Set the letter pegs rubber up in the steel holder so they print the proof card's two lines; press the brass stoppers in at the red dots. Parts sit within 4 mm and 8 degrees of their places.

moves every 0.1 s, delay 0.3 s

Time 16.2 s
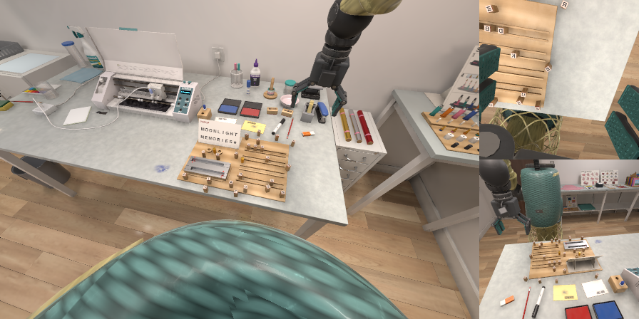C552 R558578365500600500594500466112e566453267

hold
R495498502500498500500
R487494507500496500500
R473494514500492500500
R458497522500487500460
R448500528500484500460
R444500530500483500460
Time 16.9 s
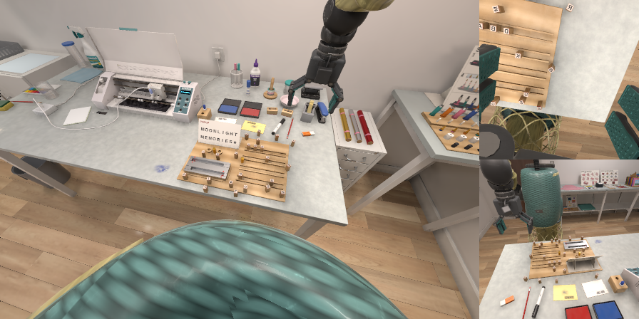C551 R552576369500600500596500472112e564454269

R444503530500483500460
R444508530500483500465
R443518531501483501500
R443529531501483501500
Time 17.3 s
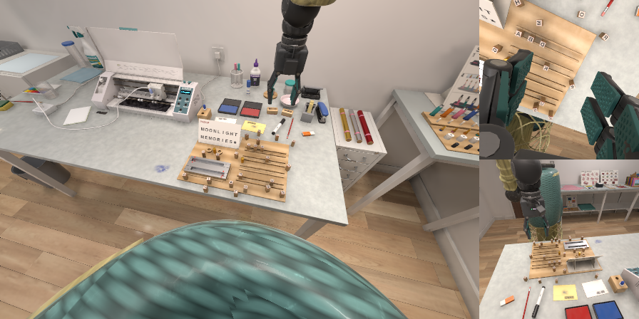C551 R528576381501600499600499497047e556460281

R445535529500483501500e486534545
R448535528500484501500e499539547
R451534527501485501500e503543546
R452533526501485501500e502546544
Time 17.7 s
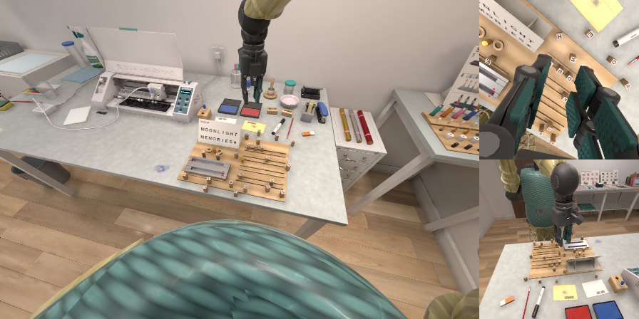C551 R504587394501600499597500523029e547472299

R453532525501485501500e495547541
R457534524501487501500e494549538
R462536521501489500500e498553536
R475537515502492500500e502546529
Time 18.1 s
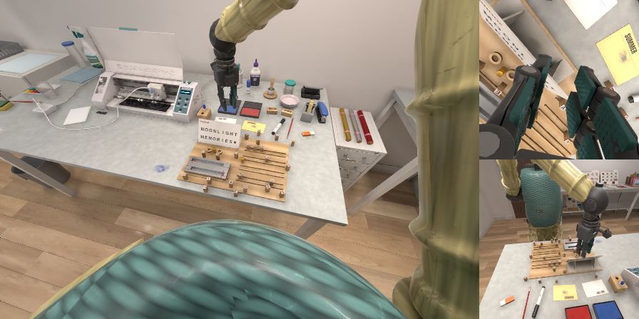C552 R482601406500600499589500545029e546493319

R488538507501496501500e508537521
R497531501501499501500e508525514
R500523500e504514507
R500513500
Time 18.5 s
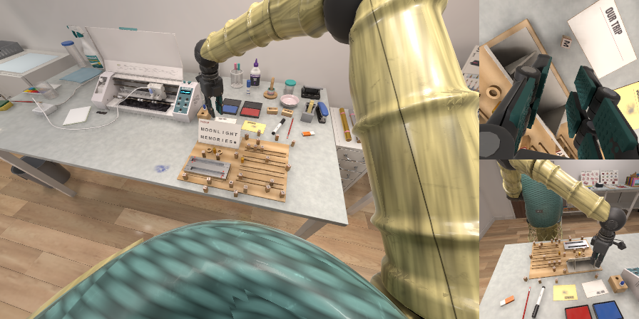C552 R471617412501600499583500555029e546513332

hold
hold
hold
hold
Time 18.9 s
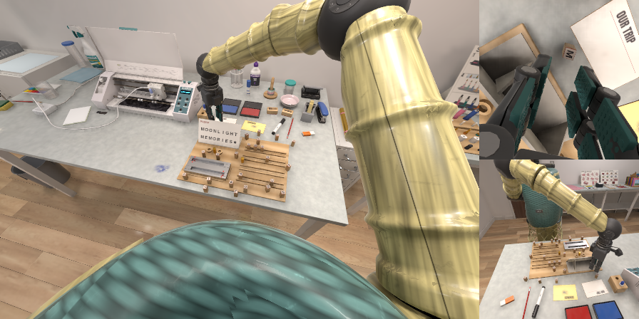C552 R470624412500600500583500555029e546517334

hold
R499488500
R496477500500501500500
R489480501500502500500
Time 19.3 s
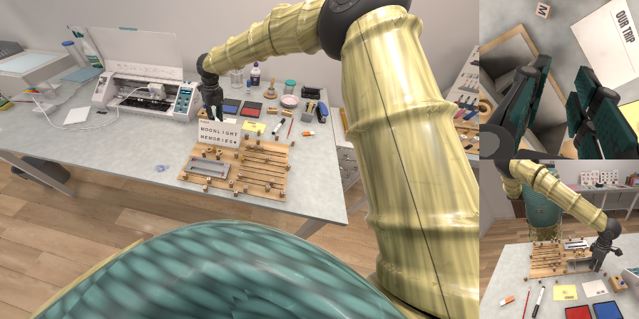C552 R470624412500600500583500555029e546517334

R482491501500503500500e492506503
R483498502500504500500e496512506
R488500502500503500500e497510505
R494499501e498506503
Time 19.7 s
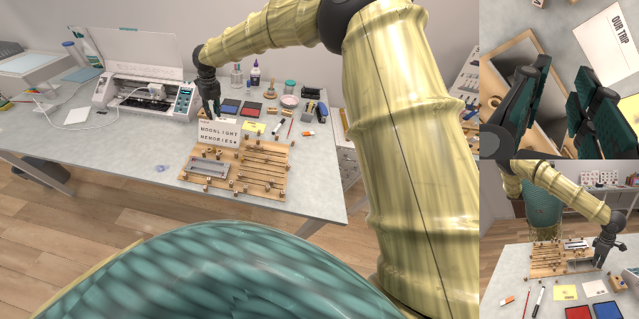C551 R466616413500600500585500553029e544515333

hold
hold
R500500500
hold
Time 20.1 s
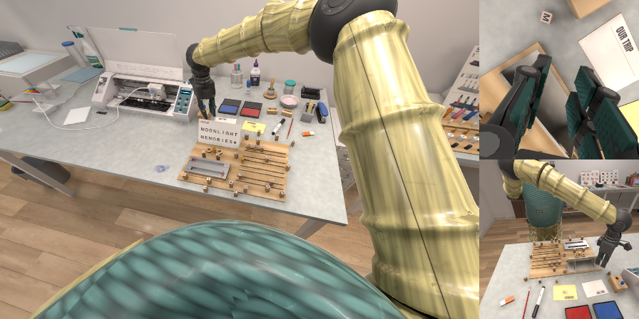C552 R463616413500600500586500551029e543518334

Re508508504
R500500499e516516508
Re518520510
R500500500e518522510
Re516524510
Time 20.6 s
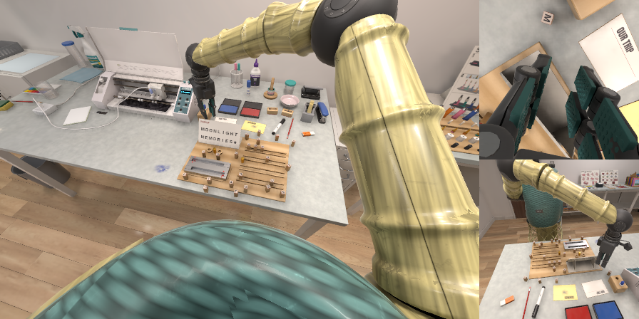C552 R462616413500600500586500551029e546521336

Re515524509
Re514525508
Re512526508
Re512527507
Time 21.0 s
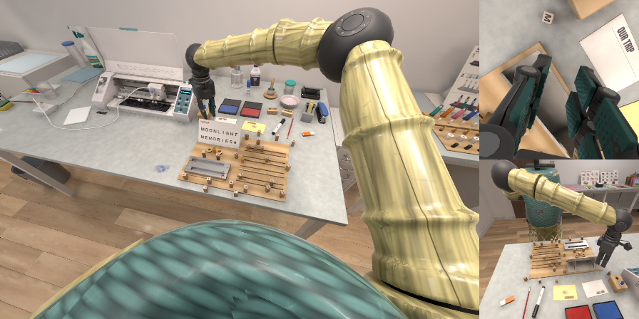C552 R463617413500600500586500551029e554532340

R499496500e509526507
R496484500e503515504
R492477501500501500500e494499500
R486483501500502500500e485496500
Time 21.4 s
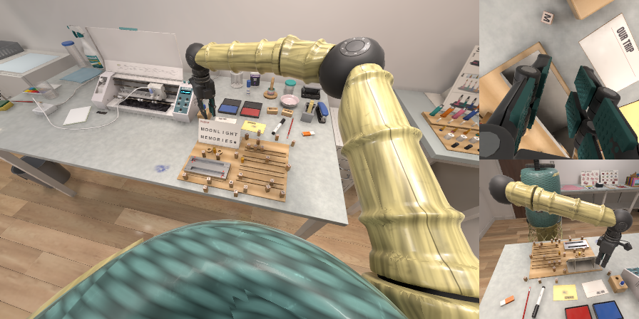C552 R462616413500600500586500551029e559543343

R481497502
R479518502500501500500
R481533502500502500500e481519504
R486538501e487523504
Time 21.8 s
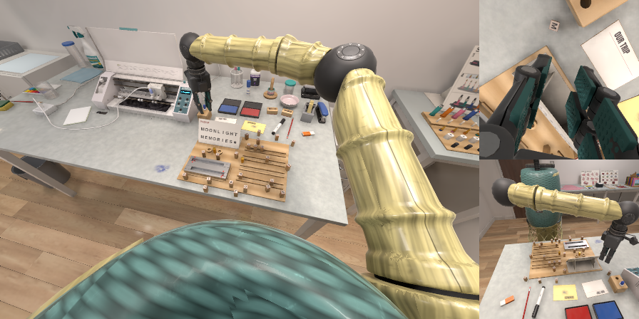C551 R457609414500600500587500549029e554543344

R492536501e492520503
R497529500e497514502
R500519500e500510502
R500509499
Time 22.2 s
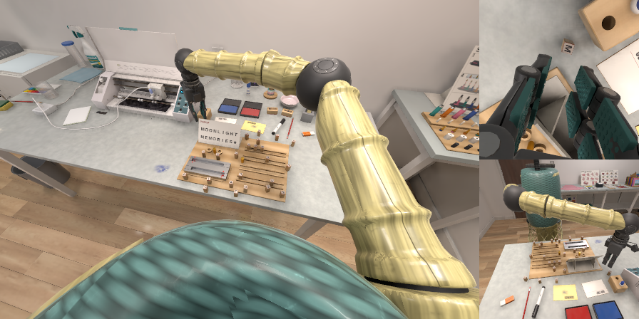C552 R451625414500600500588500548029e547552345

R500502500
hold
hold
R501499502
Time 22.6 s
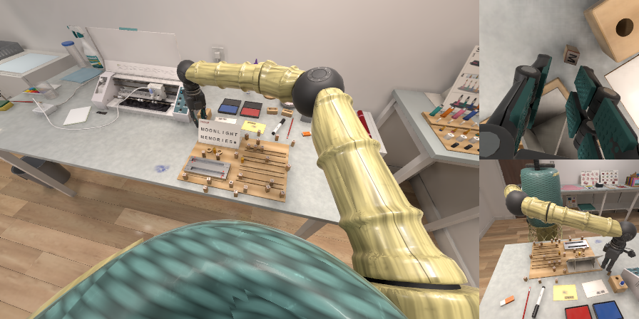C551 R451630414500600500588500548029e547555346

R502499504500499500500
R502500505
R501501503
R501506501
R500511500
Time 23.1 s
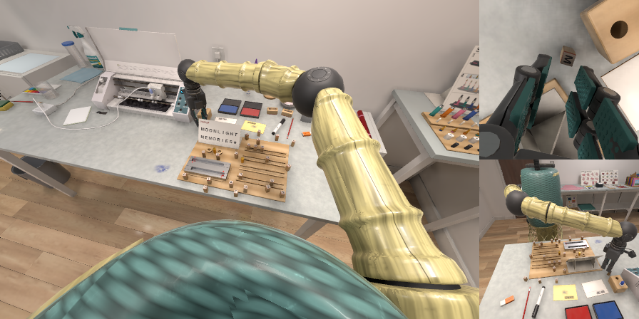C552 R451630416500600500588500548029e547555345

R500513500
R500511500
R500507500
R500503500500499500472
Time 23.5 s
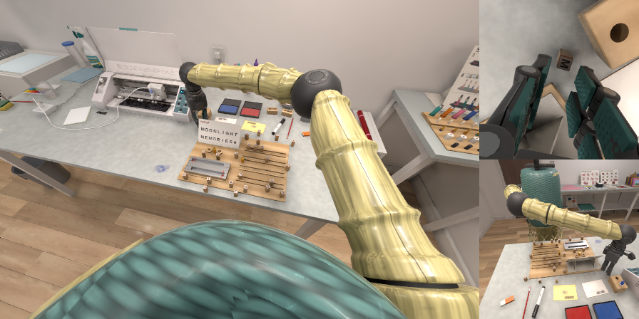C552 R451634416500600500588500548029e546557346

R500501499
hold
hold
R500497500
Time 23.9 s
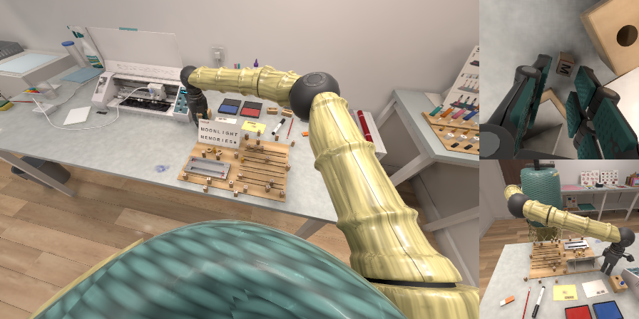C552 R451636416500600500587500549013e546558346

R500486500e503496499
R500473500e501489499
R500463500e501481497
R500457499e502477496
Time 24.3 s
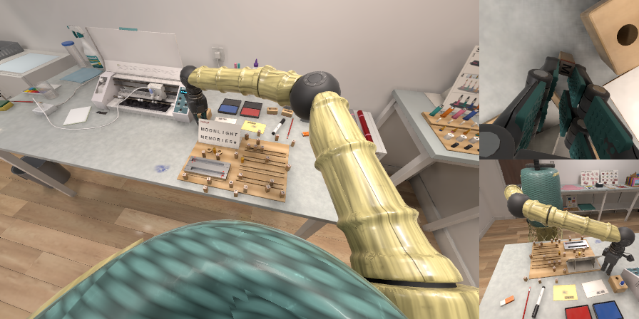C552 R451634416500600500587500549013e547557346

R504455493500498500500e509476496
R509456483500494500500e519473495
R518462469500489500500e534472494
R523469456499484500500e545474492
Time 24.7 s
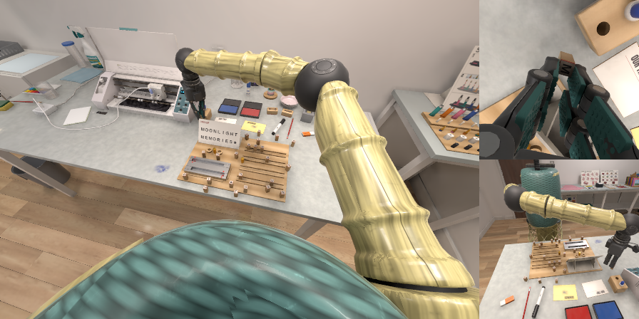C552 R452616415500600500586500550013e549547344

R527483449499481500500e549483492
R528495446499480500500e550490491
R527507445498480500500e546497492
R527514446498480499500e543502492
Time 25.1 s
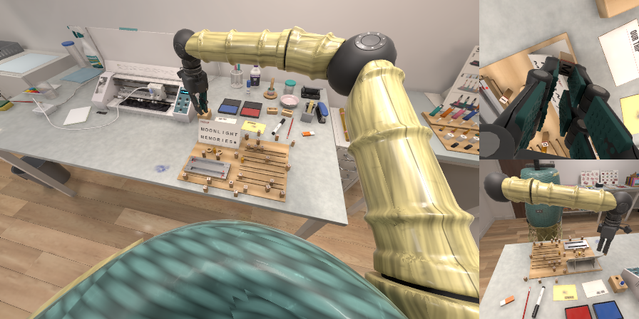C551 R461603398500600502573499568013e567536341

R527526446498480499500e540509493
R527535446498480500500e537516494
R526540447499480500500e535518494
R524539451499482500500e529518495
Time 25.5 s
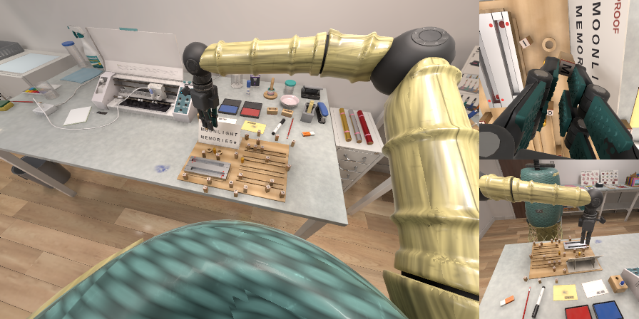C551 R473609374500600501550499587013e587536337

R517532463499486500500e519516497
R510523477499491500500e510513499
R505513488e504508500
R502504496499499500500e501502500
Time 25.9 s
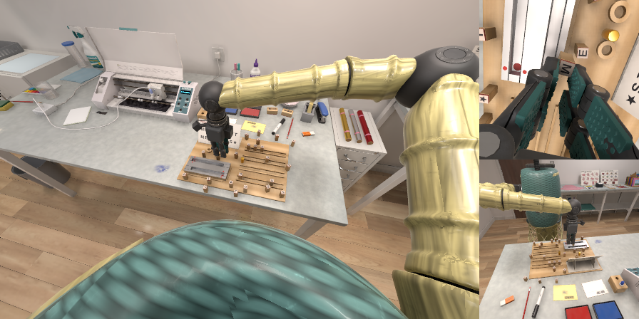C551 R483624354499600501526499597013e599543335

hold
hold
hold
R501500501
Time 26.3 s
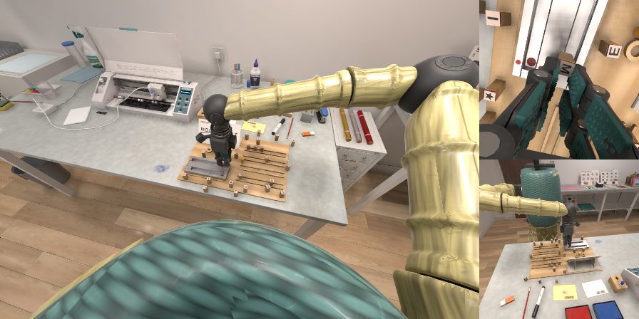C551 R485628351500600500522500598013e601545335

R503500503
R504501504501499499500
R503502502
R502504500
R502505499
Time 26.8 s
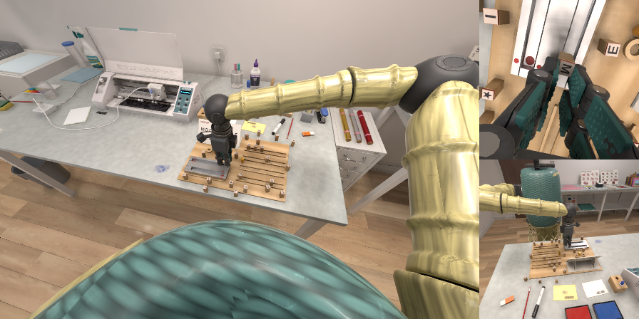C552 R486628352500600500522500598013e601544335

R502505500
R501505500
R501506500
R501506499e502508501
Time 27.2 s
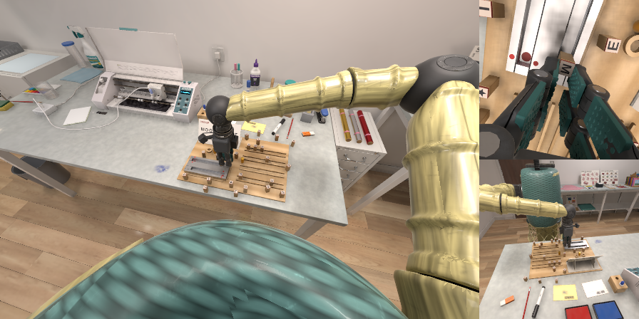C552 R487630352500600501521499598013e602545335

R501505499e502507501
R501505500
R501505500
hold
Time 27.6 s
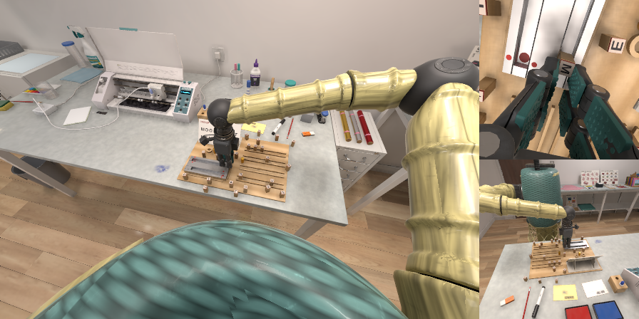C552 R487632352500600501521499598013e602547335

R500500500500500500500
R501500500
hold
hold
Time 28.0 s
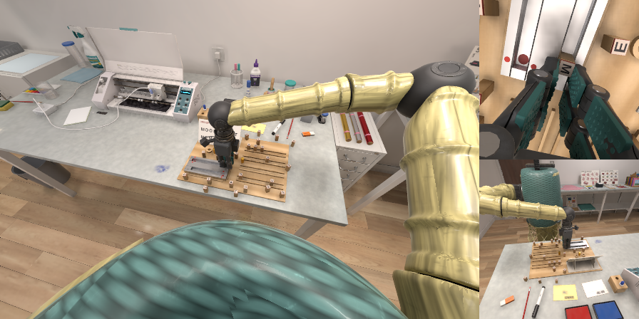C551 R487633352500600501521499598013e602548335

hold
hold
R501500500500500499514
R501500500499500499507
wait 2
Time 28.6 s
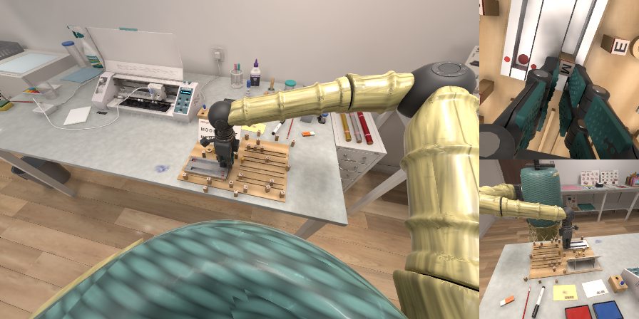C552 R487634352500600501521499598017e602548335

R500499499500500500508
R501491500500499500500
R503479502500497500500
R512479509500488500500e513493493
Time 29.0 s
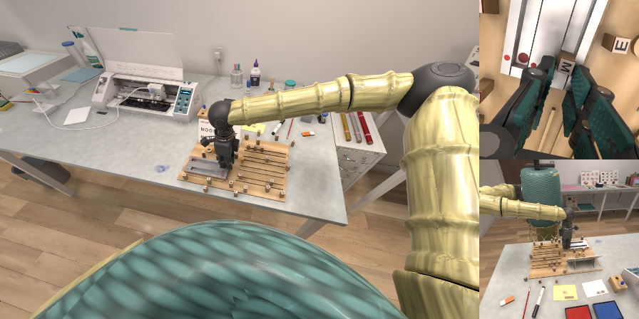C552 R487633352500600500521500598021e602548335

R524488517500477500500e522504491
R535497523500469500500e529509488
R540500526500464500500e532511486
R541500527500462500500e532511485
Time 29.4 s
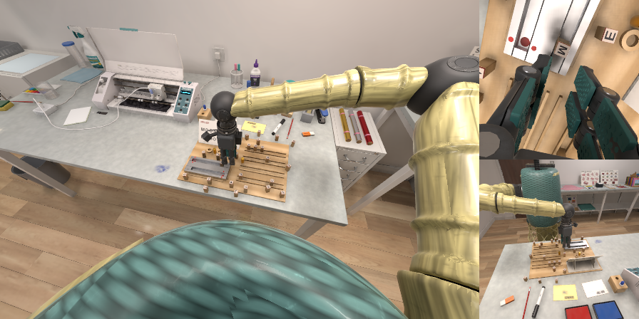C551 R493626356500600501502499600028e608545332

R542500528500462500500e529510485
R544501529500461500500e527510485
R545501529501461499500e525510485
R545500530501462499500e524510485
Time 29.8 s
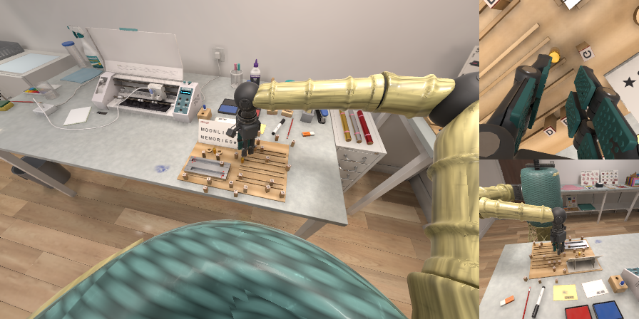C552 R511626368500600500448500586028e622550326

R545500530501462500500e521509486
R545501531501463500500e520507486
R541504528501466499500e514507490
R531509521500474499500e509510494
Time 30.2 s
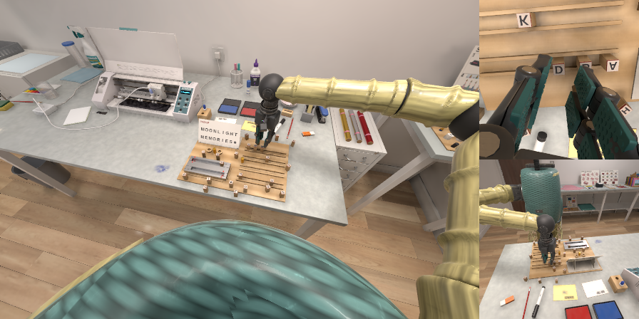C552 R531626382500600500410499543028e632555319

R519512514500483499500e505509497
R508508507501492500500e502505499
Re500500500
hold
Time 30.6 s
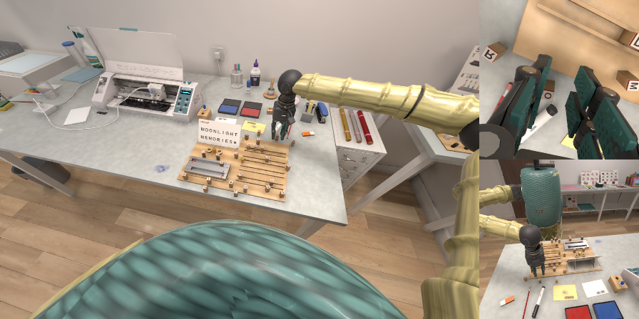C552 R545629391500600500400500504028e637558316

R499500499500500499500
R500502500
R499507501500499500500
R498511502
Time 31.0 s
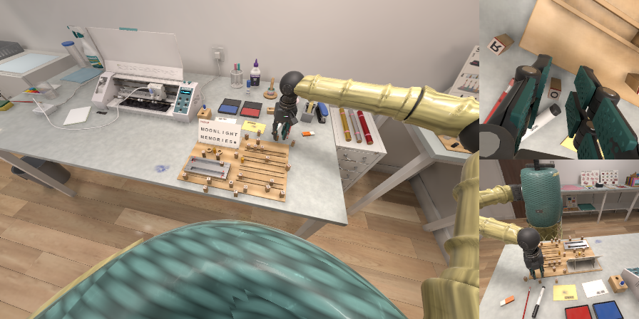C552 R545630392500600501400500502028e637558316

R499512501500499500500e499508502
R499510500e499509502
R500506500
R500503500500500500472
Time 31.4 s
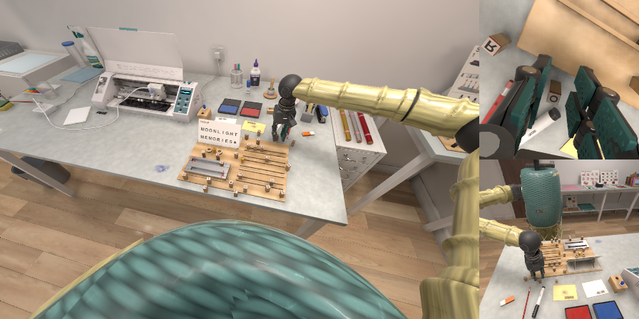C552 R545634392500600500400500501028e637561317

hold
hold
hold
R497495499500502500500
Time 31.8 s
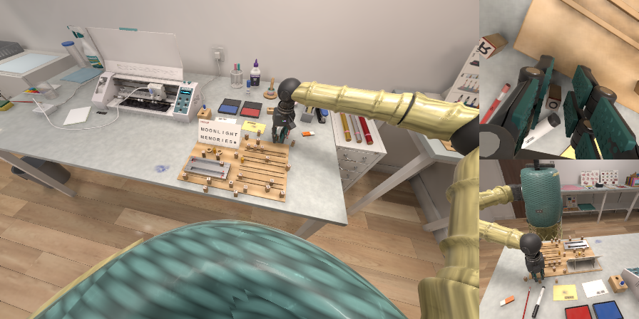C552 R545636392500600500400500500013e637562317

R489483494500507500500
R477471488500515500500e491483505
R461463480500526500500e483478510
R449464474499533500500e476470513
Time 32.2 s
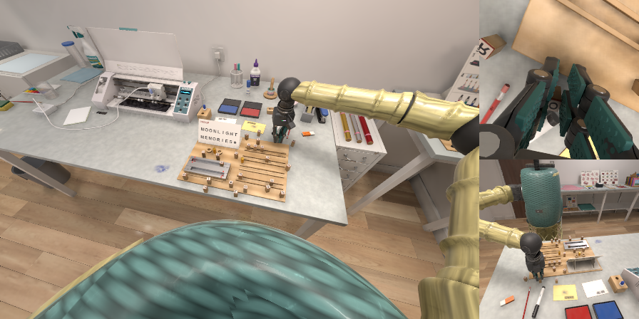C552 R543633391500600500400500505013e636560317

R444476472499536500500e464449514
R443489472499538500500e457441513
R444496472500539500500e457457513
R445499473500539500500e458475515
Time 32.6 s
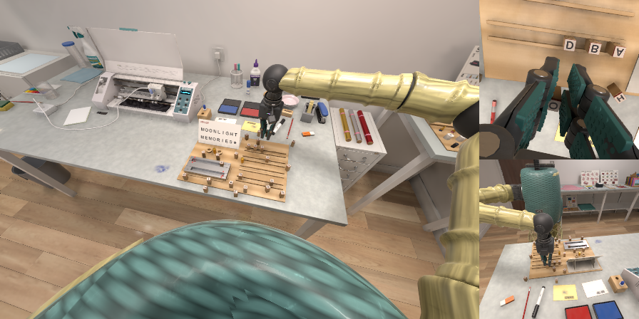C552 R523619381500600500413500549013e625544322

R446501473499539501500e458482515
R445500474499540501500e456480513
R445500474500540500500e453481512
R447499474500539500500e452482510
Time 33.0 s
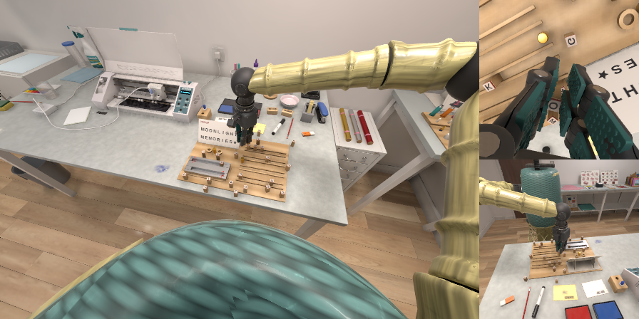C552 R499619369501600500456500590013e606530328

R457506479500532501500e459488508
R471515486500522501500e471496507
R485521492500512501500e485504506
R495522497500505501500e493510506
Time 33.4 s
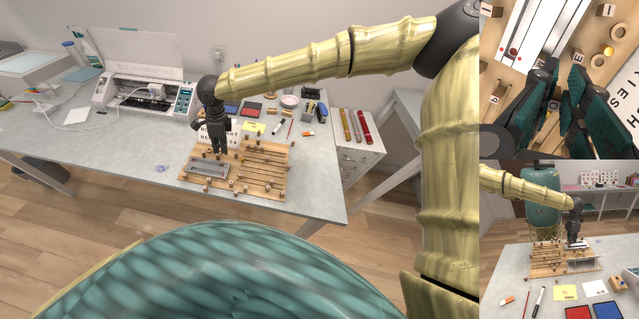C551 R477620358501600500511500599013e586522332

R500516499
R501507500
hold
hold
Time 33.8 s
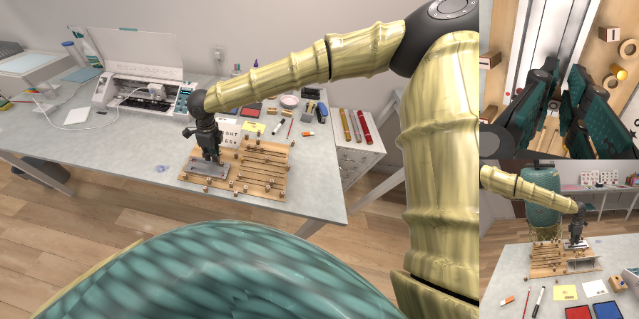C552 R473628356500600500522500598013e581525335

R500501500499500501500
R501503500498500502500
R501506500498500501500
R501507500
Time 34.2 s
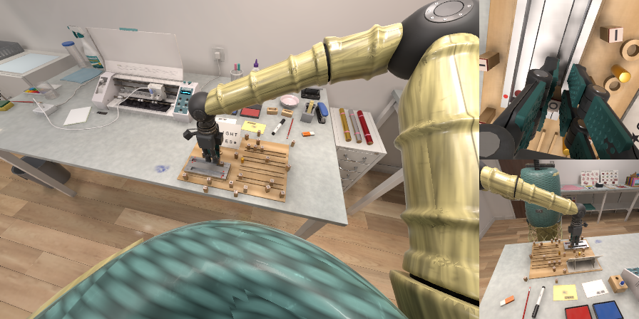C551 R473629356499600499522501598013e582525335

R501508500
R501508499
R501505499
R500503499500500500514
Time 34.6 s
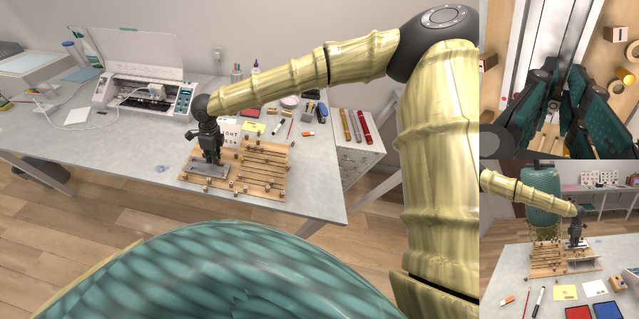C552 R473632356498600498522503598013e582527335

R500502499500500500507
hold
hold
R500498500500500500508
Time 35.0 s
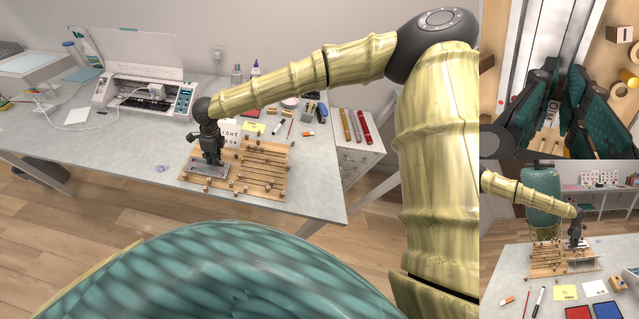C551 R473634356498600498522502598021e582528336

R500489500e503498498
R499481500500499500500e504495497
R495486497500493500500
R489495493500484500500
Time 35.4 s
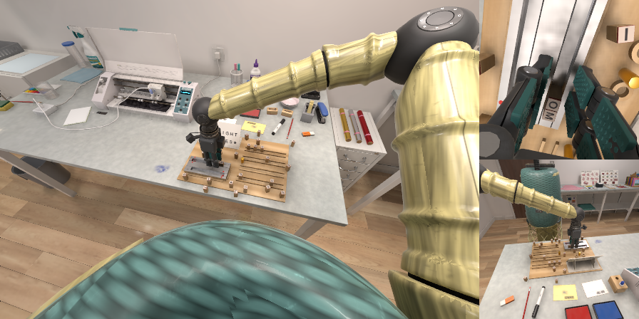C552 R473632355498600498522503598028e583527335

R481500486500471500500e486508506
R474500480501459500500e481513509
R471500477501453500500e478515510
R471499477501450500500e477514509
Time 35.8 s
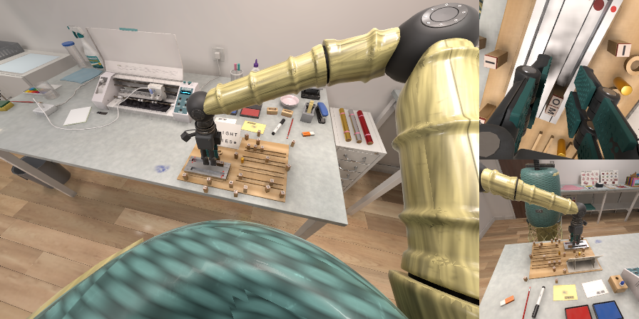C552 R469628352499600497497502600028e580528336

R472500478501450500500e478514508
R474500479501450501500e479513507
R476500481501451501500e481513506
R479500483501455501500e483513505
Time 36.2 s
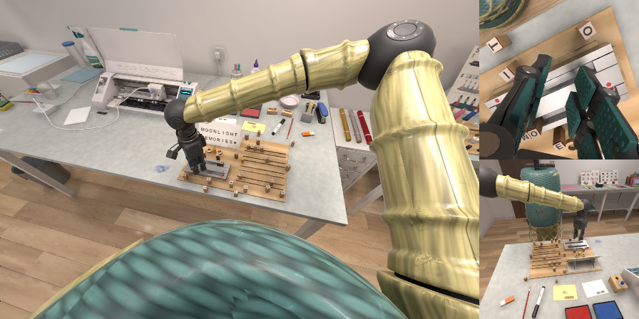C552 R456628342501600499430501571028e570534340

R484500488501467501500e488510504
R490500493500479501500e492505502
R496500497500490500500e497503501
R499500499500497500500
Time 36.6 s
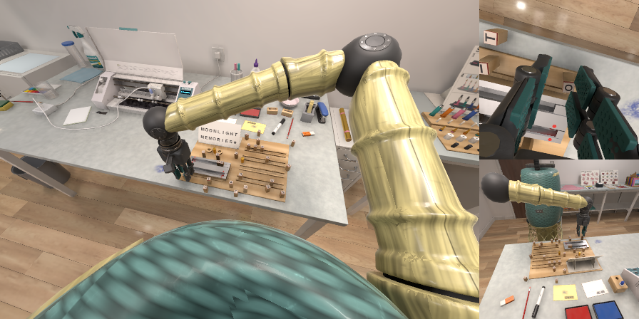C552 R447628335500600500401500514028e563539342

hold
hold
R499506500500499500500
R498512500
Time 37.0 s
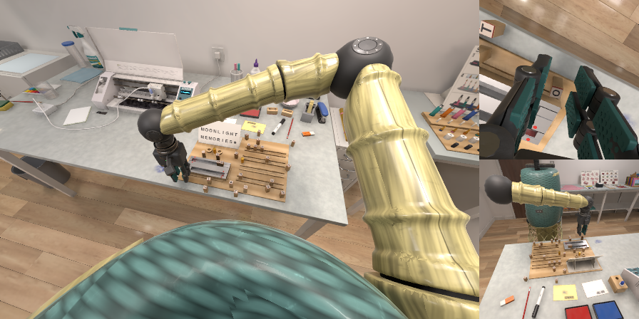C552 R446628334500600500400500504028e562540342

R498514500
R499512500
R500508500500500501500
R500504500500500501472
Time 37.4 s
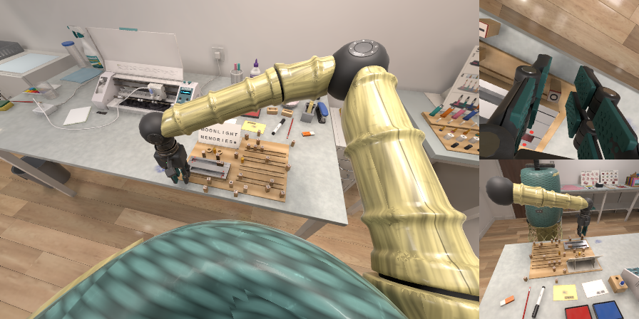C552 R446632334500600500400500503028e560542343

hold
hold
hold
R501498501500501500500e502501500
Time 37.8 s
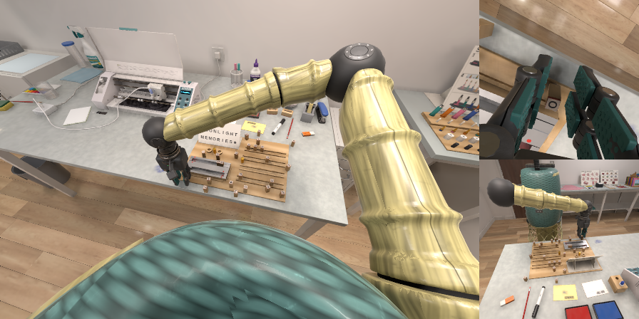C552 R445634334499600500400499503014e560543343

R503487503500507500500e506496499
R506477505500516500500e509487496
R511480510500529500500e511481494
R517490515499541499500e514483494
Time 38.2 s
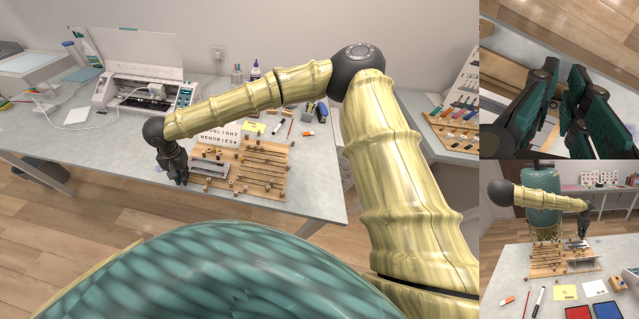C552 R446632335499600500400499508013e562542343

R520497520499548499500e516485494
R522500522500550500500e516487494
R523499522500550500500e517485493
R524500523500550499500e516484492
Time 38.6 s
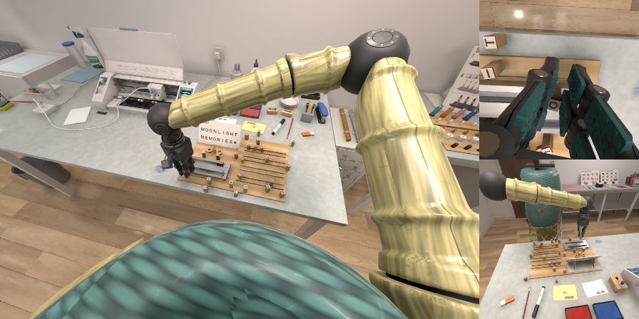C552 R453627341500600500421500561013e567535340

R525500524500549499500e515485492
R524501522500546499500e514485492
R519503517501534500500e510490494
R512506510501521500500e507496497
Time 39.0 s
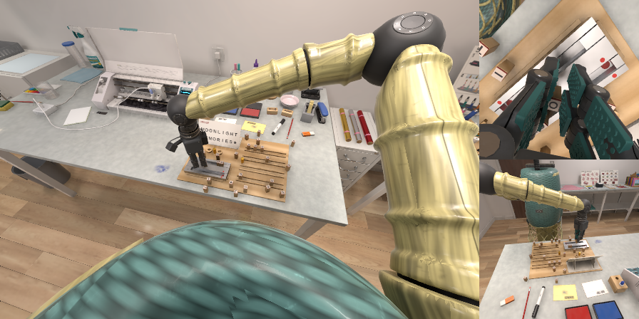C552 R463627351500600500485500599013e575528337

R506505505500510499500
hold
R500500499500500500500
hold
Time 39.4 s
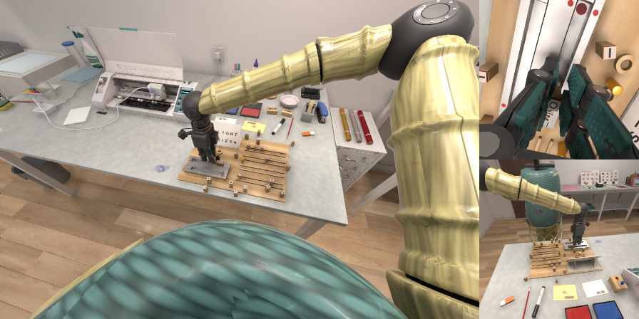C552 R469629357500600501521499598013e578526336

hold
R500500500499501501500
R501500499498501502500
hold
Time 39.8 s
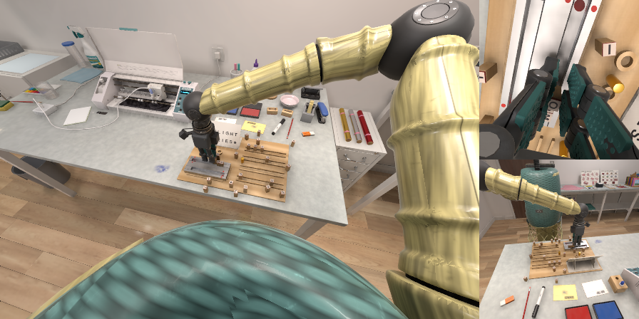C552 R469629357500600501521499598013e578526336

R501502499
R500505499
R500507499
R501508500
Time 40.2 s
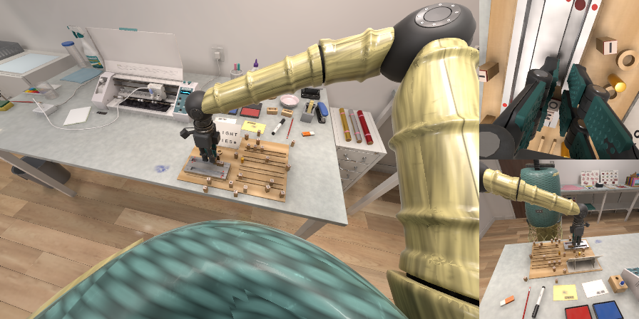C552 R470629356498600499522502597013e580527336

R501508499
R501506499
R500504499500500501514
R500502499500500501507
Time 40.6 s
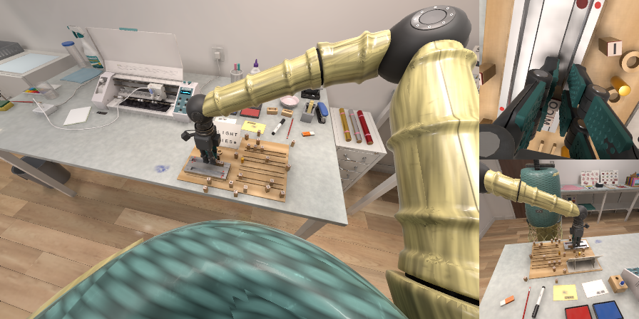C552 R470632356499600499522501598013e579528336

hold
hold
R500498500500500500508
R500489501e502498499
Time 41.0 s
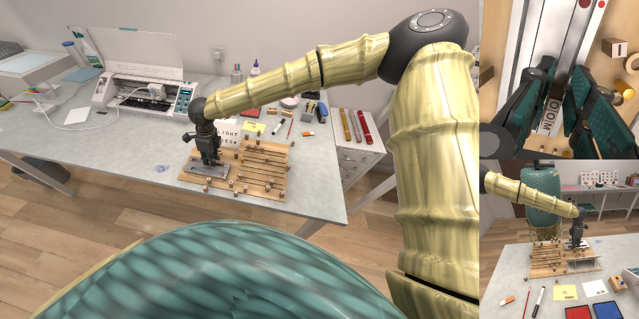C552 R470633356498600499522501598020e580528336

R501482500500499500500e505495497
R507486495500494499500e510495496
R516494488500487500500
R531499478500475500500
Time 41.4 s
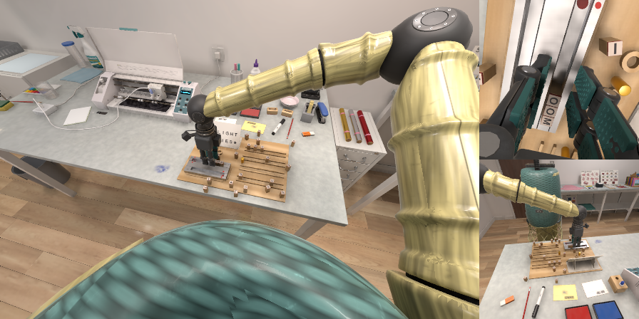C552 R470629356498600499521501598028e581527336

R544500470500465500500e545504487
R551500466500459500500e554508483
R554500465500457500500e556507478
R556500464500456499500e558507474
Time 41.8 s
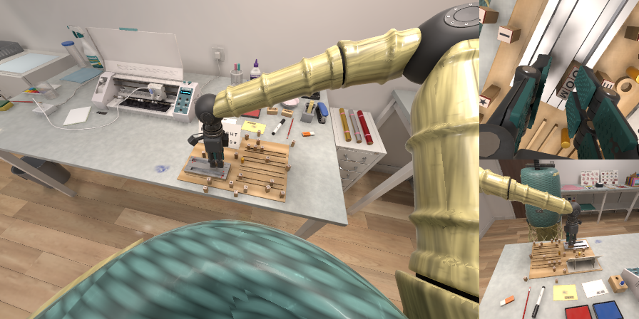C552 R483628347498600499486501599028e595527332

R558499464500456499500e558508470
R559500466500456500500e560508464
R559500467500456500500e560509458
R558500469500458499500e558509454
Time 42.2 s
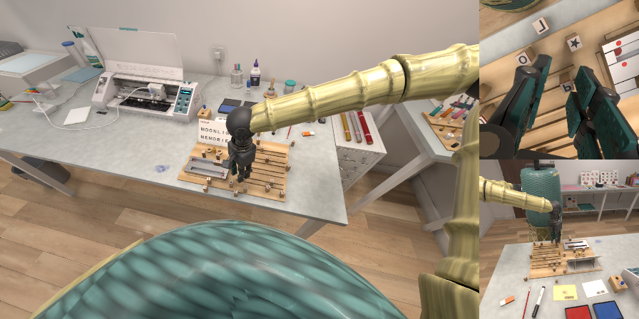C552 R508628332499600500428500569028e620530320

R554500472500461499500e552509453
R540500479499471500500e538506461
R525500487499481499500e523505475
R511500495500491499500
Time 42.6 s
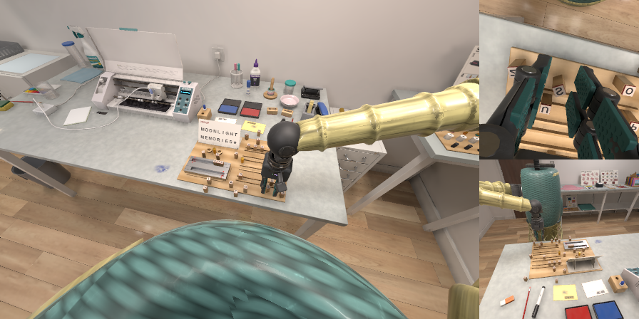C551 R533628319499600500401499512028e646535301

hold
R500500501499500499500
hold
R500500500500500500500
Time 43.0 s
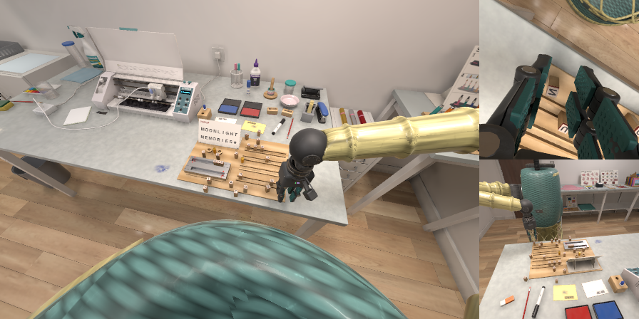C551 R539627315499600500400499495028e653536293

R500501500
R500506500500499500500
R501513501501499500500
R501515501501499500500
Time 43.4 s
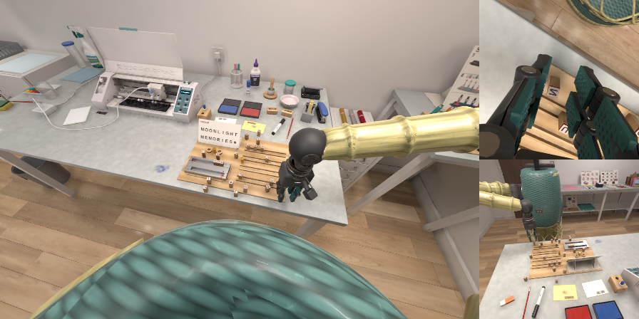C551 R540628315500600500400500495028e652536294

R500513500
R500508500
R500504500500500500472
R500501500e502504500
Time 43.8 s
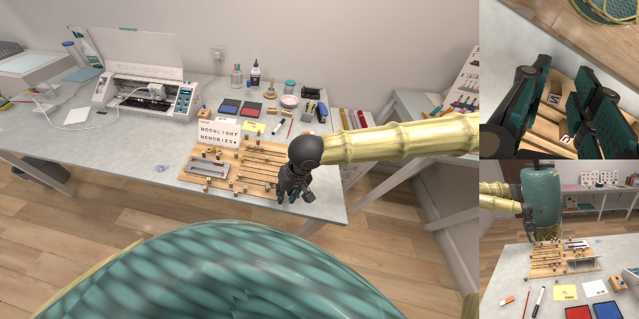C551 R540634316500600500400500493028e652539295

hold
hold
R498498501500501500500
R490486504500506500500
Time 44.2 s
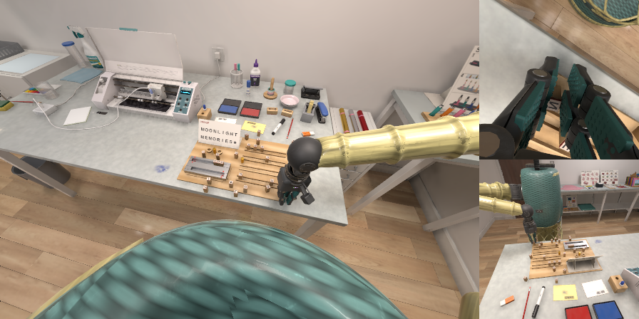C552 R540635316500600500400500493013e652540296

R479473509500514500500e484481512
R462465518500525499500e466473526
R447465526500535499500e450468537
R439477531500541500500e440473542
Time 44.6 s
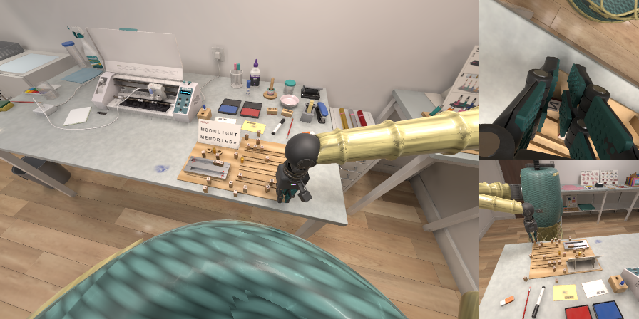C551 R535629318499600500400499504013e648536298

R437491533500543501500e436482542
R438499534500544501500e435486538
R438501535500544501500e434487533
R438501536501544500500e435489528
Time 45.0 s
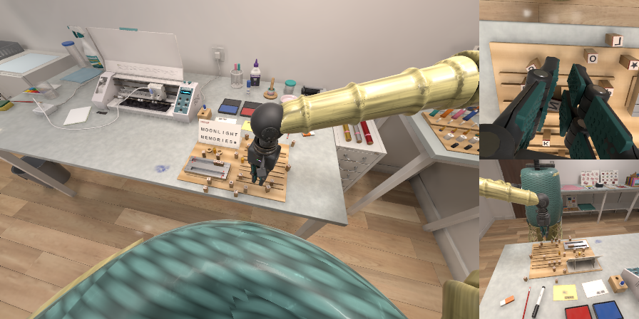C551 R511618330501600500419501559013e623524316

R440500537501544500500e436491523
R444501536501542500500e440493518
R450503534501539500500e445495514
R463511526502530501500e458500511
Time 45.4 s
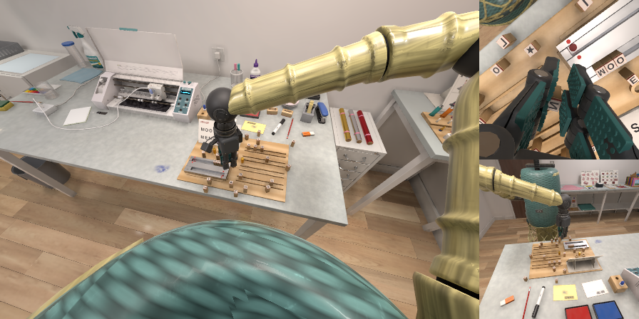C552 R483618346501600499474501597013e594519328

R477518516502519501500e473504508
R490522508501509501500e486509507
R498522503e495510505
R501514501e499506503
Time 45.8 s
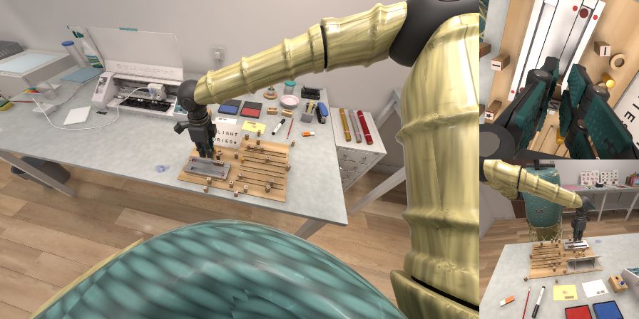C552 R466622356501600500520500598013e574519334

Re501502501
hold
hold
R502502499
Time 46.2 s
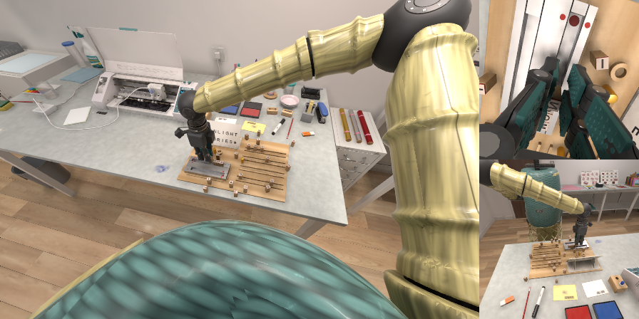C552 R465629357500600500522500598013e572522335

R503504499499500500500
R503506499
R502507500
R501507500
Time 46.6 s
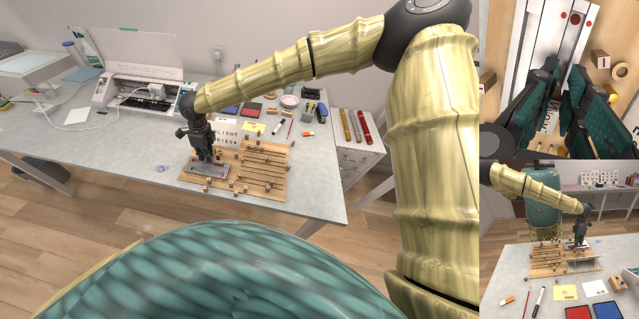C551 R466629357500600499522500598013e573522335

R501507499
R501506499
R501504500500500500514
R500502500500500500507
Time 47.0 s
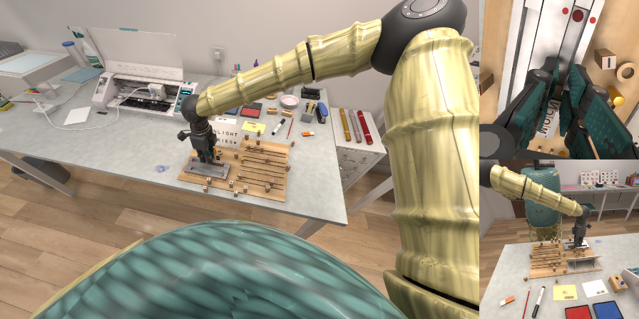C552 R467633357500600499522501598013e573524336

Re502504501
hold
R500498500500500500508
R501487499500499500500
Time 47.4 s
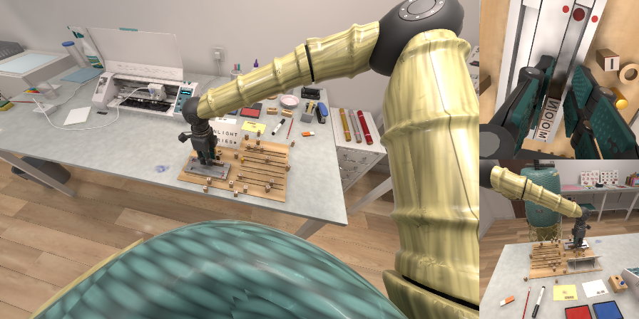C551 R467634357500600499522501598020e573524336

R502478498500495499500
R505481496500485497500e504494497
R509491493500473494500e503500500
R512498490500463492500
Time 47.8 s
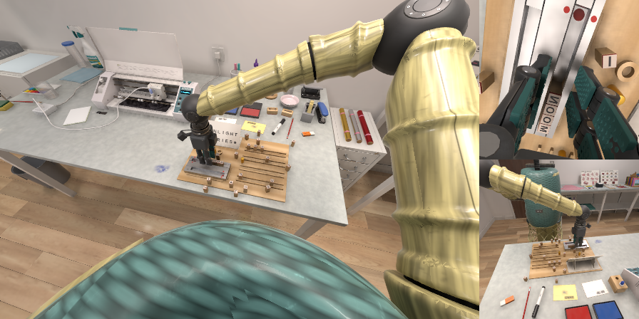C552 R467628357500600499519501598028e574522335

R513498487502456491500e499496498
R513498485504453491500e501494497
R513499484505453492500e503491495
R513499484506454493500e506488493
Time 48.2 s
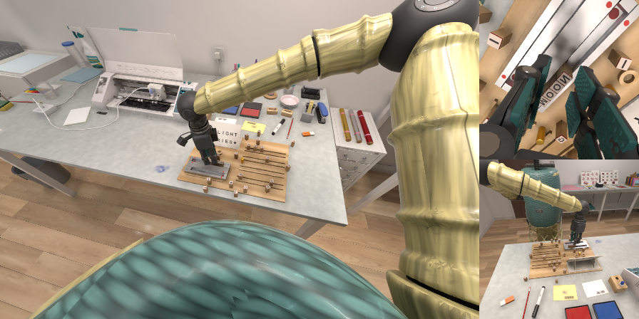C552 R472626352511599504466500594028e575521334

R512499483508453494500e511486491
R513499482509453496500e518488490
R513499482509454497500e526491489
R514499481509454499500e534494487
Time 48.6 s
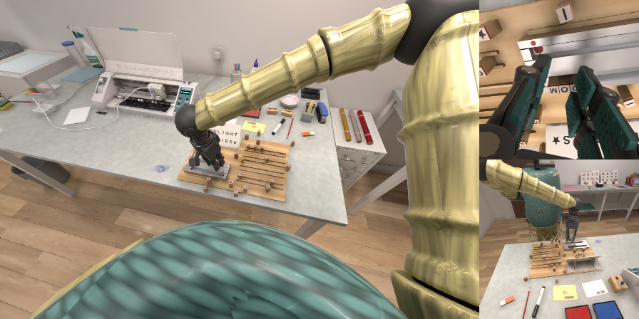C552 R478625345512596523412500548028e578516331

R514499480509453501500e543498485
R515499479509453503500e553503482
R515500479508453505500e560508478
R516500480507454506500e563510473
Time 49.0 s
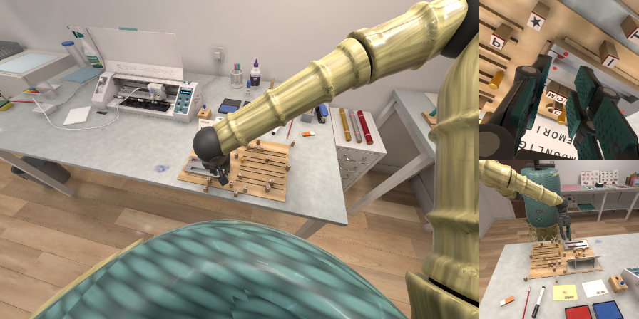C552 R484625337491592539402500478028e592513326

R516499481506456507500e559506468
R514499484504462507500e544496468
R512500487502468507500
R510501489501472506500
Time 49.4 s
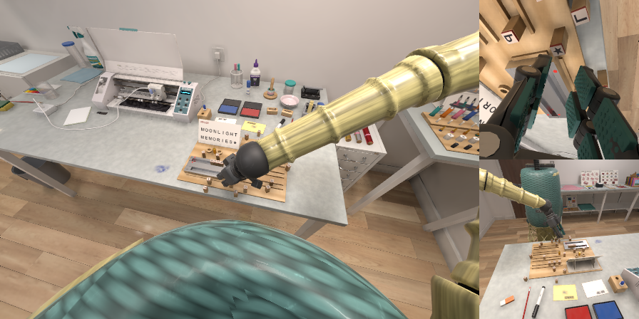C552 R490625328458585532440500420028e618516315

R508503492501477505500e474448481
R506505495500483504500e445435486
R504504498500491502500e447449491
R502502501e471475496
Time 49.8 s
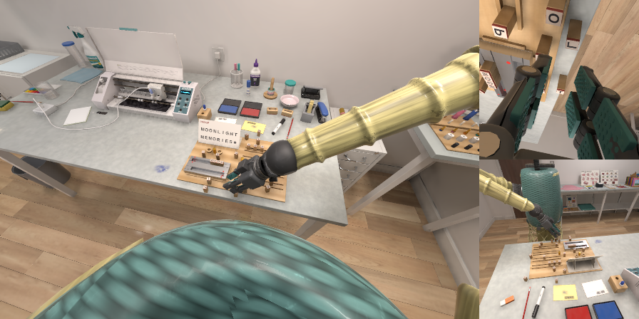C551 R495626323441580512480500402028e620502304

Re488491499
hold
R499500501500500500496
R499504500
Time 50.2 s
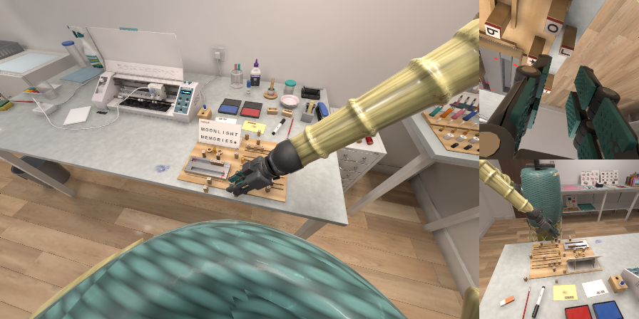C552 R496627322439579507488500401028e607490302

R499510500500499500491
R500513501
R499512501
R499508500
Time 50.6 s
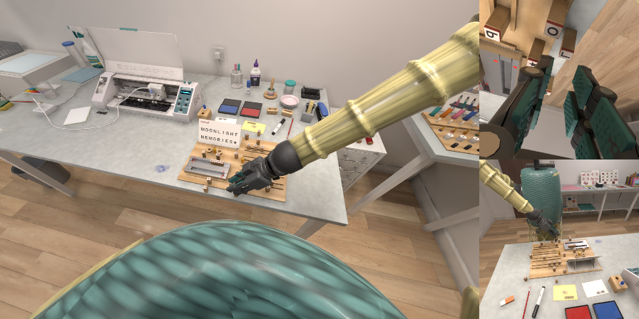C551 R496629322439579507489500401019e608493304

R500505499500500499481
hold
hold
hold
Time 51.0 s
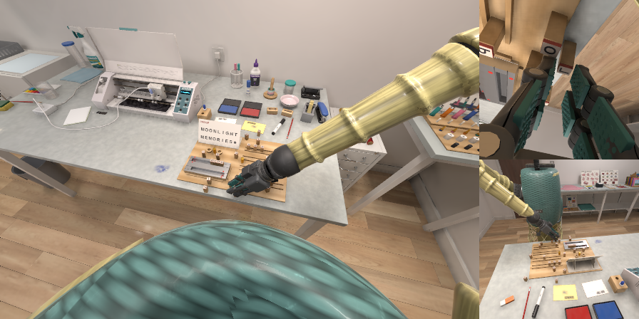C552 R496633322439579507489500401014e610498307

R500500500
R499491501500502500500
R498478502500504500500
R495468504500513500500e511488481
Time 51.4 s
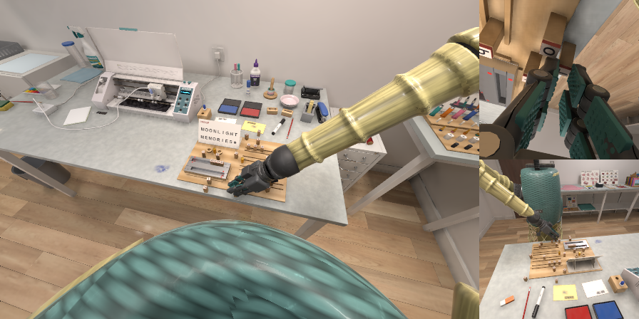C552 R496633322439579507489500401013e610498307

R490466509500526500500e538520492
R491476514500533500500e539542509
R491490515500533500500
R488498514501532500500
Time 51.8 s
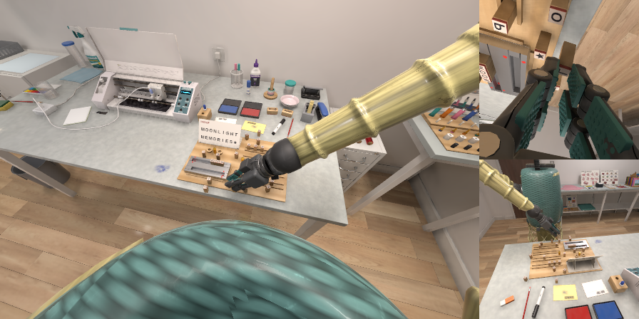C551 R494621325442579519468500405013e616496302

R487500514501536500500
R487500516501542500500
R485501518501547500500e432508540
R483501519501549499500e421503536
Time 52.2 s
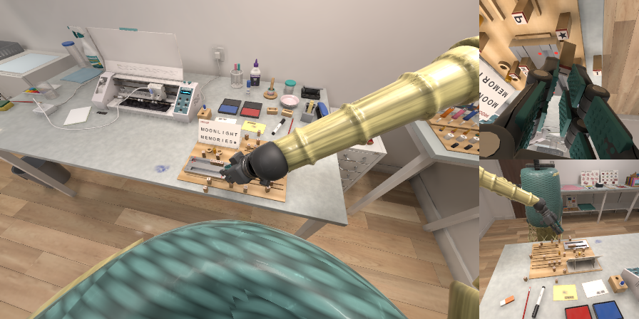C551 R490618331459579545425500433013e616511313

R483501519501550499500e418500530
R484500518501551499500e420502524
R483501519500553499500e425507519
R482501520500553498500e433512515
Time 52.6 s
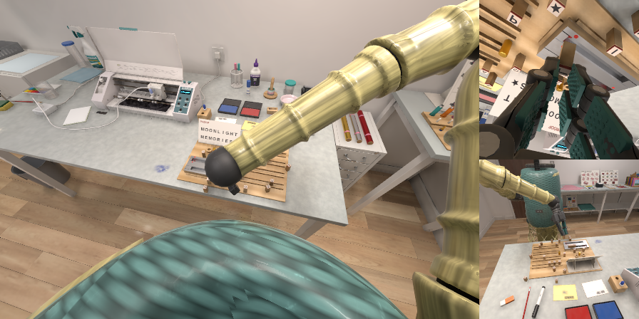C552 R483618339499579561400499500013e585513328

R483501519500553498500e440512510
R483501519500552499500e448508505
R483500519501551500500e458512505
R484500518501550500500e469519507
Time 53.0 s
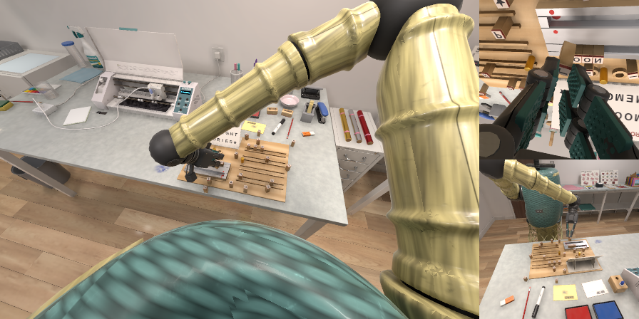C552 R476618347544579542430500572013e557517334

R485501517500547500500e478524509
R489503513500536500500e490527510
R493507508500523500500e497524509
R497514504500511500500e497518506
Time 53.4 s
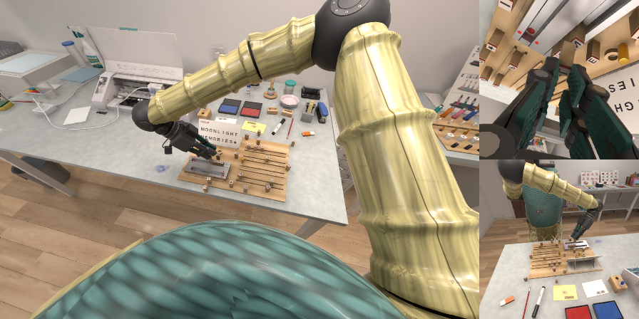C552 R469618355561579500500500600013e542525337

R499518501e497513504
R500513499
hold
R500500500
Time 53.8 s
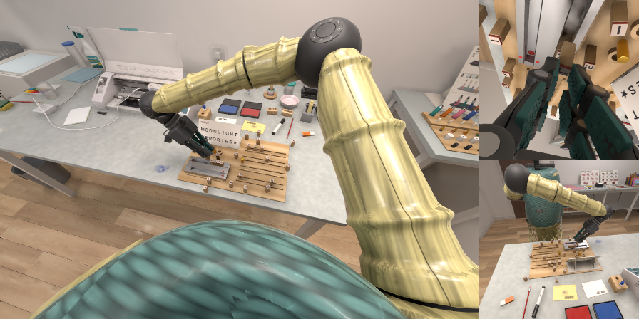C552 R467623357560579487522500598013e541533340

hold
hold
hold
R502501499500501501500
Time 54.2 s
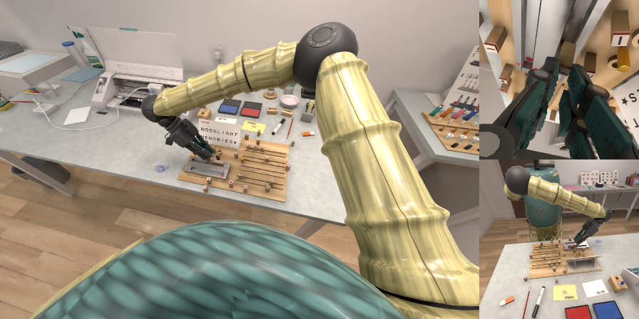C552 R467624357560579487521500598013e541534340

R503504498
R503506498500501501500
R502507499
R502507500
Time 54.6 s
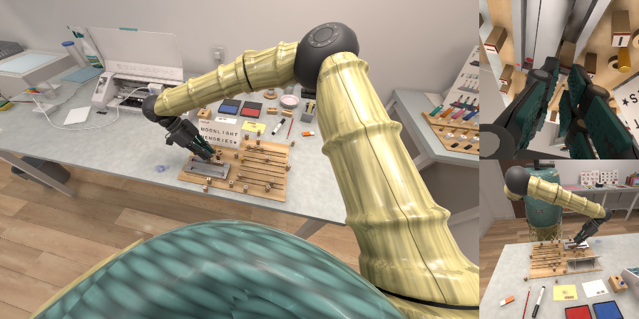C552 R468625357559579487522500598013e542534340

R501507500
R500505500
R500504500501500500514
R501502500500500500507
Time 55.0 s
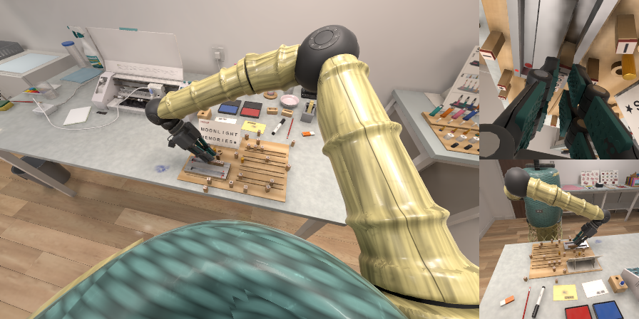C552 R468628357559580486522501597013e542535341

hold
R500500500
R499499500
R499492501501501501500e504499500
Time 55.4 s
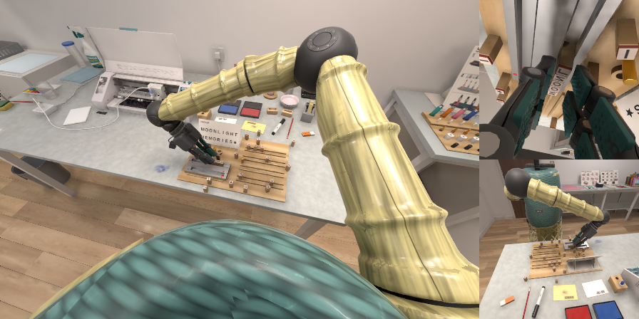C552 R469629357559580486522501597020e542536341

R499486502501504502500
R496488507502513506500
R493494512504522511508e522503502
R491497517508530515500e531505503
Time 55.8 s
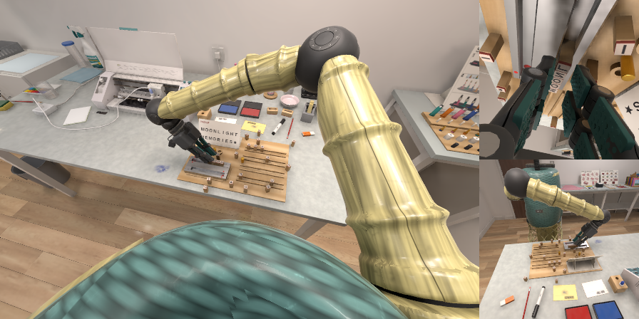C552 R468626357557581485525500597020e543535341

R490497520511535517500e537502501
R490496520514537516500e536496498
R491496519516538515500e534489495
R492497518518537512500e527482492
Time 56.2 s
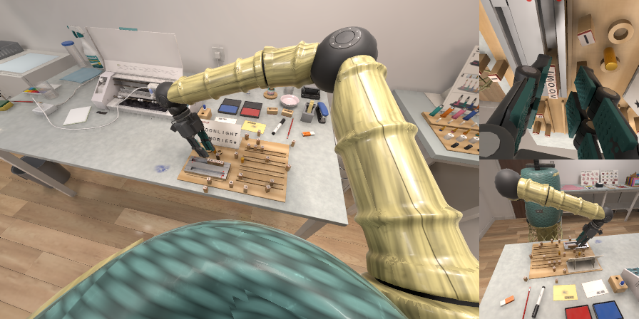C552 R464624364531592476563499578028e555536341

R493500515517534509500e517479491
R494508510513525506500e507485494
R496514507509516504500
R498511503505508502500
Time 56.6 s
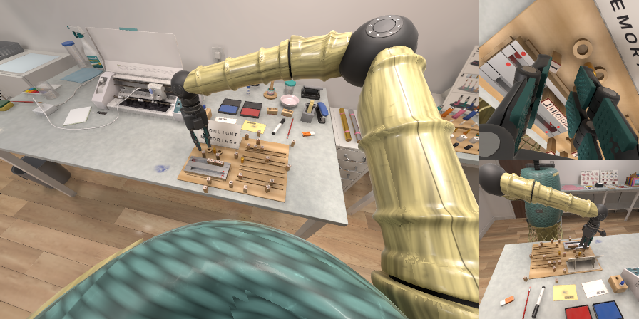C551 R460623372504600492594499533028e565529339

hold
hold
hold
R499506500
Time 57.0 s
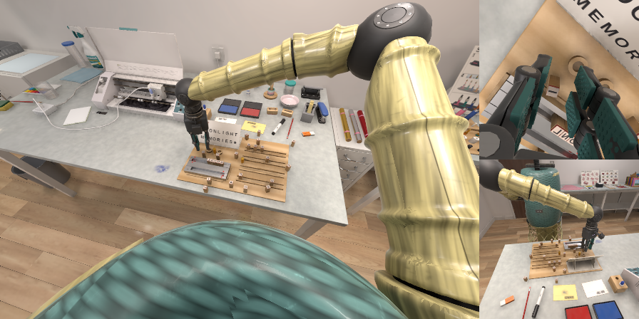C552 R460628373500600500598500519028e565527338

R499512500500499500500
R499514499
R500513499e500508503
R500508499
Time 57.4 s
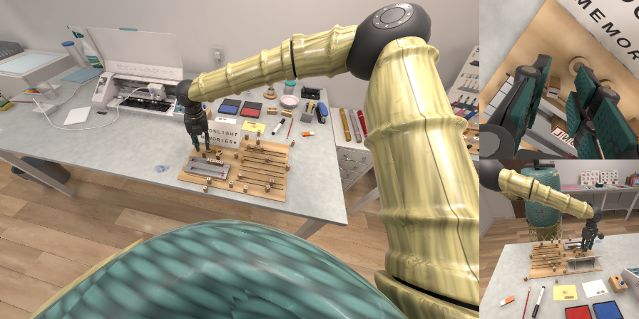C551 R459630374500600500598500520028e565528338

R500504500500500501472
hold
hold
hold
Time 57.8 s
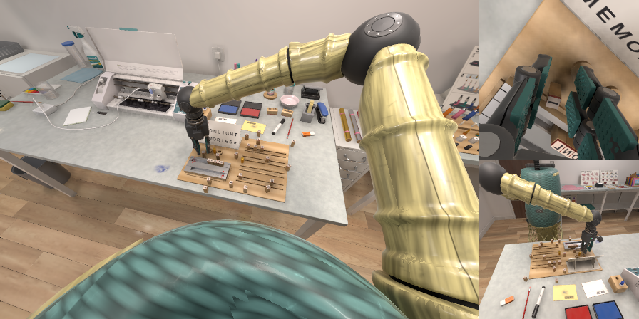C552 R459634373500600500598500520026e565530339

R500498500
R500486499500498500500
R499474498500495500500e504488495
R498471495500486500500e506491496
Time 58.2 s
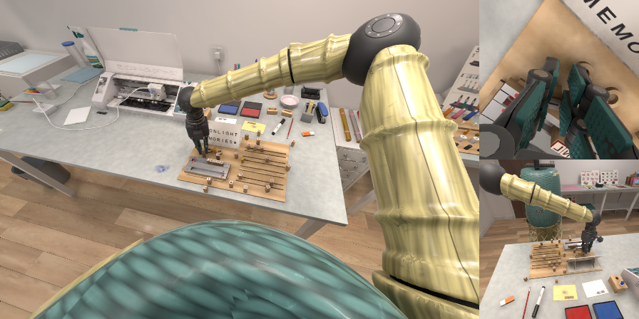C552 R459634373499600500598501520013e565530339

R498476491500476499500e507497498
R498486487500467499500e508503500
R498496483500460500500e508509502
R498500481500457500500e508512503
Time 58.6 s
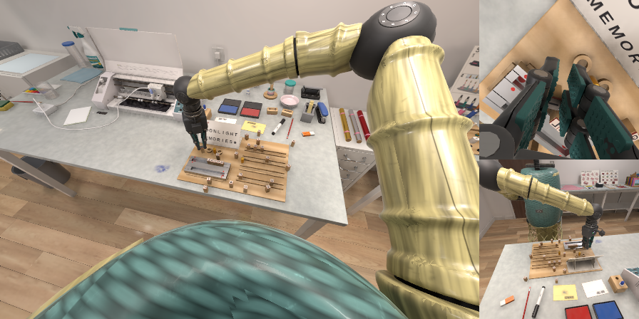C552 R459623371500600500592500540013e567527338

R499501481500458500500e508511503
R499503483500464500500e506511503
R500507486499471500500e506511503
R500514491499482500500e502512504
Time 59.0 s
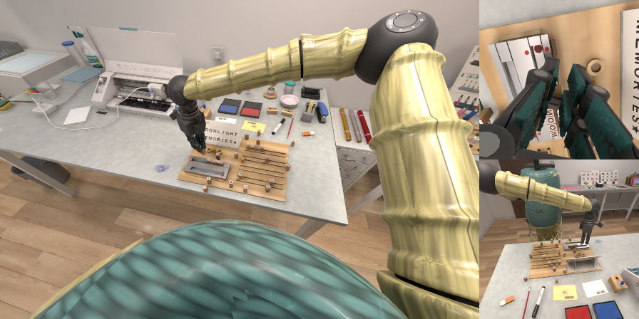C552 R458621363500600501550500586013e571530339

R500518496500492500500e500512504
R500512499e499507502
R500504500
R500500500500500500500
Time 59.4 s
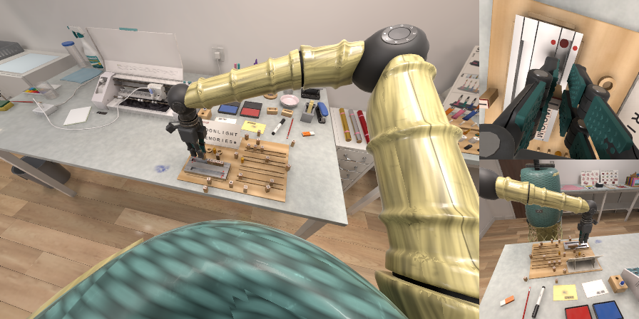C552 R458627359500600500523500597013e572536340

hold
R501500500
R503501499499500500500
R504504498499499500500
R503506498
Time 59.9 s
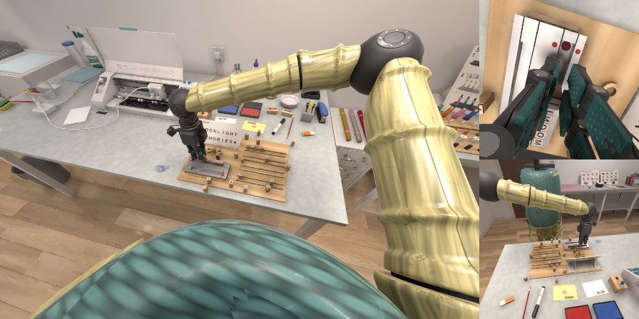C552 R458628359500600500522500598013e572536340

R502507499
R501507500
R501507500
R500506499
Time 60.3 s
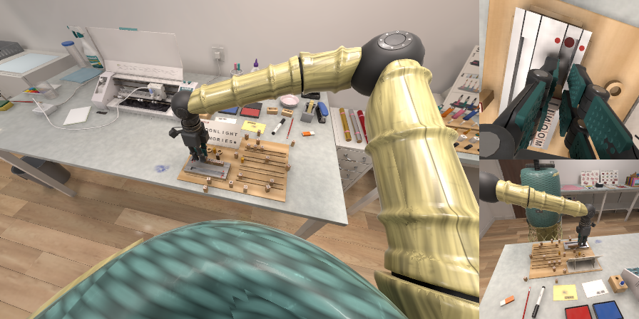C552 R460630359500600499521501598013e573537341

R500504499500500500514
R500502500500500500507
hold
R500500500
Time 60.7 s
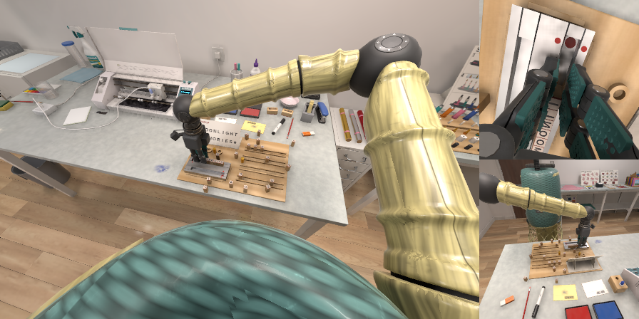C552 R460633359500600499521501598013e572538341

R500497500500500500508e503504501
R501487500500499500500
R504478500500495500500
R511481500500484500500
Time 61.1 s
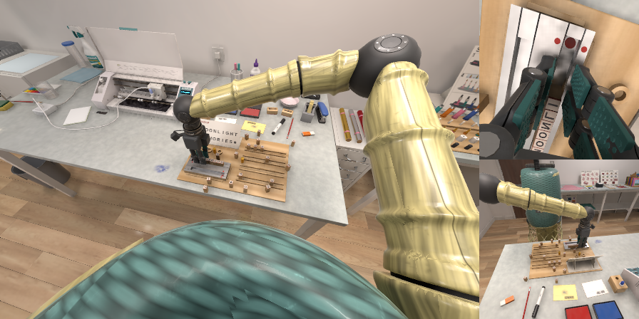C551 R460633359500600499521501598026e573539341

R520490501500473500500e524503496
R530497503500463500500e533511496
R536499503500456500500e536514495
R538500502500454500500e538513493
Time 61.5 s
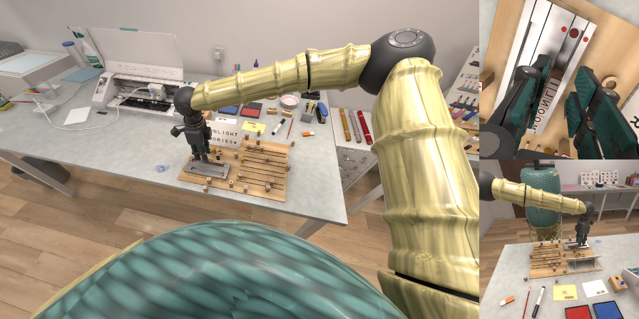C551 R465626359500600499498501600028e579537340

R539501503501454500500e540510490
R539500504500455501500e537510489
R537501504500458500500e534511489
R528504504500469500500e526510491
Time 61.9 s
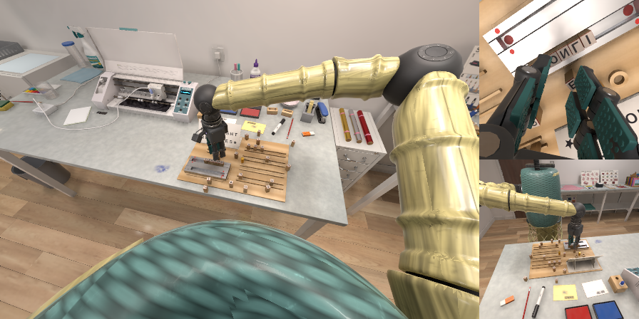C552 R482626360500600500435500576028e596542336

R517506503500480500500e516510495
R507505502500490500500e507505498
Re500500500
hold
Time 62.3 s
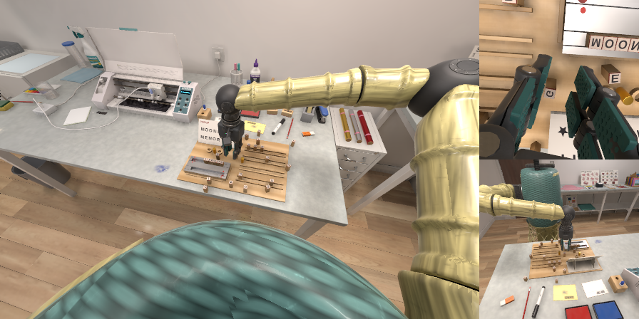C552 R494627362499600500407500537028e608547332

hold
R500506500500500499496
R501512501500500499491
R500514501e500509502
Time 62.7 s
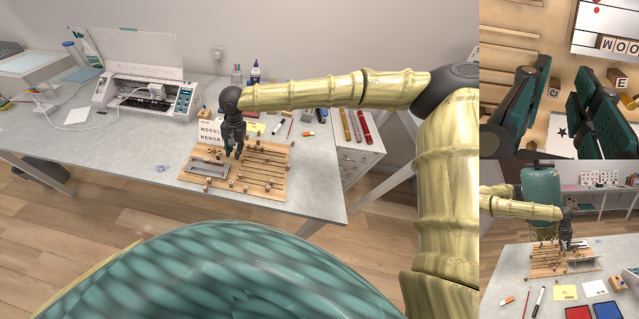C552 R494628362500600500406500534028e608547332

R500512500
R500508500
R500504500501500500481
hold
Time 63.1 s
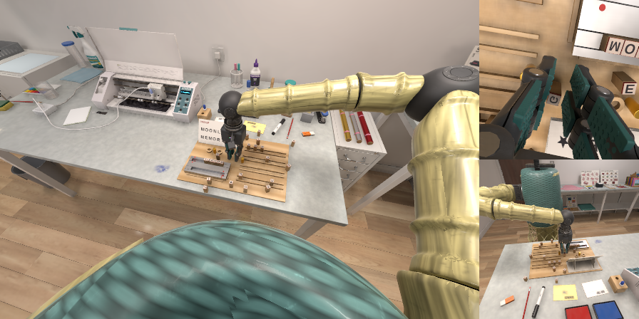C552 R495633363500600500406500534019e607550333

hold
hold
R498498499500501500500
R492487499500507500500
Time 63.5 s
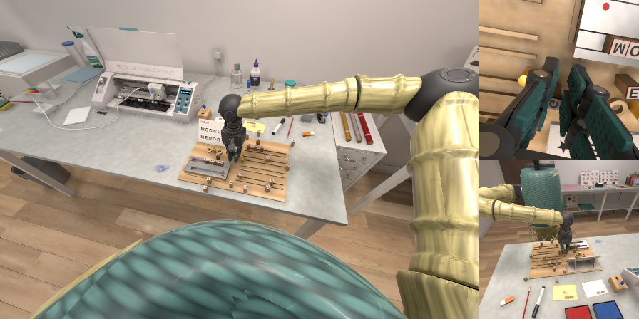C552 R495634363500600501406500534013e607550333

R483475498500516500500e486485503
R469471497500530500500e473481507
R458476496499541500500e461479510
R453485497499546500500e455482511
R454495497500547500500e455485510
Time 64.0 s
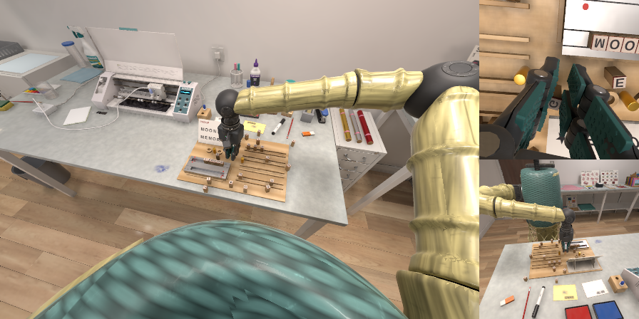C551 R489627362500600501414500551013e601544335

R456499498501547500500e456487508
R457500498501548500500e456487506
R464502498500541500500e463490504
R476505499500528501500e475494502
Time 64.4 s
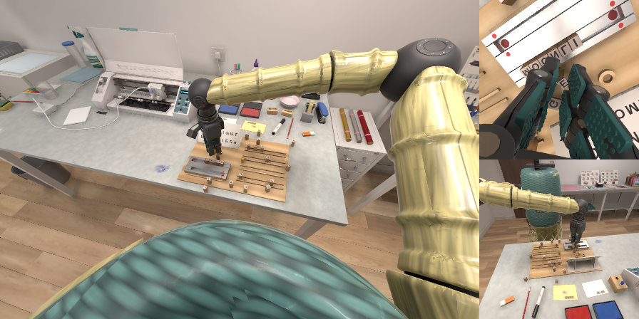C552 R469622360501600500467500594013e581537339

R488511499500515501500e488502502
R497517500500506501500e495508503
R499515500e498508503
Re500503501
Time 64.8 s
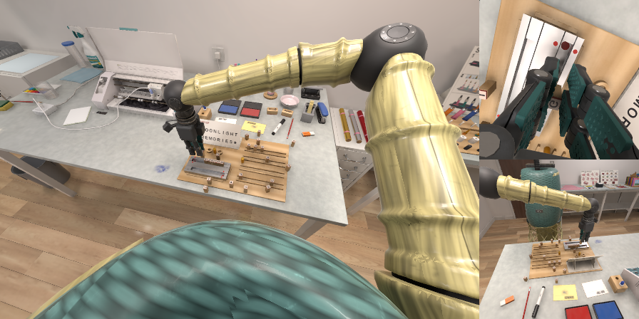C552 R456623360501600500519500598013e569534340

hold
hold
R501500500
R502502500
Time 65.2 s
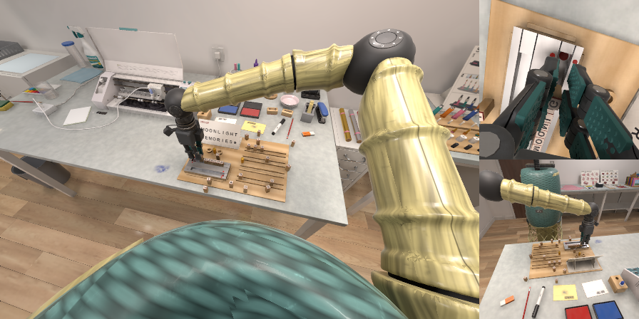C552 R455628360500600500522500598013e568536341

R503504499
R503506499
R502507499
R501507499e502507502
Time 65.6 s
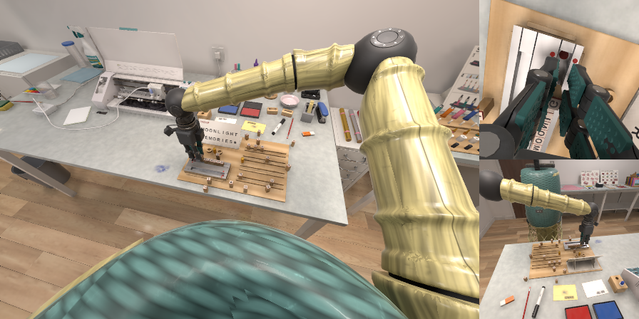C552 R456629360500600500522500598013e569536341

R500507500e502507502
R500505500
R500503500500500500514
R500502500500500500507
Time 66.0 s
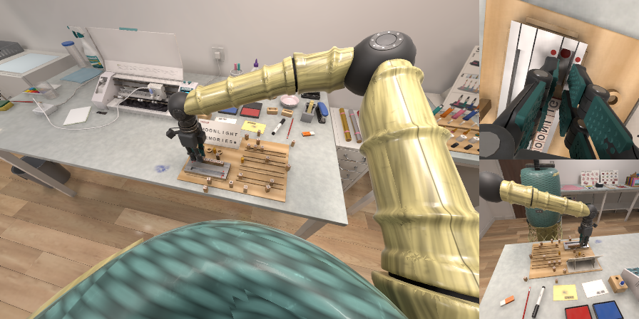C552 R457632359500600500522500598013e569539341

hold
hold
R500498499500500500508
R500486499
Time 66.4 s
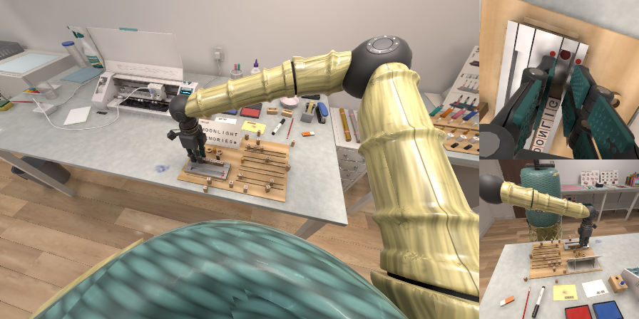C552 R457633360500600500522501598022e569539342

R501473501500501500500e506486495
R505462506500507500500e509482493
R512458512500516500500e513477490
R523460522500529500500e519473487
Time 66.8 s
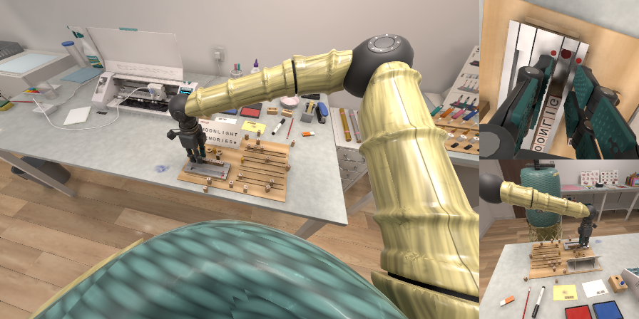C552 R457629359500600499522501598028e570536340

R533468529500541500500e522474486
R540481534500548499500e523477486
R542494534499550499500e521484488
R542500533500550500500e520487489
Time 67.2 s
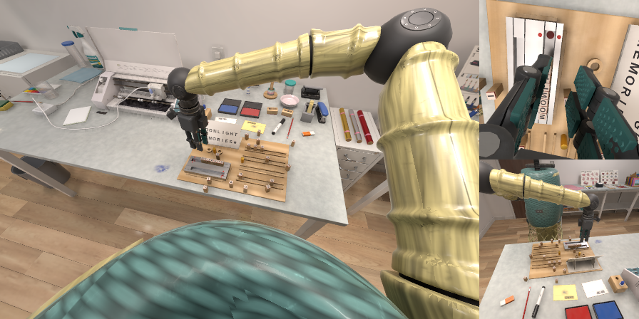C551 R464612366499600500553500585028e578524335

R544500531500550499500e518486488
R545499529500551499500e516486488
R544500528500550499500e514486488
R544500527500550499500e513486489
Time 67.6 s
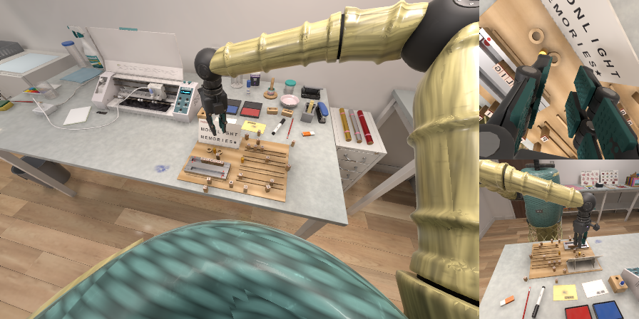C552 R482609381499600500597501525028e587518330

R542502524500549499500e511488490
R537510520500544499500e508493493
R529520515500535500500e504500498
R517530509500521500500e501507503
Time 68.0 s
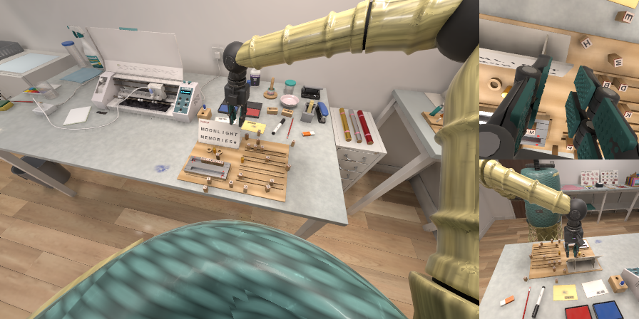C552 R502609393500600499586500450028e593513325

R507536503501509499500e498513508
R501532500501503499500
R499522500
R500510500
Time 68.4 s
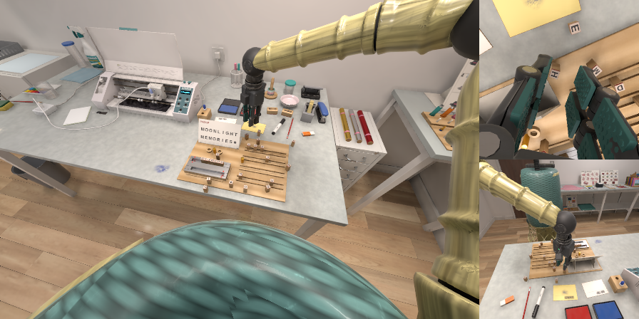C552 R513619399500600499556499417028e594515327

R500503499
hold
hold
R500500500
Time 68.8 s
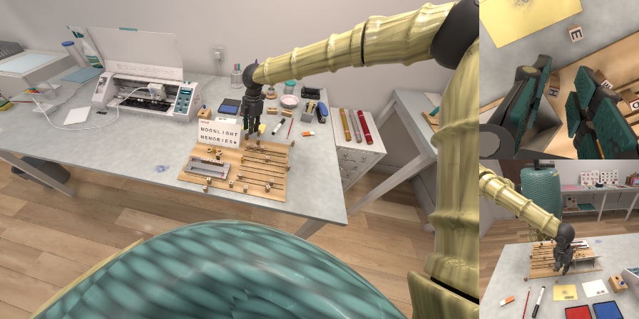C552 R513628399500600499555499417028e593518328

hold
R499503500
R498509500
R498514500
R498514500e501509504
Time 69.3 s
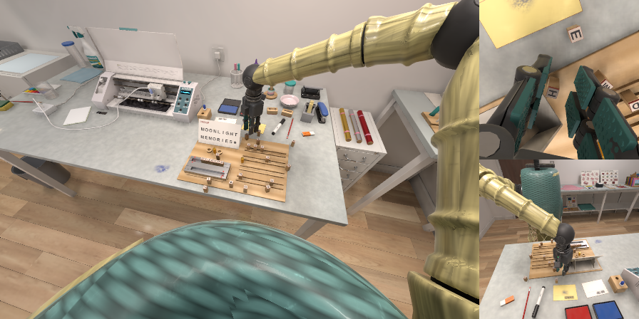C552 R513628399500600500555500417028e593518328

R499510500e502508503
R500505500e501503501
R500502499500499501472e501501500
Re501500500
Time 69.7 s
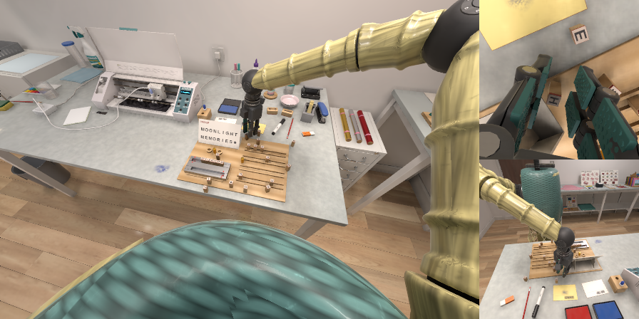C552 R512633399500600499555499417028e592521330

R500500500500500500500
hold
hold
hold
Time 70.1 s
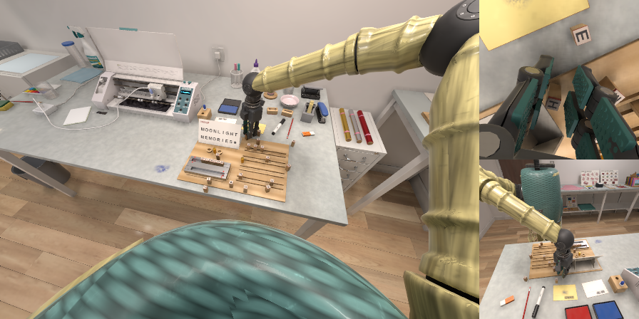C552 R512634399499600499556500417013e592521330

R500492500
R500479500e503491494
R500467500e504485491
R500459500e504481489
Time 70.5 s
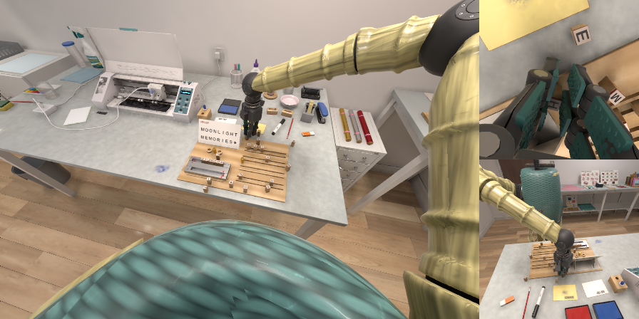C552 R512634399500600499556500417013e592521330

R500456500e503480488
R500455501e503481488
R497461499500496500500e501485491
R490472496500490500500e499491495
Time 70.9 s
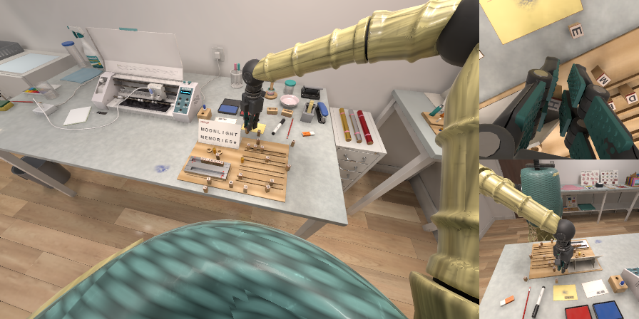C552 R512619399500600500556500417013e594513325

R479485491500478500500e495500502
R467494485500464500500e491507508
R458499480500455500500e488512512
R454501476500451500500e485514513
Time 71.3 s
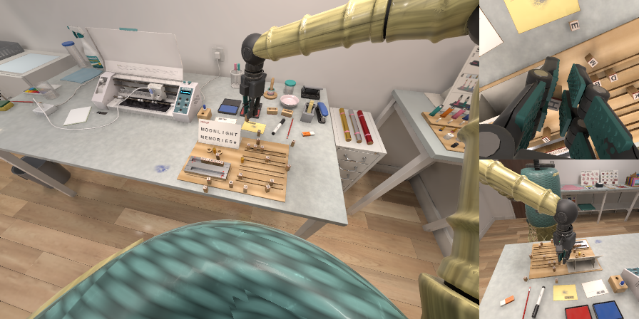C551 R509604398499600500565500424013e594509323

R453501474500450500500e483515513
R452500473500450500500e481516514
R452500472500450500500e479515514
R452500469499449500500e477514513
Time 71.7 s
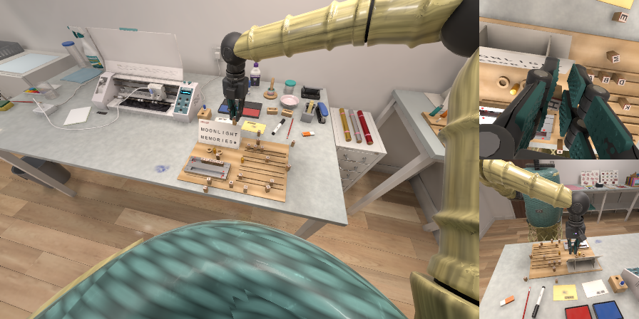C552 R491603388500600500599500483013e587514328

R453504467499449501500e476516513
R455509467500450501500e476519513
R459519468500453501500e475523514
R466530472500460500500e477527514
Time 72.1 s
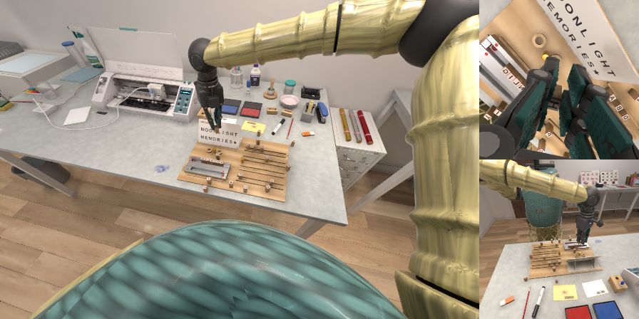C552 R470603375501600500582499557013e577521334

R477537480500472500500
R488540489500485501500
R496535496500494501500e495520507
R499526499e499516505
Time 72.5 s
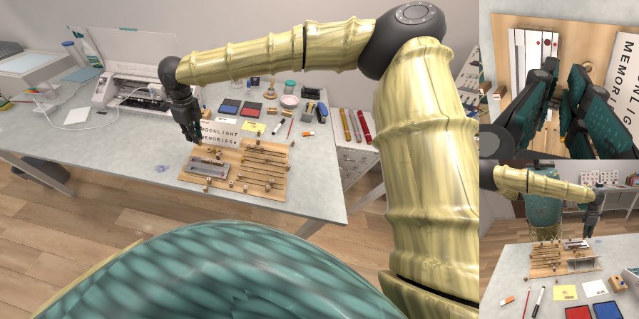C551 R454614362501600500530500595013e567531339

R500516500e499509503
R500506499
hold
hold
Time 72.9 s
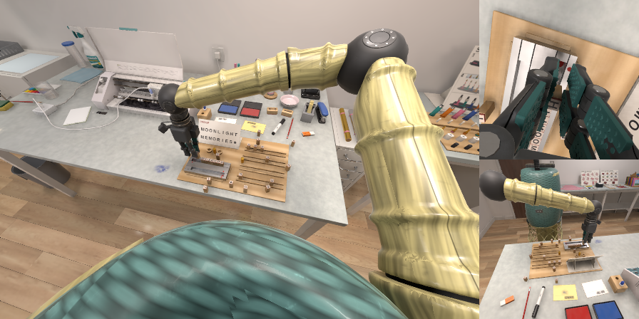C552 R452627361500600500521500598013e565538341

hold
R502502500499501500500
R504504499498501501500
R504506499498501501500
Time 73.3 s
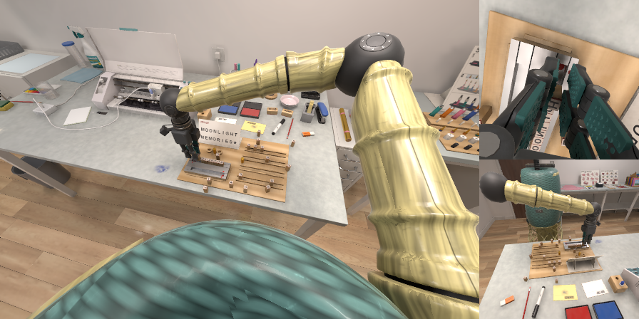C552 R452628361500600500521500598013e565538342

R503507500
R501507500
R501508500
R501506500
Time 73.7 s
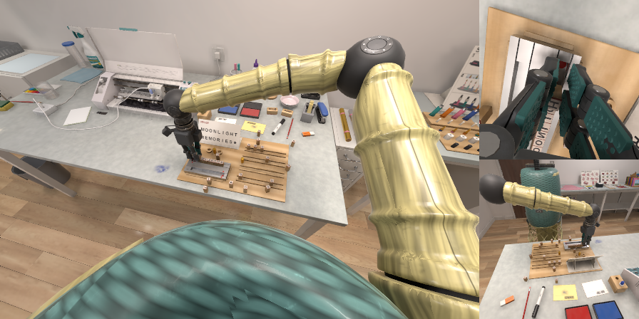C552 R453631360499600498523502597013e566540342

R500503500500500500515
R500501500500500500507
hold
hold
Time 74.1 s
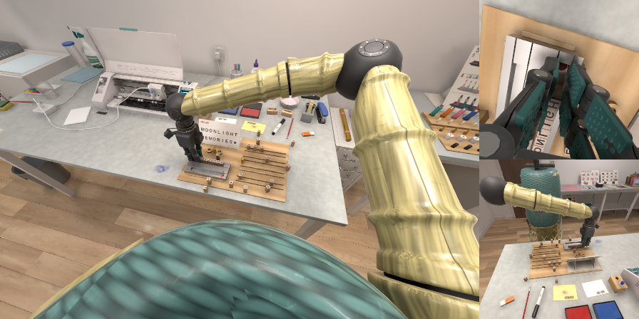C552 R453633360500600498523503597015e566541342

R500498500500500500508
R500489500e501497499
R500482499500501500500e503492497
R503486493500507500500e504488496
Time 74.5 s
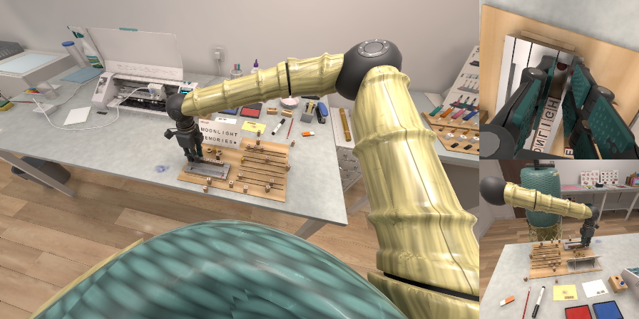C552 R453633360499600497523503597021e566540342

R506494485500515500500e506488496
R510499473501527499500e509483494
R514500463500537499500e509476491
R514499460500541500500e508472489
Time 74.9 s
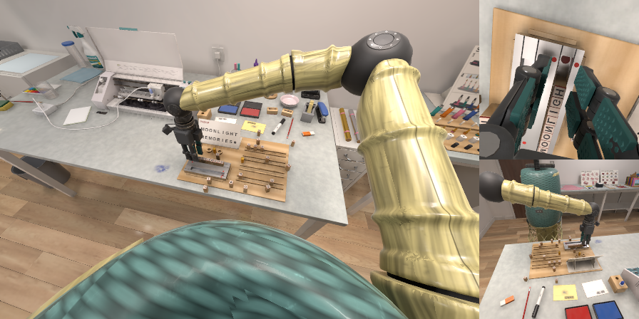C552 R455628357499600498534502594028e569536341

R514499461500542500500e505471488
R513500462500543499500e501472488
R512500463499543499500e498470487
R511499465499541499500e496470486
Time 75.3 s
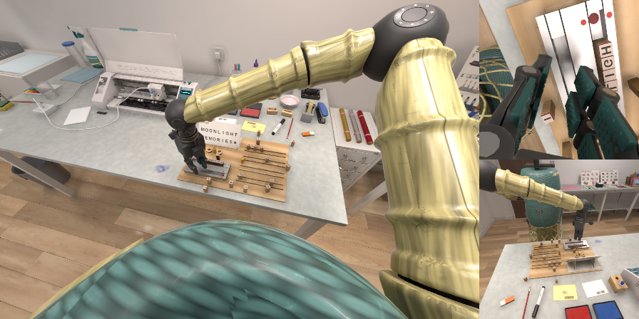C552 R461628341499600500581501558028e572524336

R510499469499537499500e495473487
R508501476499529499500e495480490
R505504487500517500500e495490495
R502506495500507500500
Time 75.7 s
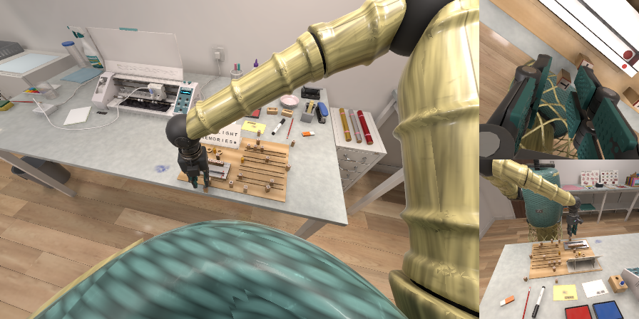C551 R466628325500600500600500500028e570511330

R500504499
hold
hold
R499504498499499500500
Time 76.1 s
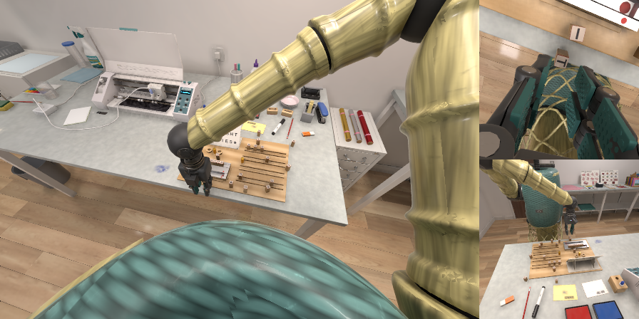C552 R467630322500600501599500484028e568508329

R498509497
R498512498
R499512499
R500510499e497506504
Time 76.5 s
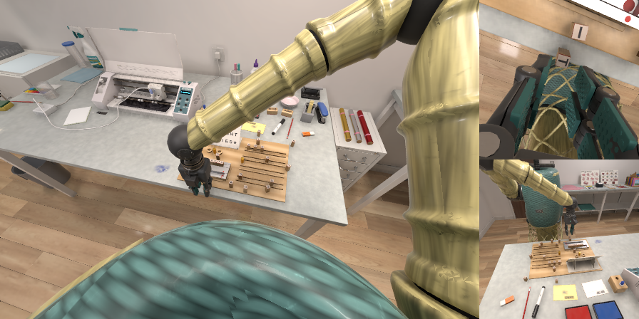C552 R467632321500600500599500485028e567509330

R500507500e499506503
R500505500
R500503500500500500472
hold
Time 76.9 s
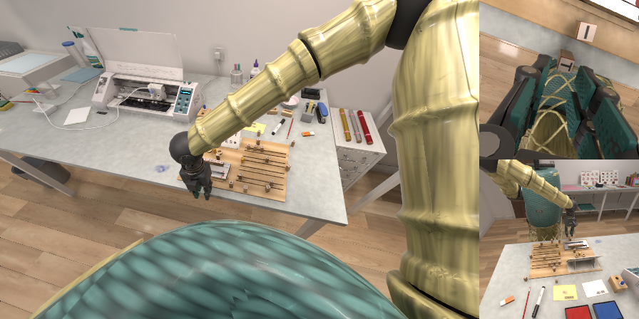C552 R467636321500600500599500485028e565512331

hold
hold
R500497500
R500486500
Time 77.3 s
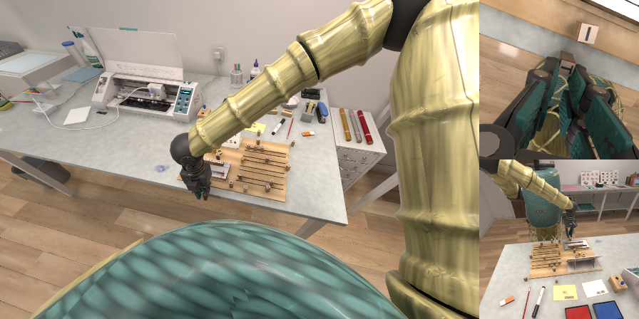C552 R467637321500600500599500485013e565512331

R500473501500499500500e511489493
R499464507500493500500e517492493
R498462517500486500500e519497495
R497474532500474500500e517512504
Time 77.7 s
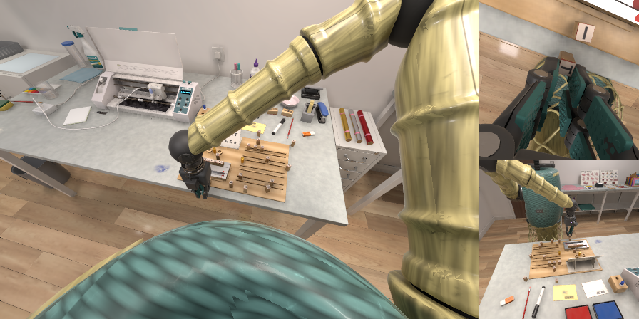C552 R467631321500600500599500486013e568509329

R496489545500464500500e513527513
R494499551500459500500e508534516
R494501552501458500500e504533515
R494502552501459500500e500532514
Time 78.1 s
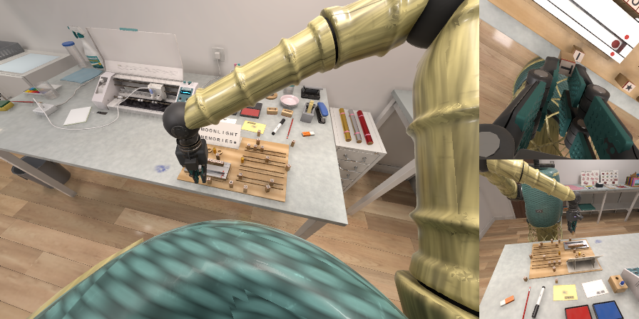C551 R465619334500600499597500523013e575514331

R494504553501460500500e496530513
R493513550501463500500e493532513
R493525545502466500500e490535513
R495531533502474500500e490532511
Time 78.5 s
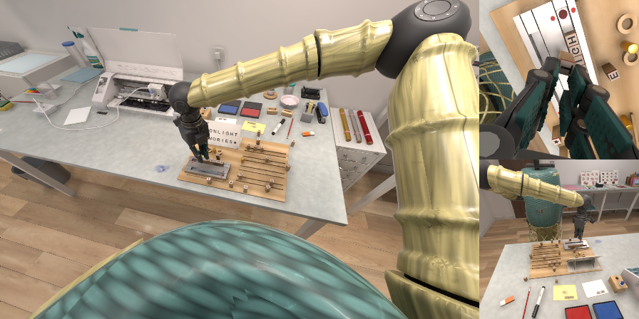C552 R463620357500600499566501576013e576528337

R497528518501486500500
R498518506501495501500
R499508501
hold
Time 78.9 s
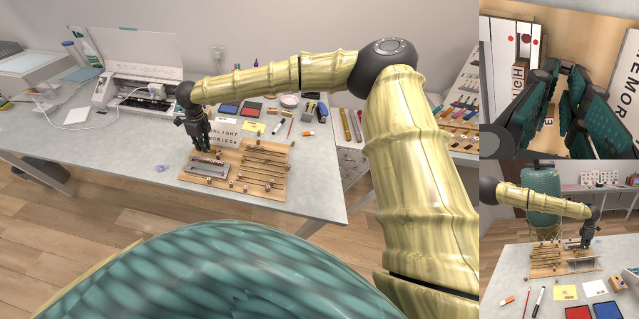C552 R461631371501600499533501594013e572541342

hold
hold
R500501500
R500502500501500499500
R500504500
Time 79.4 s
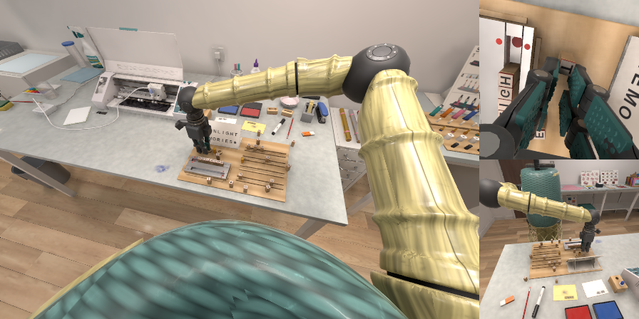C552 R460633372500600500532500595013e572542342

R500504500
R500504500
R500504500
R500500500
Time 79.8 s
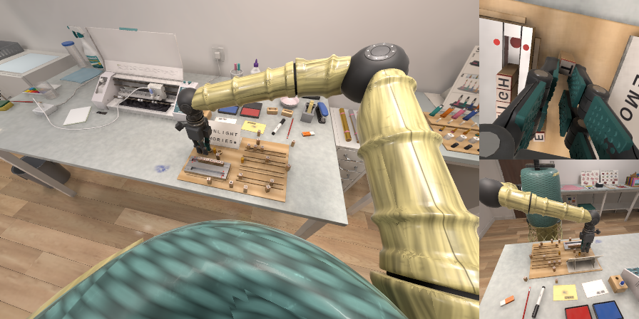C552 R460635372501600501532499595013e571542342

hold
hold
hold
hold
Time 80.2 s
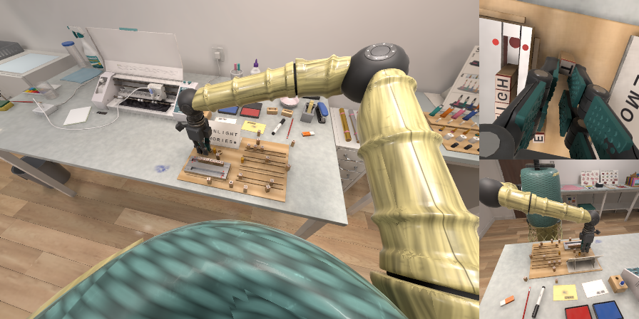C552 R460635372501600501532499595013e571542342

hold
R500500500500500500514
R500500500500500500507
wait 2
R499494500500500500508
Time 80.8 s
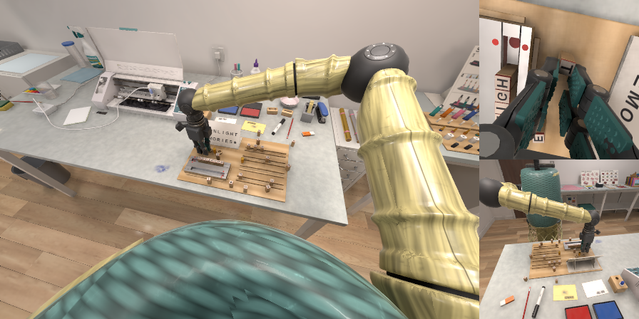C552 R460635372501600501532499595024e571542342

R497483500
R492480502
R482488506e485501502
R477496508499500501500
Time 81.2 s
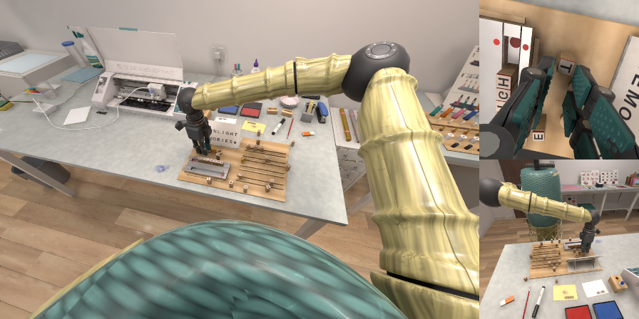C552 R460631372501600501532499595028e570540342

R480500507
R488500505
R495500502
hold
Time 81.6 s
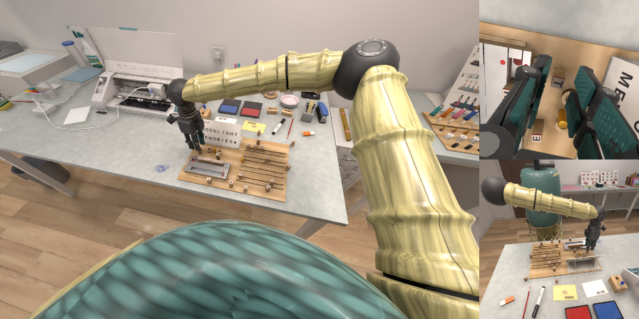C552 R452628374500600500532500595028e563541342

hold
R500499499
hold
R500501500
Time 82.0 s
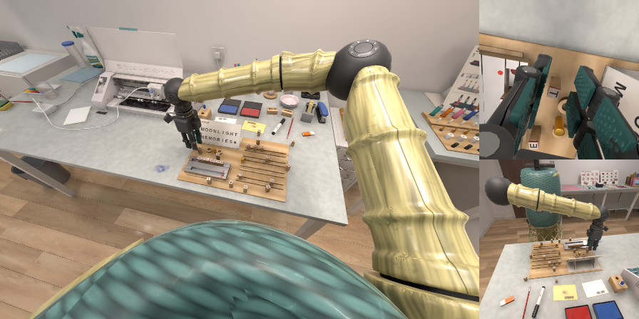C552 R450628375500600500532500595028e562541343

R500506500
R500511499
R500513499e499508502
R500512499e500508502
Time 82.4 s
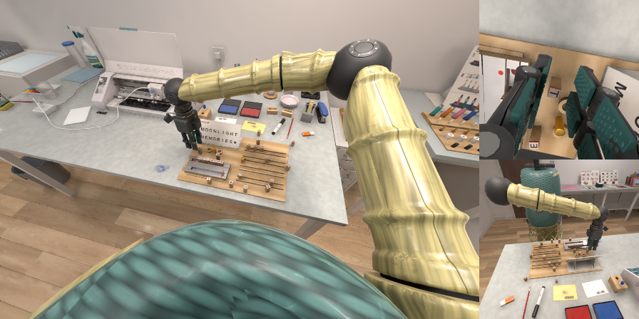C552 R450629375500600500532500595028e562541343

R500508500e500504501
R500504500e499503501
hold
hold
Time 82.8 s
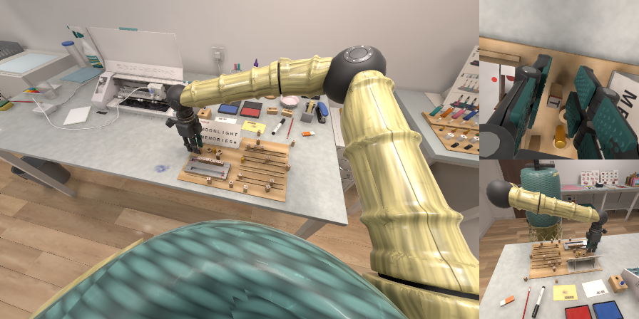C552 R450634375500600500532500595028e561544343

R500500500500500500472
hold
hold
hold
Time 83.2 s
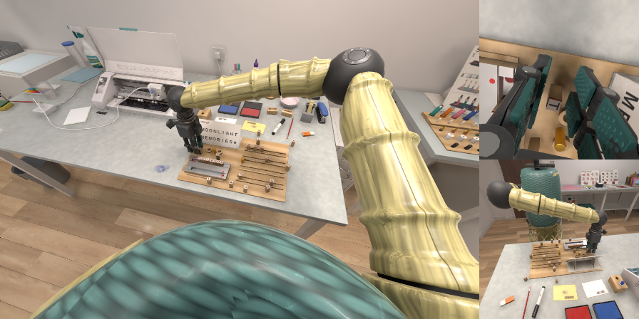C552 R451635375500600500532500595026e561544344

R500498499
R499488496500499500500
R498475491500498500500e503485496
R497465483500496500500e504481495
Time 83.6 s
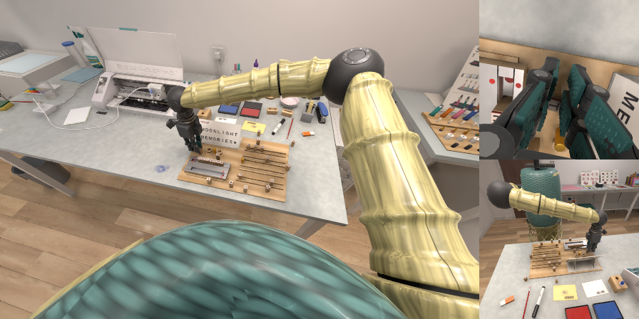C552 R451634375500600500532500595013e561544343

R496463476500495500500e504479494
R496483475500495500500e502490497
R497507479500495500500
R498521487499496500500
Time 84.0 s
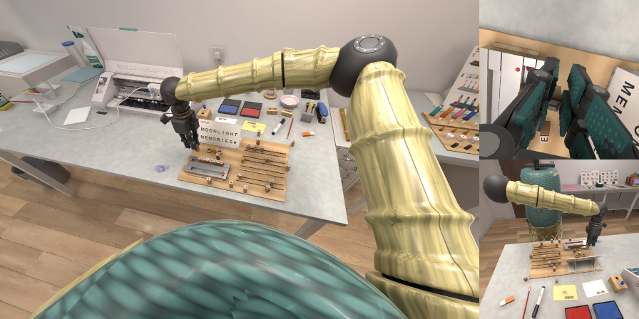C552 R449621368500600501527500596013e563536341

R499522494
R500514498
hold
hold
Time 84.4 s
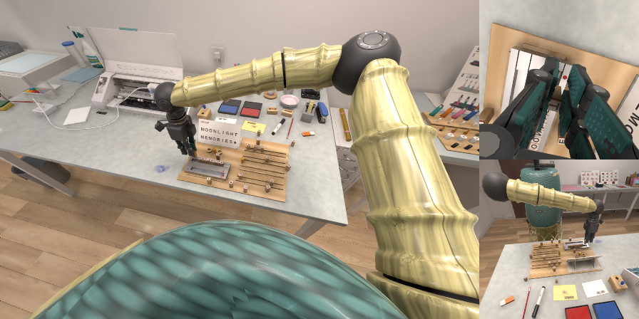C552 R448627361500600500522500598013e562538342

hold
R501502499
R503504499e504505501
R503506499
R502507499500501501500
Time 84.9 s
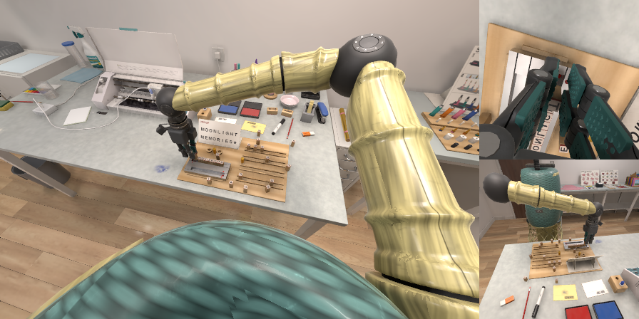C552 R448628361500600500522500598013e562538342

R501507499
R501507500
R501506500
R500504500500500500514
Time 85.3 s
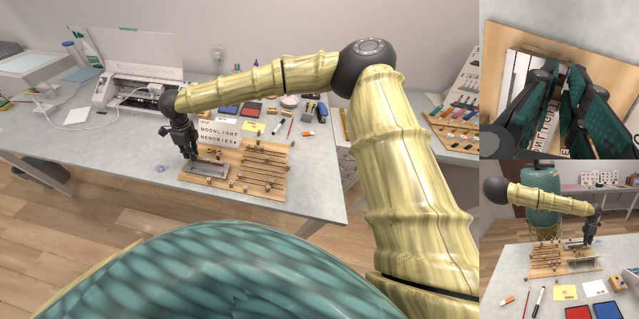C552 R450631361499600500522500597013e564540342

R500501500500500500507
hold
R500500500
R500498500500500500508
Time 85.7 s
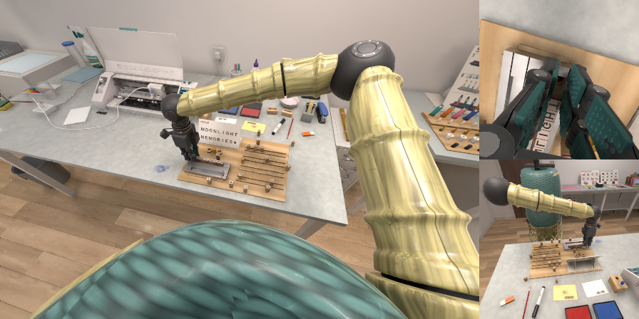C552 R450633361499600500522500597026e563541343

R500489500e501496499
R501481499e503493498
R507486495e508492497
R515495490e515492496
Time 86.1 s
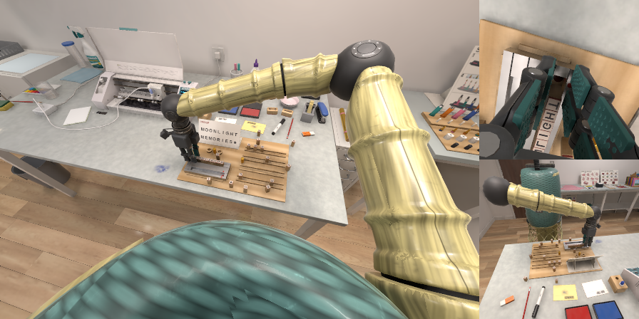C552 R450632361499600500523500597026e564540342

R527499482500499499500e526494495
R538499474e537492492
R545499470500499500500e542491489
R548500469e546490486
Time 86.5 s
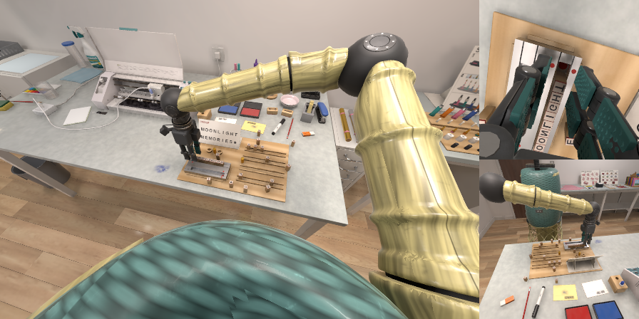C552 R455628358499600500522500597028e571537341

R548500468e545491484
R547500468499499499500e544492483
R546500469e543493482
R543500472499499499500e540495482
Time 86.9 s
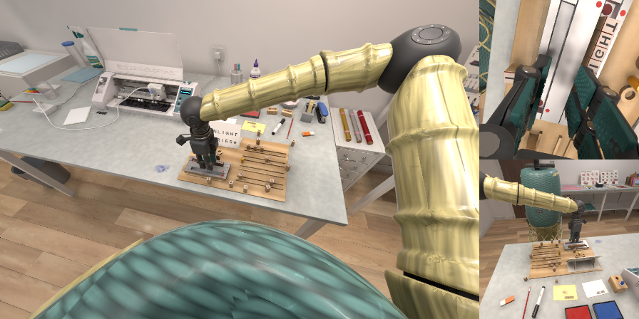C552 R474627345499600501521499598028e591532335

R532500479e530496485
R520500486e518498490
R509500493
hold
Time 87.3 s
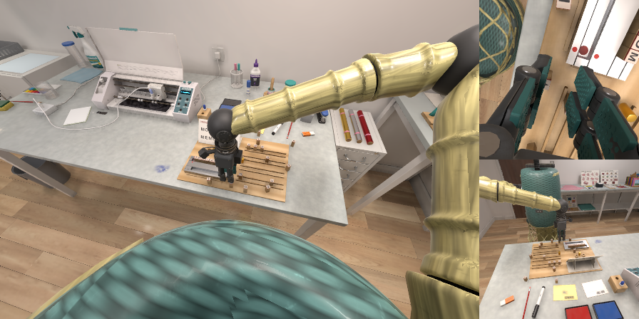C551 R493628332499600501520499598028e608530327

hold
hold
R501507501499499500496
R502513501499499500495
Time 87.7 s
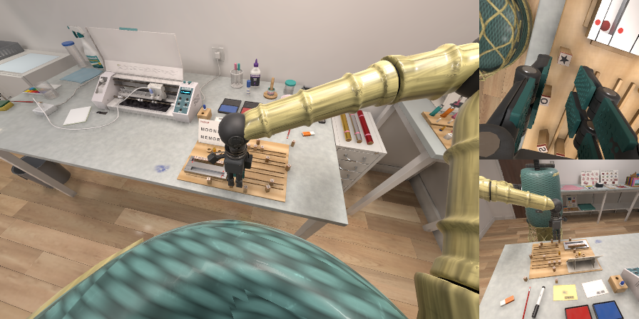C552 R497627330500600501520499598028e610529326

R501515500
R499512499
R500508499e499507503
R500504500500499500477
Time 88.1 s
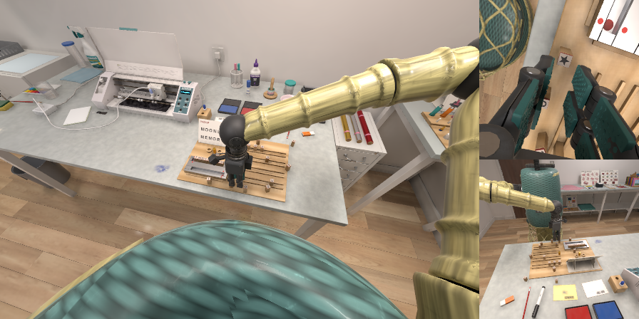C552 R498631330500600500519500598023e609532327

hold
hold
hold
R499498501
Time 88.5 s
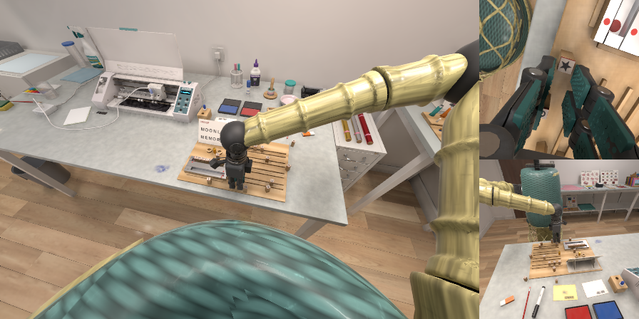C552 R498634330500600500518500598013e609534328

R493486504500501500500
R484475508e488487501
R470476514e475491508
R458485519500501500500e462496515
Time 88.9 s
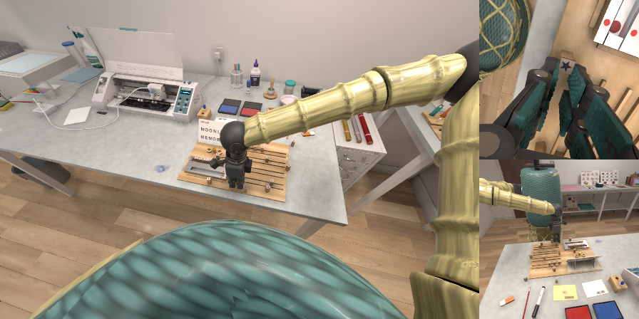C552 R497633330500600499518501598013e608532328

R451493522e454501518
R449498523501501500500e452504518
R451501522501502500500e453507516
R454503521e457507513
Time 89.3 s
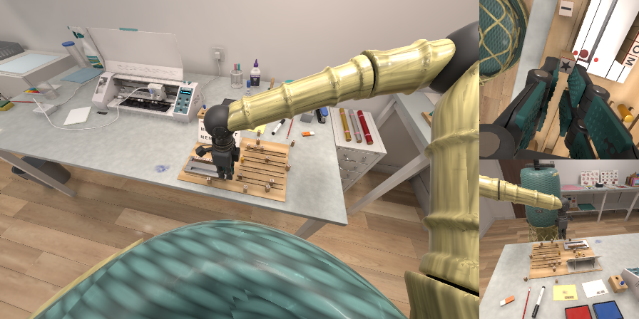C552 R483625337500600499520501598013e593530333

R465508516e467509510
R478512510e480510507
R491510504
R498504501
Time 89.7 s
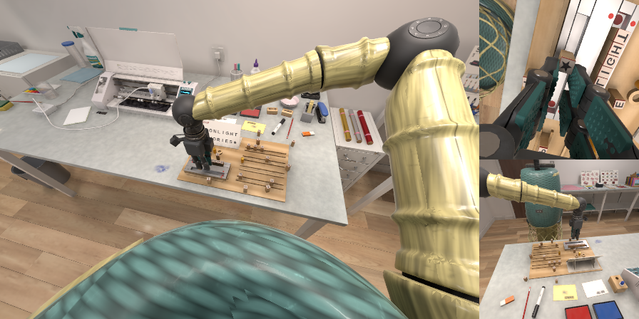C552 R462625346501600499522501598013e574533339

hold
hold
R499501500499501501500
R497503500
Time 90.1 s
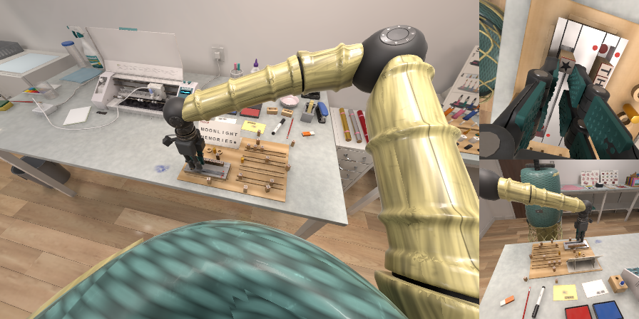C552 R458628348501600500522500598013e572535340

R497506500
R498507500
R499507500
R499507500
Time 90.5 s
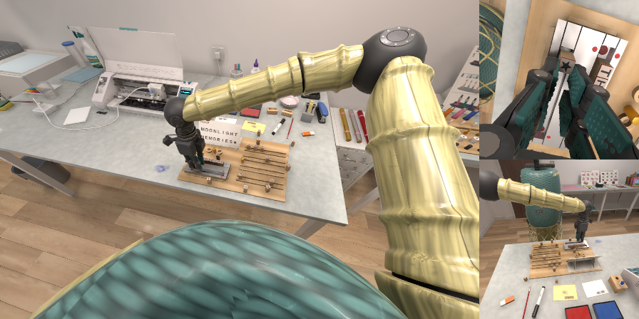C552 R457629348500600499522501597013e571536340

R499506500
R499504500500500501514
R499502500500500501507
hold
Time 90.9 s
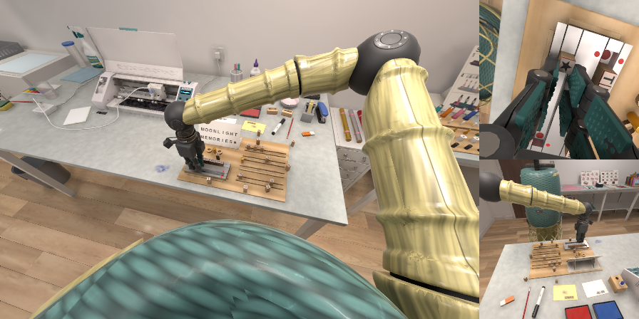C552 R457632348500600499522501597013e570537341

hold
R501497500500500500508
R502487499500502500500e504495498
R505478498500506500500e508488495
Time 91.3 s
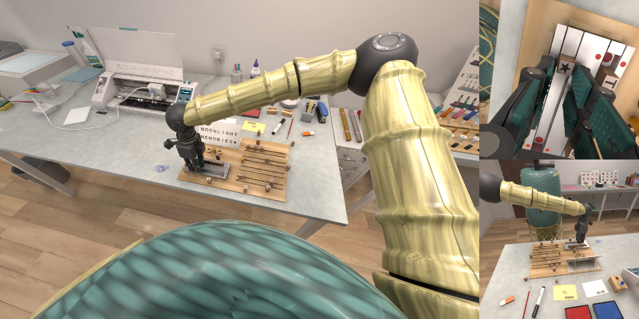C552 R457633348499600499522502597020e571537341

R515481493500516500500e515483492
R526490487500527500500e523480489
R535497482500538499500e528479487
R541499479499545499500e531476483
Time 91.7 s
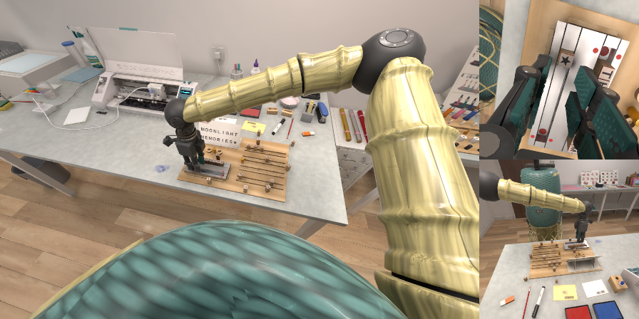C552 R459627347499600499530501595028e575533339

R542500480499547500500e531473480
R541499481500548500500e529473479
R540499482499548499500e527474478
R540500483499548499500e525474477
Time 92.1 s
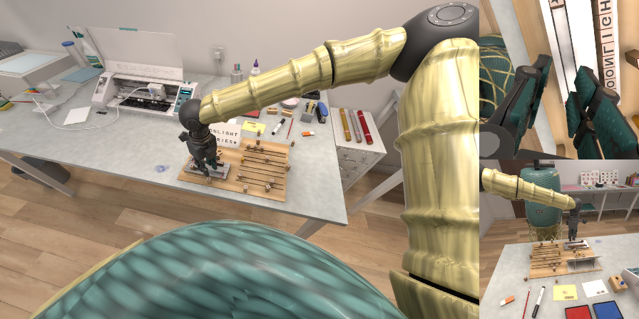C552 R475625339499600500578501562028e588522331

R540500485499548499500e524475476
R541499487499548499500e524476475
R541500488499548499500e523477474
R541500489499548499500e522478473
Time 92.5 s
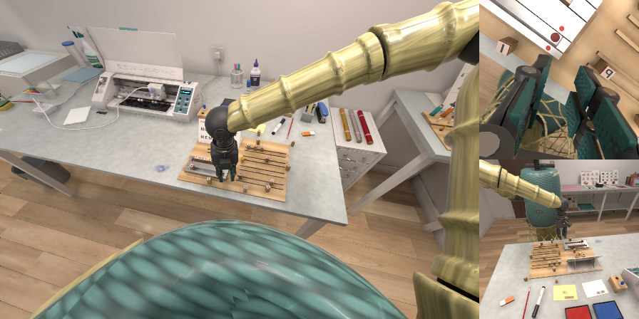C552 R492626332499600501600501494028e600510321

R540500491499547499500e521480472
R538500493499543499500e519482473
R529503495499532499500e513488481
R518506496500520499500e507495491
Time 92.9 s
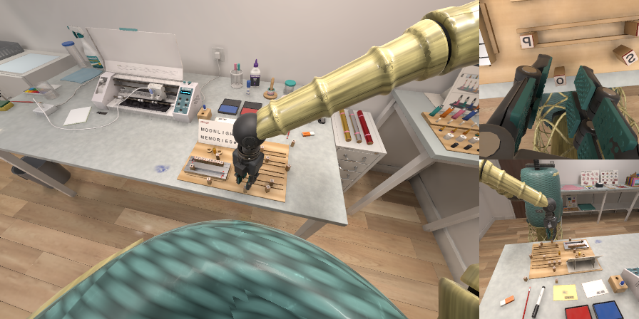C551 R511626327500600501570501428028e610501309

R508505499500510499500e502498498
hold
R500500500
hold
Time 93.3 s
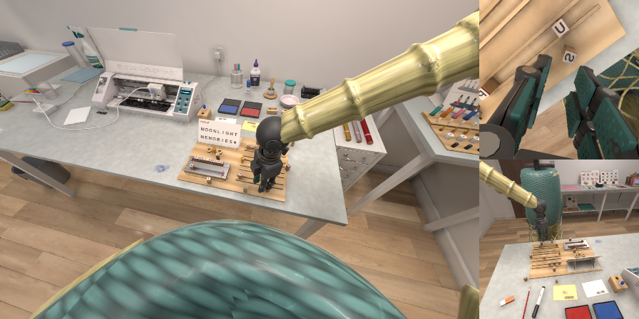C552 R522627325500600500533500406028e615497304

R500501500
R499507499500499500500
R499513497
R499515498
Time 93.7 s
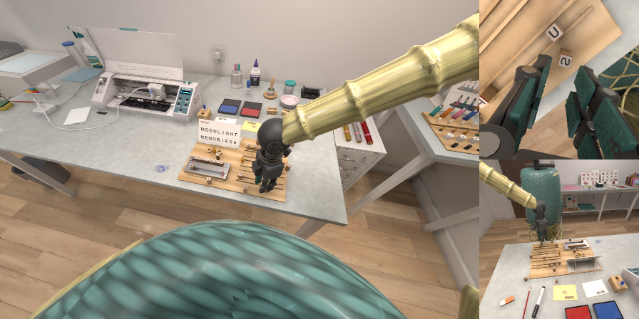C552 R522628325500600500533500405028e614497304

R500513499e498509508
R500508500e501507505
R500504500500500500472e500503502
Re500500501
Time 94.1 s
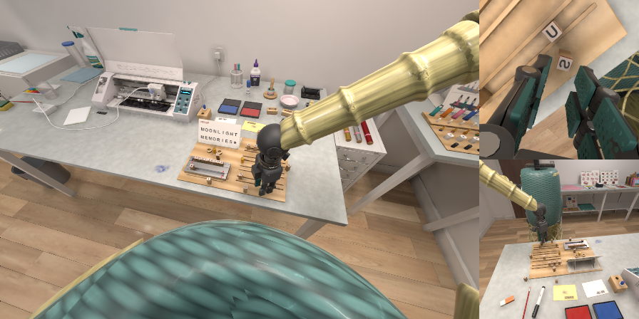C552 R522633324501600500533500406028e612500307

hold
hold
hold
hold
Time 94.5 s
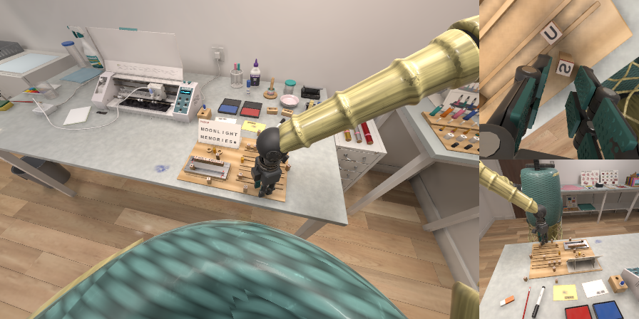C552 R522635324501600500533500406028e612501308

R499498500500498500500
R493487501500492500500
R486475503500484500500
R474475505500471500500e495502505
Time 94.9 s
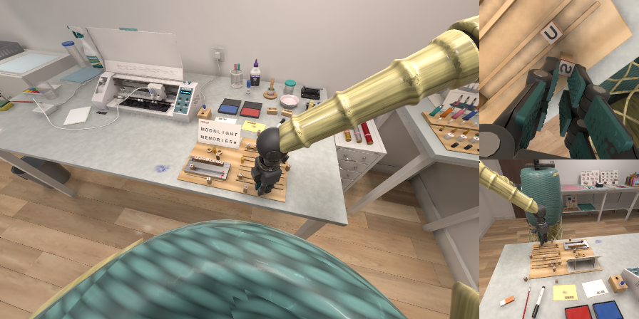C552 R522635324501600500534500406013e612501308

R464482508499459501500e489513517
R460492511499451500500e482519525
R458498511500449500500e478524529
R458501512501448501500e477526529
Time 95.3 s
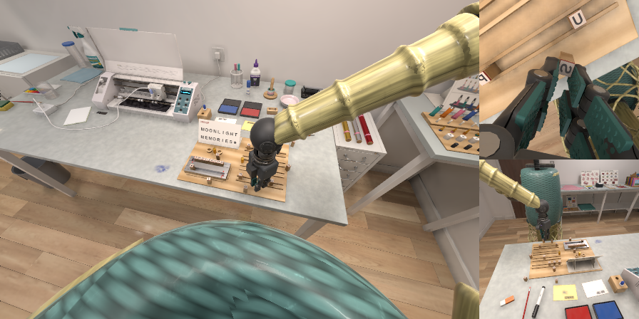C551 R513625326500600500563500423013e609501311

R459501514500448501500e477526528
R460501516500448501500e476527526
R460501518500448501500e475527524
R460500519501450501500e474526522
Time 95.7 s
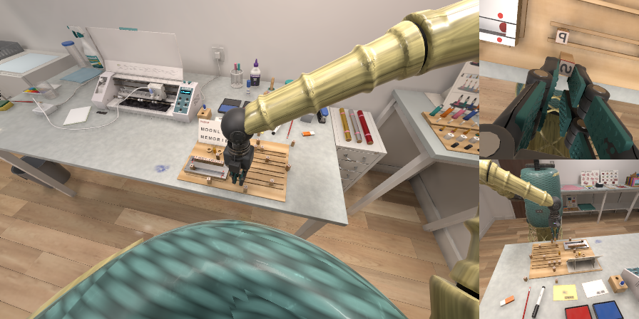C551 R495624331501600500599499490013e599512323

R460500520501451501500e472526521
R460501520501451501500e471526519
R461503520501453501500e470525517
R469508516501464501500e475522514
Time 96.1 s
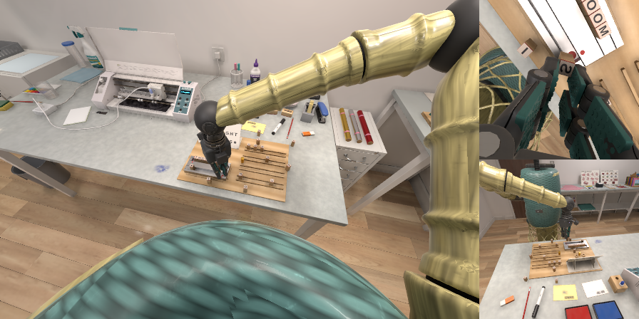C552 R478624339500600500578500563013e587524333

R480512511501477500500e482517510
R491510505501488500500
R497504501
R500500500
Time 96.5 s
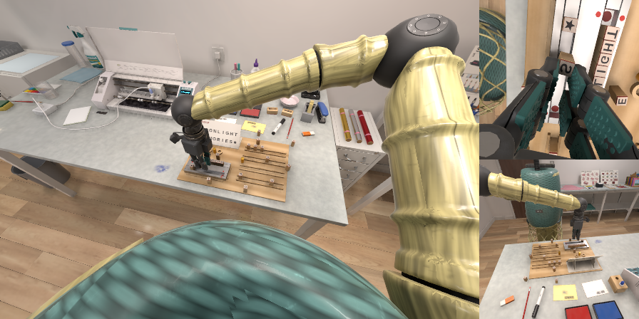C552 R463627346500600500528500596013e576534339

hold
hold
R499501500499501501500
R498503500
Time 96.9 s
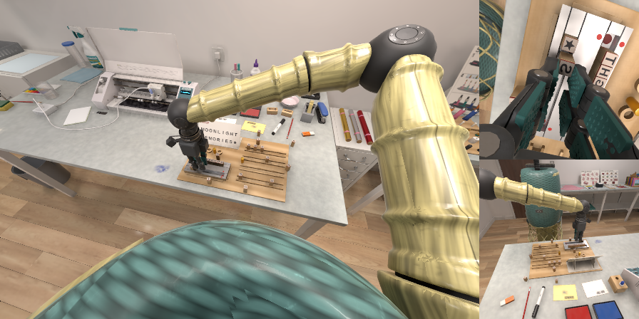C552 R461628347500600501521499598013e575534339

R498505500
R498507500
R498508500
R499508500
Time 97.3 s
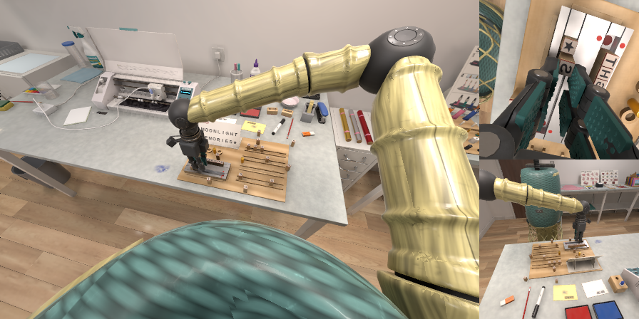C552 R461630347499600500522501598013e575535340

R500506500
R500503500500500500514
R500501500500500500507
hold
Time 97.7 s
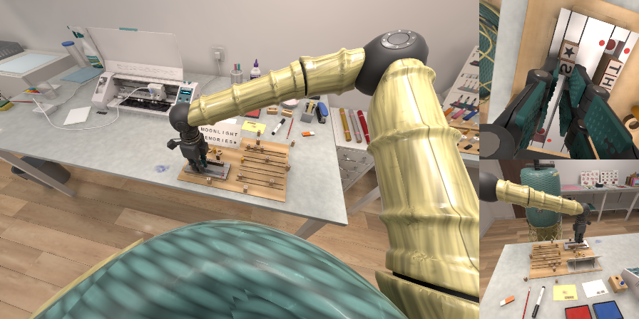C552 R460633347499600500522501598013e573537340

hold
R499499500500500500508
R499490500e503499499
R501482500
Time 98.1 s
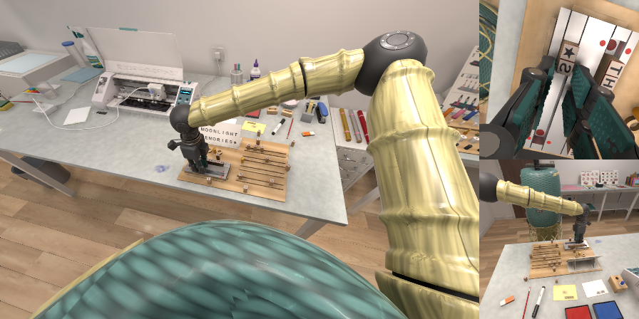C552 R460633347499600500522501598020e573537340

R506485504500499500500
R511494509500498500500
R521499517500496500500e520506498
R531500525500493500500e530508496
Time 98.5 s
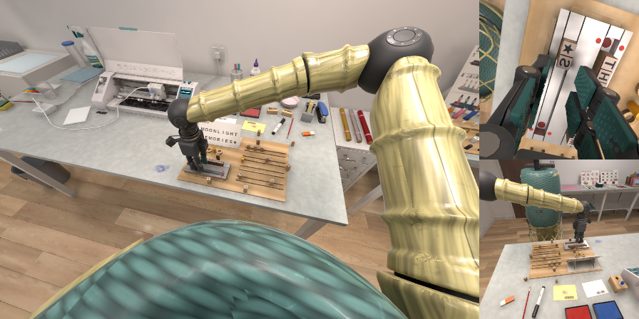C551 R461628348499600500521500598028e575534339

R536500528500492500500e532506494
R535500528500492500500e530505493
R527500522501494500500e523503494
R518501514501496500500e514502496
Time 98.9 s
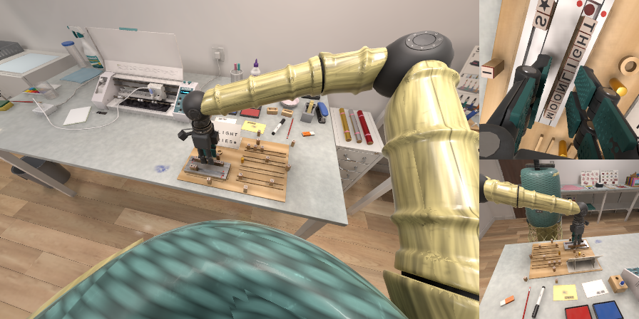C552 R473627358499600499512501599028e587537338

R508500506e506500498
Re500501500
hold
hold
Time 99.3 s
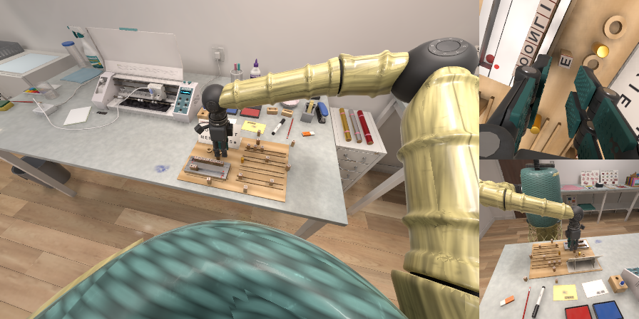C552 R482628365499600500506500600028e594538336

R500506500500500499496
R500513500500500499495
R500515500
R500513500
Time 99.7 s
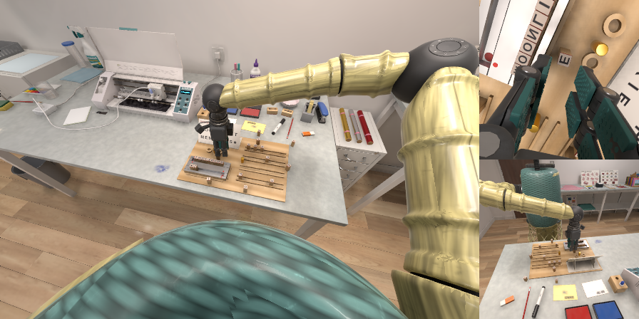C551 R482628365500600500506500600028e593539336

R500508499e499506502
R500503500500500500477e500504501
Re501501500
R500500500
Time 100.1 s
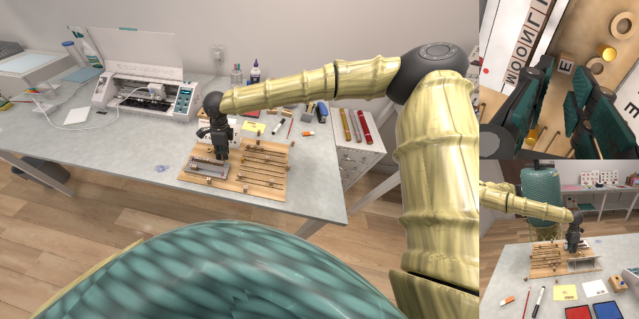C552 R482634365500600500506500600023e593541337

hold
R500498499
R499486498
R496473496500501500500e499485496
R486464486500503499500e493481497
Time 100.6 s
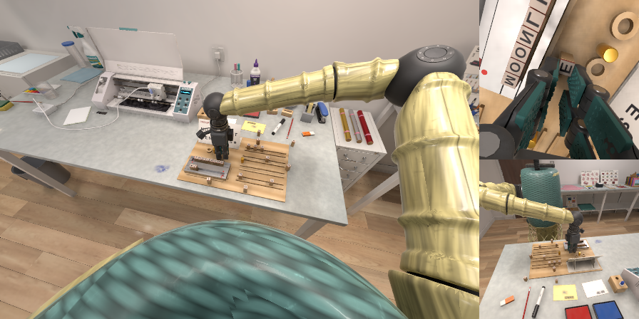C552 R482634365500600500506500600013e593541337

R477467476500506499500e485478498
R470487468500508500500e476485502
R467509465500509500500e472495506
R474521472500507500500e474504508
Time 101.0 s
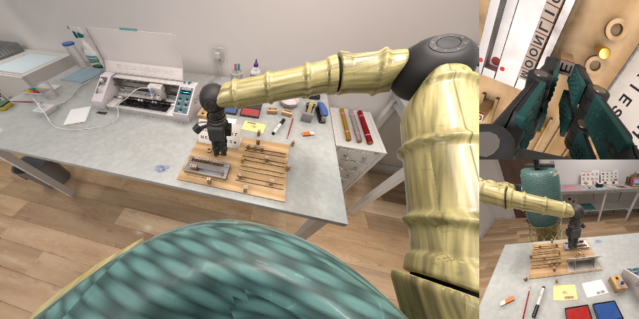C552 R477622360500600500509500600013e589533335

R483521483499505500500
R493513491
hold
R500500500
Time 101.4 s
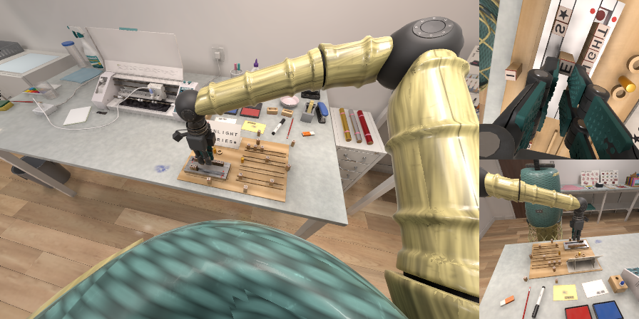C552 R466626347501600501520499598013e579533338

hold
hold
hold
R498502500499500501500
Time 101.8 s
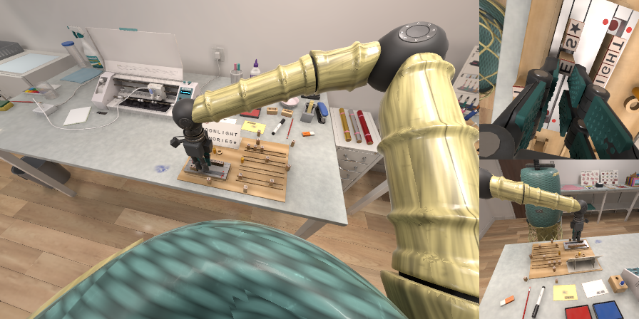C551 R465628346501600500522500598013e578533339

R497504501
R497507501499500501500
R498508500
R499508500
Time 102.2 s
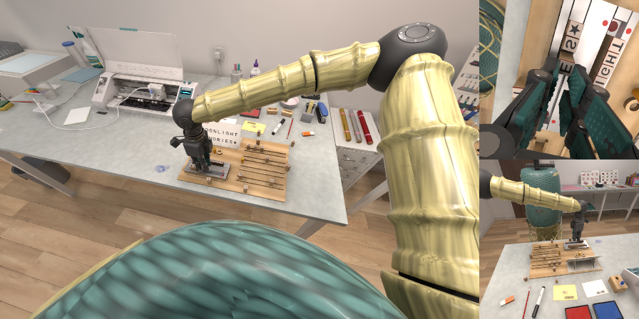C551 R464629346500600499522501598013e578534339

R499507500
R499505500
R499503500500500500514
R499501500500500500507
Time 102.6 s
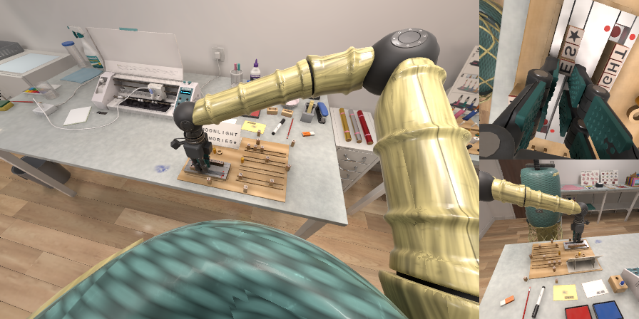C552 R463632347499600498522502598013e577536340

Re501504501
hold
hold
hold
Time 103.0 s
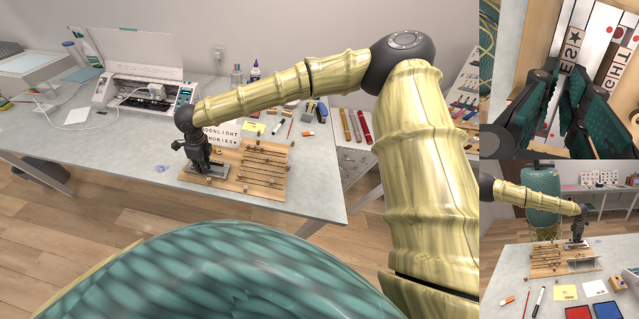C552 R463633347500600498522502598013e576537340

hold
hold
R501498500500500500508
R500490500
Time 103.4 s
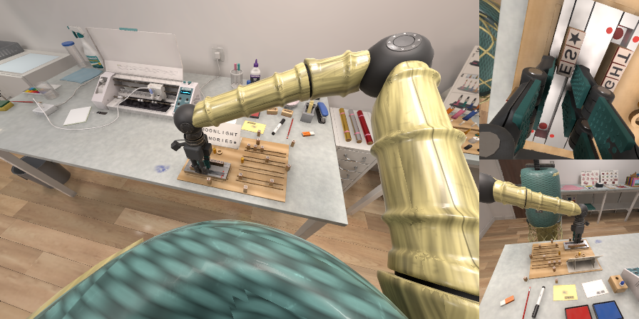C552 R463633347499600498522502598020e577537340

R501482499
R505486495500498500500
R511495488500496500500e512496496
R520499480501492500500e521499495
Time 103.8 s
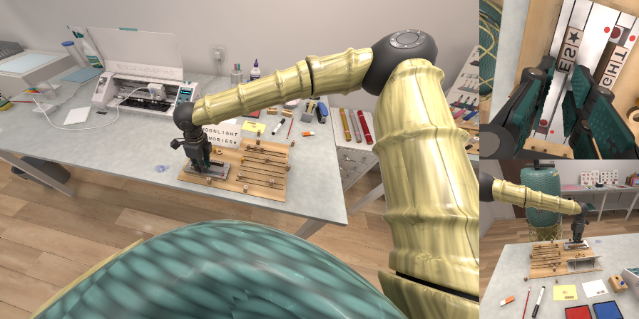C552 R463629347499600498522502598020e577535339

R526499474502489500500e526495492
R523500477501491500500e522496493
R515500484500494500500e514498495
R507500493e507500498
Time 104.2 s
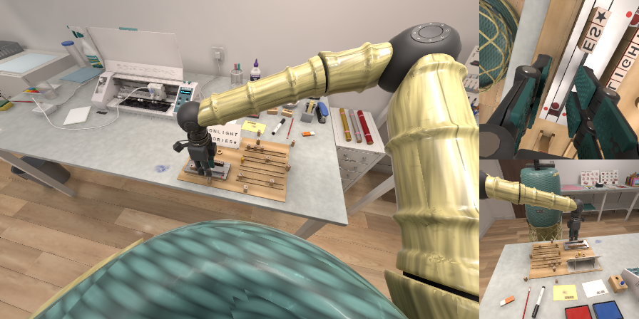C552 R471628338499600500511500599028e585532336

Re501501500
hold
hold
R501507500
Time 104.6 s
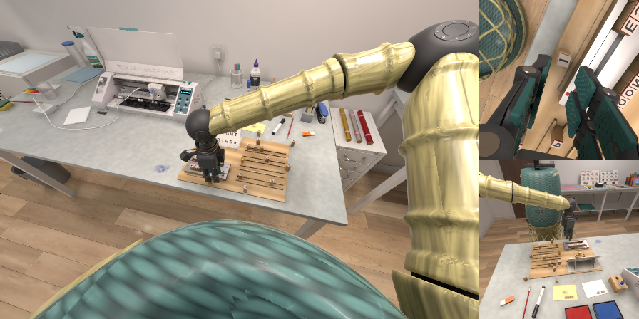C551 R476628334499600501505499600028e590532335

R501513499500501499500
R501514499
R500511500
R500507500
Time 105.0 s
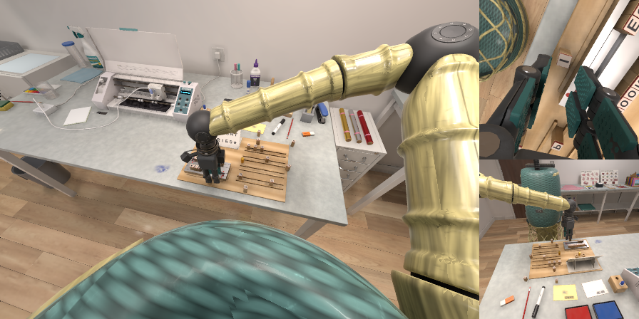C552 R476631334500600500506500600028e589533336

R500504500
hold
hold
R500500500500500500472
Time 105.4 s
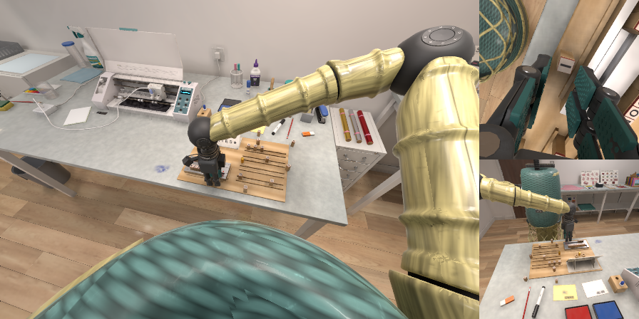C552 R476634334500600500506500600028e588534336

Re501505501
hold
hold
R500498500
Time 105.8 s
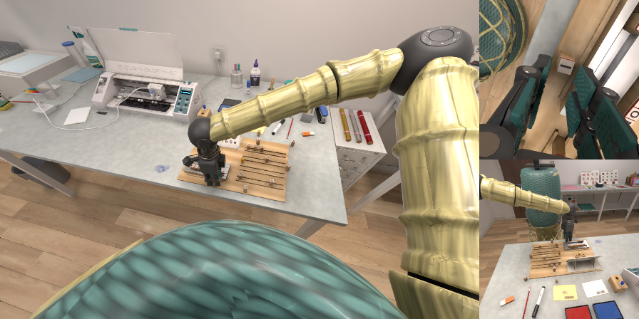C551 R476634334500600500506500600013e588535337

R499487501
R496477505500502500500
R489480516500507500500e492492499
R482491526500510500500e485501504
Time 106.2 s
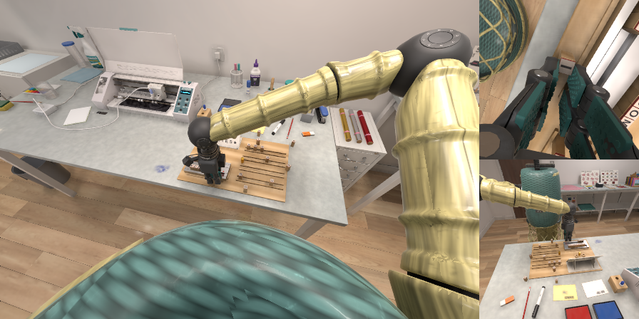C552 R476632334500600500506500600013e588534336

R482502526499510500500e483505506
R487506519500507500500e486504505
R494504509501504500500e493503503
hold
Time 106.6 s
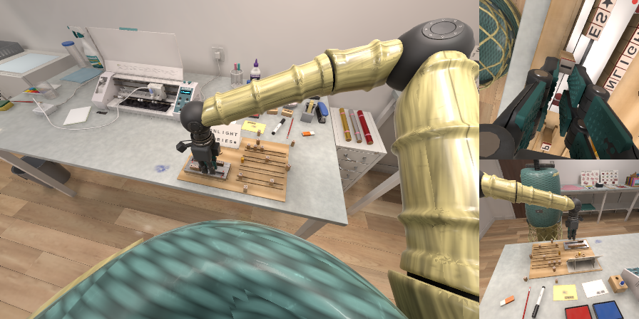C552 R470627343500600499519501598013e583532337

hold
hold
R498502499
R497504499499500500500
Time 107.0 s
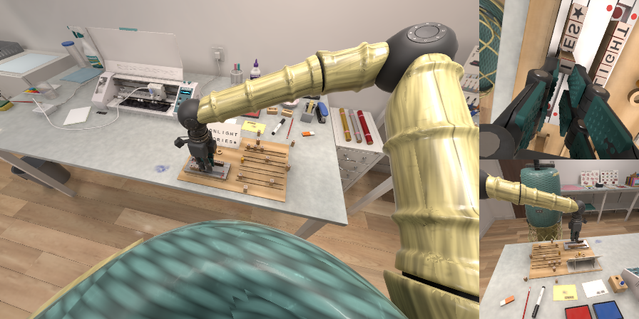C552 R468628346500600500522500598013e581533338

R497506500
R498507500
R499508500
R499507500
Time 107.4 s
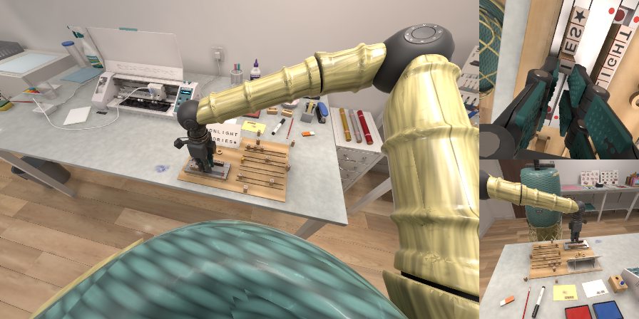C552 R467630346500600499522501598013e580534338

R499505500
R499504500500500500514
R499502500500500500507
hold
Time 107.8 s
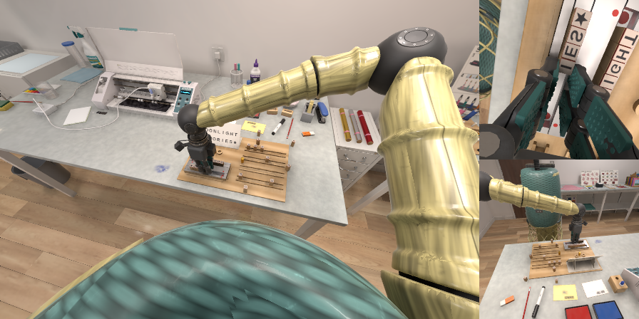C552 R467633346500600499522501598013e579535339

hold
R501498500500500501508
R503487501e507496497
R507477502500501500500e511492495
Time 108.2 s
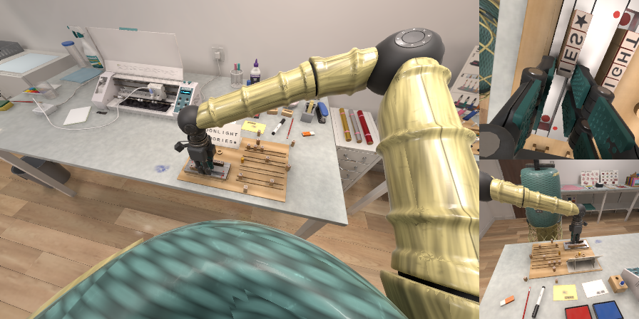C552 R467633346500600499522501598020e579536339

R519481507500502500500e520491492
R532491512500502500500e531496490
R546498518500503500500e541500487
R554500521500505500500e547501484
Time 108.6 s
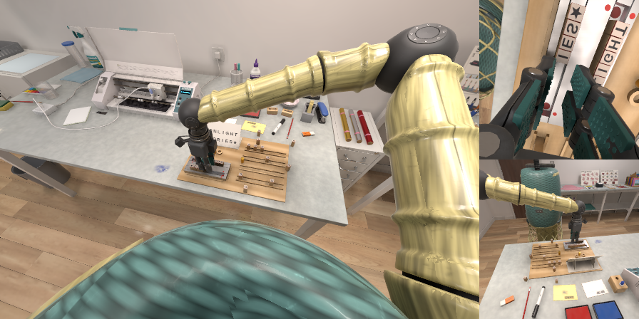C551 R471627347500600499524501597022e585533337

R556499522500505500500e548502481
R557500521500504499500e545503480
R557500521500505499500e542503479
R556500522500505499500e541502478
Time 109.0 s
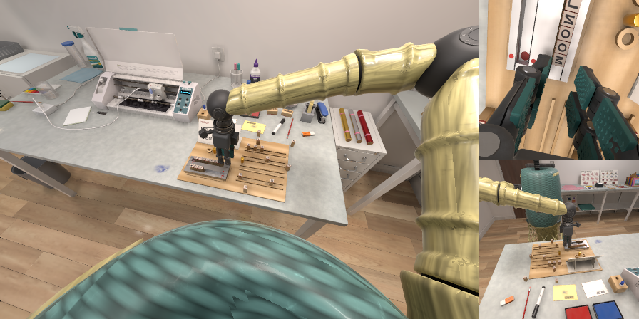C551 R493626356499600499529501596028e605533330

R557500522500504499500e539503477
R556500522501504499500e537504476
R556500522501505500500e534505476
R556500522500505500500e530504477
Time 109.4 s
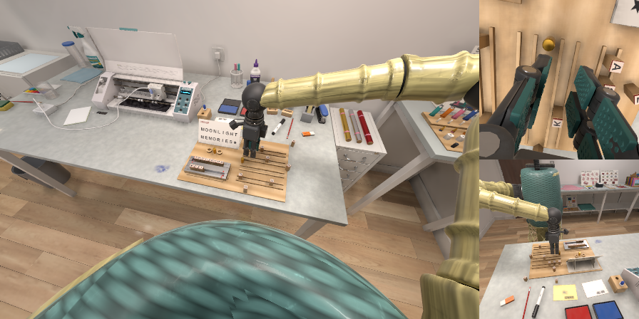C552 R518626366500600499536501593028e624535320

R556500522500505499500e527503478
R556500522501505499500e526506478
R555501521501504499500e524506479
R550503519500504499500e519506483
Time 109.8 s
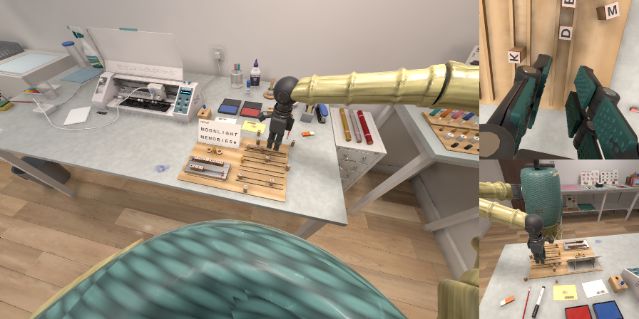C552 R543626376499600500543501590028e638537310

R537508514500503499500e513507489
R522512509e507507495
R510509504501501499500e504506498
Re501502500
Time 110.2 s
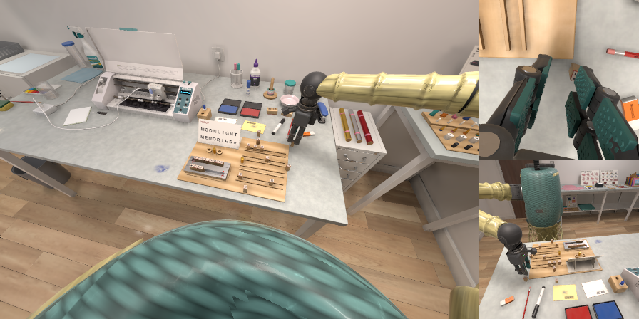C551 R564627384500600500548500588028e647540302

hold
R499500500500500500500
hold
R501506501
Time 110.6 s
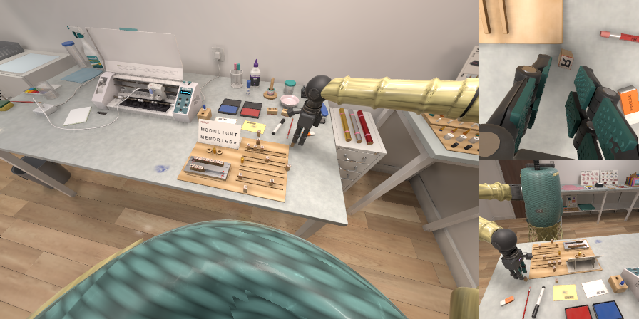C551 R567630385500600501549499587028e648542302

R502511501
R501514501
R500512500
R499508499
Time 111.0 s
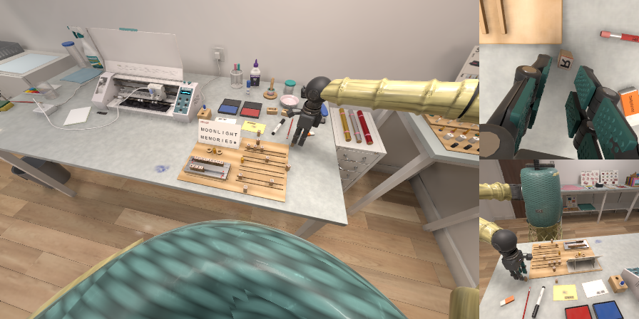C551 R567633385500600500549500587028e648543302

R500503500500500500472
R500501500
hold
hold
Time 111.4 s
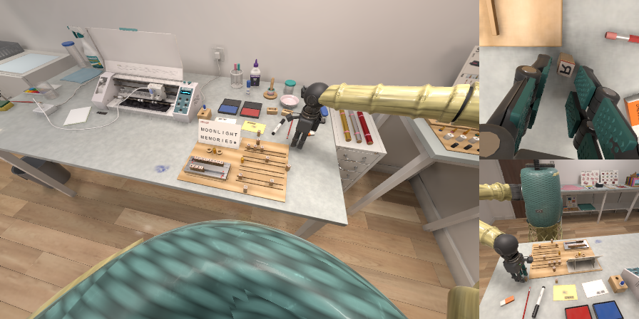C551 R567636385500600500549500587027e647545303

R500498500
R500486500e501496497
R498474500e500490496
R491467497500499500500e498485497
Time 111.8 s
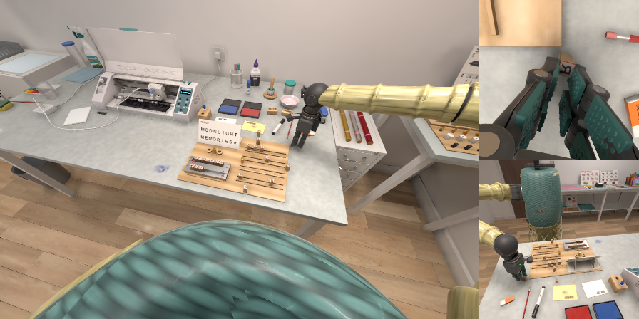C552 R568636385500600500549500587013e647544303

R481468493499498500500e494483500
R466481486499497500500e488487508
R452494480500496500500e482491515
R444499478500496500500e478492519
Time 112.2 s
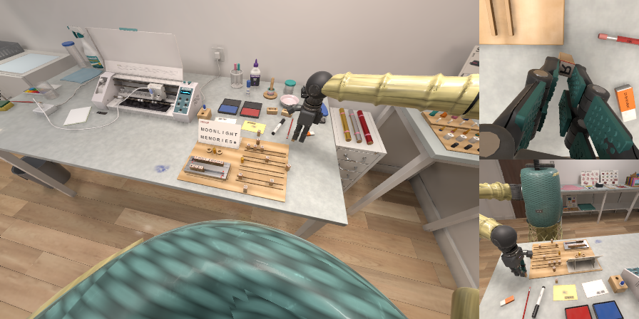C551 R564623384500600500548500588013e646538302

R442500476499495500500e475495522
R442500476499495501500e472494523
R442500476500495501500e469493523
R441499476500495501500e467494523
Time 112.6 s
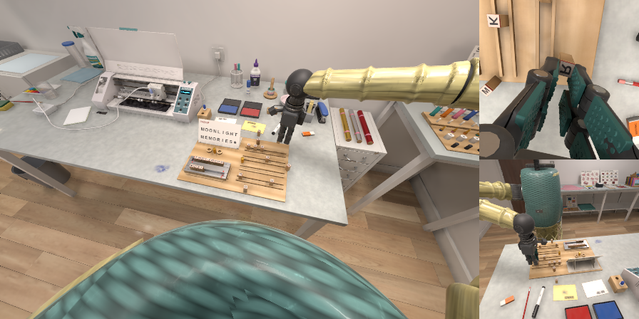C552 R541622374501600500542500591013e637535310

R441500475500495500500e464496524
R442500476500495500500e461496524
R442500476500495501500e459496523
R441499476499495501500e456495522
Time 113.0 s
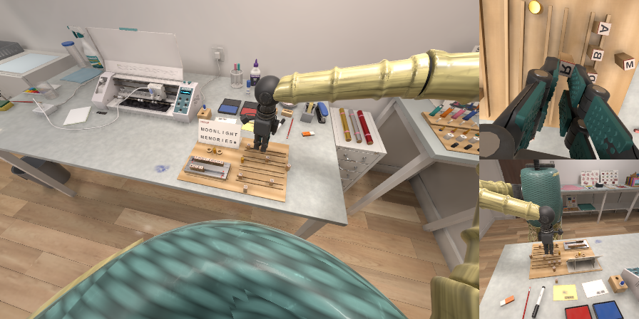C552 R515622363501600500535499594013e622531320

R441500476499495501500e453496521
R444503477500495501500e452501520
R449506479500496501500e454504518
R462513484500497501500e465507514
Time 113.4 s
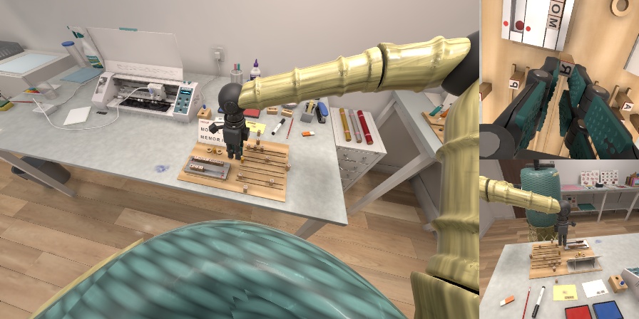C552 R489622352500600500527500596013e601529330

R476518490e476509510
R489513495500499501500e489506505
Re498504502
R500499500
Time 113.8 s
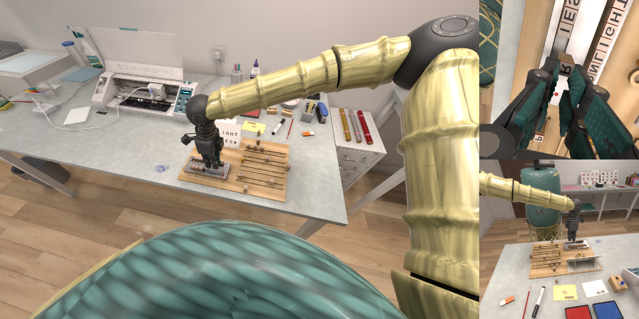C552 R472627345500600500523500597013e585531336

hold
hold
R499501500501500499500
R498502500502500499500
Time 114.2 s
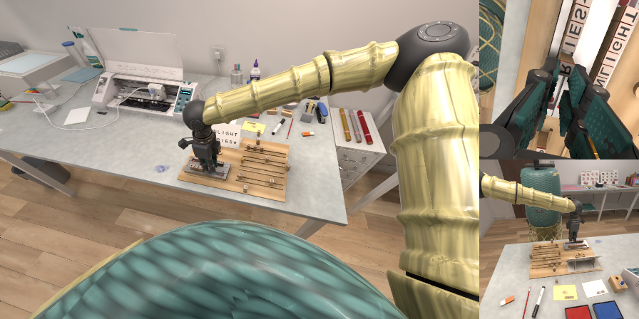C552 R471628345500600500522500597013e585533337

R497504500
R498505500
R499505500
R499505500
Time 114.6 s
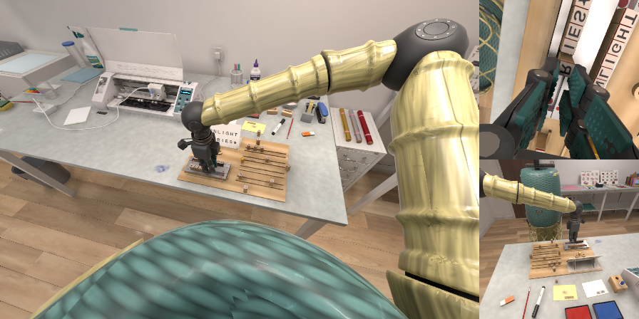C551 R471629345501600501522498598013e583532337

R499505500
R500505501
R500505501
R500504500
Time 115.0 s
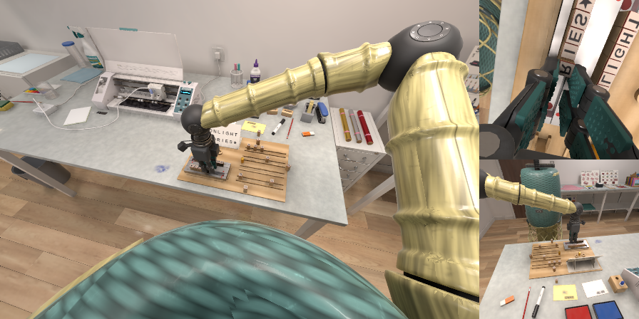C552 R470632345500600501522499597013e582533337

hold
hold
R500500500
hold
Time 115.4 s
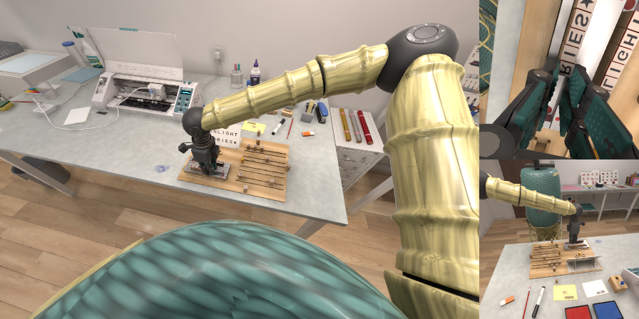C552 R470633345500600501522499597013e582534338

R500500500500500500515
R500500500500500500507
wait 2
R500498500500500500508
R502489499e505498498
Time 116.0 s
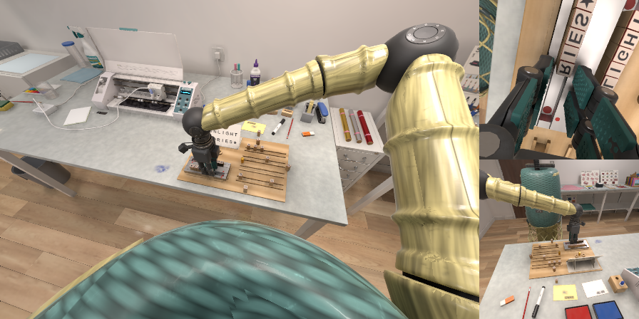C552 R470634345500600501522499598020e582534338

R507481496e511492494
R521485490500499500500e522490490
R535494482500498500500e535493487
R549499475500498500500e548495482
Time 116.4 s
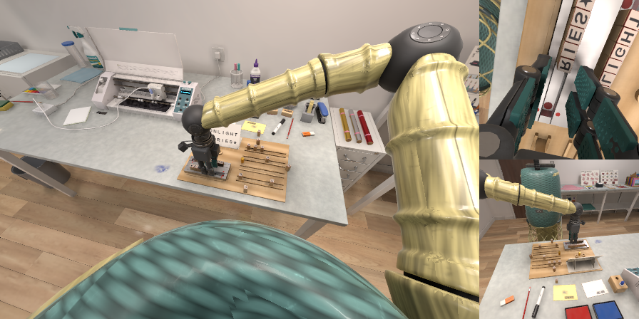C552 R472629344500600501522499598028e584532336

R557500472499498500500e556494476
R559500471499497500500e557496472
R555500472e554498471
R541500479499498500500
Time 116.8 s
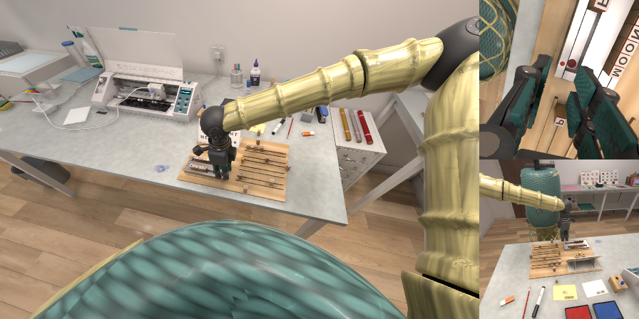C552 R491627335500600502519498598028e604529329

R525500487
R512501494
R503500498499500499500
hold
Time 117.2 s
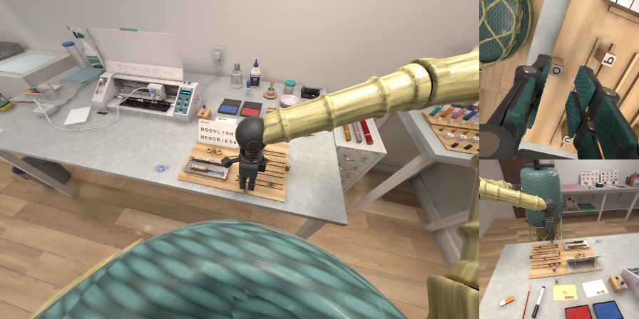C551 R510628326499600502516499599028e622528318

hold
R501507500499500499500
R502513500499499499500e499510505
R501514501e499511505
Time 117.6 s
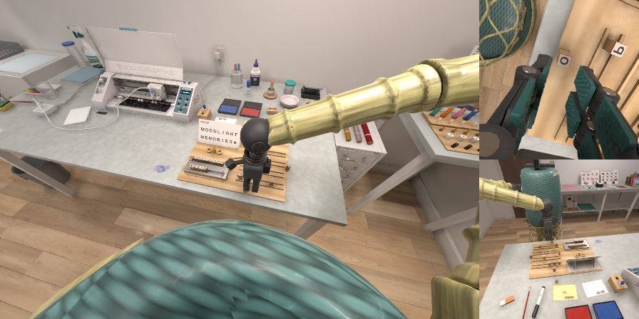C552 R511628325499600501516499599028e623527318

R500512500e499508504
R500508500
R500504500500500500472
hold
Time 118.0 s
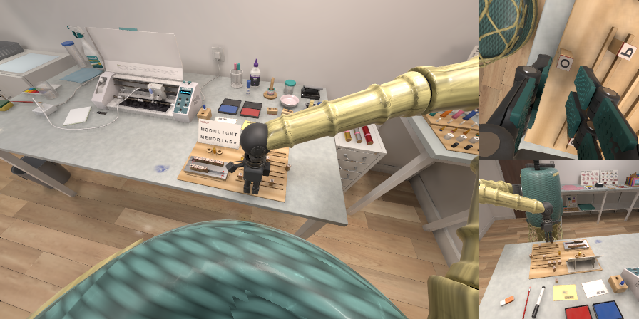C552 R511633325500600500515500599028e622531320

hold
hold
R498498501
R490487505
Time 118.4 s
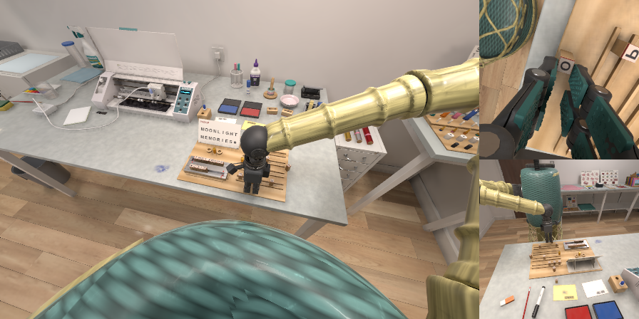C552 R511634325500600500515500599013e622532320

R479477511500501500500e483488506
R462480520500503500500e465493517
R447490528500503500500e450497526
R440497532500503500500e442503529
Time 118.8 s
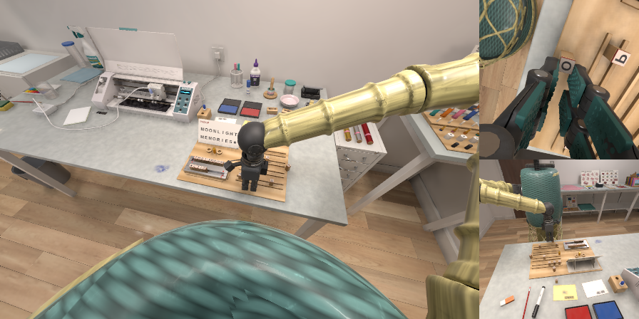C551 R507629328500600500516500599013e618529321

R441500530501503500500e445506526
R456504522501503501500e458507518
R473507514e474508511
R488505507
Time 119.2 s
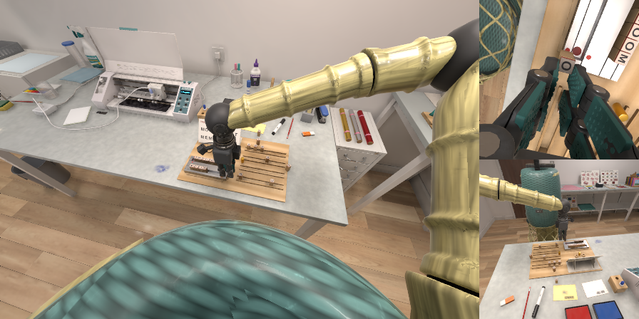C552 R483626340501600499521501598013e595529333

R497502502
R500500500501500500500
hold
hold
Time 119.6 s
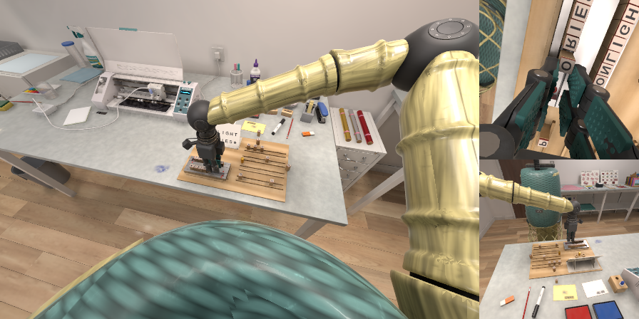C552 R475628344500600499522500598013e588531335

R499502500500500501500
R499505500
R499507500
R498507500
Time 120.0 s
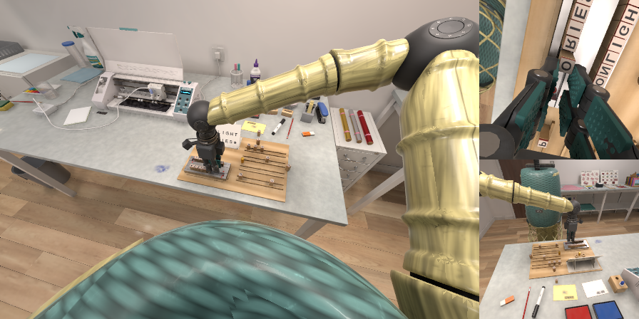C552 R475629344500600500522500598013e588531336

R499507500
R499507501
R500506501e501507502
R500504500500500500514e502505501
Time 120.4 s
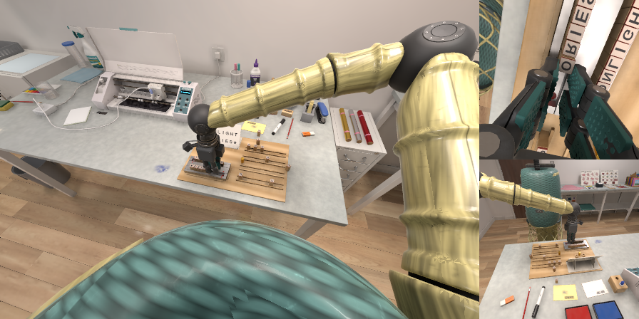C552 R474632344500600500522500598013e587533336

R500502500500500500507
hold
hold
R500497500500500500508
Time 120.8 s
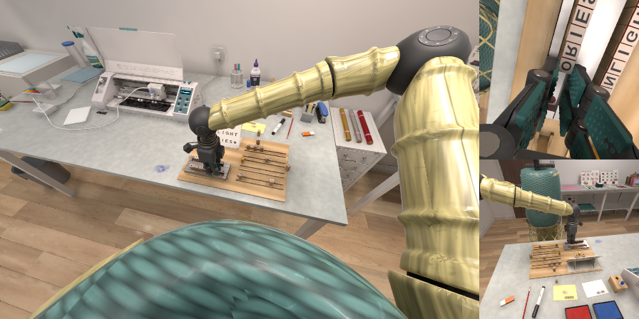C551 R474633344499600500522500598026e587534337

R500486500
R501475501500499500500e506489495
R506477506500494500500
R513485513500486500500
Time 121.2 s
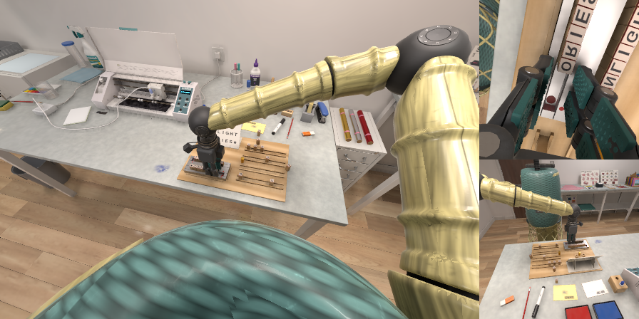C552 R474631344499600500522500598028e587533336

R524494524500475500500e524510495
R532498532500466500500e532519495
R536500535500462500500e531519494
R535500537501461500500e527518494
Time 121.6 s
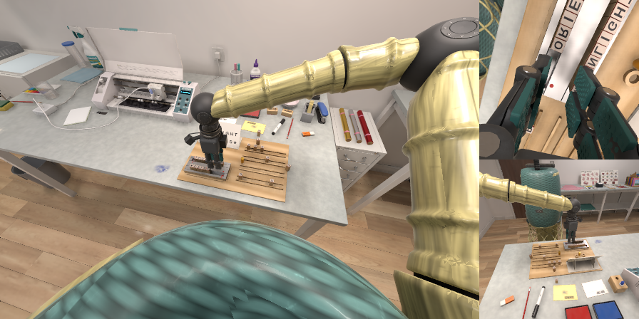C551 R480624350499600500500500600028e595533334

R533501536501460500500e525517494
R533501535501459500500e522516494
R532500535501460500500e519514494
R531500535501460500500e516514495
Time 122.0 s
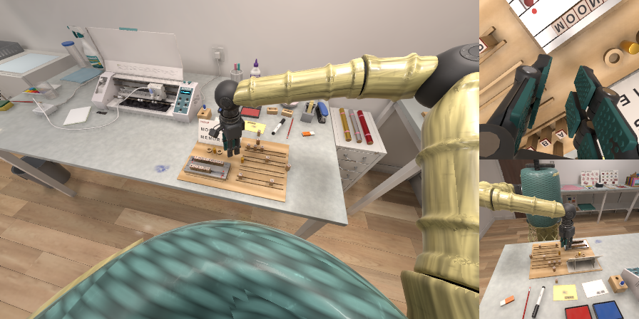C552 R496624366499600499444500583028e608541331

R531500534501459500500e515513495
R531501532501459500500e514513495
R530502531501460500500e512513496
R524507524501468500500e508512498
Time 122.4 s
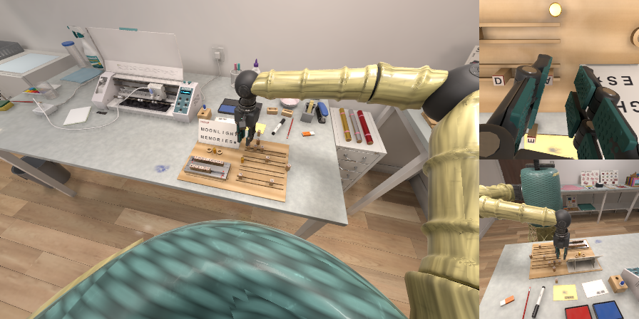C552 R510624382499600499406500535028e616548329

R516513515501479500500e505511499
R507510508501489500500e502508500
R502503502
hold
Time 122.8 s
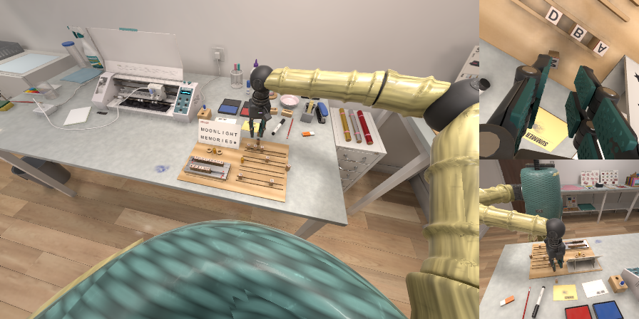C552 R520627392499600500401499488028e620553327

R499500499500500499500
hold
hold
R500505501
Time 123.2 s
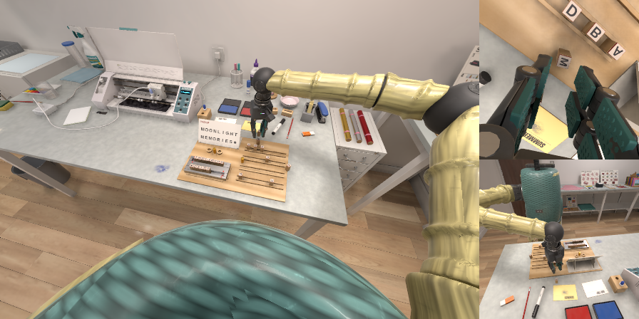C551 R521628393499600500401499484028e620554328

R499511502
R499514502
R500512501
R500508500e502508500
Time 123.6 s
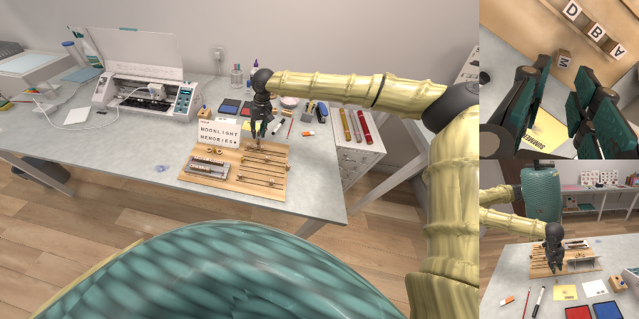C551 R520630394500600500401500484028e619555328

R500504500501500500472e501504500
Re502501499
hold
hold
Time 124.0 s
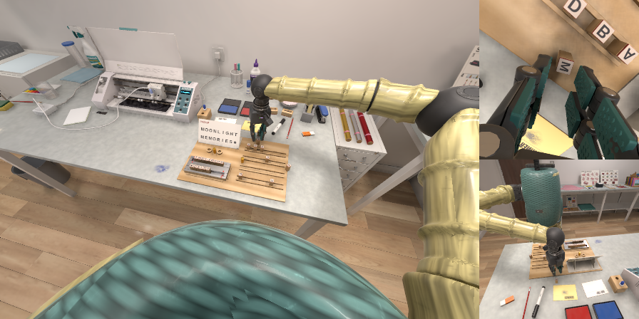C552 R520634394500600500401500484026e619557328

hold
R499489499500501500500
R497476497500504500500
R490471488500514500500e498482498
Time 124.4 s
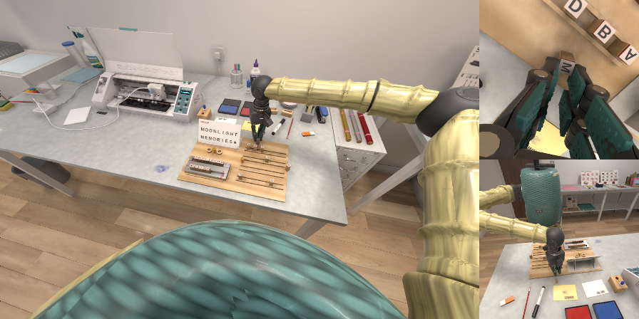C552 R521634394500600500401500484013e619557328

R481474478499526500500e494482500
R475484472499535500500e490482502
R473494468499539500500e489485503
R472499466499540500500e489487503
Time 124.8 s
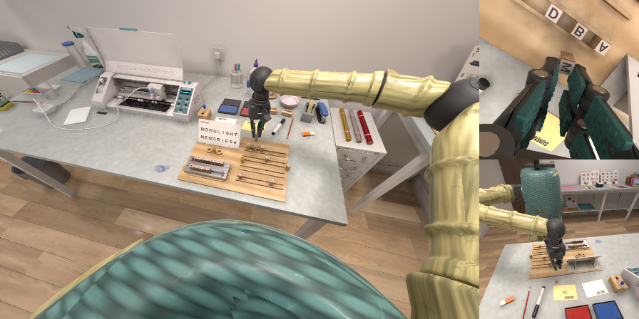C552 R516623389500600501400500506013e618550328

R472499465499540500500e486486504
R472500465499539500500e485485504
R471500465500539500500e482486505
R470500464500539500500e480485505
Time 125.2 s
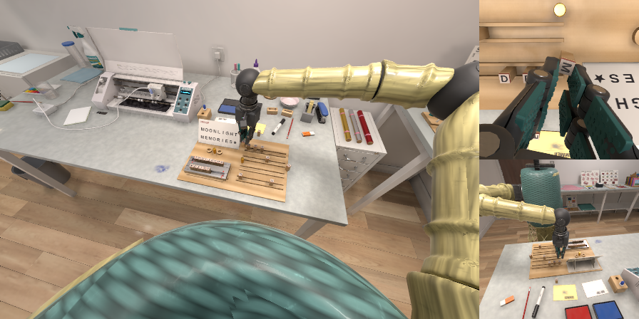C552 R504622374500600500422500562013e613543329

R470499464499539500500e477483505
R468502463499539500500e475483506
R468505463499539500500e471484507
R473511470500533500500e474491507
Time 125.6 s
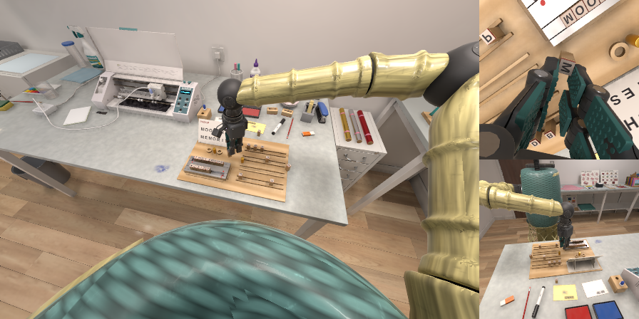C552 R491622358500600501470500595013e604535331

R480516479500523500500
R489514488499513501500
R496506495
hold
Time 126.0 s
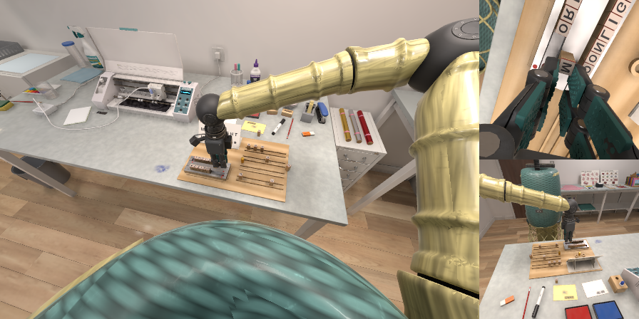C551 R480627345501600501518499598013e592531334

hold
R499501500
R498503500499500500500
R498506500
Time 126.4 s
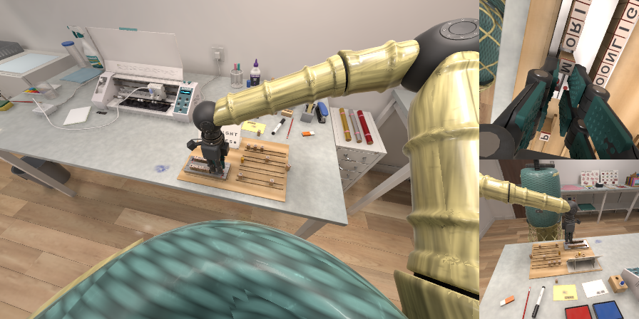C552 R479628343500600500522500598013e591531334

R499507500
R499508500
R499507500
R499505500
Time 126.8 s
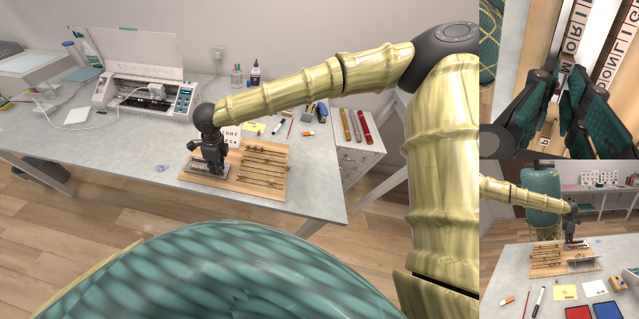C552 R478631343500600499522501598013e590533335

R499503500500500500515e499505502
R500502500500500500507
hold
hold
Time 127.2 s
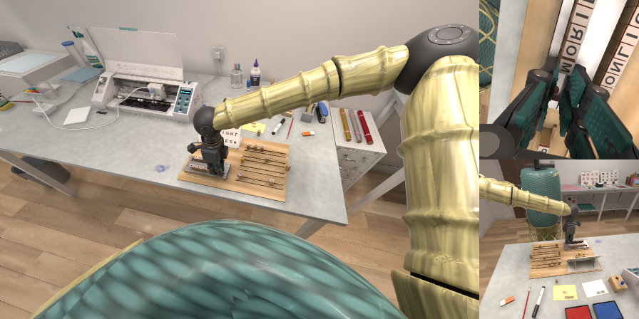C552 R478633343500600499522501598014e590534336

R499497499500500500508
R499486500
R501473501e504487494
R507463508500495500500e510486491
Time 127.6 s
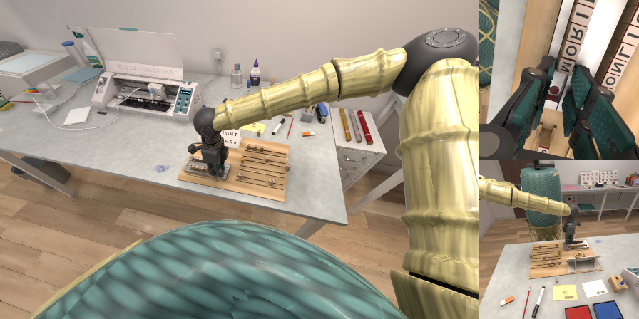C552 R478633343500600499522501598020e590534336

R514459518500489500500e518487489
R525464532500480500500e526497489
R534473546500472500500e531507490
R540487553500467500500e530517493
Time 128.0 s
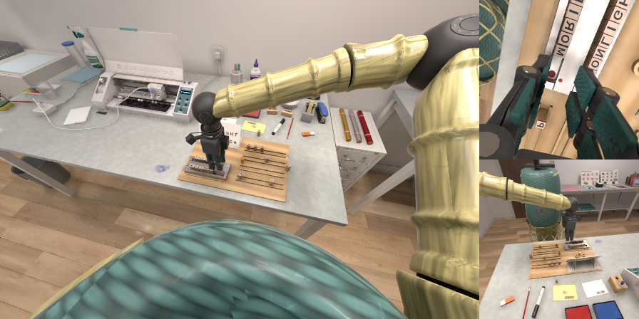C551 R481618347500600499514501599028e595528332

R541497555501466500500e526521496
R540502556501465500500e522522497
R540503556501465500500e518522498
R539512555501465500500e514525500
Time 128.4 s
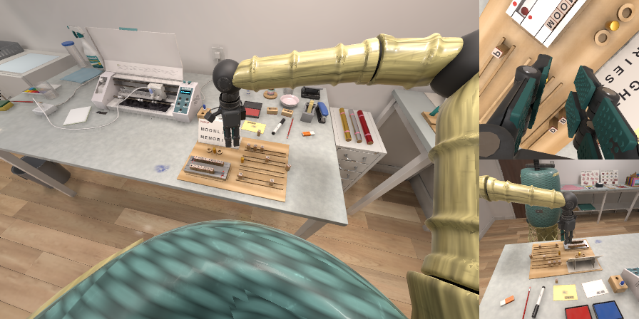C552 R497611369500600499468501595028e608534329

R538522554501465500500e510528502
R537533551501466500500e506531504
R534538547502469500500e503530505
R525533535502477500500e502527504
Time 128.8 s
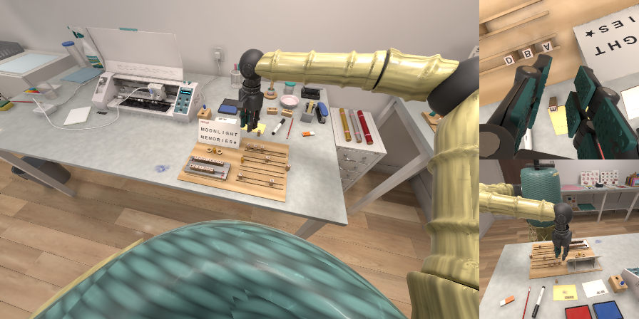C551 R514615393499600499424500565028e614545329

R516524522502485499500
R507513510501493499500
R501504503
R500501500501500500500
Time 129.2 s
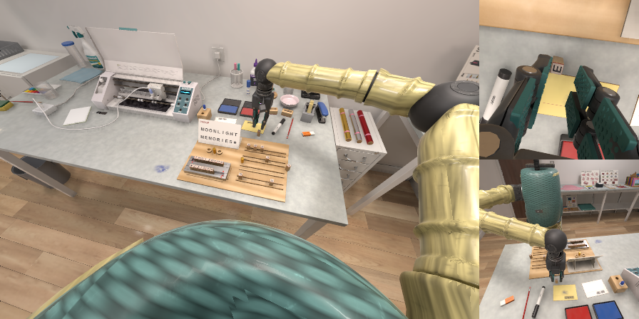C552 R525628409499600499406500534028e615557331

hold
R500501500
R499506502
R500512503
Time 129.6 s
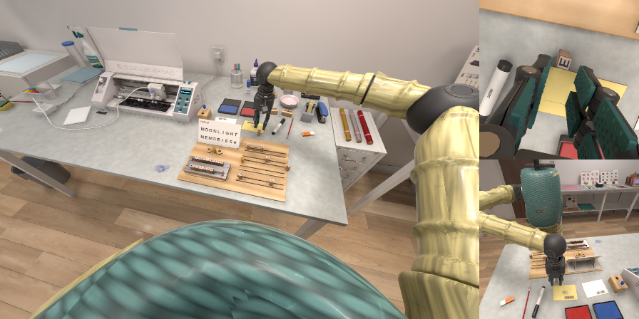C552 R526630410499600500405499533028e615557331

R500514502501499500500
R500512501
R500508500e500507501
R500504500500500500472
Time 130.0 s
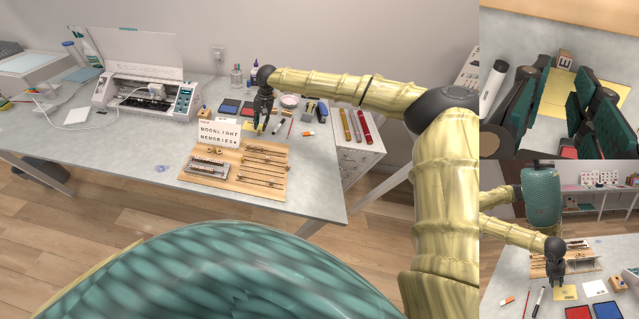C552 R526634410499600501405499532028e614559331

hold
hold
hold
R499497499500501500500
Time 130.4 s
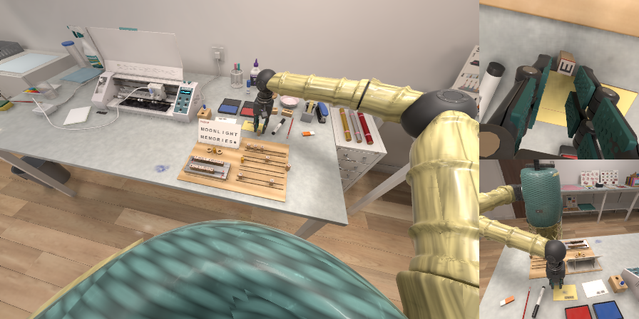C552 R526636411499600501405499532013e614561331

R495486492500505500500
R489473483500511500500e502483497
R480463469500520499500e502475495
R473461456499528499500e501470494
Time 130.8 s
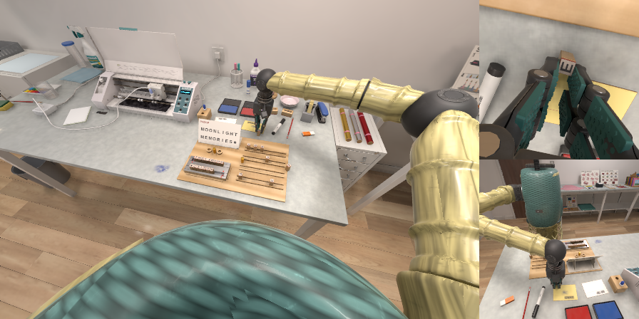C552 R525634409499600501406499535013e615559331

R468472448499532500500e499473495
R466487445499534500500e495479498
R465497444498535500500e491481500
R463499443498535501500e487483502
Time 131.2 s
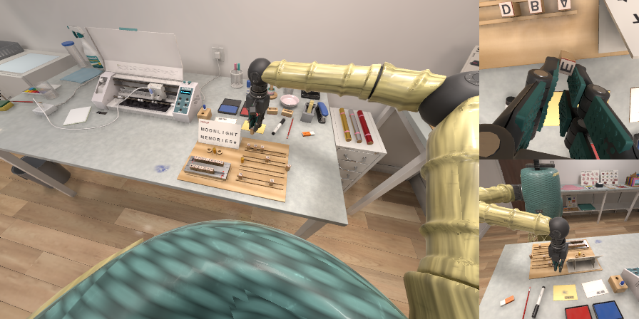C551 R514619392500600502426499568013e615547329

R462499443499535501500e485483503
R462501443499535500500e480482505
R463509444499534500500e474486508
R465519448499531500500e471491510
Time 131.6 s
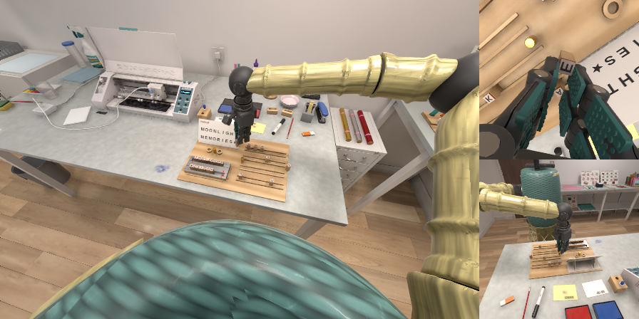C551 R498618367500600502471499596013e610538329

R474523461499523500500e475499510
R483522475499515501500e483505508
R491513488499508501500e492505505
R497504496
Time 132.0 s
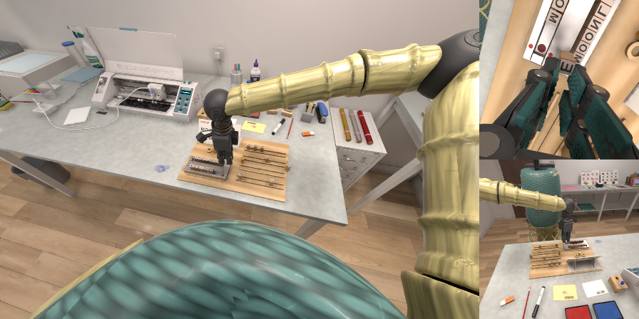C551 R485625345502600501515499599013e598534333

hold
hold
R499502500
R498503500499500501500
R497504500499500502500
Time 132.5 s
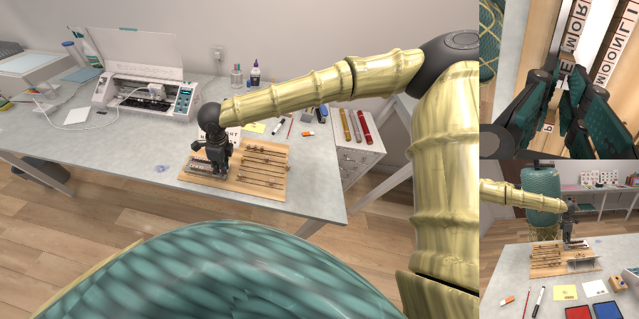C552 R482628342501600500522500597013e596535334

R498505500
R499506500
R498505500
R499505500
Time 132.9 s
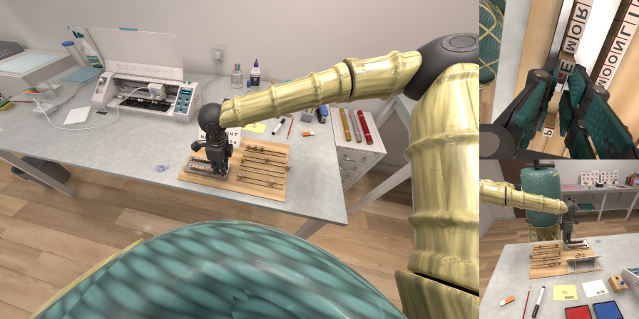C552 R482630342499600499522501597013e596537335

R499506499
R499505499
R500504499e499507502
R500503499e502505501
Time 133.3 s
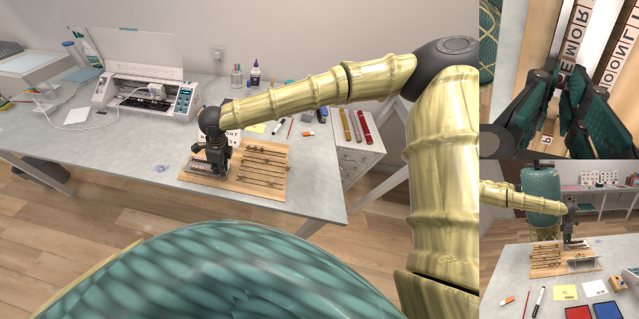C552 R481632342499600499522501597013e595538335

Re500504501
R500501499
hold
hold
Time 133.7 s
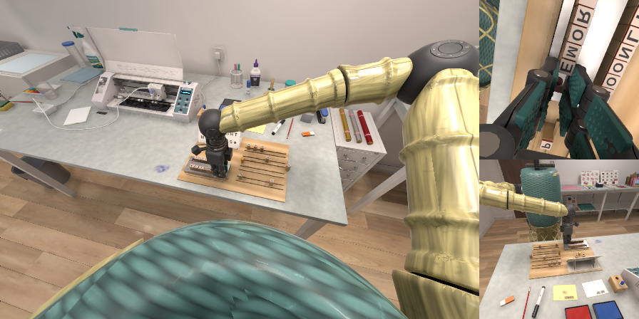C552 R481634342499600500522501597013e595539336

R500500500500500500500
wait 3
R500500500500500500515
R500500500500500500507
hold
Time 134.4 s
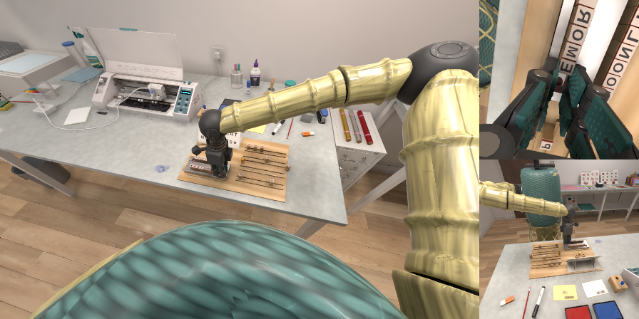C552 R481634342499600500522500597013e595539336

hold
R500497500500500500508
R500487500
R502481500499498499500
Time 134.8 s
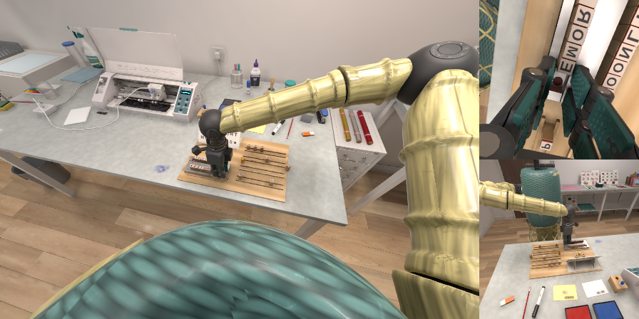C552 R481634342499600500522500597020e596539336

R508487502499492499500e510498496
R518496505500483500500e520506494
R533500508500470500500e534509489
R543500510500461500500e543510484
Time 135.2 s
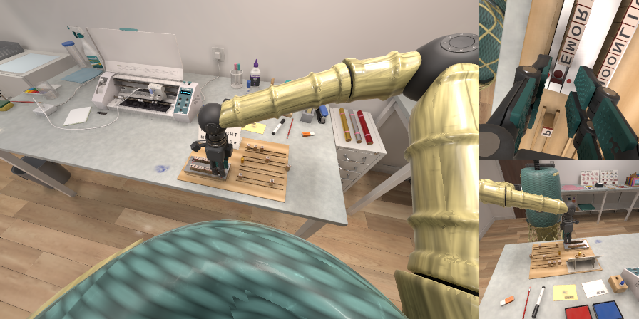C551 R483628343499600499517501599028e598537334

R545500511500458500500e543512482
R544501512500457500500e541511481
R542500511501457500500e538510480
R542500510501457500500e536510479
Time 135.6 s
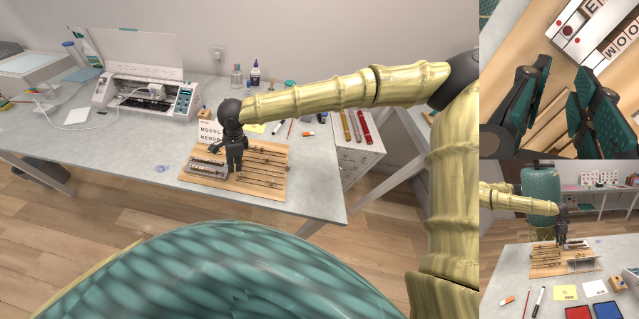C551 R500628347500600499464501593028e614541328

R541500509500457499500e533508479
R540500508500457499500e530508479
R539500507501457500500e530509477
R539500506501457500500e530508476
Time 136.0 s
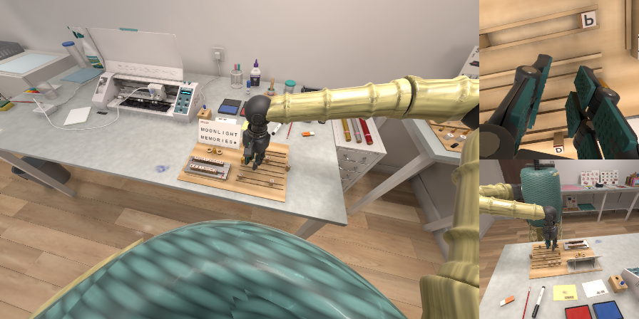C551 R518628352500600499414500552028e630546319

R539500504500457500500e528509476
R538500503500457500500e528507474
R534500502501462500500e523505476
R525499501501473500500e515504483
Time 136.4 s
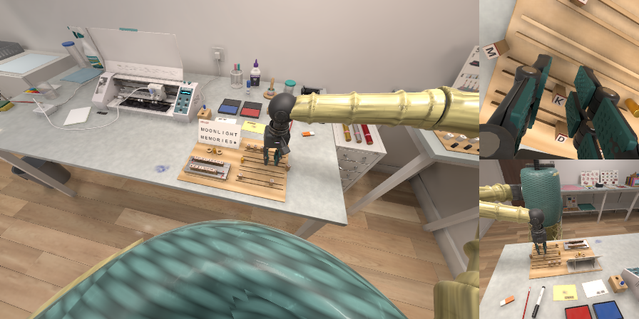C551 R536628354500600500401500489028e644550308

R514499501500484499500e507503492
R505500501500493499500e503501497
hold
hold
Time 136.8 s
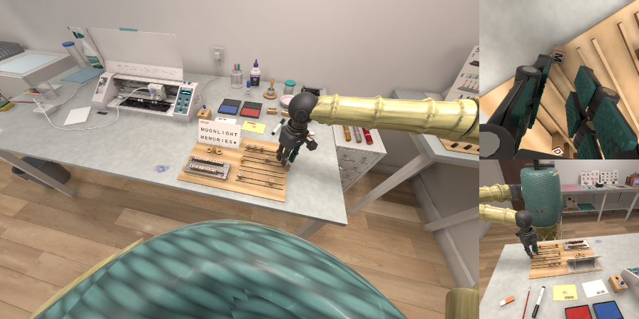C551 R547628355500600501415500448028e652552300

hold
R499506500499500500500
R499512501
R500514501
R500512500
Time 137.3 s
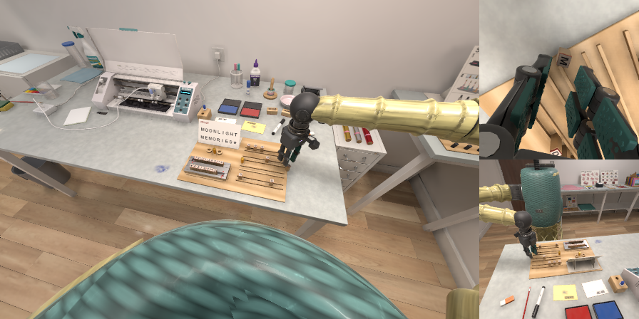C551 R548628355500600501415501447028e652553300

R499507499
R499503500500500500472
R500501500
hold
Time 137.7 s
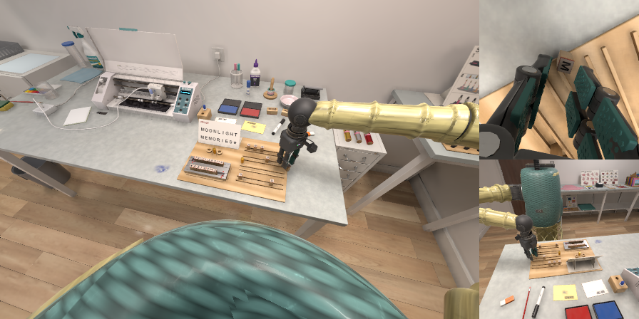C551 R547634356500600500415500447028e652555301

hold
hold
hold
hold
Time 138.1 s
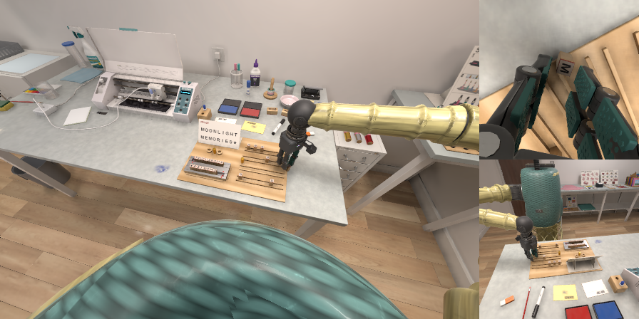C551 R548635355500600500415500447028e652555301

hold
R499498500
R498486500500502500500e500496499
R495475500500506500500e499490499
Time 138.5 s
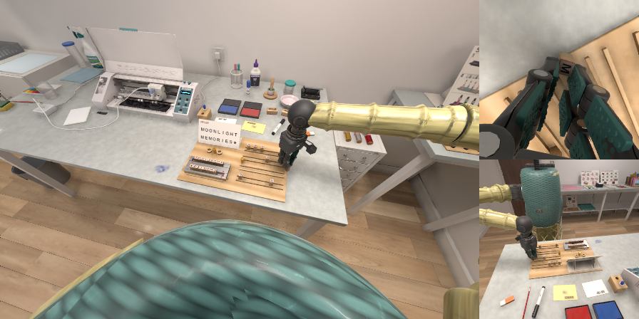C552 R548635355500600500415500447013e652555301

R485476499500517500500e491487507
R474484498499529500500e484486515
R467492498499537500500e478486520
R464498496500541500500e476490522
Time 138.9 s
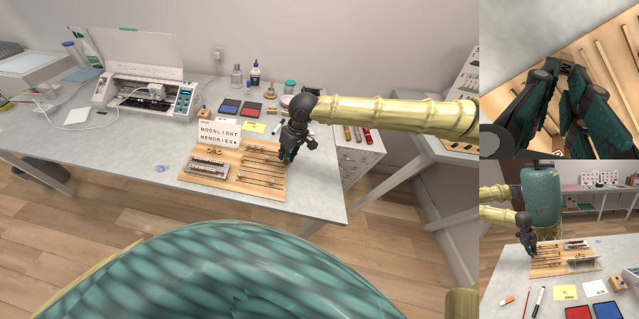C551 R544626355500600500409500458013e650551302

R464500495500542500500e474490522
R464499494500542500500e474490521
R463499492500543500500e471490521
R462500491500543500500e471488520
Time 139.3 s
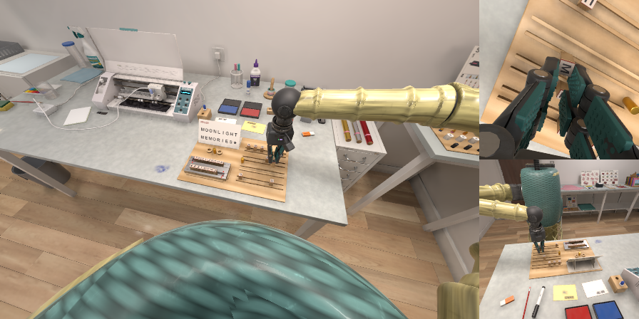C551 R529625354500600500401500517013e639546311

R461500490500543500500e469489520
R461499489500543500500e467488519
R460500489500543500500e464487519
R459500488500543500500e463487518
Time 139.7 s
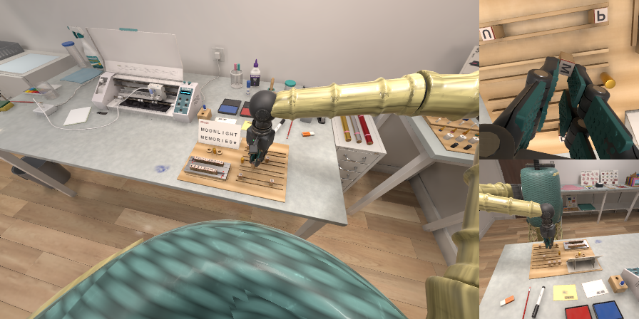C552 R513625350500600500432500574013e626540321

R458501488500543500500e460487517
R460503488500539501500e461489515
R470509491500529501500e470495512
R481512495500519500500e481500509
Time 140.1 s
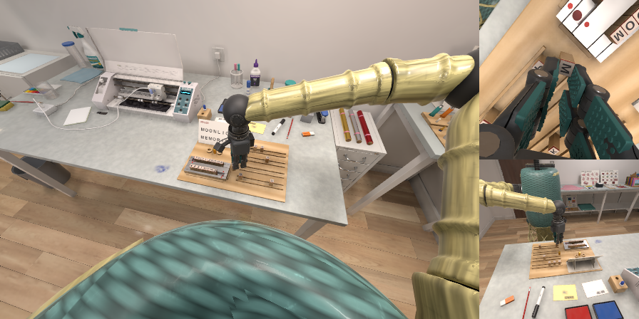C552 R495625344500600500491500600013e608534328

R492507498500509500500
hold
hold
hold
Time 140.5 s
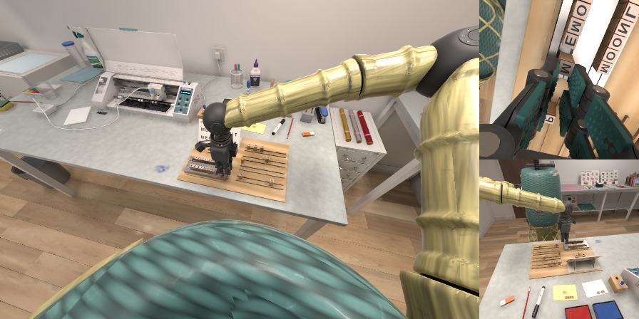C552 R485628341501600500523500597013e598533332

R499502501499500501500
R497504501
R498506500
R498507500
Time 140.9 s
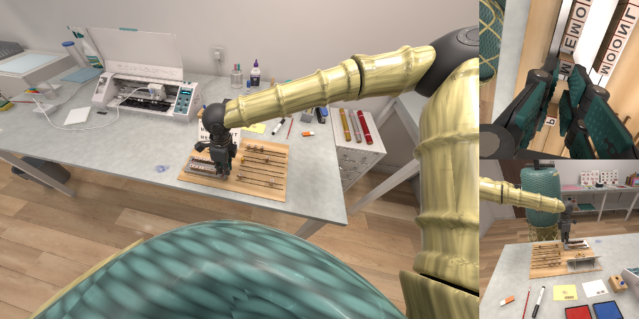C552 R485629342500600500523500597013e599534333

R499508500
R499508500
R499506500
R499503500500500500515e500506502
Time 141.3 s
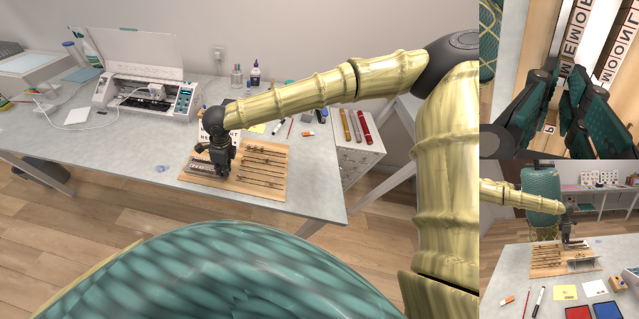C552 R484632342499600500523501597013e598535334

R500501500500500500507e501504501
hold
hold
R499498500500500500508
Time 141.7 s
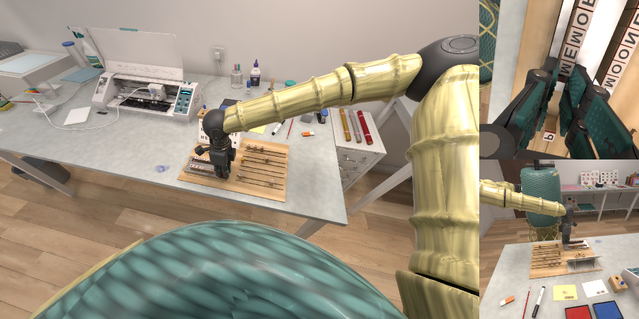C552 R484634342499600499523501597020e597537334

R500488500
R499479501500499500500e503490496
R495484507500496500500e499496499
R490494518500491500500e492503504
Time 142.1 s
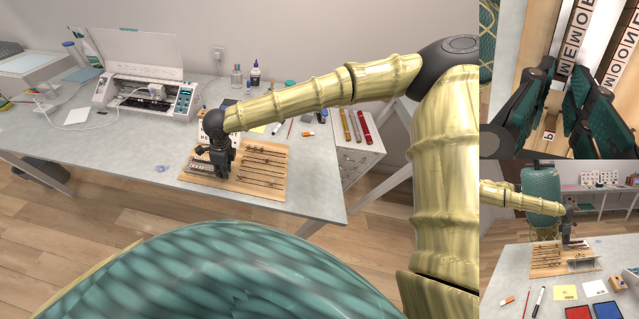C552 R484632342499600499523501597028e597535333

R482499534500484500500e483512510
R475500545501478500500e476515513
R472501550501476500500e471517514
R473501549501476500500e470517513
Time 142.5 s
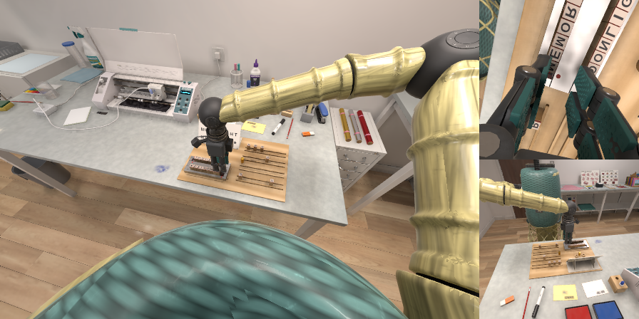C551 R480627350499600499508501600028e594536335

R480504537501482500500e478514509
R488507523501489500500
R494505511501494501500
R498502504
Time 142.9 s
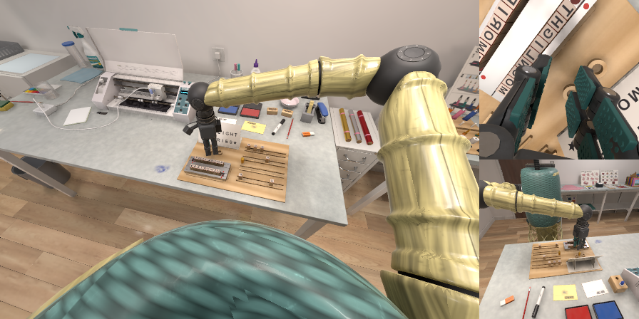C552 R469628370500600499476501597028e582544340

hold
hold
R500505501501500500500
R500511501502500499500
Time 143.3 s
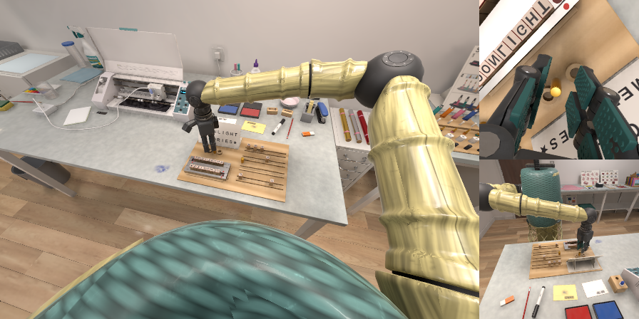C552 R467629373499600499470500596028e580545341

R500513501
R500511500e499508502
R500507500
R500504500500500500472
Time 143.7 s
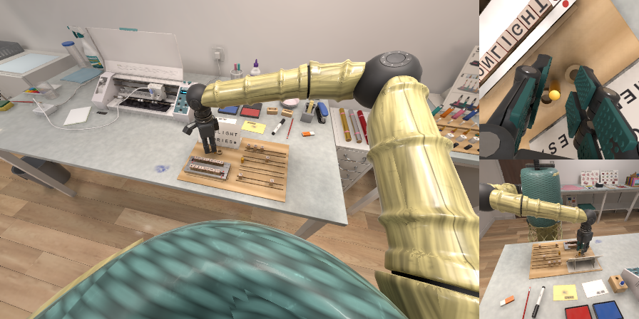C552 R467633373500600501470499595028e579546342

hold
hold
hold
R499497500
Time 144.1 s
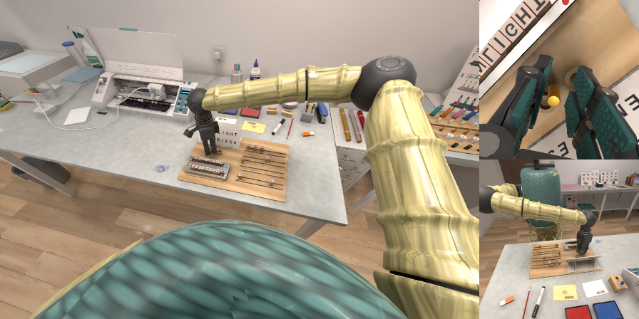C551 R467635373500600501470499595013e579548342

R498486499500502500500
R494475497500504500500e499485497
R483471491500511500500e490483498
R471474485500519500500e476482500
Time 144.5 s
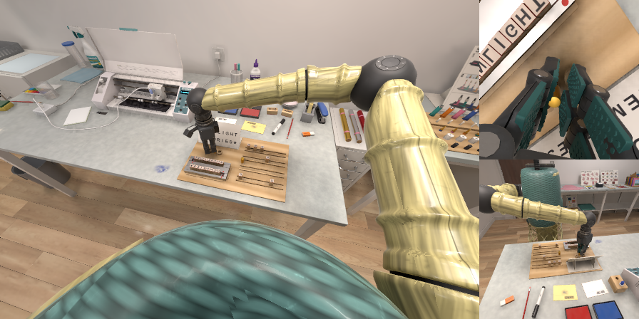C552 R467633373500600501472499596013e579546342

R461485480499526500500e466484501
R459495479500528500500e461489502
R468503484500522500500
R480507490500515500500
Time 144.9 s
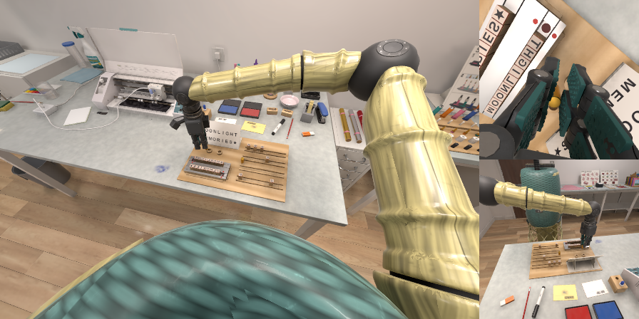C551 R455622367500600501498499600013e569539341

R491513495
R497517498500502501500
R500512500
hold
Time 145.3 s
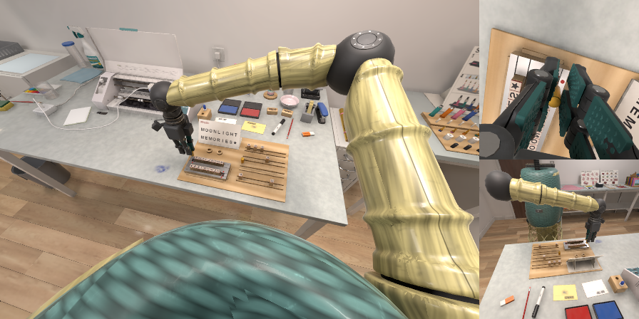C551 R445626362501600501522499598013e559537342

hold
hold
R501500500
R502501500e503504501
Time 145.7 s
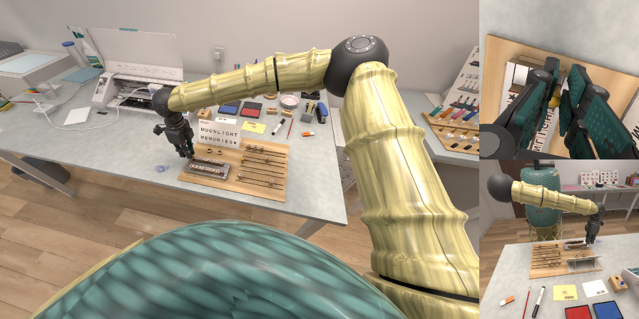C551 R445629362500600501523499597013e559539342

R504502499500499500500
R503504499
R501505500
R500505500
R500505500
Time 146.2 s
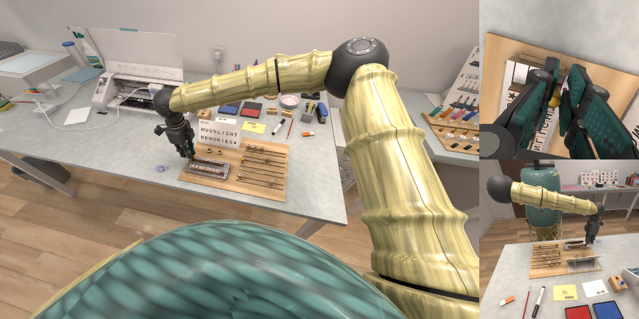C552 R447630362500600501522499598013e560540342

R500505500
R499505500
R499505500
R500504500
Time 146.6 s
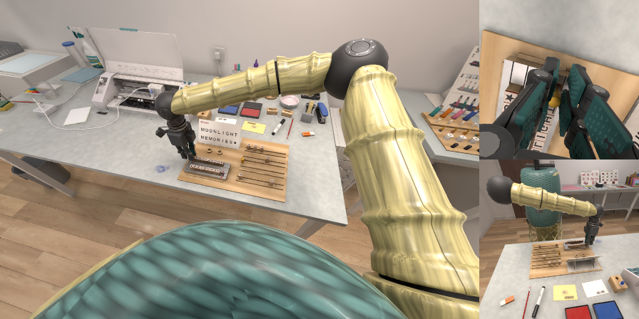C552 R447632362500600501522499598013e560541343

R501504500
R501504499
R500500500
R501499500
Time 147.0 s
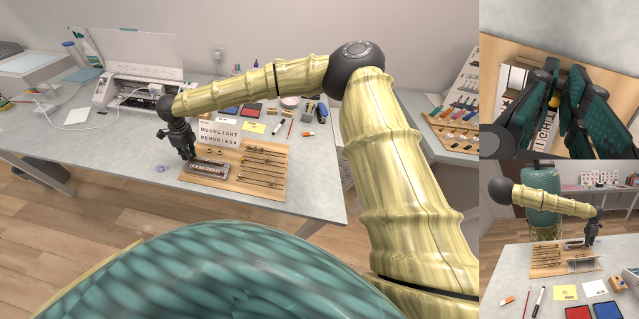C552 R446634362500600501522499598013e559541343

hold
hold
hold
hold
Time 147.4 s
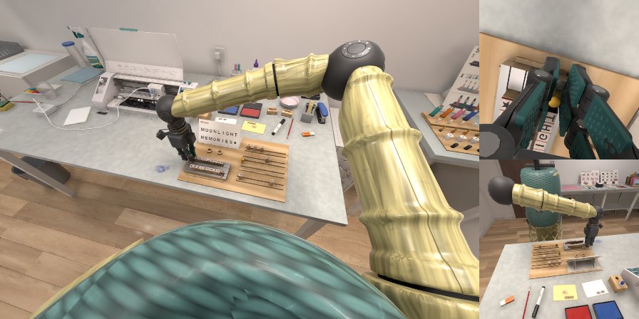C552 R446634362500600501522499598013e559541343

R501499500500500500514
R501499500499500500508
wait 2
R500499500500500500508
R500489500
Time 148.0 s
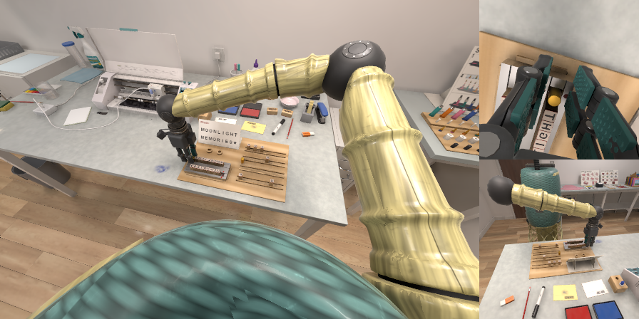C552 R446634362500600500522500598020e559541343

R501478500
R507481498500494500500e509491497
R515491497500487500500e517500499
R528498496500475500500e531504498
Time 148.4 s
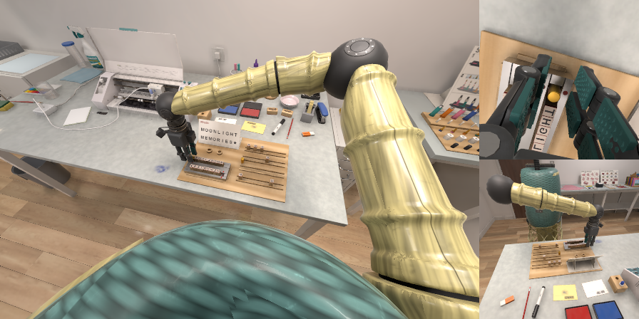C552 R447629362500600500522500598028e560538342

R542499494500464500500e543507496
R551500492500458500500e553508493
R554500492500456500500e556508490
R555501493499455499500e555510488
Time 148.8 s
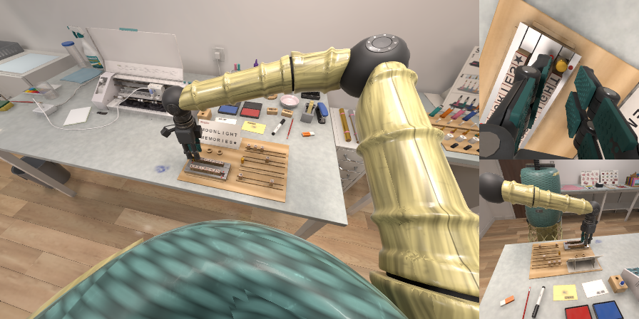C552 R459627360500600501485499599028e574539341

R556500494499455499500e556509484
R556500495499456499500e553509482
R554501496500459500500e549509480
R541504497500468500500e539508483
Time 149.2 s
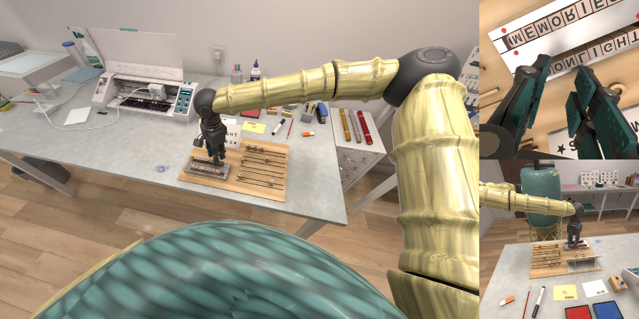C552 R483627357500600500426499567028e598543336

R526507498499480499500e522507490
R512505500499490499500e509504496
R503502500500497499500e503501499
hold
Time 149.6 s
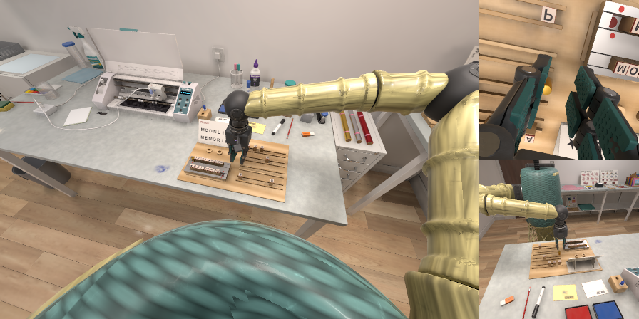C551 R501628356499600500403499525028e615547329

hold
R499506501500500500500
R499512502
R500514501
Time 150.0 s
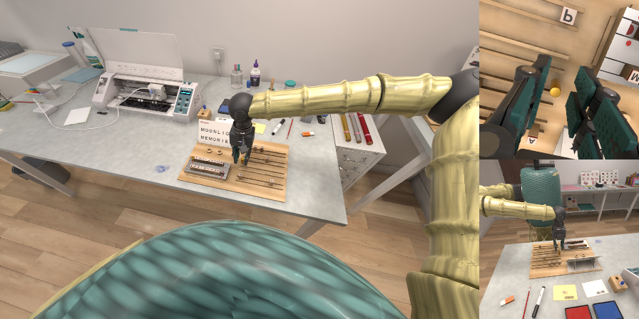C552 R502629356500600500403500522028e616547328

R500512500
R499508500e501506501
R499504500500500500472e501506501
hold
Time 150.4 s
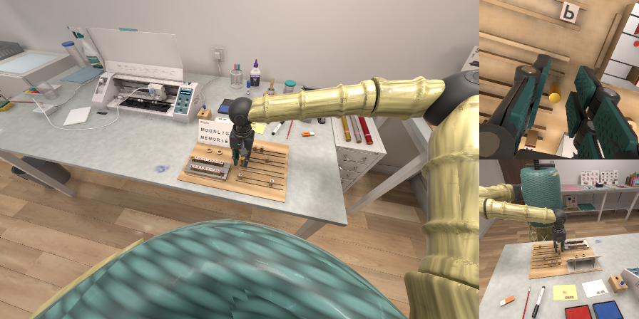C552 R502634356500600500403500522028e615549329

hold
hold
R500498500500499500500
R499488497500493500500
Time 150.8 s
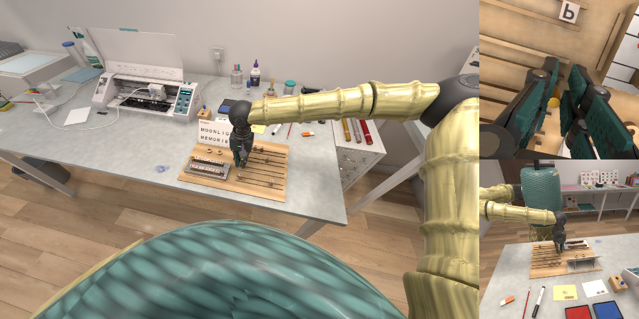C551 R502636356500600500403500522013e615551330

R496478493500486500500
R492482489500474500500e498495500
R490492485500463500500e496504503
R489498484500458500500e496506504
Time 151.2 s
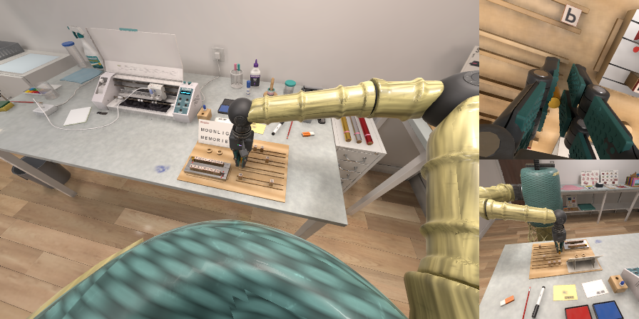C552 R501631355500600500401500512013e615548329

R487499484500456500500e494505505
R486500484500455500500e491506506
R486500486500455500500e491505506
R486500487500456501500e490506506
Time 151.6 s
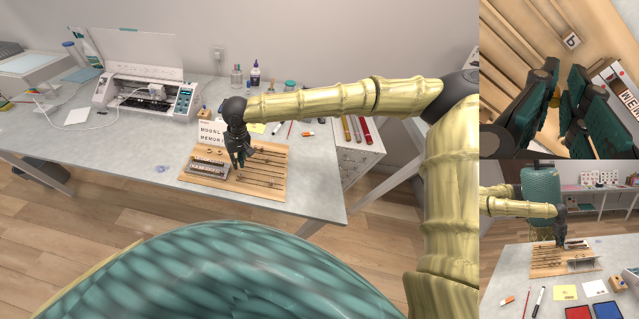C551 R496628348500600500412500452013e613550331

R486500489499460501500e490506506
R489500492500470500500e491504505
R493500495500481500500e494502503
R497499497500491500500e496503502
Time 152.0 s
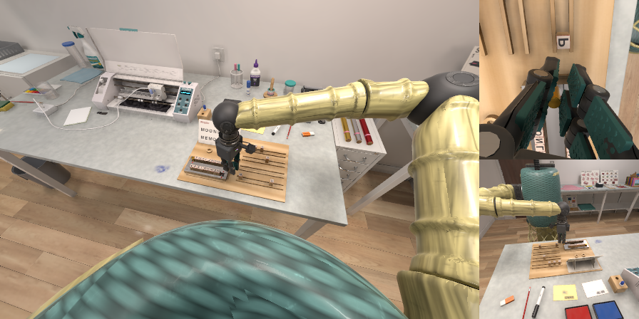C551 R490629342500600500460500408013e608552333

R499499499500497500500
hold
hold
R500500500
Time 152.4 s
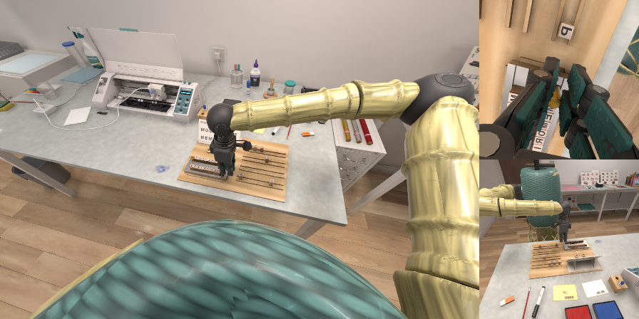C552 R488629341500600500478500402013e607553334

R498502500
R497504501499500501500
R496504501
R497504501
R499504500
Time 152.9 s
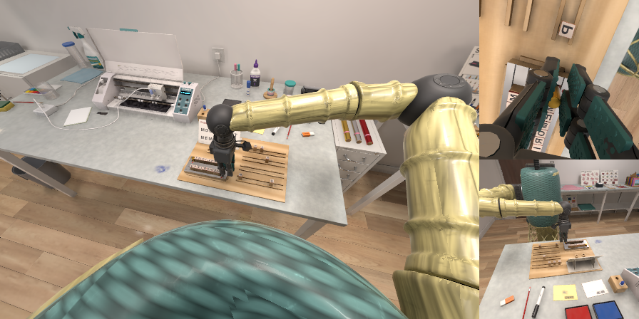C552 R488630341500600499478499402013e606554335

R500505500
R500505500
R500505499
R500505499
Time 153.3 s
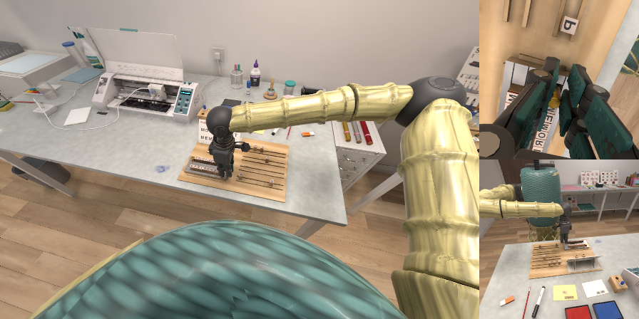C552 R487632341499600499478499402013e606555335

R500505500
R500505500
R500504500
R500504500500499500500
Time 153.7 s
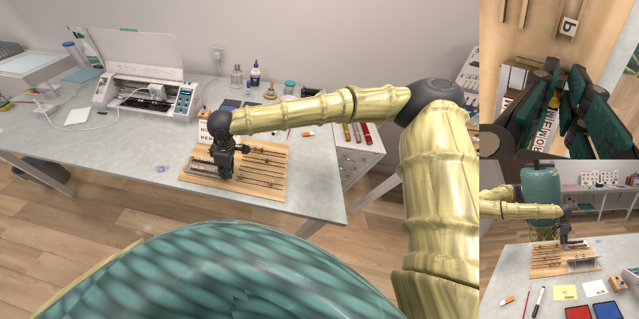C552 R487634341499600499478499402013e606556335

hold
R500500500500500500500
hold
hold
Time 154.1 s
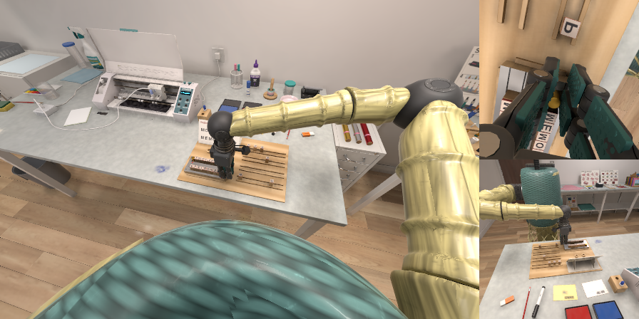C551 R487635341499600499479499402013e606556335

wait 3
R499500500500500500515
R499500500500500500507
hold
hold
R500497500
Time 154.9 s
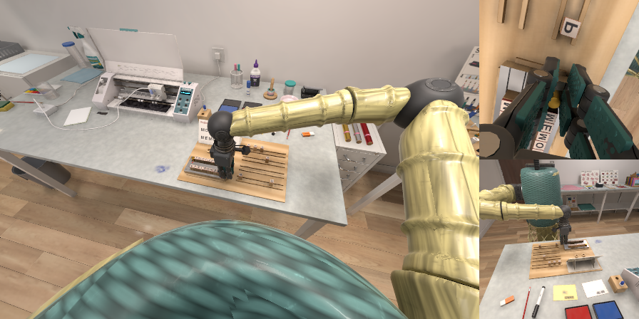C552 R487635341499600499478499402018e605556335

R500489500
R500480500500500500520
R500469500e502484496
R500461500500500500540e503482495
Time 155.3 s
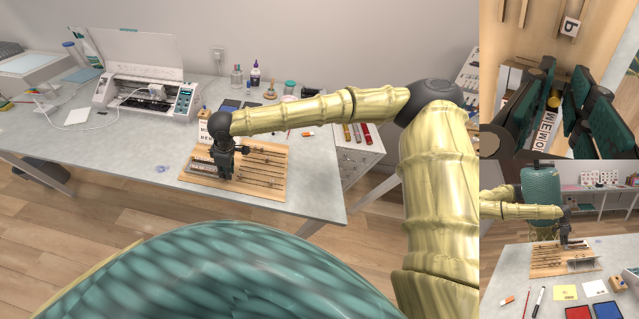C552 R487634341499600499478499402020e606554335

R500458500500500500540e502477494
R500461500499500500540e500480495
R500470501499500500540e500485496
R500480501e500489497
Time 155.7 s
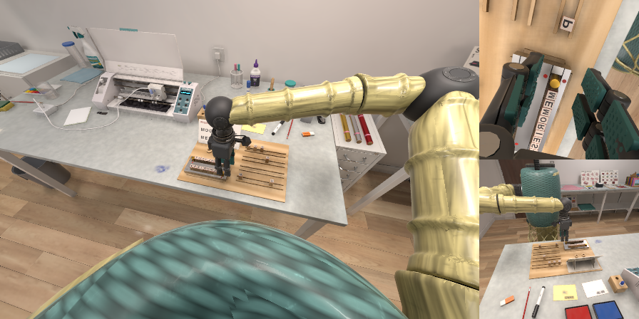C552 R487619341499600500478499402069e607546333

R500490500e498496499
hold
hold
hold
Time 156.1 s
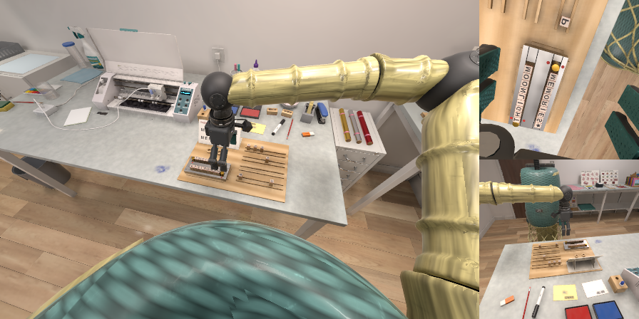C552 R487607341499600499478499402112e607541331

hold
hold
hold
hold
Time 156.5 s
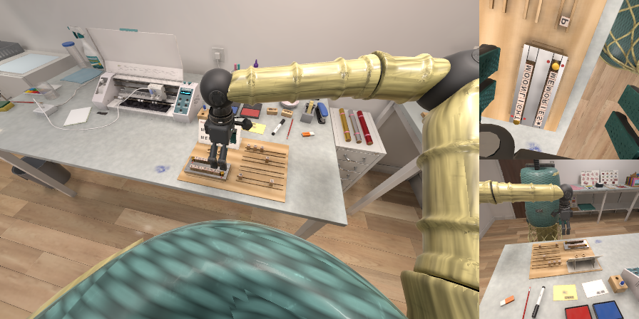C552 R487607341499600499478499402112e607541331

hold
hold
hold
hold
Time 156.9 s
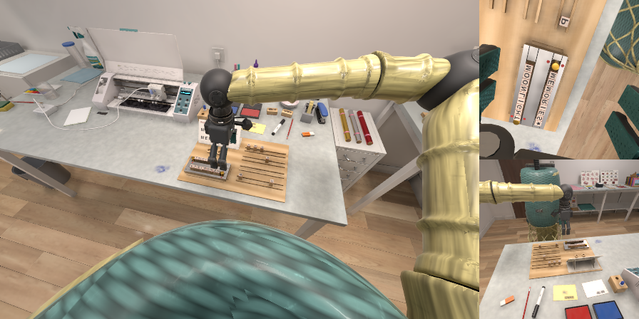C552 R487607341499600499478499402112e607541331

hold
hold
hold
hold
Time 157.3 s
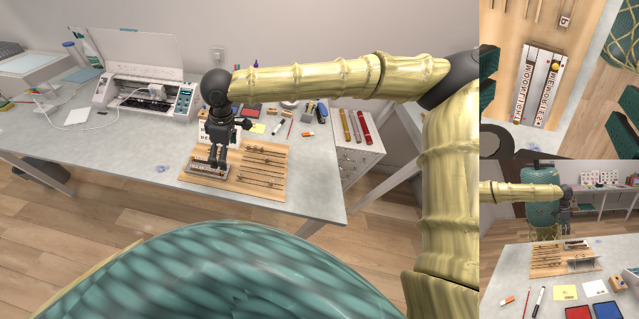C552 R487607341499600499478499402112e607541331

done
